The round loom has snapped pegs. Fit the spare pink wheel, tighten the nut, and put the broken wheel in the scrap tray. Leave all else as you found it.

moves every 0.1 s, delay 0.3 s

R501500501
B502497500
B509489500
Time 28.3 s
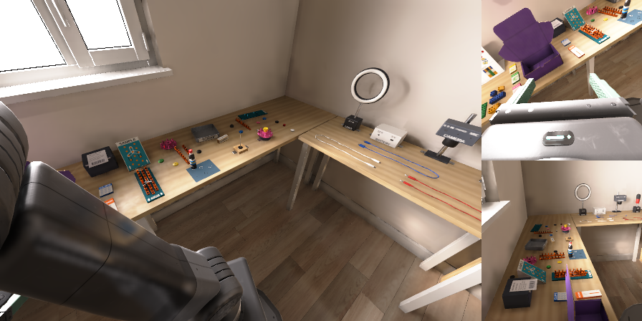C540 R378603283469548582595524522110e454514268

B518479500
B526469500
R501499503 B533461500
B537455501
B539452501
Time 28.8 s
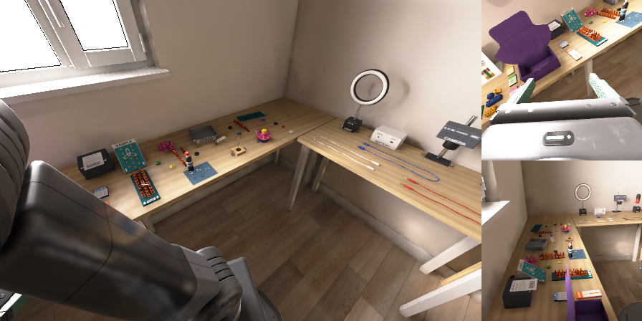C540 R381605282469548582595523522110e456515265

B539452500
B538455500
B534461500
B527468501
B519476500
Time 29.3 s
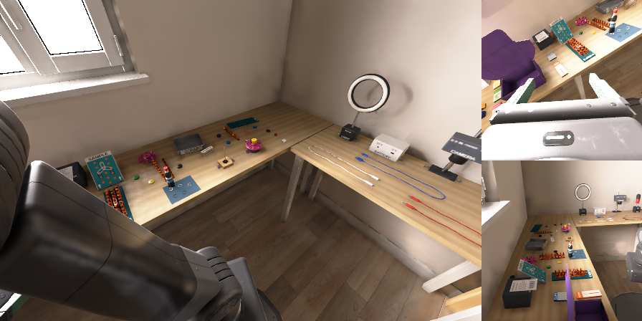C539 R382603284469548582595524522110e456513265

B511486500
hold
hold
hold
hold
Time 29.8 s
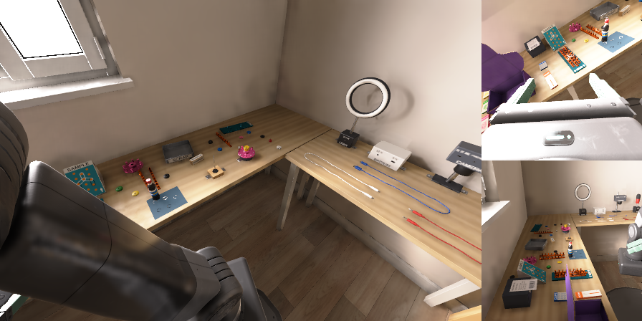C540 R383605282469548582595524522110e459515266

hold
R506500514498505505460
R512500528497511511460
R518500542495516516460
R522501549494519519500
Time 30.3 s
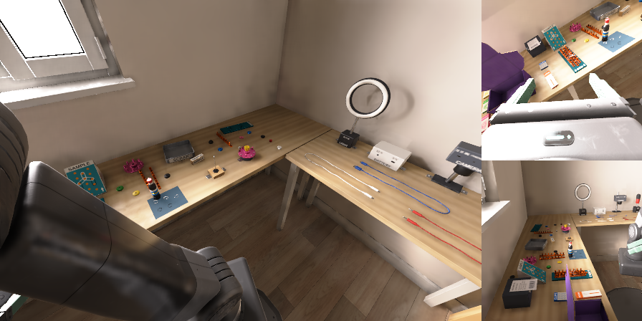C540 R383605283469548582595524521110e459515267

R524501553494521520500
R524501553494522521460
R523501553494522521474
R524501553494522521500
R524502553494522521500
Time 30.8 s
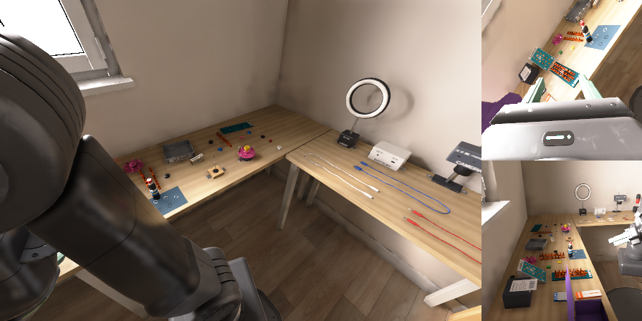C540 R393605307481548586583554487070e464513275

R523502553494521521500
R523502552494521521500
R523502552494522521500
R524502551494522521500
R524502551494522521500
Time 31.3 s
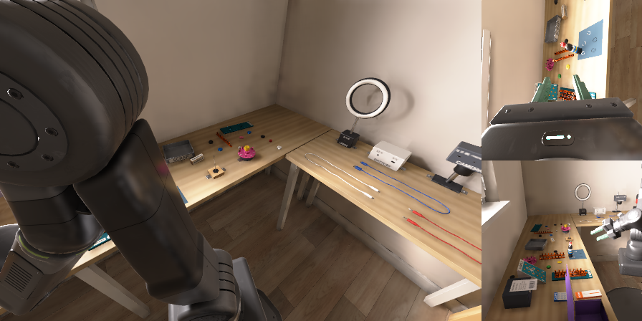C540 R405606335496554584544576453044e471511284

R525502551495522521500
R525503550495523521500
R526503549495524520500
R528503549496525520500
R530503548496525520500
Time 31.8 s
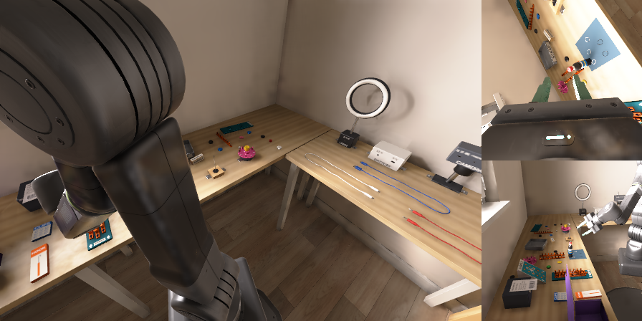C540 R418608362506564577490577437044e476510288

R531504546496526519500
R532504545497527519500
R534504545497528518500
R536504543497528518500
R537505542497529517500
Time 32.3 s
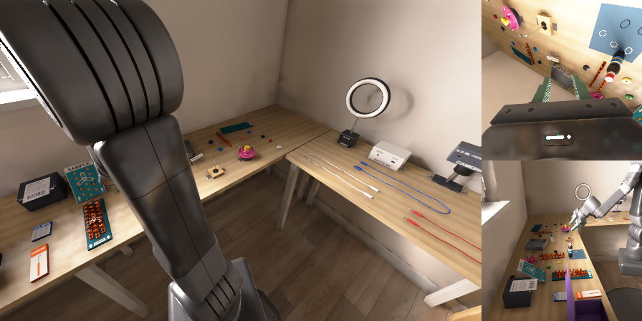C540 R434610388515574565436558449044e474511295

R539506540497530516500
R540506538497531515500
R542506535497531514500
R544506534497532514500
R545507532497532513500
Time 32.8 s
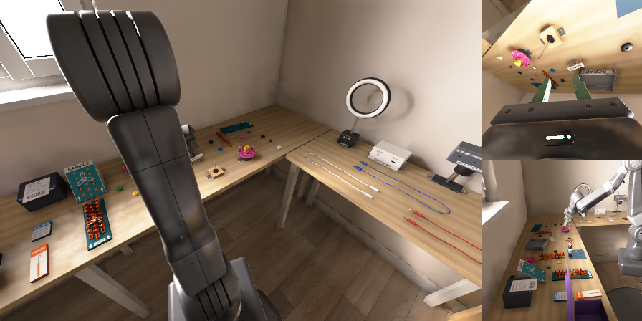C540 R454613410521584550405529491044e470513308

R546507529497532512500
R546507528496533511500
R546507527496533511500
R546507527496533511500
R546506527496533511500
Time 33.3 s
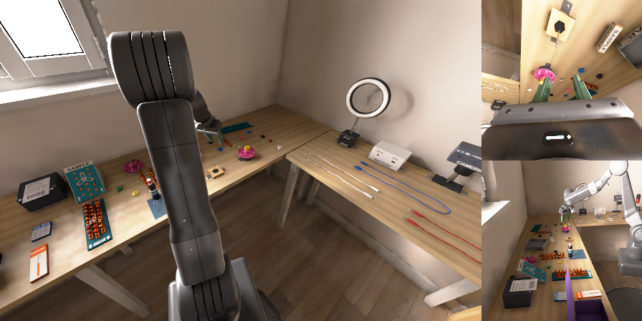C540 R478617427524592531412507547044e472519326

R546507527496533511500
R543508526497533511500
R536512522497533511500
R527517516496532511500
R514521508497528510500
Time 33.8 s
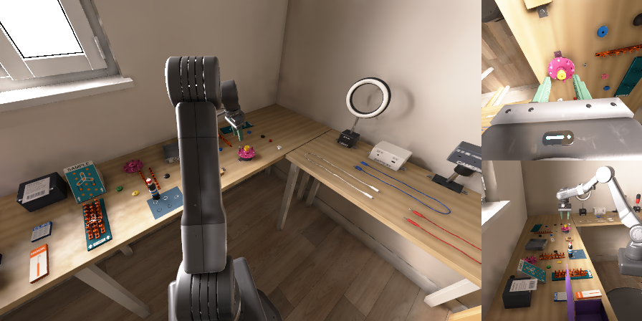C540 R503622442516598510456498590044e480530348

R503521502498522508500
R498512498499512504500
R499503499500504501500
hold
hold
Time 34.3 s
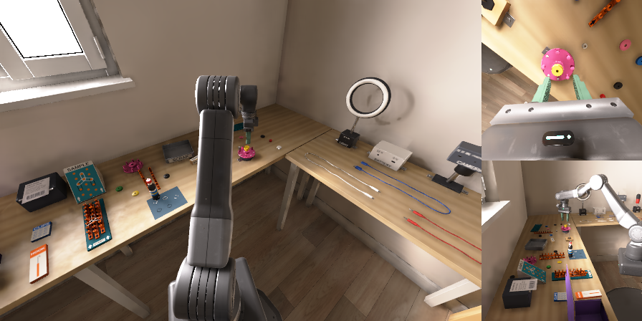C540 R512632448500600500506500600044e490543362

hold
hold
R499498498
R498498497
hold
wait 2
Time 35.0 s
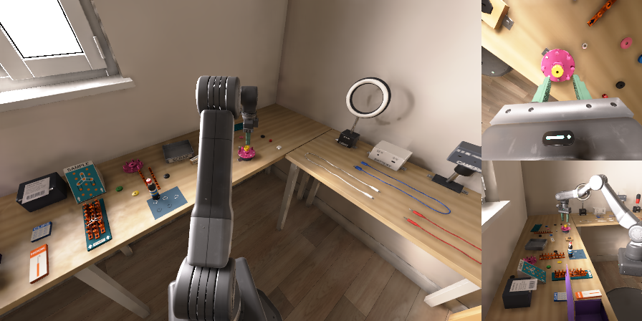C540 R512632448500600500507500600044e490543363

R497511496
R495523493500499500500
R496526494
R498521497
R499512498
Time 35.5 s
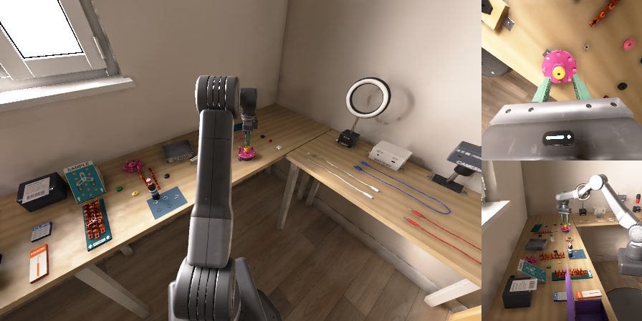C540 R511635447500600500507500600044e490543363

R499504499
hold
R499498499500500500460
R500498499500500500460
R500499499500500500460
hold
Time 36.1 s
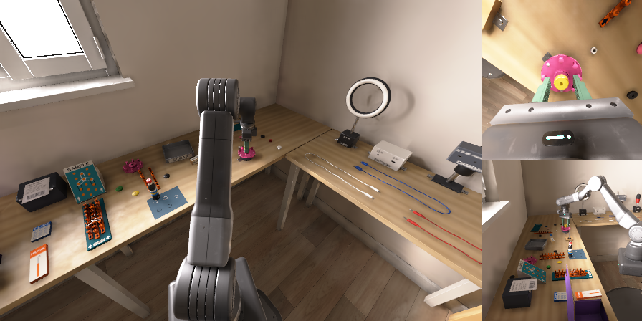C540 R510643446500600500506500600044e489545364

R499499499500500500468
hold
hold
hold
hold
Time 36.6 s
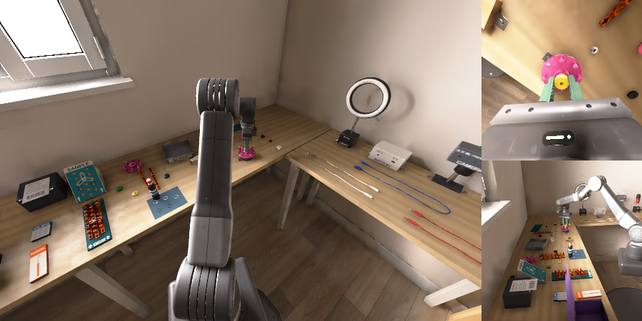C540 R511643446500600499506501600026e489545365

hold
R499499500501477500500
R499499500501454500500
R499499500501445500500
R499499500501444500500
R499499500500444500500
R499498500500445501500
R499498500501445501500
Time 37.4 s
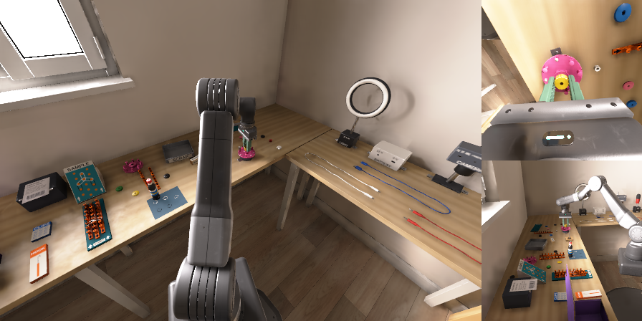C540 R511643446500600499446501584026e489545365

R499498500501445501500
R499498500501445500500
R499498500500445500500
R499498500500445501500
R500498500501445501500
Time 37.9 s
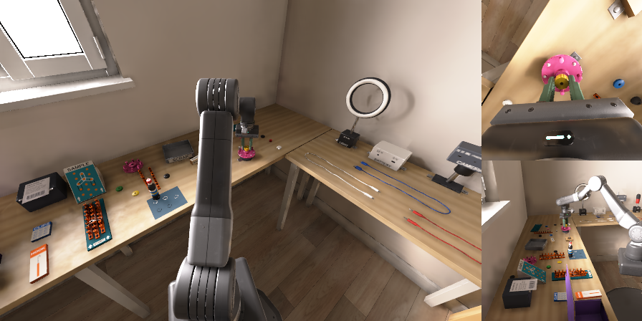C540 R510643446500600499400500498026e489545365

R500498500500445501500
R500498500500445500500
R500498500500446500500
R500498500500446500500
R500498500500445500500
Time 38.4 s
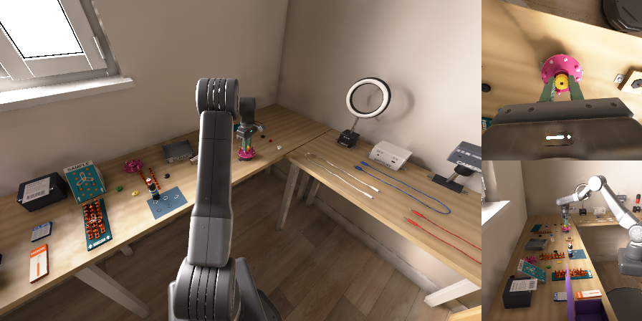C540 R510643446500600499450500414026e489545365

R500498500500445501500
R500498500500445501500
R500498500501445500500
R500498500501445500500
R500498500501449500510
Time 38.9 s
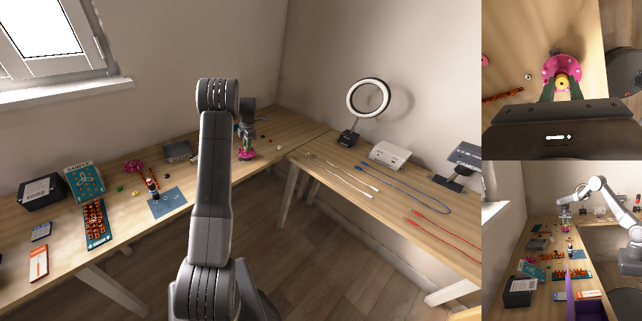C540 R510643446500600499547499412026e489545365

R500498500501467500509
hold
hold
hold
R499499499
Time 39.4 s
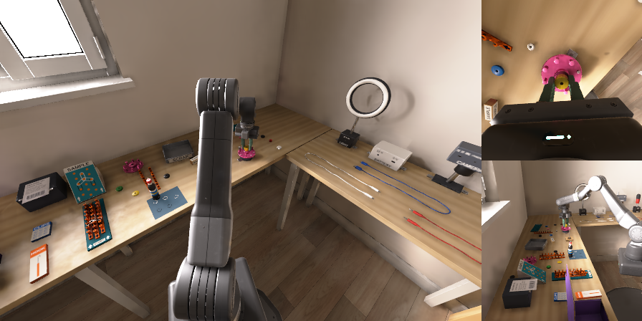C540 R511643446500600499596500472026e489545364

hold
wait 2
R500499499500522500500
R500499499500545500500
R500499499500554500500
R499499499500555500500
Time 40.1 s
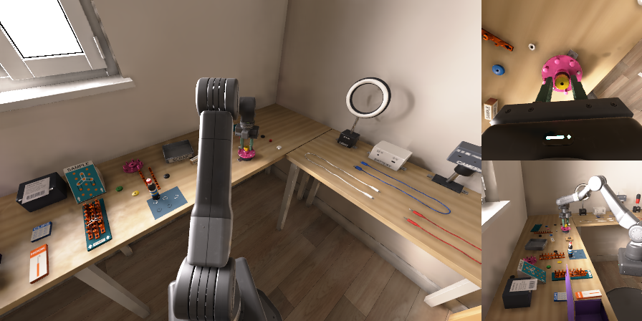C540 R510642446500600500596500472035e489545364

R499499499500555500500
R499499499500555500500
R500499499500554500500
R500499499500554500500
R500499499500555500500
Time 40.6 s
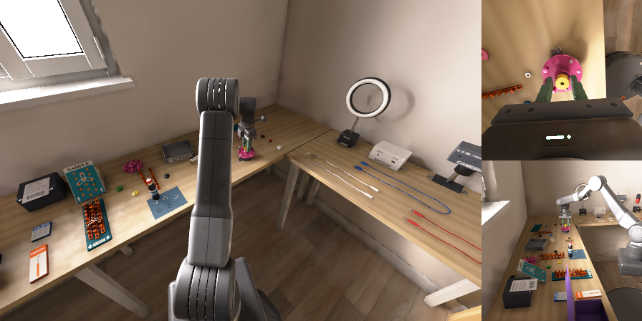C540 R510642446500600500535500406035e489545364

R499499499500555499500
R499499499500555499500
R499499499500554500500
R500499499500554500500
R500499499500555500500
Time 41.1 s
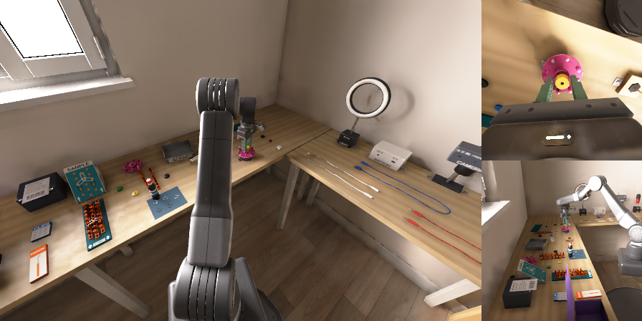C540 R511642446500600500438500421035e489545364

R500499499500555500500
R500499499500555500500
R499499498500555500500
R499499498500555500500
R499499499500554500500
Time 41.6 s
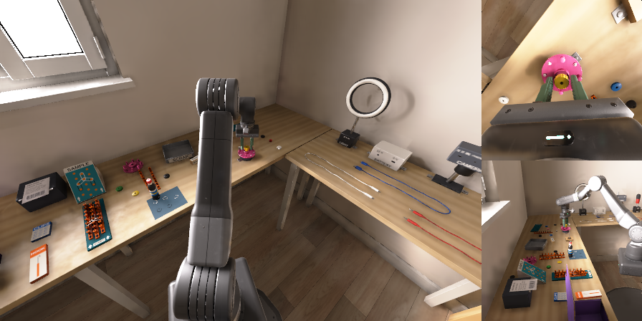C540 R511642446500600500401500511035e489545364

R500499499500554500500
R500499499500555500500
R500499499500555500500
R499499499500555499500
R499499499500555499500
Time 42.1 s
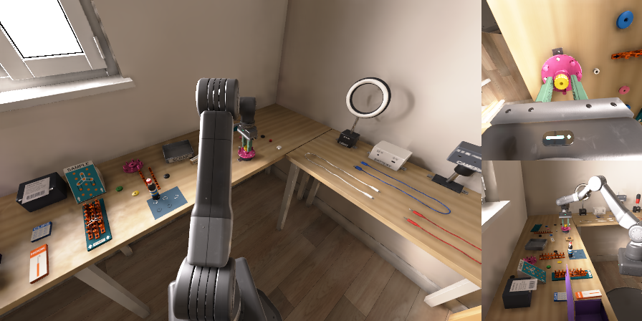C540 R511643446500600499457500590035e489545364

R499499499501554500500
R500499499501551500500
R500499499500532500500
R499499499500512500500
hold
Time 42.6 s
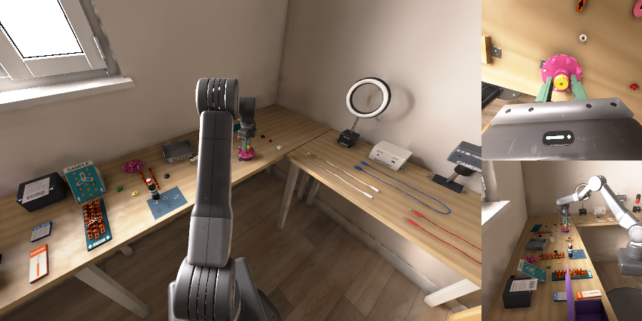C540 R510643446500600500554500584035e489545364

R500499499500500500465
R500499499
hold
hold
hold
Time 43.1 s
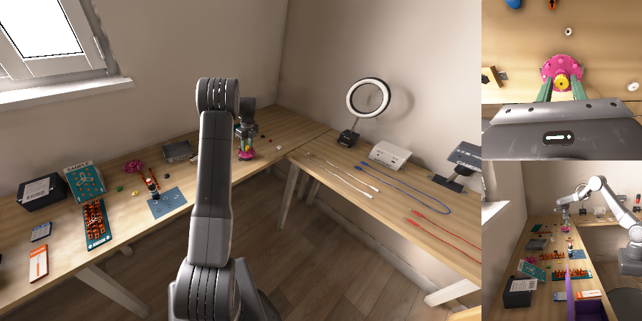C540 R511643446500600500576500565035e489545364

hold
hold
hold
R500499499500477500500
R500499499500454500500
R500499499501446500500
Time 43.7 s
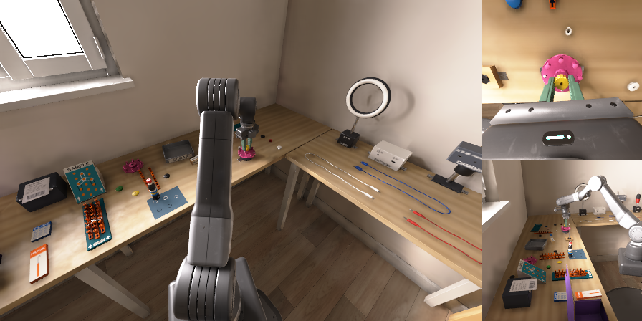C540 R511643446500600499576501565026e489545364

R500499499501446500500
R500499499500445500500
R500499499500445500500
R500499499501445500500
R500499499500445500500
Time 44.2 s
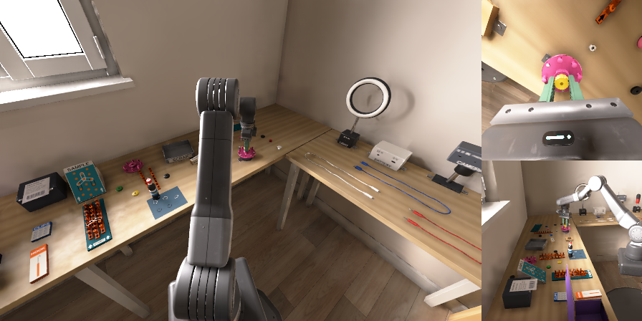C540 R511643446500600500503500600026e489545364

R500499499500445500500
R500499499500446500500
R500499499500446500500
R500499499500445501500
R500499499500445501500
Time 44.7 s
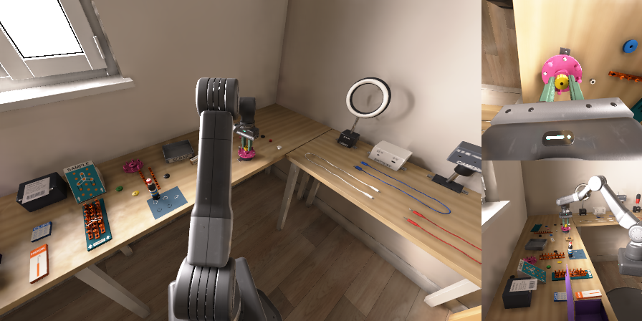C540 R511643446500600500416500555026e489545364

R500499499500445500500
R500499499500445500500
R500499499500445500500
R500499499500445500500
R500499499500445501500
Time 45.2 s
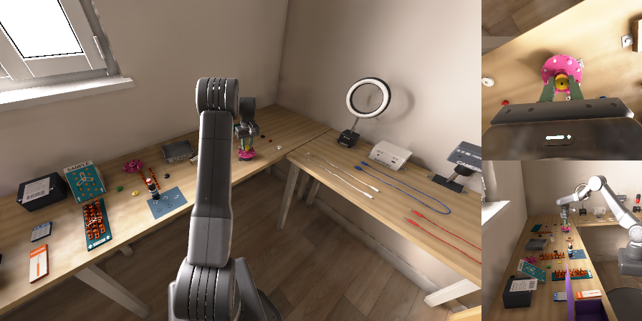C540 R511642446500600500409500458026e489545364

R500499499500446501500
R500499499500446500500
R500499499500445500500
R500499499500445500500
R500499499500445500500
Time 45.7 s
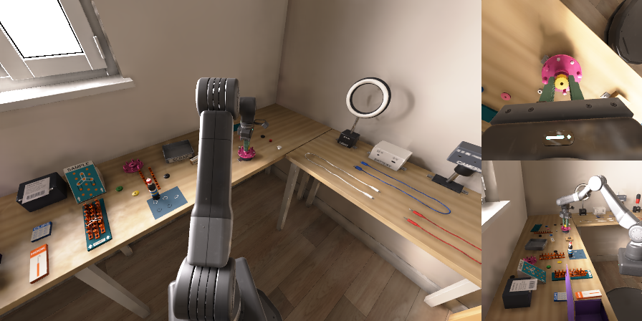C540 R511642446500600500488500401026e489545364

R500499499500445500500
R500499499500445500500
R500499499500449500510
R500499499500468500509
R500499499500488500500
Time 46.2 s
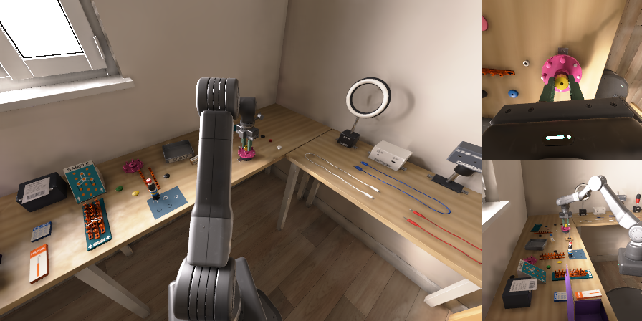C540 R511642446500600500578500438026e489545364

hold
hold
hold
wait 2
R499499499500523500500
R499499499500545500500
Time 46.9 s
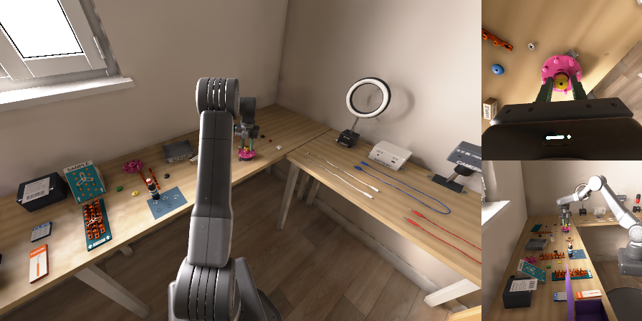C540 R511642446500600500596500473035e489545364

R499499499500554500500
R500499499500555500500
R500499499500555500500
R500499499500555499500
R499499499500554499500
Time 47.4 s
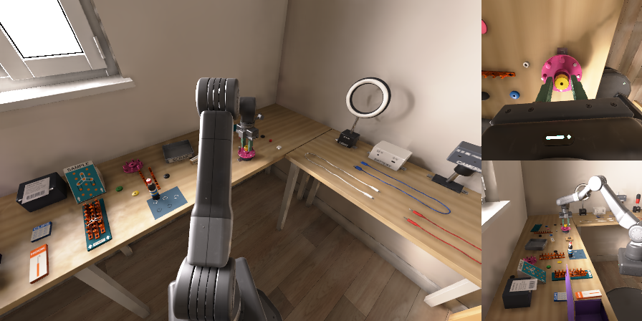C540 R510642446500600500561500421035e489545364

R499499499500554500500
R499499499500555500500
R500499499500555500500
R499499499500555500500
R500499499500555500500
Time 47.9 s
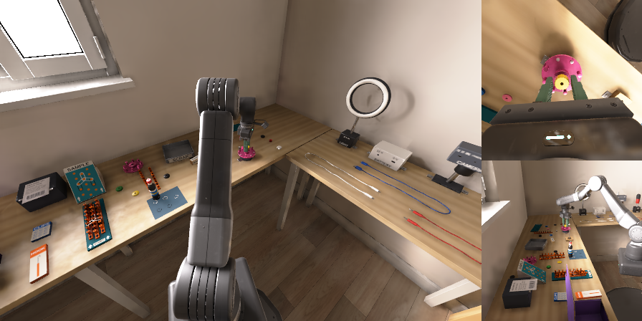C540 R511642446500600500465500406035e489545364

R499498499500554500500
R500499499500554500500
R499499499500555500500
R499499499500555500500
R499499499500555500500
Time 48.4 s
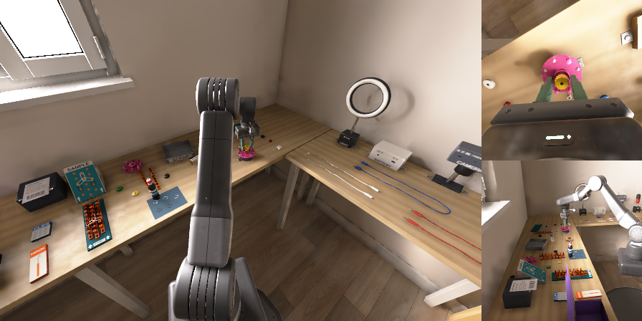C540 R510642446500600500402500480035e489545364

R500499499500555500500
R500499499500554500500
R500499499500554500500
R499499499500555500500
R499499499500555500500
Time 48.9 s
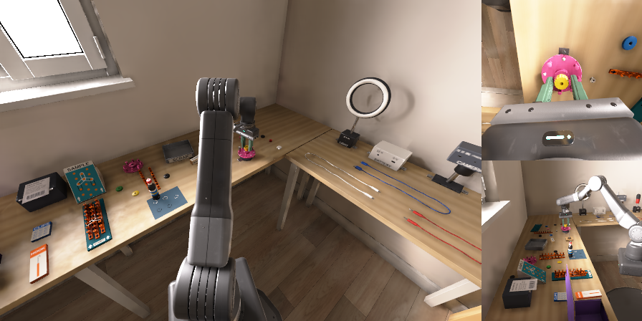C540 R511642446500600500432500573035e489545364

R499499499500554499500
R500499499500554499500
R500499499500555500500
R500499499500552500500
R499499499500532500500
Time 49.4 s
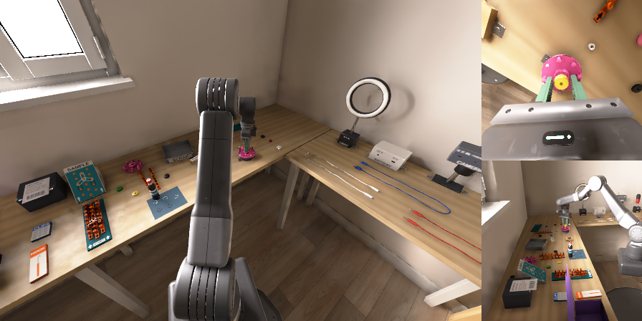C540 R510642446500600500526500597035e489545364

R499499499500511500500
hold
R500499499501500500465
hold
R499498499500500500500
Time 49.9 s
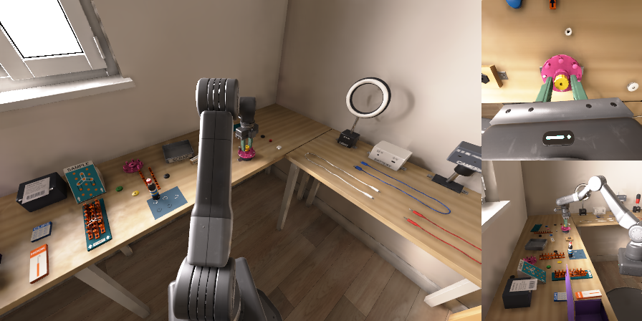C540 R511642446500600499576501565035e489545364

hold
hold
hold
hold
hold
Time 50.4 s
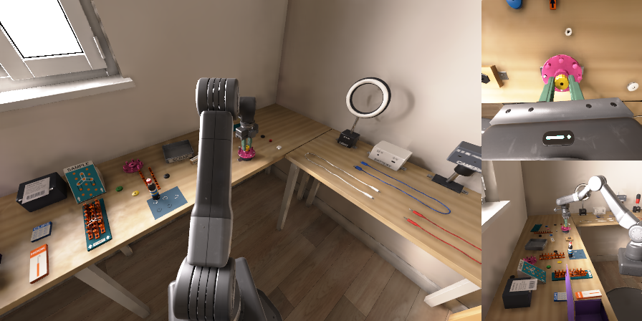C540 R510642446500600500576501565026e489545364

R500499499500478500500
R500499499500455500500
R500499499501446500500
R500499499501445500500
R500499499500445500500
R500499499500445500500
R500499499501446500500
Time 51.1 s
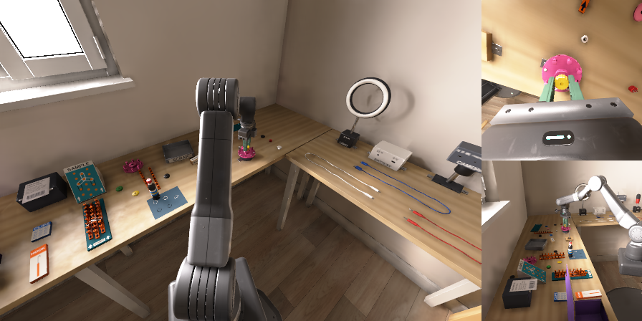C540 R510642446500600500533501594026e489545364

R500499500500446500500
R500499500500445500500
R500499500501445500500
R500499500501445500500
R500499500500445500500
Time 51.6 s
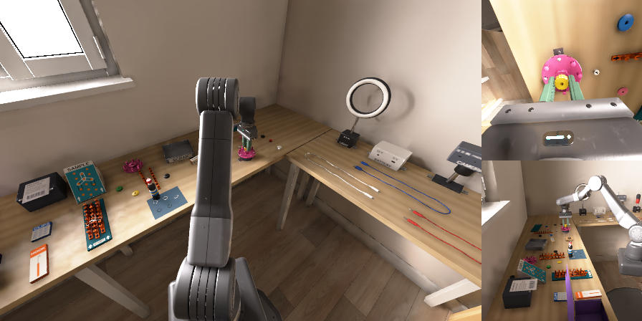C540 R510642446500600499437501578026e489545364

R500499500500445500500
R500499500500445501500
R500499500500445501500
R499499500501446501500
R499499500501446501500
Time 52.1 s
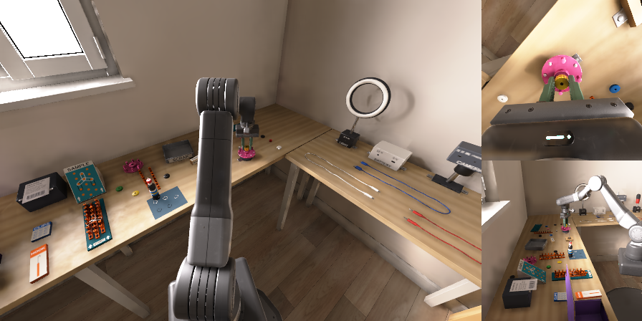C540 R511642446500600499401500487026e489545364

R499499500500445501500
R499499500500445500500
R499499500500445500500
R499499499500445501500
R499499499500445501500
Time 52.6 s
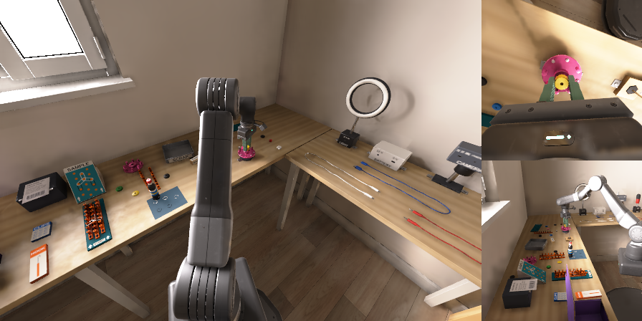C540 R511642446500600499459500409026e489545364

R499499499500446500500
R499499499500446500500
R499499499500445501500
R499499499500449501510
R499499499500468500509
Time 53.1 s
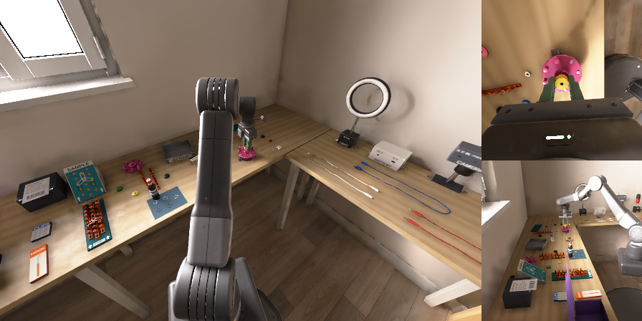C540 R511642446500600500556500417026e489545364

R499499499500488500500
hold
hold
hold
hold
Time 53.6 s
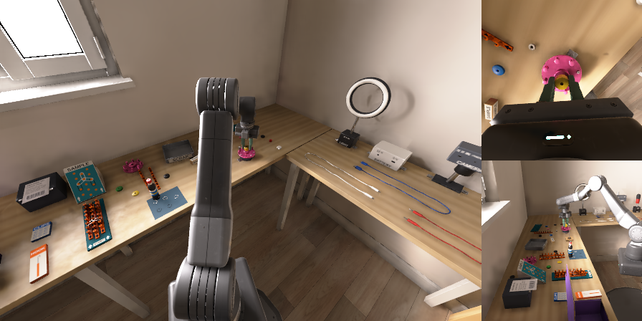C540 R511642446500600500596500472026e489545364

hold
R500499499500522500500
R500499499500545500500
R500499499500554500500
R499499499500555500500
R499499499500555499500
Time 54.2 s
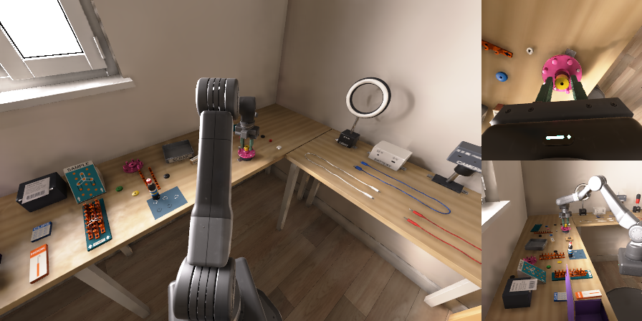C540 R511642446500600500587500452035e489545364

R500499498500555499500
R500499498500555500500
R500499499500554500500
R499499500500554500500
R499499499500555500500
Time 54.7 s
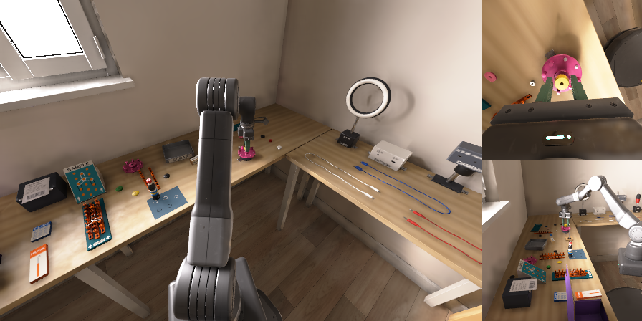C540 R511642446500600500504500400035e489545364

R499499499500555500500
R500499499500555499500
R500499499500555499500
R499499499500554500500
R499499499500554500500
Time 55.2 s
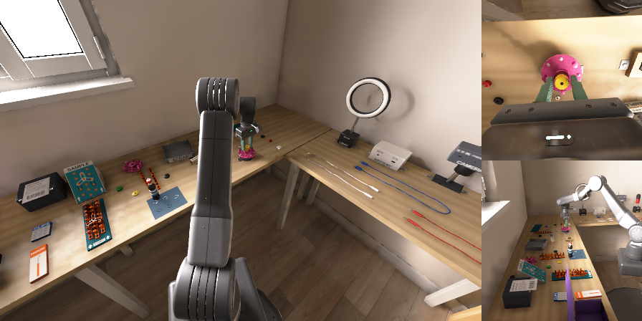C540 R511642446500600500417500444035e489545364

R500499499500555500500
R500499499500555500500
R500499499500555500500
R499499499500555500500
R499499498500555500500
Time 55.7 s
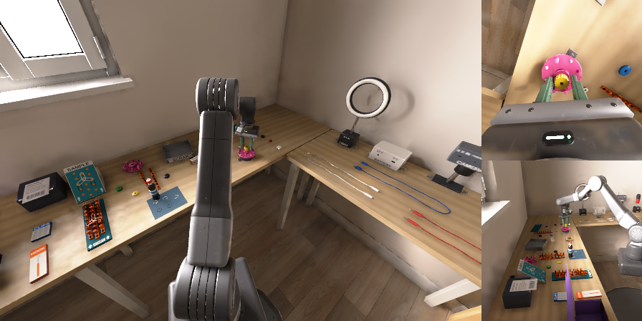C540 R511642446500600499409500541035e489545364

R499499498500554500500
R500499499500554499500
R500499499500555499500
R499499499500555500500
R499498499501555500500
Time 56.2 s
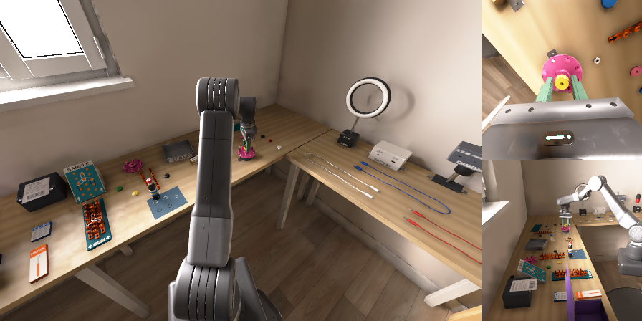C540 R511642446500600499486501599035e489545364

R500499499501551500500
R500499499500532500500
hold
hold
R499499499500500500465
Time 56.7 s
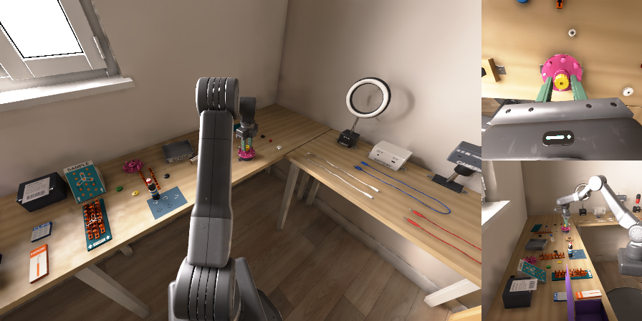C540 R511642446500600500573500568035e489544364

hold
hold
hold
hold
hold
hold
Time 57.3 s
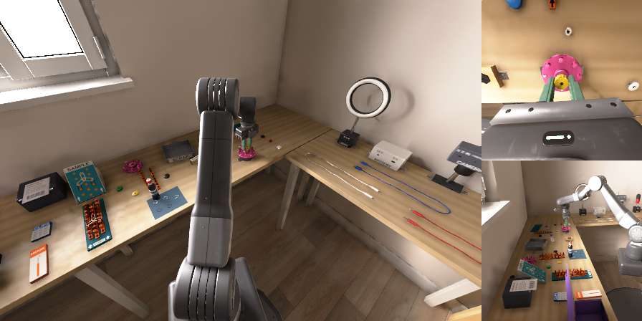C540 R510642446499600499576501565026e489545364

hold
R500499499500477500500
R500499499501455500500
R500499499501446500500
R500499499500446500500
R500499499500445500500
R500499499501445500500
R500499499501445500500
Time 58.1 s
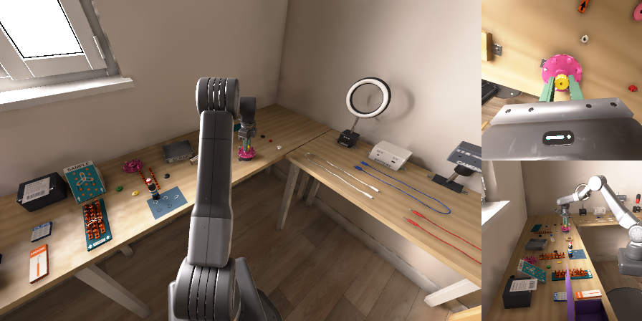C540 R511642446499600500533500594026e489545364

R500499499500445500500
R500499499500445500500
R500499499501446500500
R500499499501446500500
R500499499500445500500
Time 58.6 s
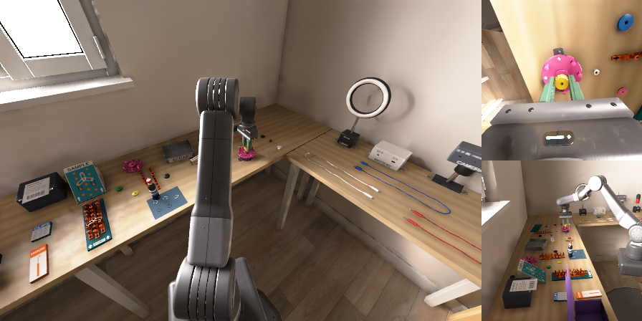C540 R511642446500600499437500578026e489545364

R500499499500445500500
R500499499500445500500
R500499499500445500500
R500499499500445501500
R500499499500445501500
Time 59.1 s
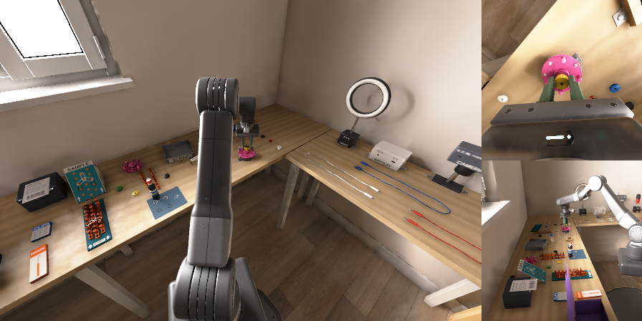C540 R511642446500600500401500488026e489544364

R500499499500446500500
R500499499500446500500
R500499499500445500500
R500499499500445500500
R500499499500445500500
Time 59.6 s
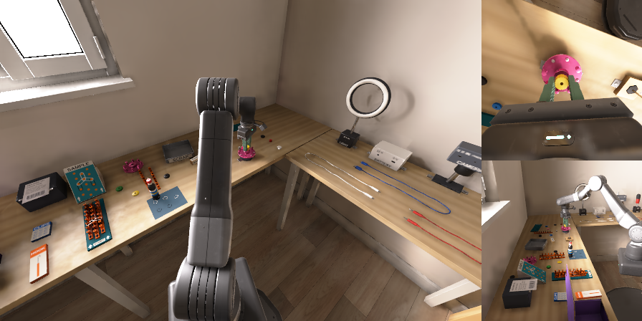C540 R511642446500600500458500409026e489544364

R500499499500445500500
R500499499500445500500
R500499499500445500500
R500499499500449500510
R500499499500468500509
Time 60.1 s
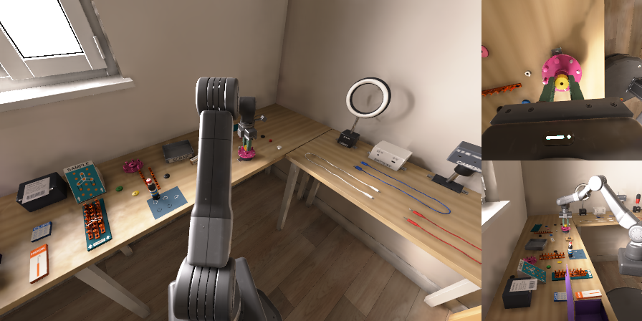C540 R511642446500600500556500417026e489544364

hold
hold
hold
hold
hold
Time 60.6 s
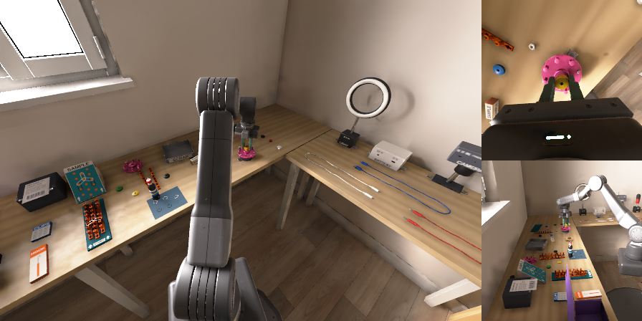C540 R511642446499600500596501472026e489544364

hold
hold
hold
R499499499500522500500
R499499499500545500500
R499499499500554500500
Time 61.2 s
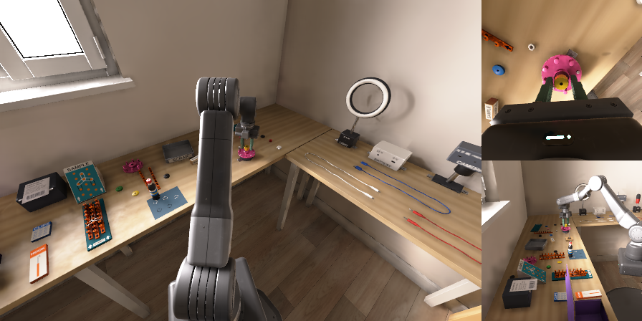C540 R511642446500600500596500471035e489544364

R499498499500554500500
R500498499499554500500
R500499499499555500500
R500500499500555499500
R499499499500555499500
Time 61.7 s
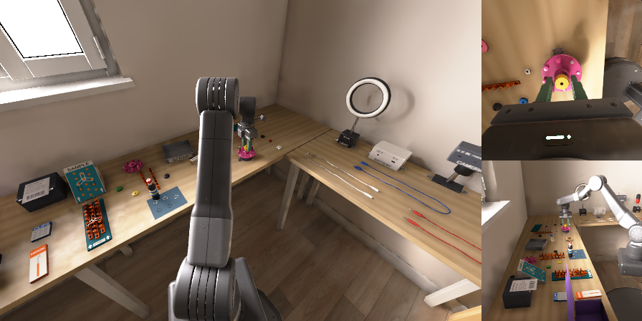C540 R510642446500600500544500410035e489544364

R499498499500555500500
R499499499500555500500
R500499499500554500500
R499499499500554500500
R500499499500555500500
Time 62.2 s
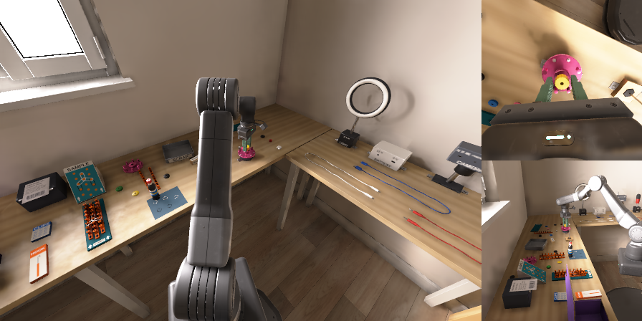C540 R511642446500600500446500416035e489545364

R499499499500555500500
R500499499500555500500
R499499498500554500500
R499499499500554499500
R499499499500555499500
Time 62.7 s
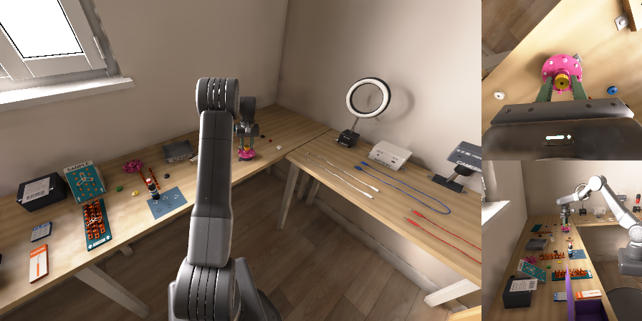C540 R510642446500600500400500501035e489545364

R500499499500555500500
R500499499500555500500
R500499499500555500500
R499499499500555500500
R499498499501554500500
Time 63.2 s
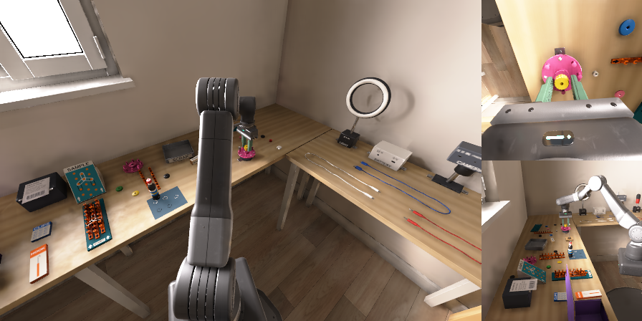C540 R511642446500600500449500586035e489544364

R499498499500554500500
R500499499500555500500
R500500499500551499500
R500499498500532499500
R499499499500512500500
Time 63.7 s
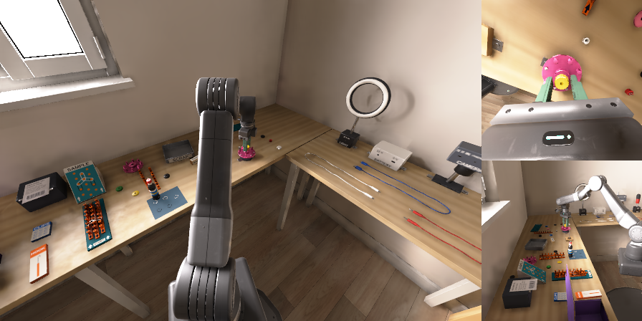C540 R510642446499600499546501589035e489544364

hold
R499499499500500500465
hold
hold
R500499499
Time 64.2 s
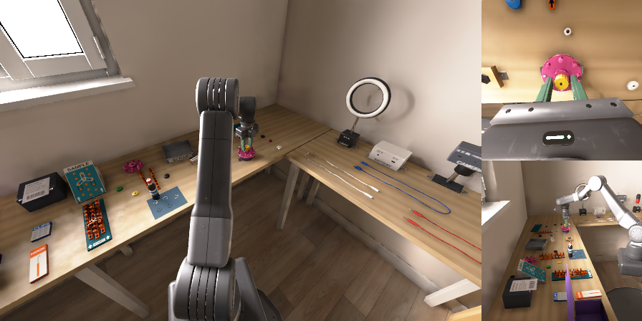C540 R511642446500600499576501564035e489545364

hold
hold
R500499499501477500500
R500499499501454500500
R500499499500446500500
R500499499500446500500
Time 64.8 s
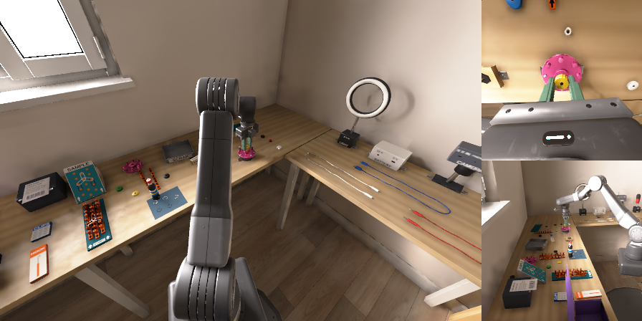C540 R511642446500600499574501567026e489545364

R500498499500445500500
R500498499500445500500
R500498499500445500500
R500498499500445500500
R500498499500445500500
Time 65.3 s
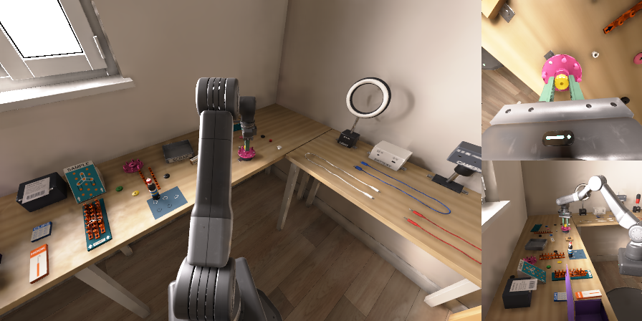C540 R511642446500600499483500599026e489544364

R500498499500445500500
R500498499500445501500
R500498499500446501500
R500497499500446500500
R500497499500445500500
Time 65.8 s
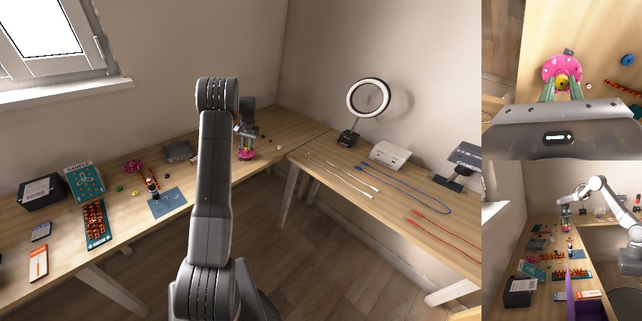C540 R511642445500600500407500537026e489544364

R499497499500445500500
R499497499500445500500
R499497499500445501500
R500497499500445501500
R500497499500445500500
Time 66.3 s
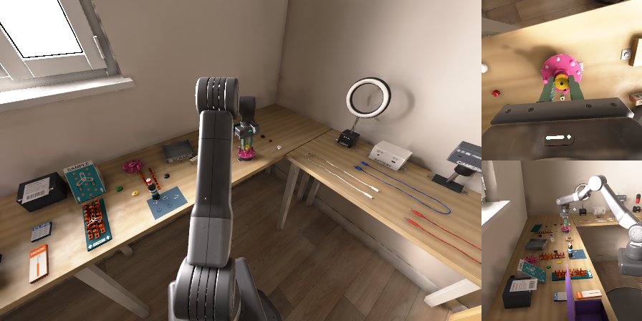C540 R511642445500600500419500441026e489544364

R500497499500445500500
R499497499500445500500
R499496499500445500500
R499496499500445500500
R499496499500445500500
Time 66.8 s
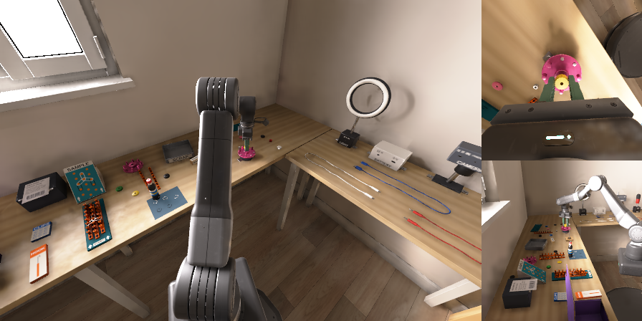C540 R511642445500600500509500400026e489544364

R500496499500446500500
R500496499500449500500
R499500498500468500500
R499501499500488500500
hold
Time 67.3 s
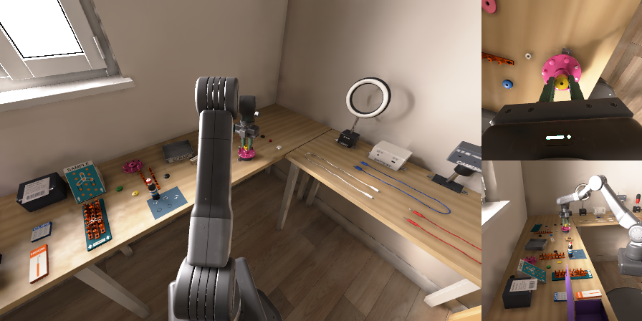C540 R511641446500600500589500454026e489544363

R500499499
R499497499
R499490499500501500500
R496483500500503500500
R488486504500510500500
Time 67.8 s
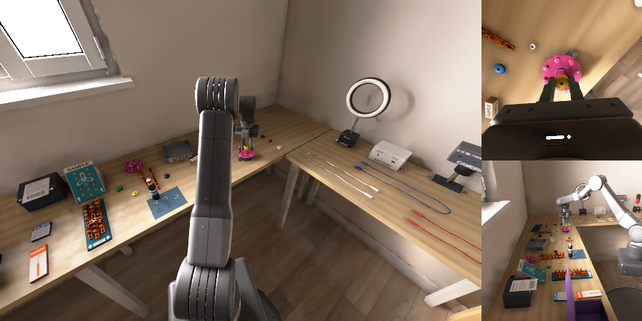C540 R511641446500600500596500473026e489544364

R478494508500518500500
R471499512500524500500
R467500513500527500500
R467505512500526500500
R471511511500524501500
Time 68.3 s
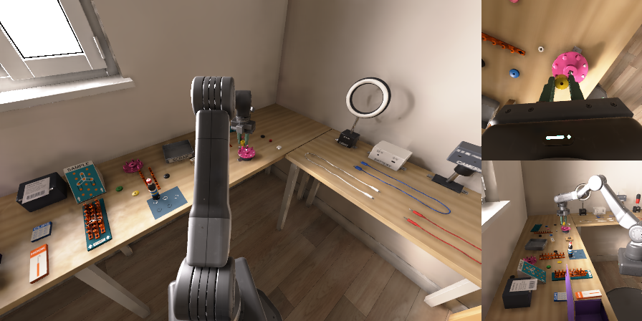C540 R504636449500600500589500454026e487544363

R480520508500517501500
R489527504500509500500
R496529500
R499526499501501500500
R500519499
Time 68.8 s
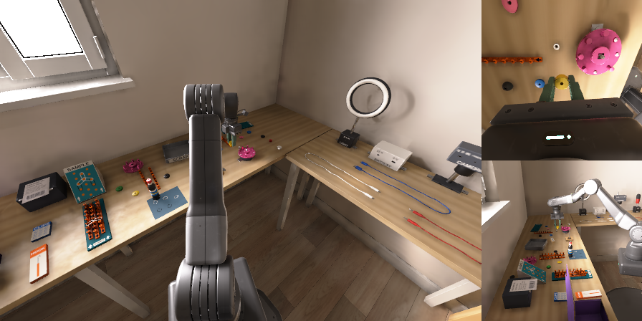C540 R490643455500600499564500423026e480550368

R500511499
R500504499
hold
hold
R500500499500500500518
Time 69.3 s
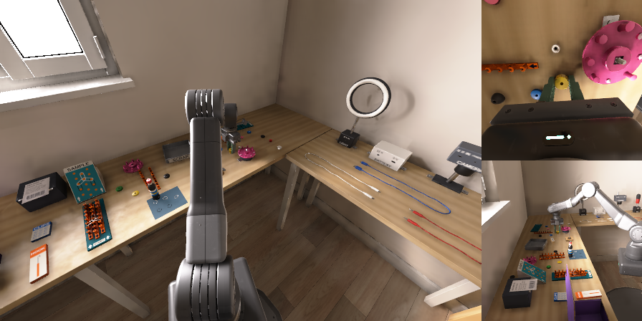C540 R490654455500600500563500422026e479554372

hold
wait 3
R499499499
hold
hold
hold
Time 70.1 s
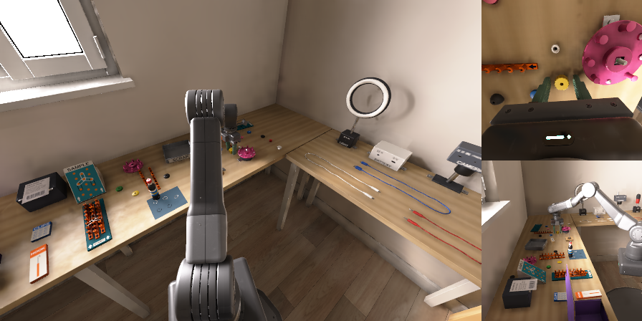C540 R490654455500600500563500422044e479554372

R500484499
R502469499501500499495
R510463496506500493500
R519469492511501486500
R527479489515501480500
R531489487518501476500
R532494487519501475500
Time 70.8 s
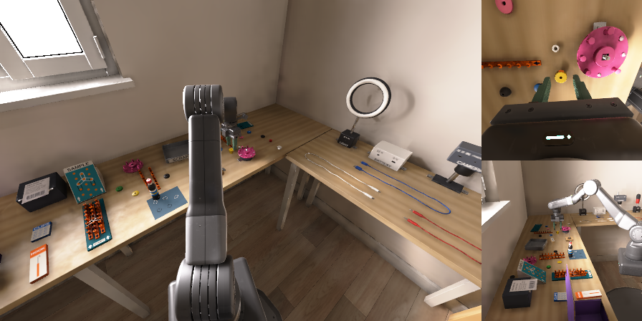C540 R491644454504600503563500422044e479549367

R530495487518501476500
R524500490515501481500
R516505493511500487500
R508505496506500493500
hold
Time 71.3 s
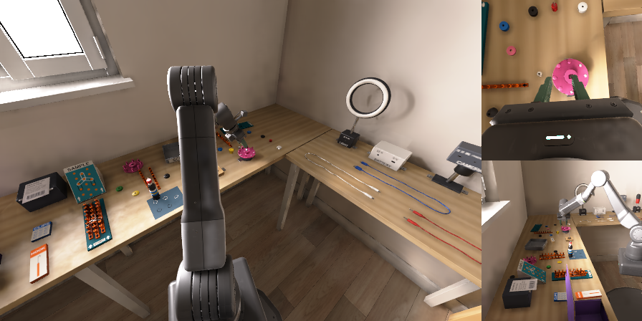C540 R507637448543585532561499420039e477536355

hold
hold
hold
hold
R501498499
hold
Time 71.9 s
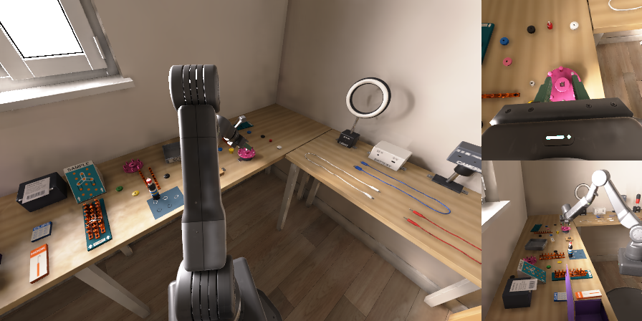C540 R512639446553575540560500420039e479535355

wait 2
R499507499
R499513500
R500515500
R500513499
R500508498
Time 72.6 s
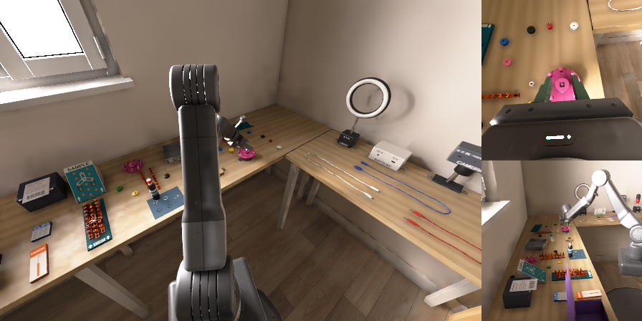C540 R512640446553575540560500420039e479536355

hold
hold
hold
R500499499500499500461
hold
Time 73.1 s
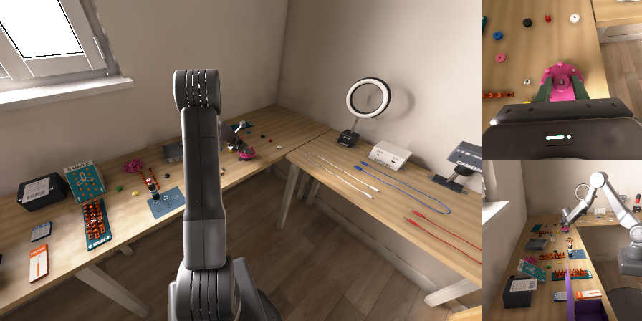C540 R512646446553575540560500420039e479538358

hold
hold
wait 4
R500486499
R499474499
R497467499
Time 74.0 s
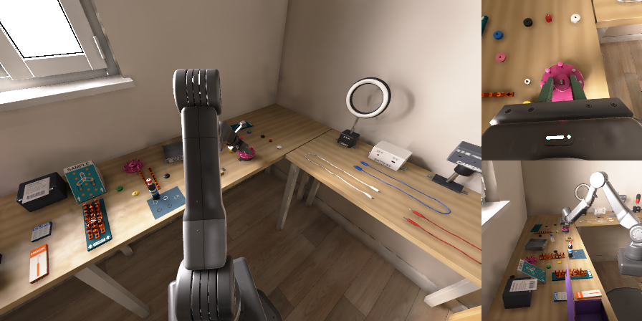C540 R512646446552575540561500421032e479538358

R492469500500499499500
R477475502500495499500
R460483504500490500500
R450488505500488500500
R446490504500487500500
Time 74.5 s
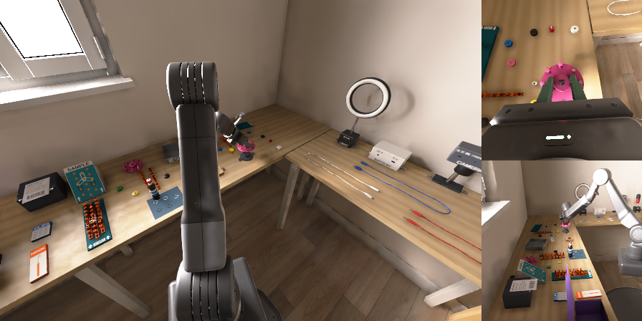C540 R510634447552575541561500421032e478533352

R445491504501487500500
R445492504501487500500
R445495505500487501500
R444498505500487501500
R445500505500487500500
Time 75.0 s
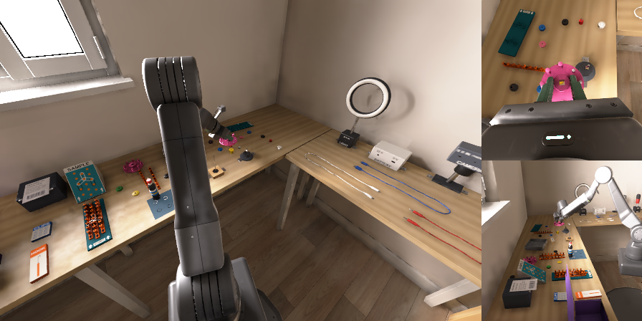C540 R485627449543575551577500436032e469530346

R445503504500487500500
R445505504500487500500
R445508503500487500500
R446510504500487501500
R447511504500487501500
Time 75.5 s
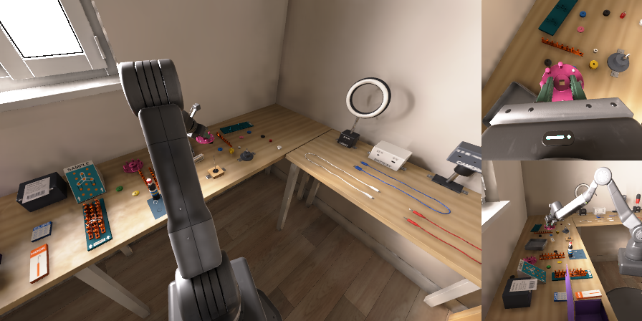C540 R455627452530575560590500456032e459532345

R448512504500487500500
R452513503501488500500
R468519501501492501500
R486522500500496501500
R496515499
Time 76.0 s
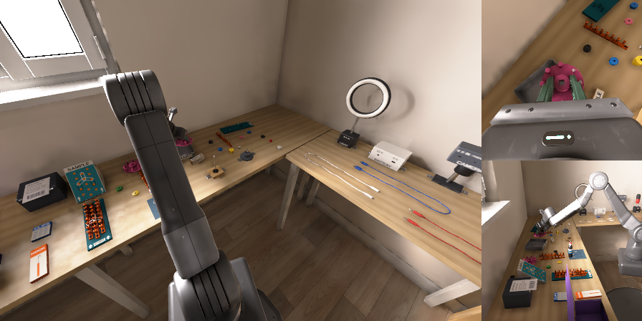C540 R426633455515575565598499479032e447538347

hold
hold
hold
R501499500
hold
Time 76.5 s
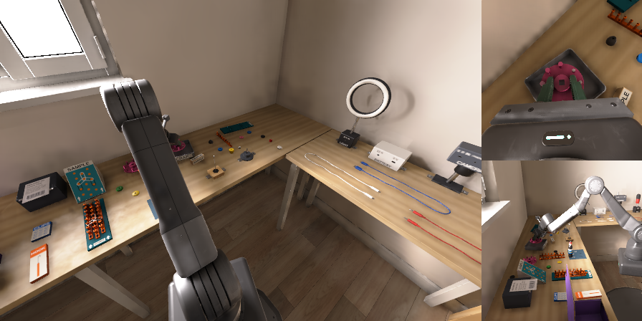C540 R415639449509575566599500486032e441540345

R501499500
R502499500
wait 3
R500509500
R500518500
R501521499
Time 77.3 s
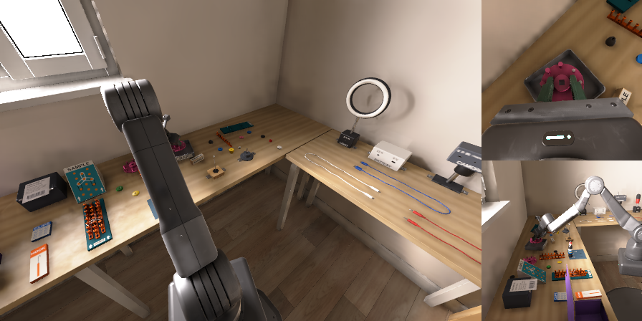C540 R417641455509575566599500486032e443543351

R501517499
R501512499
R501509499
R501504499
hold
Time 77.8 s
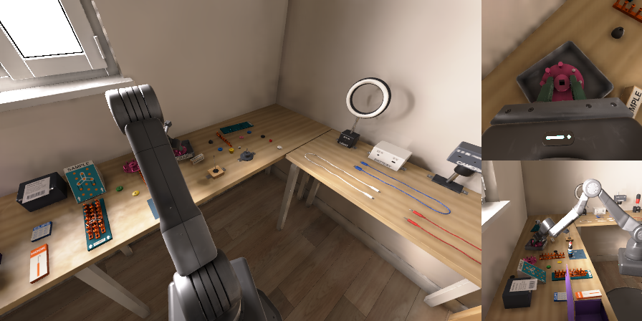C540 R417650455509575566599500486032e442547354

hold
R501500500500500500510
R501500500500500500507
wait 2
R500499499
hold
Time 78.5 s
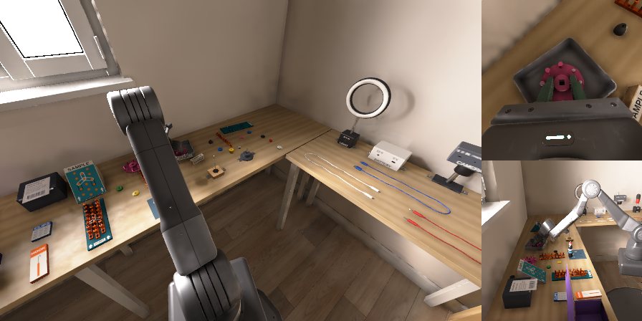C540 R417651455509575566599500486038e441548355

hold
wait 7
R501485499
R500471498
R494462494500498500500
R486463489500496500500
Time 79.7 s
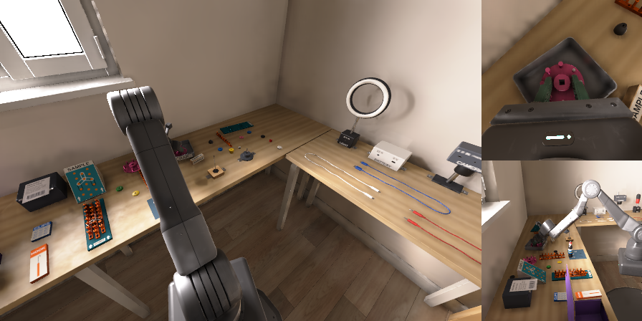C540 R417651455509575566599500486039e441548355

R475467482500494500500
R467473476500492500500
R461478472500490500500
R460481470500489500500
R459485469500489500500
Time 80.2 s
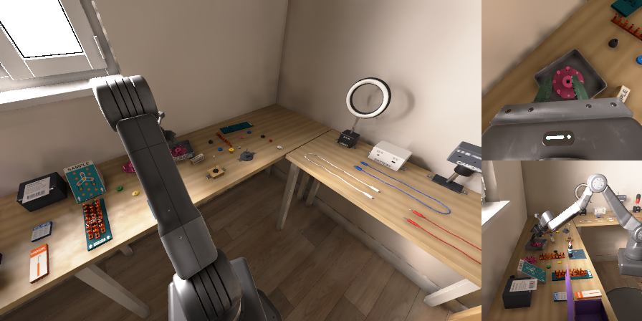C540 R411634451505575566600500492039e442539345

R458489469500489500500
R457494469500489500500
R458497470500489500500
R466501475500491501500
R476503481500493501500
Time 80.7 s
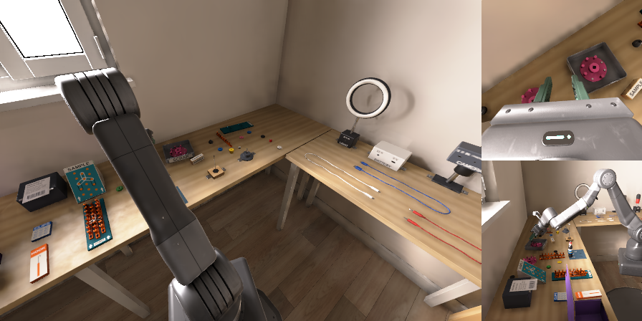C540 R389625435493575566599500511039e438533334

R488503490
hold
hold
hold
hold
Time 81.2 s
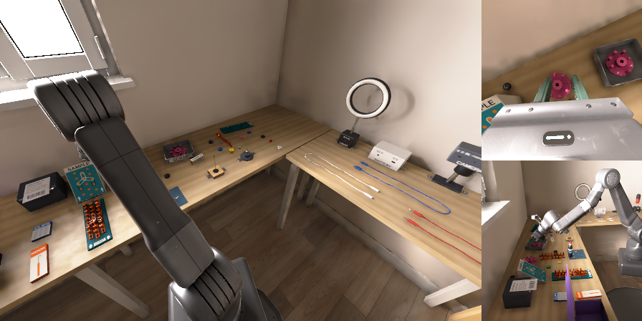C540 R373626424483574565597500525039e434533329

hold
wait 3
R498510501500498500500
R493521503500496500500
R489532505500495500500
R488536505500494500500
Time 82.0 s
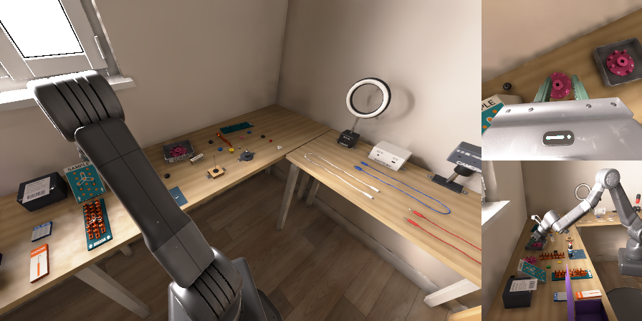C540 R372626424483574564597500526039e434533329

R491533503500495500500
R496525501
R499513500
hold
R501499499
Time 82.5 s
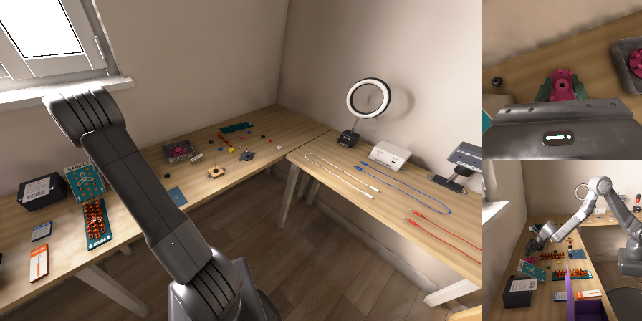C540 R366641421478575563594500534039e426539330

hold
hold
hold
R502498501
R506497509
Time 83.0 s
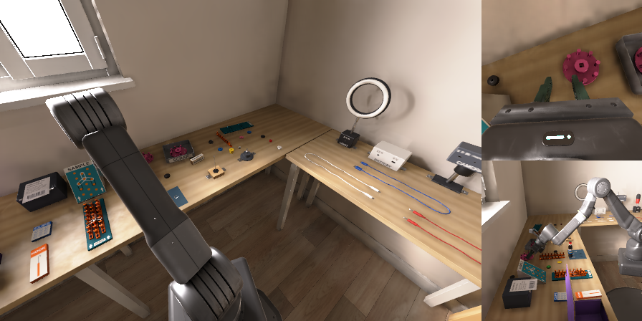C540 R367646426478575563594500534039e426544338

R511496517
R515498524
R516499527501500501500
R514500523
R510500517
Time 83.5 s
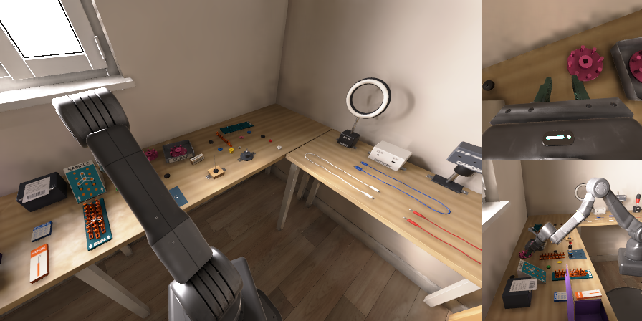C540 R370645432478575563594500534039e428544339

R506500508
hold
R501499499
hold
hold
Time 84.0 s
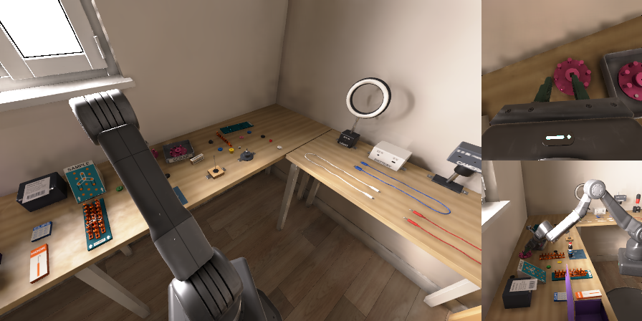C540 R373643435477574563594500534039e428544339

hold
R505497508
R509496515
R511498517
R509500514
R506501508
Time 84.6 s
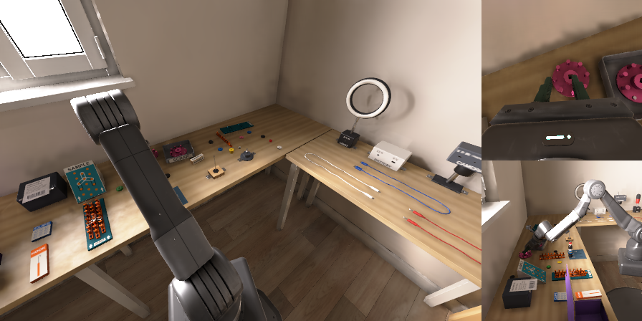C540 R376645443477574563594500534039e430547345

hold
R501499499
hold
hold
hold
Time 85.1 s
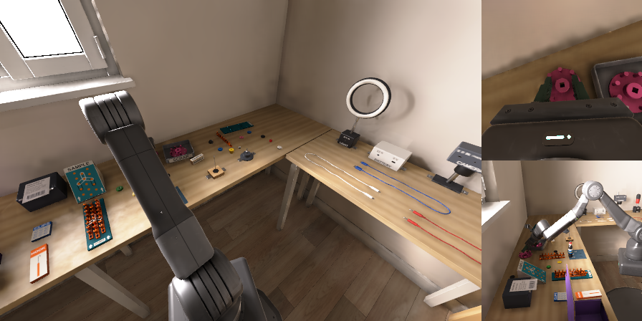C540 R377643443477574563594500534039e430546343

R501506500
R501513500
R501515499
R500512499
hold
R501502499
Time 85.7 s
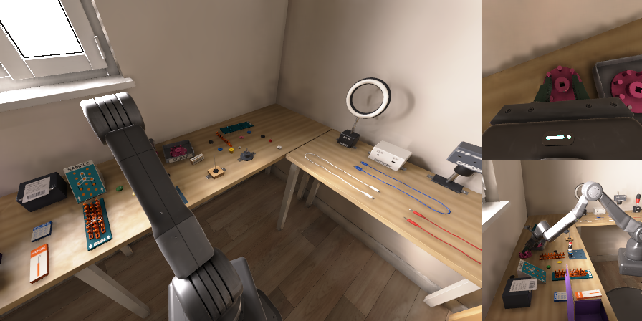C540 R379649448477574563594500534039e430550349

hold
hold
R501499499500500500461
hold
hold
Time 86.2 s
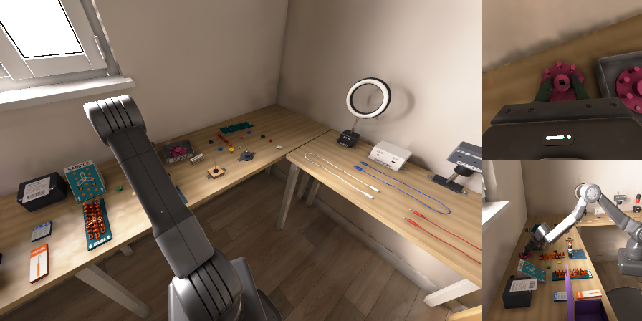C540 R379652448477574563594500534039e430552351

hold
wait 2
R501483500
R501466500
R502453499500501500500
R506450499500502500500
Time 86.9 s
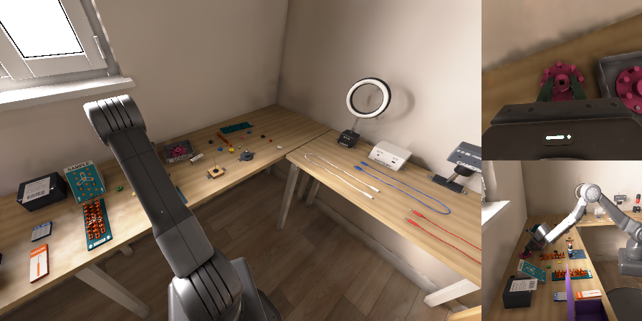C540 R379652448477574563594500534033e430552350

R517452500500505500500
R530458500500508500500
R545474500500512500500
R555488501500516500500
R559497501500517500500
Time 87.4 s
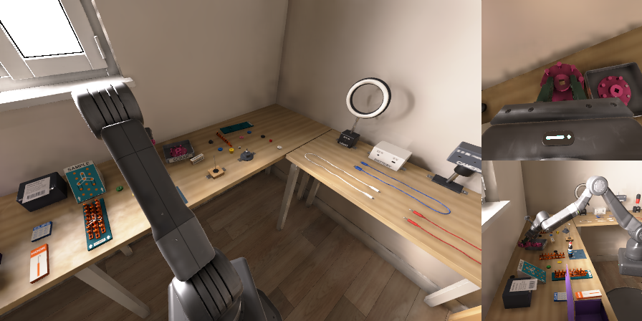C540 R380628443479574564595500531033e434539337

R560498500500517500500
R561499500500517499500
R560499499500517499500
R560500499500517500500
R560499499500517500500
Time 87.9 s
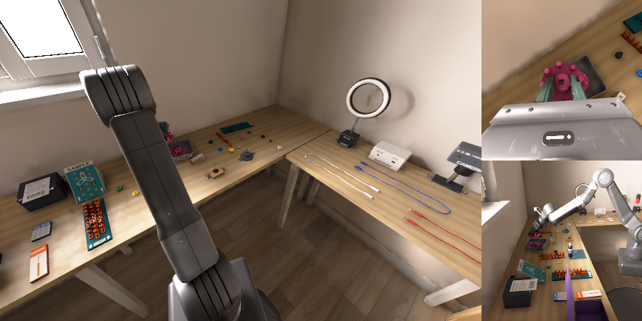C540 R410623448497574567600501504033e447533339

R560499499500517500500
R559499499501517499500
R559499498500517499500
R559499498500517500500
R559499498500518500500
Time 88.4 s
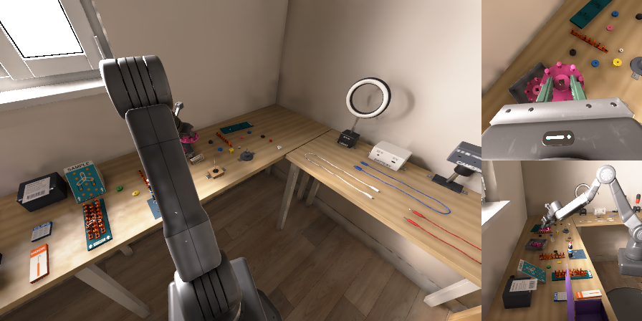C540 R442623448518574564596500473033e457529339

R559499498500518499500
R559499498500517499500
R559499497500517500500
R559499497500517500500
R557502497500516500500
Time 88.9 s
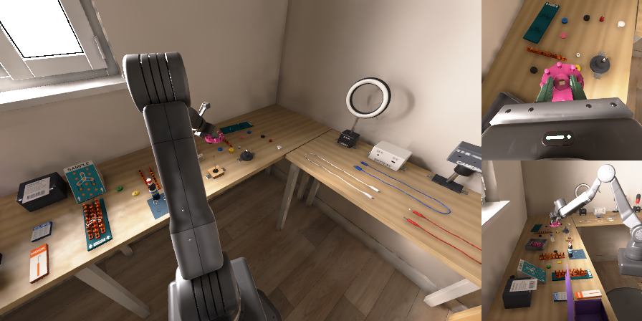C540 R473623448538574555582500443033e466528342

R552511498500515499500
R545521498500513499500
R528529498501508500500
R512529498501504500500
R502519498
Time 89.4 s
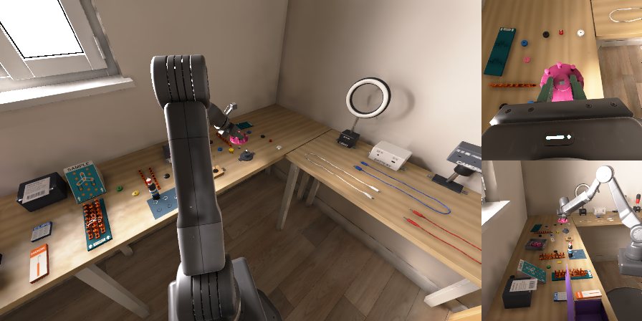C540 R504625447553574541562500421033e475530348

hold
hold
hold
hold
hold
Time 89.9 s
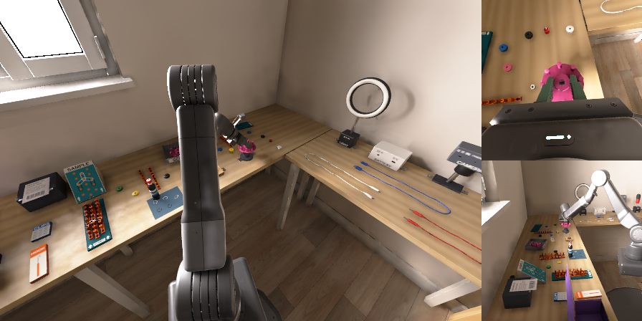C540 R512637446556574537555500416033e478535354

R499499499
R498499499
hold
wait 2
R500500499
R500502499
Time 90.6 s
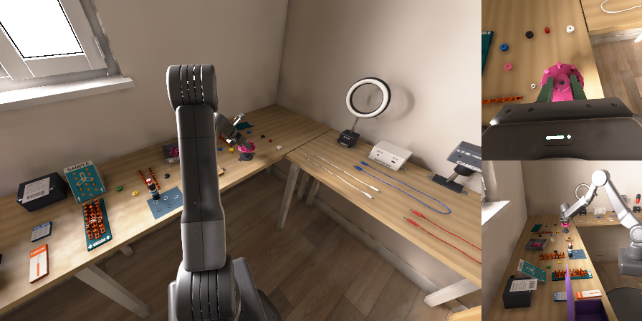C540 R511637446556574537555500417033e477535354

R500504499
R500505499
R500505499
R500505499
R499505499
R499505499
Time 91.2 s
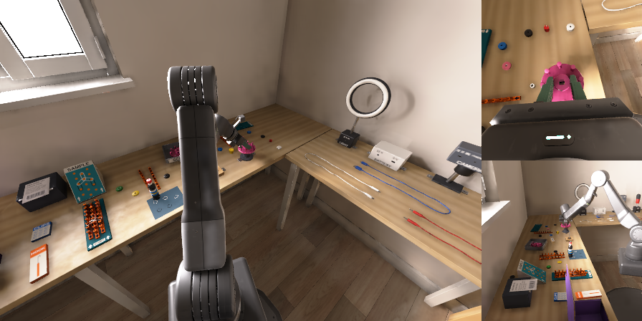C540 R512639446556574537555500417033e477536355

R500505499
R500505499
R500505499
R500504499
R500504499
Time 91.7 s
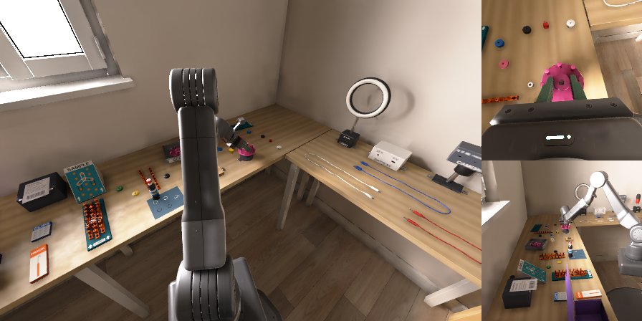C540 R512642446556574537555500417033e477538357

R500505499
R499505499
R499504499
hold
hold
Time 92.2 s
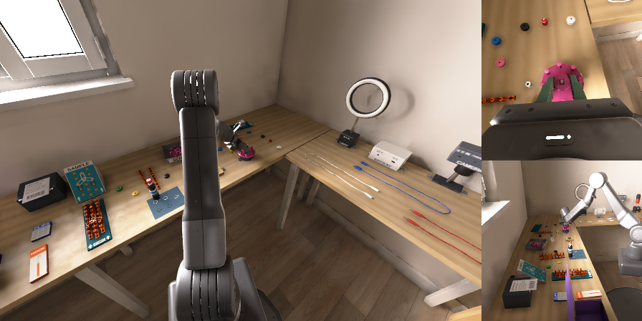C540 R512645446556574537555500417033e477539358

R500500499500500500510
R500500499500500500506
hold
hold
hold
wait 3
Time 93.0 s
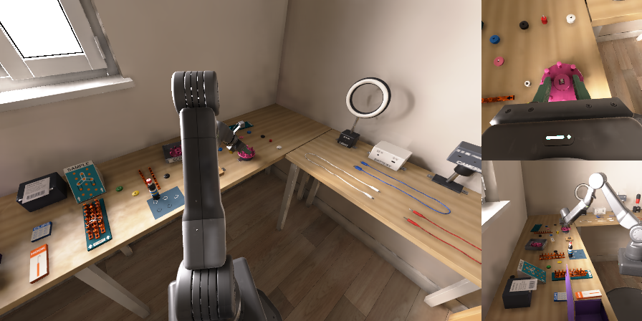C540 R511646446556574537555500417043e477540359

hold
hold
R500487499
R499476500499500501505
R492476502496500506500
R484485506491499512500
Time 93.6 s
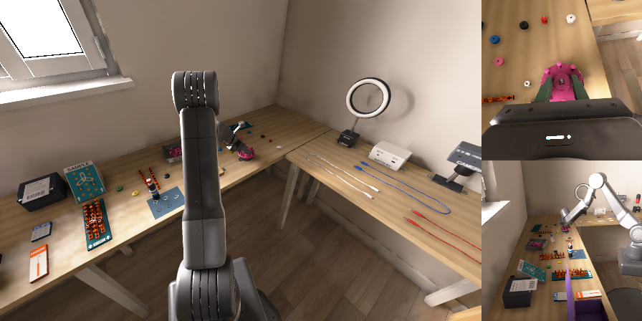C540 R512646446556574537555500417039e477540359

R477495509487497518500
R473501510485496521500
R472503509484496522500
R471504509484497522500
R472508508484497522500
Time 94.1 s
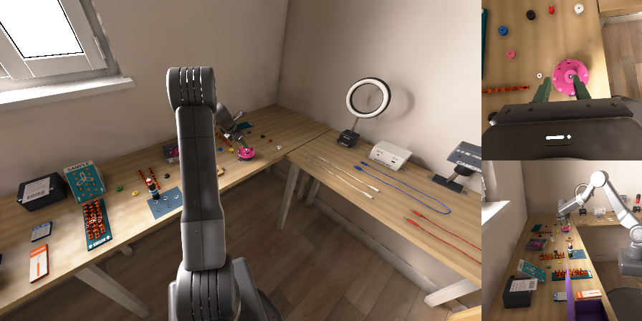C540 R504638450539588526557499418044e476537356

R475512507486497519500
R485518504492498512500
R494522501497499505500
R499514499
hold
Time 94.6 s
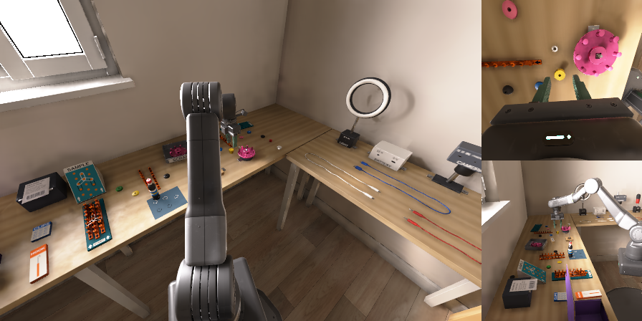C540 R490642455503600501563499422044e478548367

hold
R499500499
R499500499
hold
R500500498
hold
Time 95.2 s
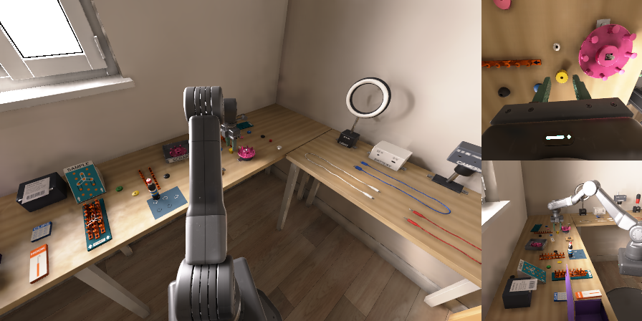C540 R490647455500600500563500422044e479552370

hold
hold
R500505500
R500512500
R500514499
R499511499
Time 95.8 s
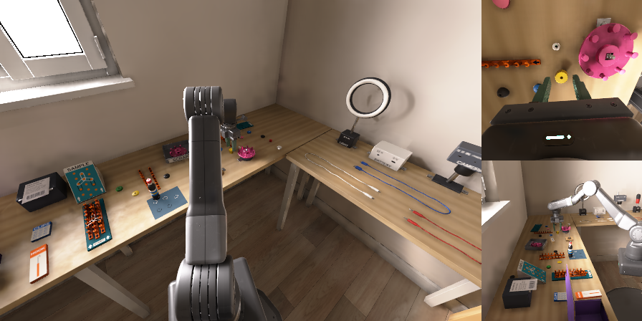C540 R489648454500600500563500422044e479551370

hold
R500501499
R500499499
hold
hold
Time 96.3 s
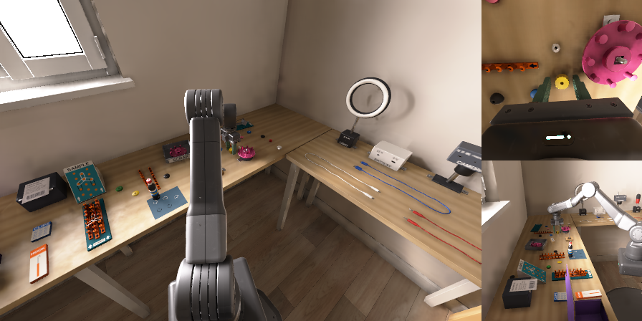C540 R490654455500600500563500422044e479554372

hold
R500499499
hold
hold
R500498499500500500460
R500498499500500500460
R500499499500500500460
R500499499500500500462
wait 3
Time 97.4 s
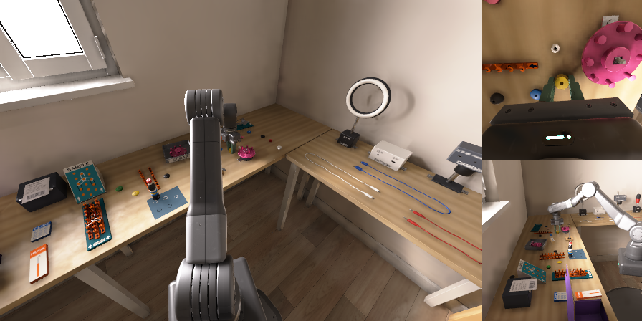C540 R490654455500600500563500422026e479554372

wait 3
R500486499
R501472499
R506462496500495500500
R513463493500489500500
R522473489500481500500
R530486486500475500500
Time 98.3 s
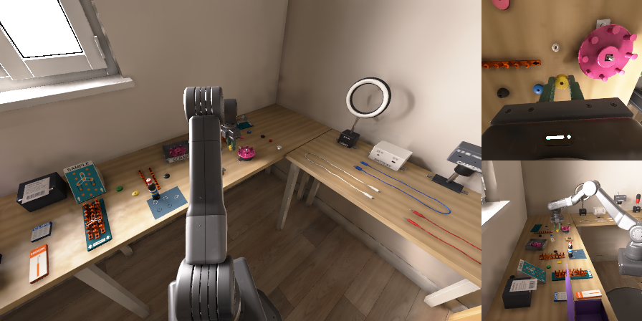C540 R490646454500600500564500423026e479552370

R533493485500472500500
R532496485500473500500
R525502488500479500500
R517507492500486500500
R509505496500492500500
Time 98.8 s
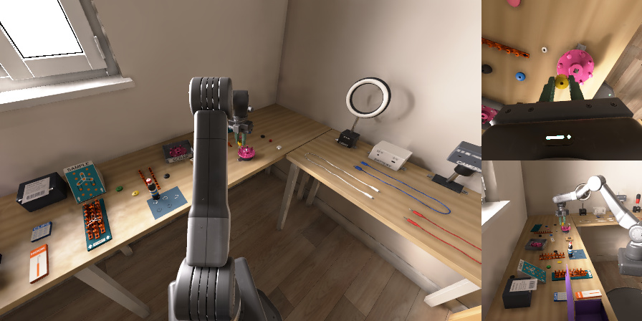C540 R504636448500600500589500455026e485544364

hold
hold
hold
R499501499
R499503498
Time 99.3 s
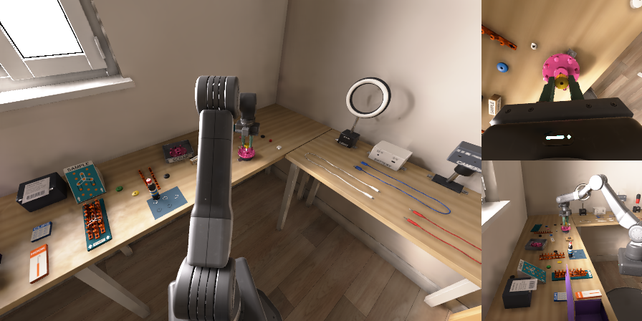C540 R511638446500600500596500472026e489543363

R499505498
R499505499
R499505499
R500504499
R500502499
hold
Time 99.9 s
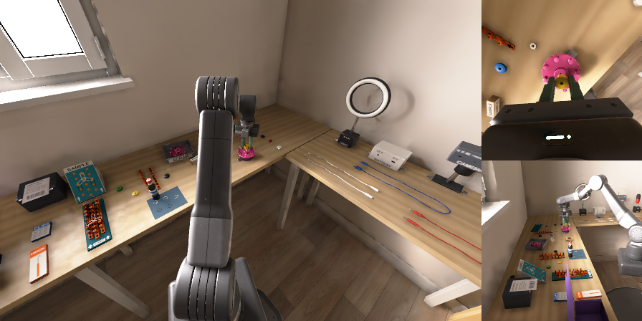C540 R511640446500600500596500472026e489544363

hold
R500500499500523500500
R500500499500546500500
R500500499500556500500
R500500499500557500500
R500500499500557500500
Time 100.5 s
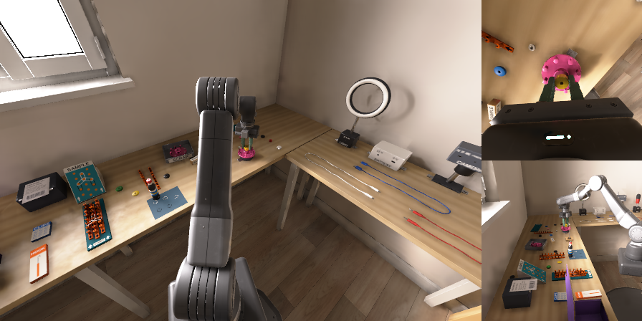C540 R511641446500600500592500460026e489544364

R500500499500556500500
R500500499500556500500
R500500499500557500500
R500500499500557500500
R500500499500556500500
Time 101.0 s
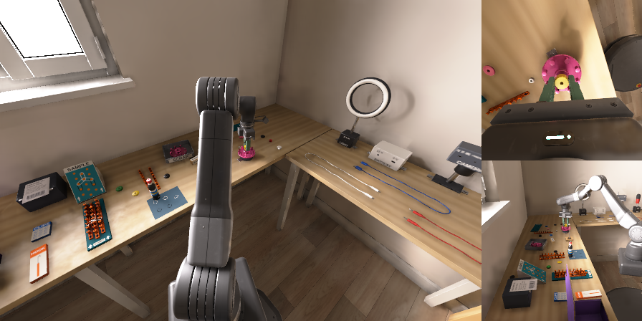C540 R511641446500600500513500401026e489544364

R500500499500556500500
R500500499500556500500
R500500499500556500500
R500500499500556500500
R500500499500556500500
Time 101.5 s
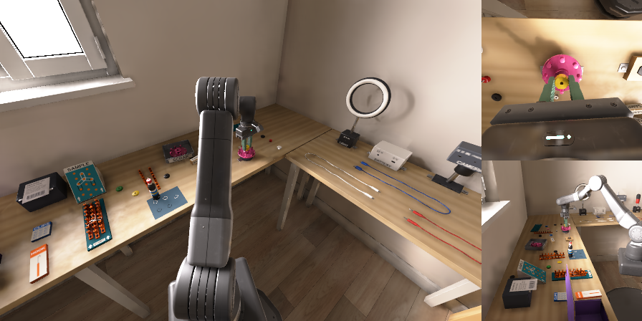C540 R511642446500600500420500439026e489544364

R500500499500556500500
R500500499500557500500
R500500499500557500500
R500500499500556500500
R500500499500556500500
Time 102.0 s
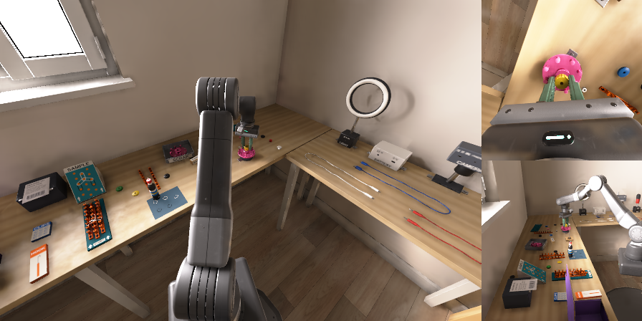C540 R511642446500600500407500538026e489544364

R500500499500556500500
R500500499500556500500
R500500499500556500500
R500500499500556500500
R500500499500556500500
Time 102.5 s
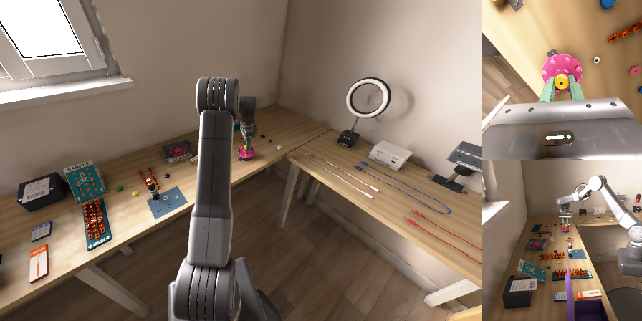C540 R511642446500600500487500599026e489544364

R500500499500556500500
R500501499500556500500
R500501499500553500510
R500501499500533500509
R500500499500512500500
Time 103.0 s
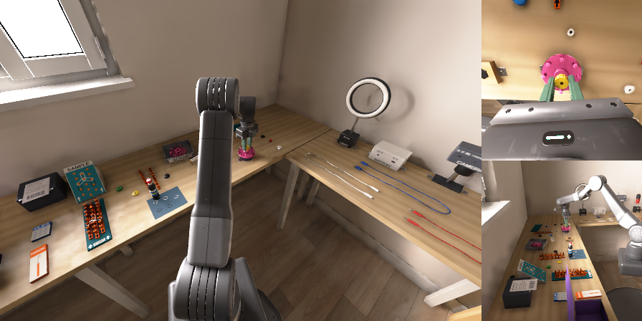C540 R511642446500600500579500562026e489544364

hold
hold
hold
R499499499
hold
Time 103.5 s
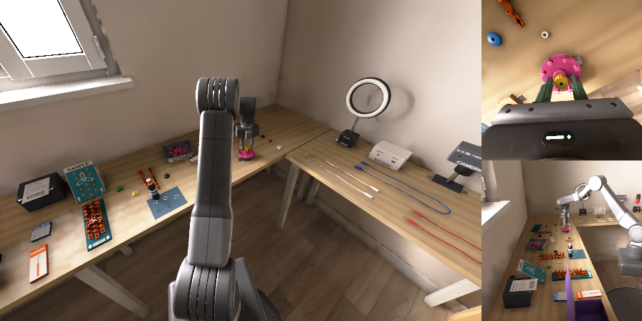C540 R511642446500600500599500516035e489544364

hold
R500499499500477500500
R500499499500454500500
R499499499501445500500
R499499499501444500500
R499499499500444500500
R500499499500444500500
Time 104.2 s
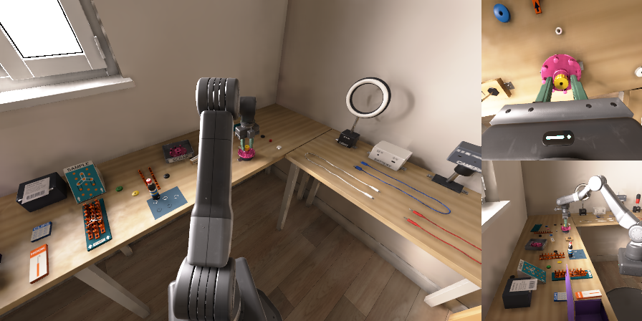C540 R511642446500600500583500556035e489545364

R500499499500444500500
R500498499500444500500
R499499499500444500500
R499499499501444500500
R499499499501444500500
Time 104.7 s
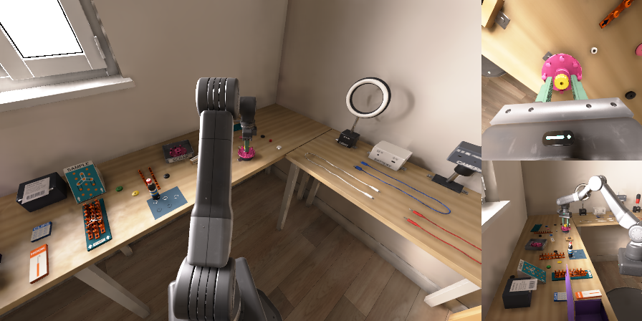C540 R511642446500600500493500600035e489544364

R500499499500444500500
R500499499500444500500
R500499499500444500500
R499499499500444500500
R499499499500444500500
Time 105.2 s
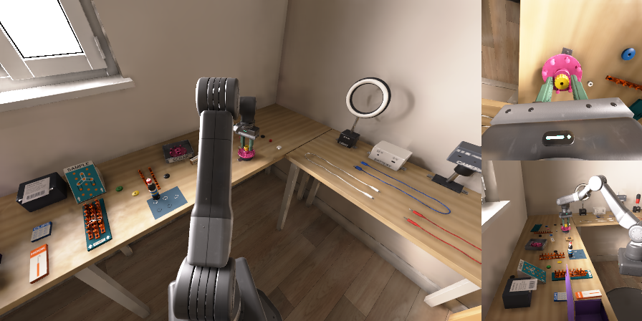C540 R511642446500600500411500545035e489544364

R499499499501444500500
R500499498501444500500
R500499498500444499500
R500499499500444499500
R499499500500444500500
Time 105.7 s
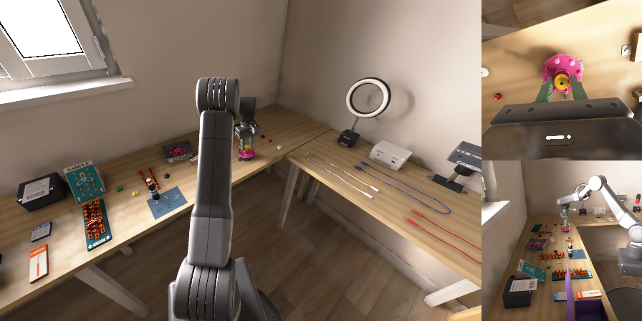C540 R510642446499600500416499445035e489544364

R499499499500444500500
R500499499501444500500
R500498499501444500500
R500498499500444500500
R499499499500444500500
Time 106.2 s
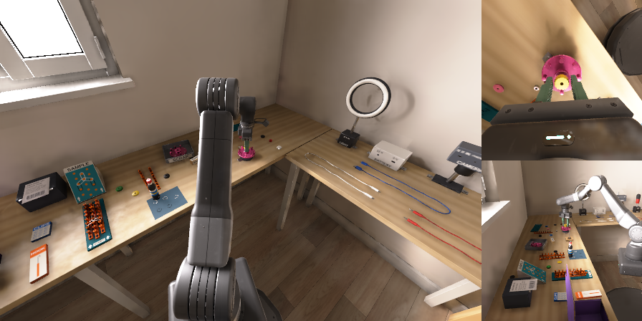C540 R510642445500600500505500400035e489544364

R499500499500444500500
R499499499500448500500
R499499499500467500500
hold
R500499499501498500500
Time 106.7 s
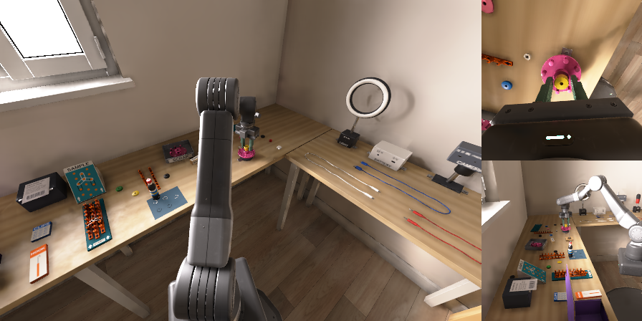C540 R511642446500600500589500453035e489544364

R500499499501500500465
R500499499500500500500
hold
R500499499
hold
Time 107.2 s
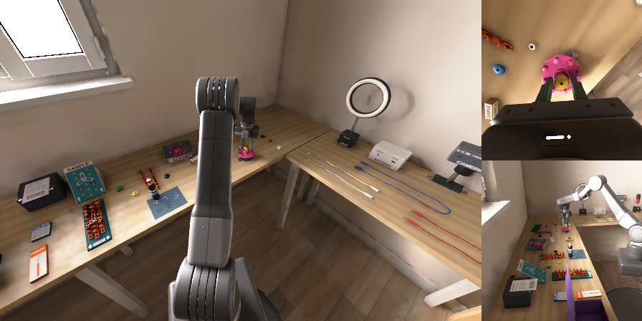C540 R511642446500600500596500472035e489544364

hold
R500499499500523500500
R500499499500547500500
R500499499500556500500
R500499499500556500500
R500499499500556500500
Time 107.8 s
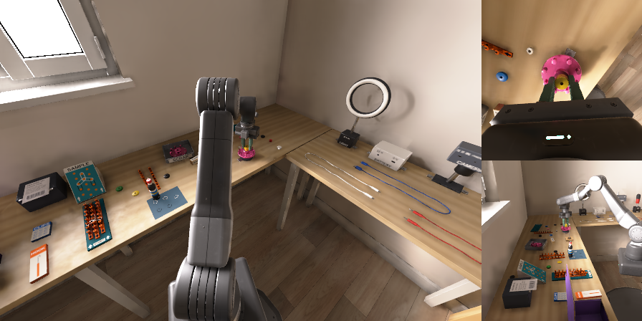C540 R511642446500600500587500451026e489544364

R500499499500556500500
R500499499500556500500
R500499499499556500500
R500499499499556500500
R500499499500556500500
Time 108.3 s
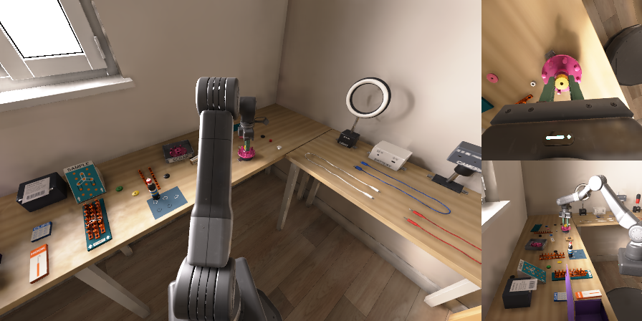C540 R511642446500600500501500400026e489544364

R500499499500556500500
R500499499500556500500
R500499499500556500500
R500499499500556500500
R500499499500556501500
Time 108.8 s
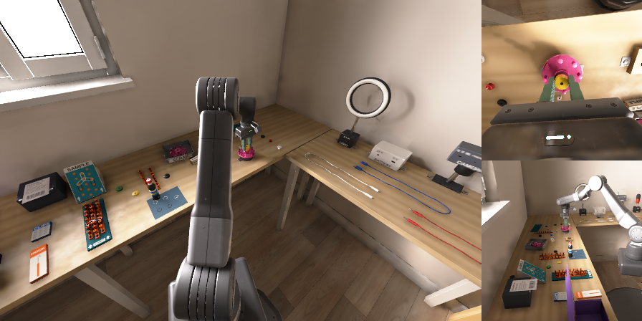C540 R511642446500600500414500448026e489544364

R500499499500556501500
R500499499500556500500
R500499499500557500500
R500499499500557500500
R500499499500556500500
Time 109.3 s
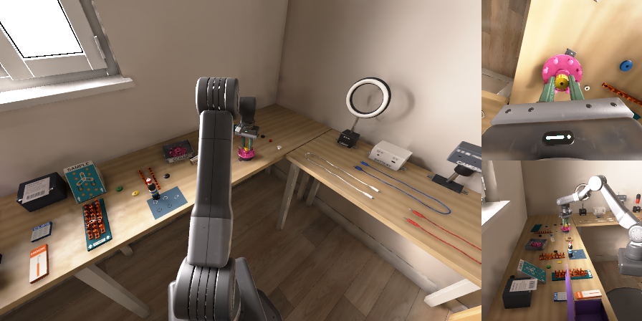C540 R511642446500600500412500548026e489544364

R500499499500556500500
R500499499500556500500
R500499499500556500500
R500499499500556500500
R500499499500556500500
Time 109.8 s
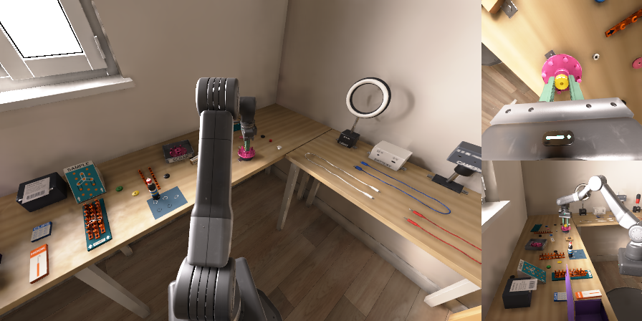C540 R511642446500600500497500600026e489544364

R500499499500556500500
R500499499500556500500
R500499499500552500510
R500499499500533500509
R500499499500513500500
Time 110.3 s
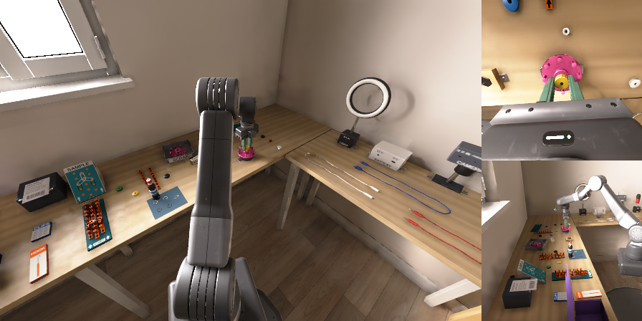C540 R511642446500600500585500553026e489544364

hold
hold
hold
hold
hold
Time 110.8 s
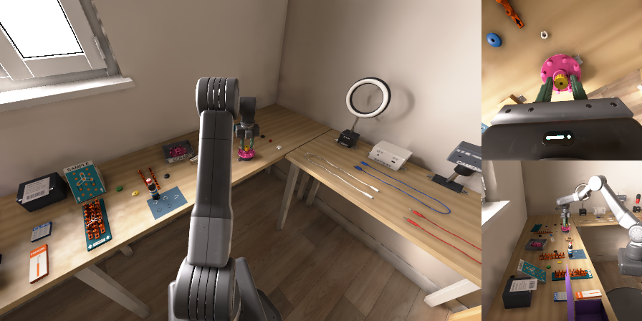C540 R511642446500600500599500515035e489544364

R499499499500478500500
R499499499500456500500
R499499499500448500500
R500499499501448500500
R500499499501448500500
R500498498500448500500
R499499499500447500500
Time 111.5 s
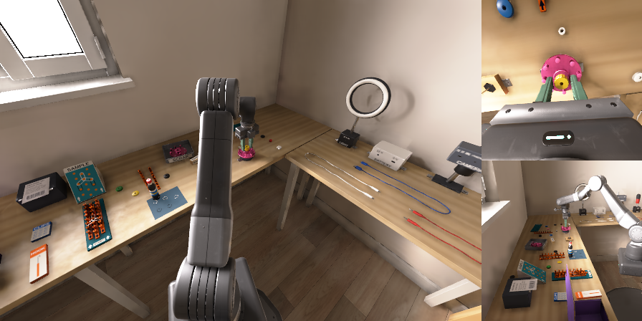C540 R511642446500600500579500561035e489545364

R499499499500447500500
R499499499500448500500
R500499499500448500500
R500499499500448500500
R500499499500448500500
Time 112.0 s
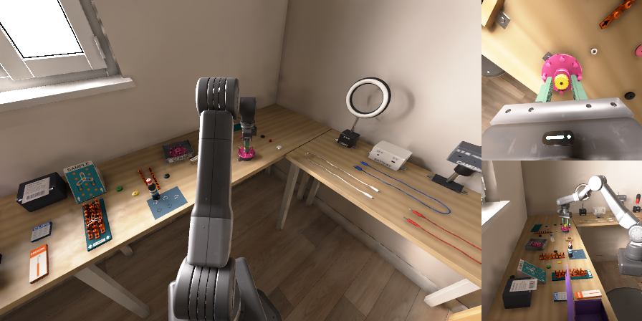C540 R511642446500600500493500600035e489544364

R499499499501448500500
R499499499501447500500
R499499499500447500500
R500499499500448500500
R500499499500448500500
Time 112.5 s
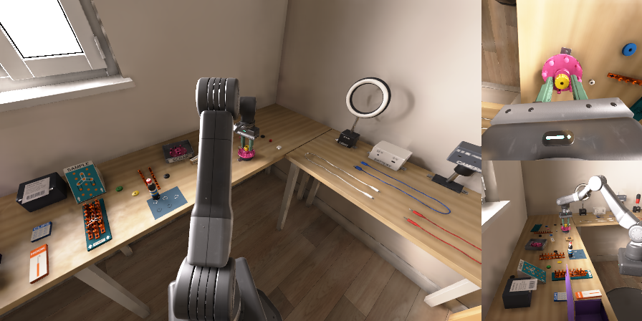C540 R511642446500600500414500551035e489544364

R500499499500448500500
R499499499500448499500
R499499499501447500500
R499498499501447500500
R500499499500448500500
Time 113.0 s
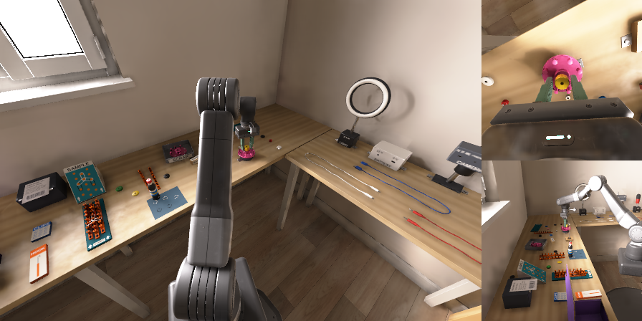C540 R511642446499600500410499457035e489545364

R500499499500448500500
R500499499500448500500
R499499498501448500500
R499499499501448500500
R500499499500447500500
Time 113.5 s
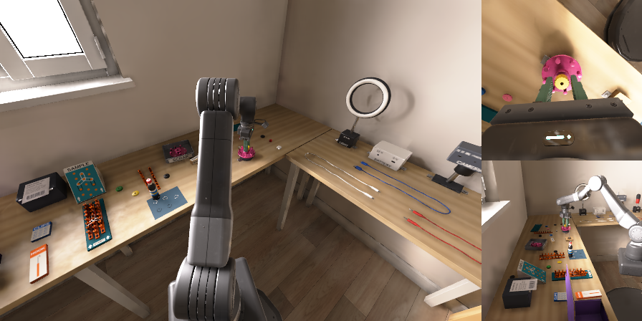C540 R511642446500600500485500401035e489545364

R500499499500447500500
R499499499501448500500
R499499499501451500500
R499499499500469500500
R500499499500489500500
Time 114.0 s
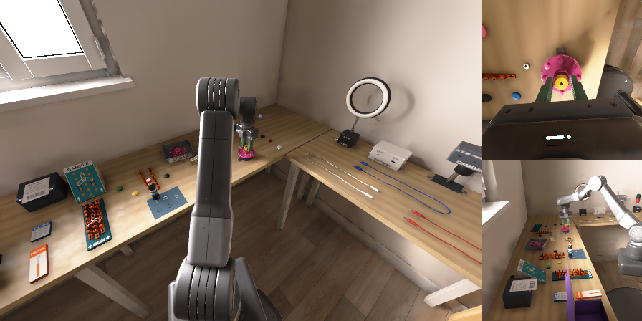C540 R511642446500600500573500432035e489545364

hold
R500499499500500500465
hold
hold
hold
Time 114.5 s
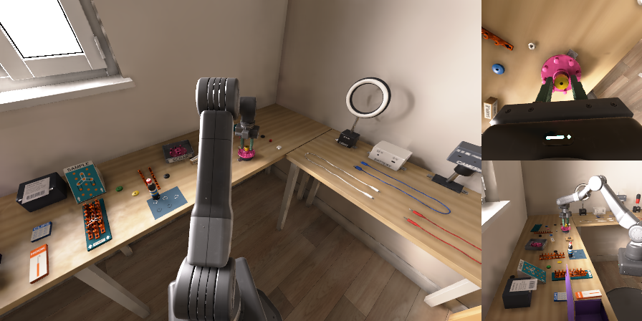C540 R511642446499600500596500473035e489544364

hold
hold
hold
hold
R500499499500523499500
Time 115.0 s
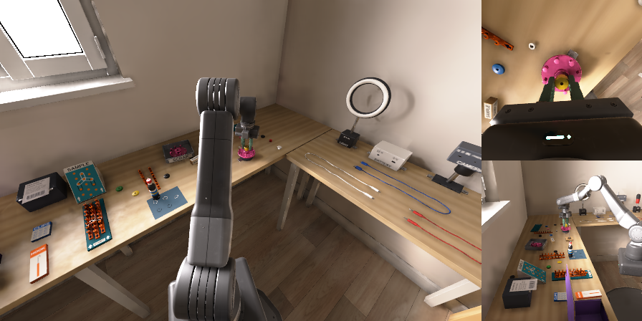C540 R511642446499600500596501473026e489545364

R500499499500547499500
R500499499500556500500
R500499499500556500500
R500499499500556499500
R500499499500556499500
R500499499500556500500
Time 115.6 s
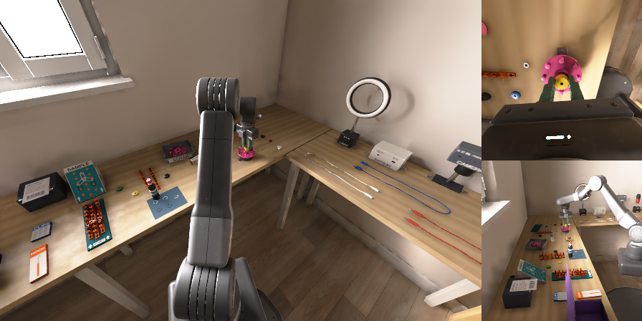C540 R511642446499600500560500420026e489545364

R500499499500556500500
R500499499499556500500
R500499499499556500500
R500499499500556500500
R500499499500556500500
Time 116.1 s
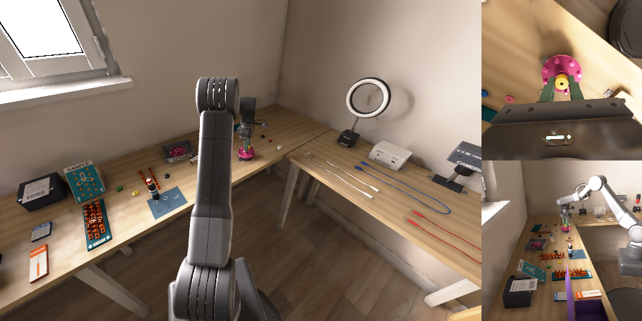C540 R511642446500600500461500408026e489544364

R500499499499556500500
R500499499500556500500
R500499499500556500500
R500499499500556500500
R500499499500556500500
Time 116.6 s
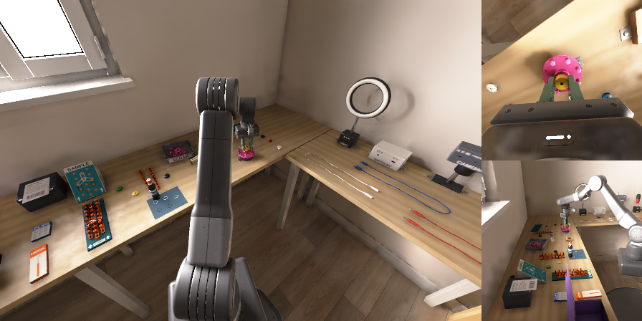C540 R511642446500600500401500487026e489544364

R500499499500557500500
R500499499500557500500
R500499499500556500500
R500499499500556500500
R500499499500556500500
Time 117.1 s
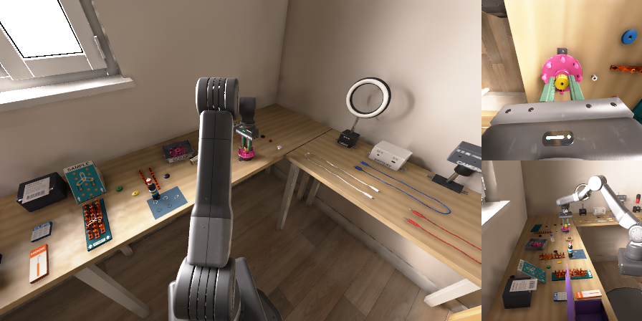C540 R511642445500600500439500579026e489544364

R500499499501556500500
R500499499501556500500
R500499499500556500500
R500499499500556500500
R500499499500556500500
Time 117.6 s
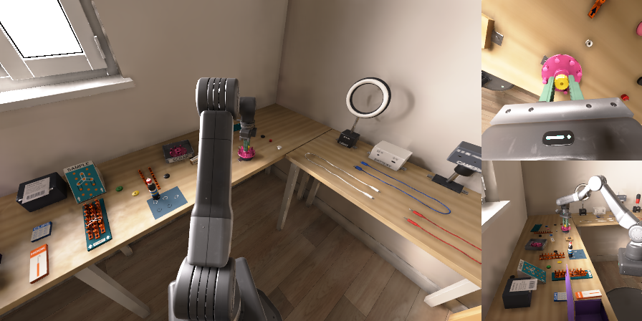C540 R510642446500600500537500593026e489545364

R500499499500552500510
R500499498500533499509
R500499498500513499500
R500499498500502500500
hold
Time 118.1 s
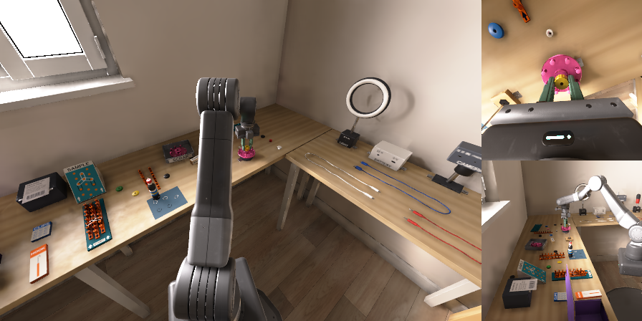C540 R511642446499600500598501521026e489545364

hold
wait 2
R499499499500477500500
R499499499500454500500
R500499499500445500500
R500499499501444500500
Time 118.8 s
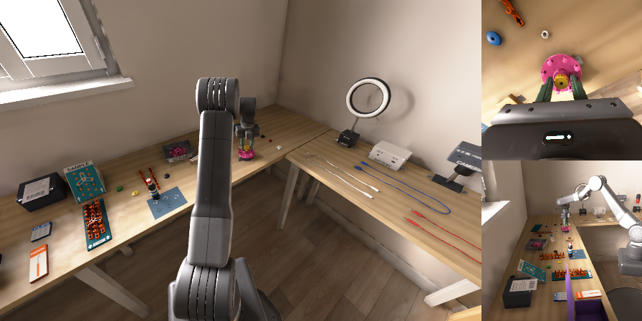C540 R511642445500600500599500516035e489544364

R500499499501444500500
R499498499500444500500
R499499499500444500500
R499499499500444500500
R500499499500444500500
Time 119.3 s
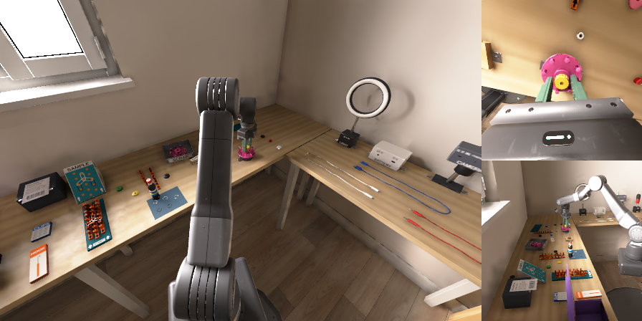C540 R511642445500600500544500590035e489544364

R500499499500444500500
R500499499500444500500
R499499499501444500500
R499499499501444500500
R499499499500444500500
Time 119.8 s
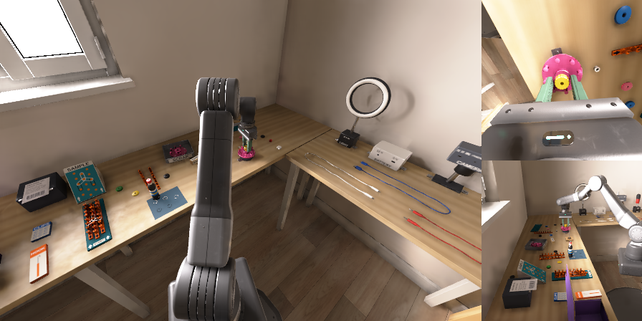C540 R511642445500600500444500583035e489545364

R500499499500444500500
R500499499500444500500
R500498499500444500500
R499499499500444500500
R499499499501444500500
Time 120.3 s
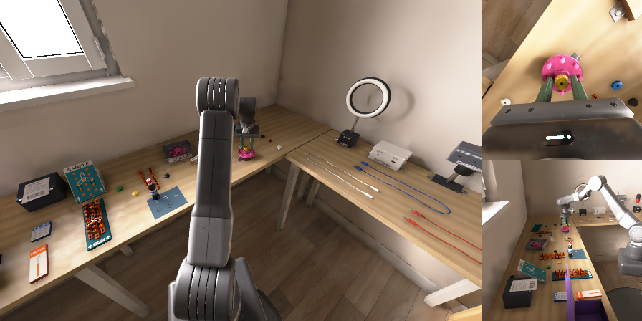C540 R511642446499600500400499494035e489544364

R499499499501444500500
R500499499501444500500
R500499499500444499500
R500499499500444499500
R499499499500444500500
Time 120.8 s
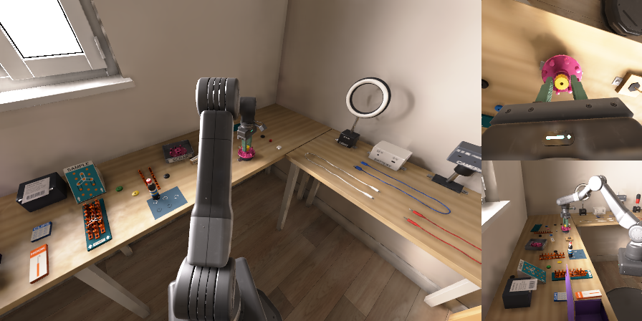C540 R511642445499600500455500411035e489544364

R499499499500444500500
R499499499501444500500
R499499499501444500500
R500499499500448500500
R500499499500467500500
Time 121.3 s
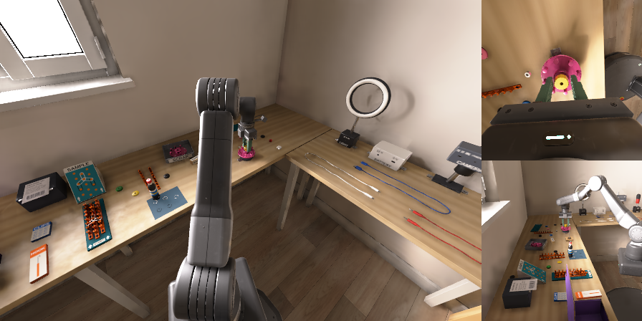C540 R511642445500600500554500416035e489545364

R500499499500488500500
hold
R499499499500500500465
hold
hold
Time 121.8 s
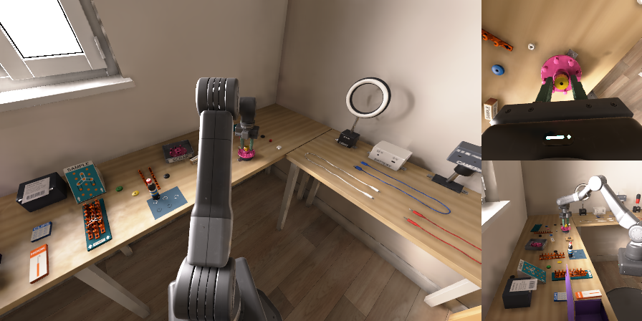C540 R511642445500600500596500472035e489544364

hold
hold
hold
R500499499500523500500
R500499499500547500500
R500499499500556500500
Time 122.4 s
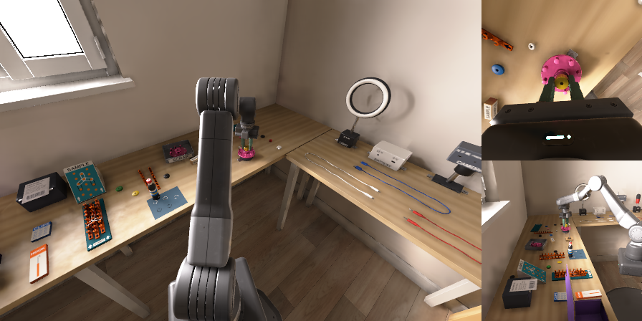C540 R510642446500600500596500472026e489544364

R500499499500556500500
R500499499500556500500
R500499499500556500500
R500499499500556500500
R500499499500556500500
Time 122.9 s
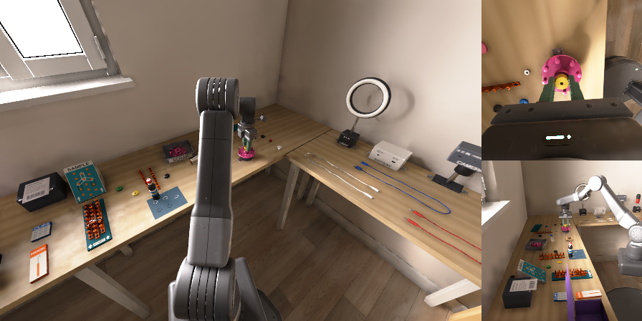C540 R511642446500600500542500409026e489545364

R500499499500556500500
R500499499500556500500
R500499499500556500500
R500499499500556500500
R500499499500556500500
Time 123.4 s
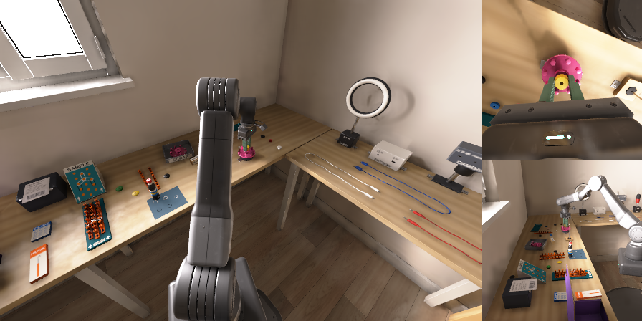C540 R511642446500600500443500418026e489545364

R500499499500556500500
R500499499500556500500
R500499499500556500500
R500499499500556500500
R500499499500556500500
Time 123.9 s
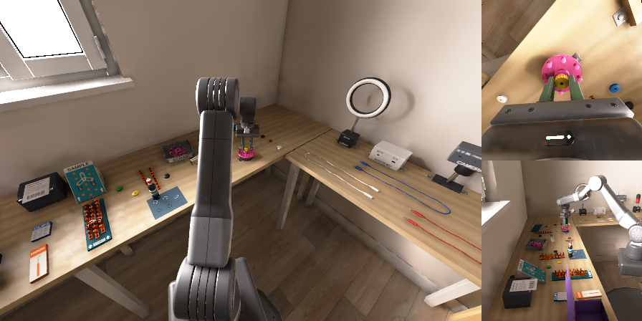C540 R511643446500600500400500508026e489544364

R500499499500557500500
R500499499500557500500
R500499499500556500500
R500499499500556500500
R500499499500556500500
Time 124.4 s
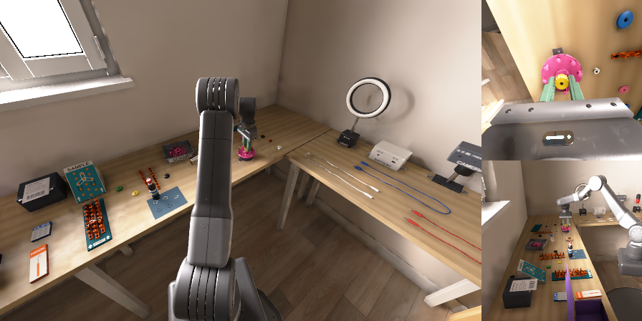C540 R511643446500600500457500590026e489544364

R500499499500556501500
R500499499500556501500
R500499499500556500500
R500499499499556500500
R500499499500552500510
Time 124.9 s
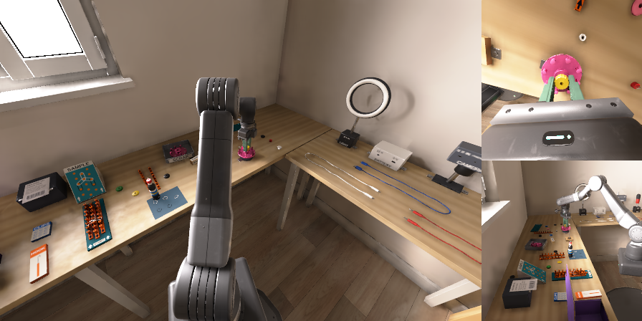C540 R511643446500600500556500583026e489544364

R500499499500533500509
R500499499500513500500
hold
hold
R499499499500499500500
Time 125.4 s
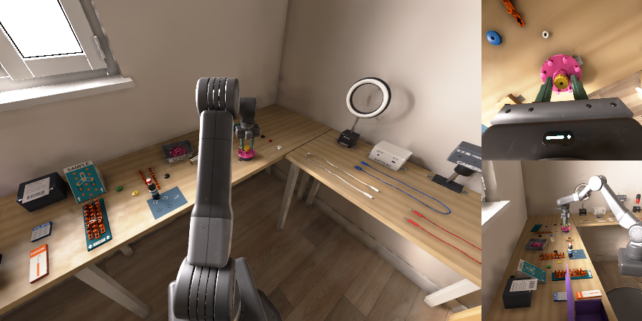C540 R511643446500600500599500516036e489544364

hold
hold
R499499499500479500500
R499499499500458500500
R500499499500449500500
R500499499500449500500
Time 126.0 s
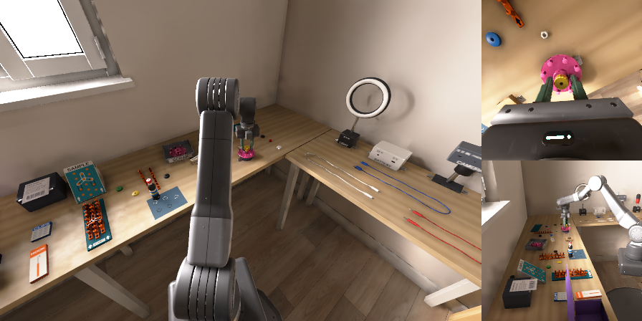C540 R511643446500600500599500516035e489545364

R500499499500449500500
R499498499501449500500
R499498499501449500500
R499499499500449500500
R500500499500449500500
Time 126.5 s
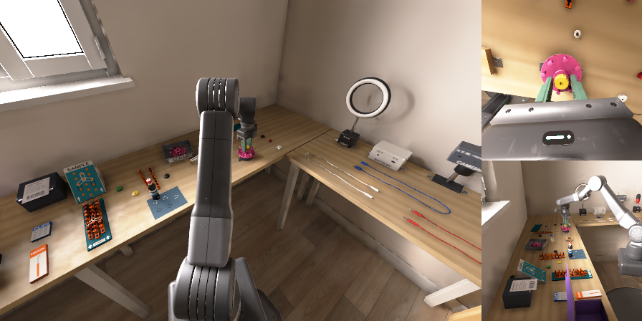C540 R511643446500600500551500586035e489545364

R500499499500449500500
R500498498500449500500
R499499499500449500500
R499499499500449500500
R499499499500449500500
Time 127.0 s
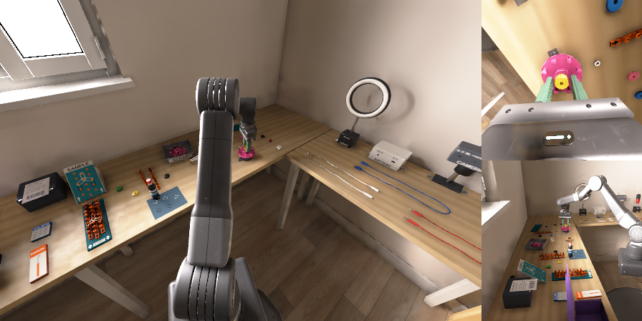C540 R511643446500600500460500592035e489544364

R500499499501449500500
R500499499501449500500
R500499499500449500500
R499499499500453499500
R499499499500470500500
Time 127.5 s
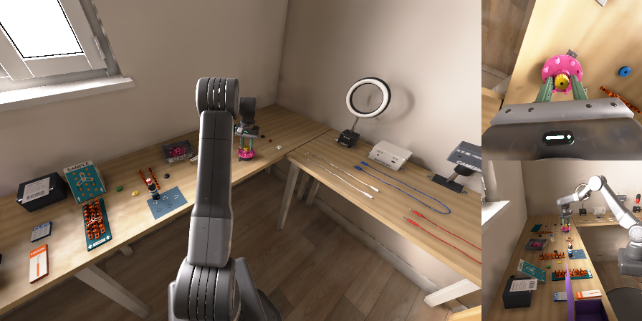C540 R511643446499600500402499521035e489544364

R499499499500489500500
R500499499
R500499499500500500465
hold
hold
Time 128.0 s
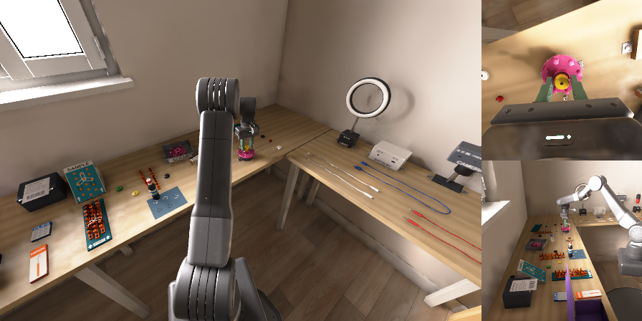C540 R511643446500600500409499458035e489545364

hold
hold
hold
R500499499500522499500
R500499499500545499500
R500499499500554500500
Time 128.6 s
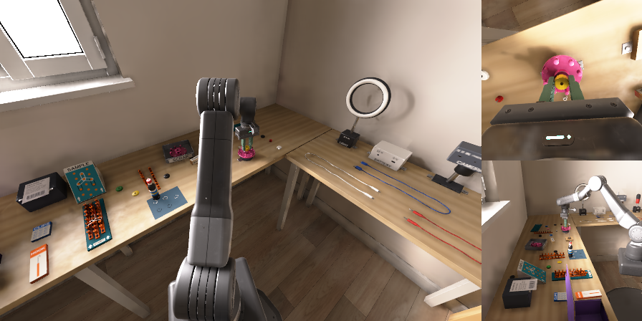C540 R511643445499600500410499457027e489545364

R500499499500551500500
R500499499500539499500
R500499499500526499500
R500499499500519500500
R500499499500518500500
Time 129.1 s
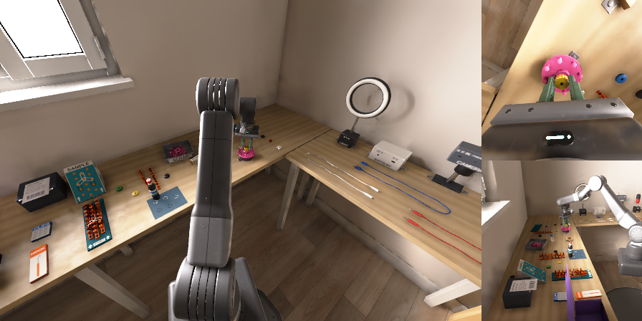C540 R511643445499600500404499527027e489545364

R500499499500518499500
R500499499500520499500
R500499499500532500500
R500499499500546500500
R500499499500552500500
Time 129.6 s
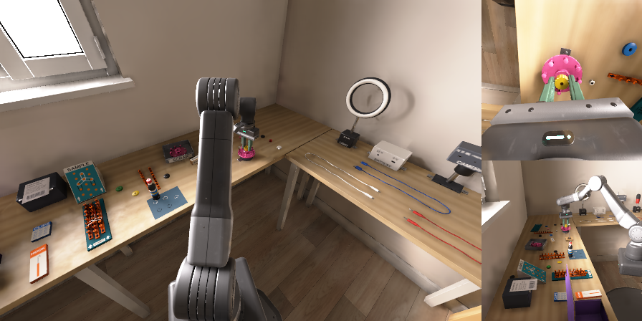C540 R510643445500600500422500563027e489544364

R500499499500554500500
R500499499499554500500
R500499499500495500500
R499499499
hold
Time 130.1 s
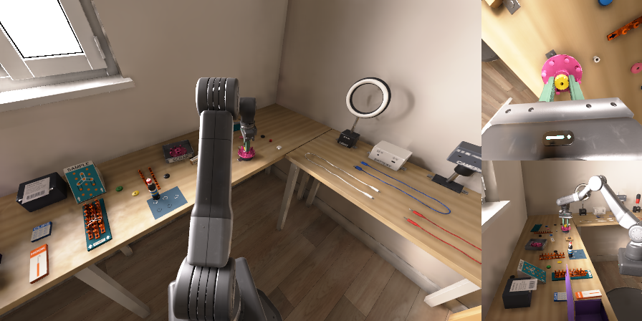C540 R510643446500600500491500600027e489544364

hold
hold
R499499499501517500500
R499499499501535500500
R499499499500542500500
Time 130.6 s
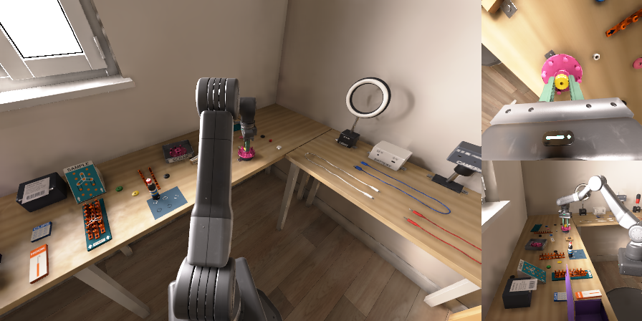C540 R510643446500600500487500599026e489545364

R499499499500540500500
R500499499500526500500
R500499499500511500500
hold
hold
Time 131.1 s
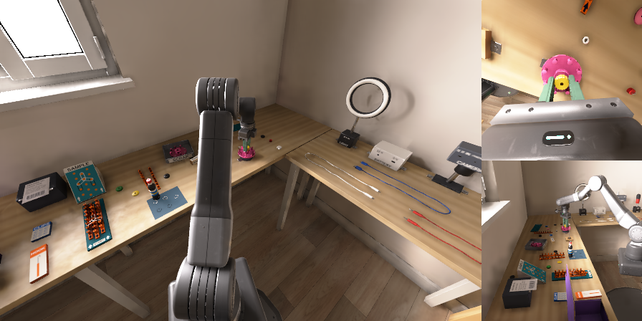C540 R510643446500600500544500590027e489544364

R500499499500501500517
hold
hold
hold
hold
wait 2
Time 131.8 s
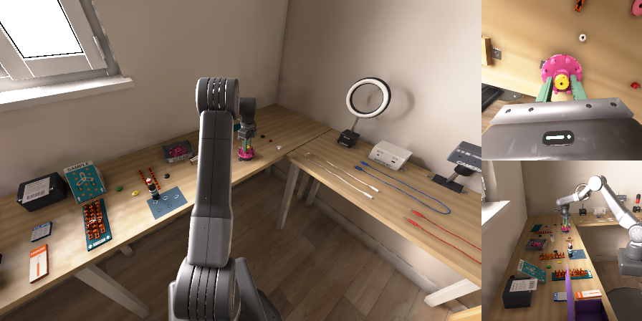C540 R511643446500600500548500588043e489545364

hold
R499486498
R499473498502500500526
R498467496507500502500
R497469493511500503500
R497473490514500504500
R496477490516500504500
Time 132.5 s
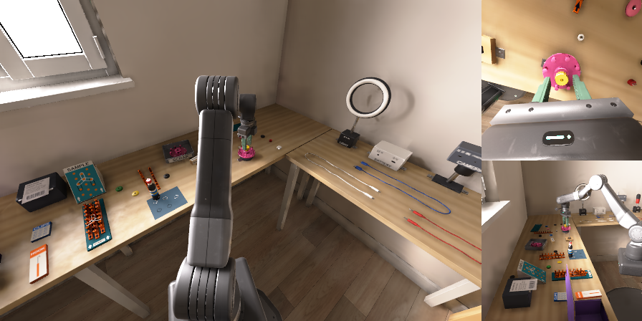C540 R510637445500600501548499588044e489542362

R497479490516500504500
R497479490516499505500
R497480490516500505500
R497480490516500504500
R497483491513500504500
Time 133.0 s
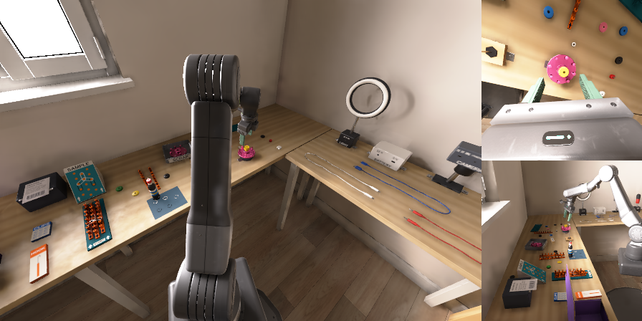C540 R509624441493596526549480585070e490528345

R497486493510500503500
hold
R499497498502500500500
hold
hold
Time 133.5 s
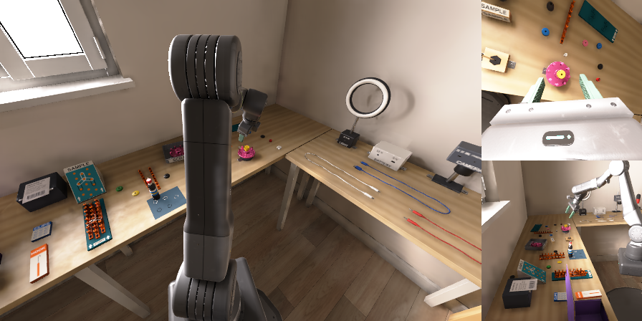C540 R508615437486585550551463578070e490520330

hold
hold
hold
hold
hold
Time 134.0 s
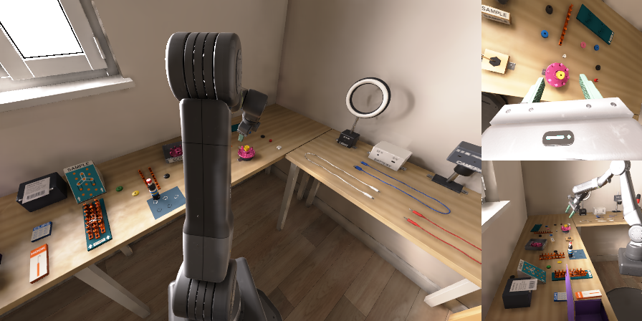C540 R507614437486584552551461577070e490519329

hold
hold
hold
hold
hold
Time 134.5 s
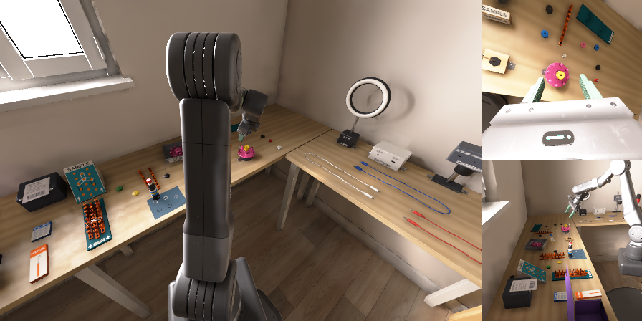C540 R507614437486585551551462577070e490519329

done
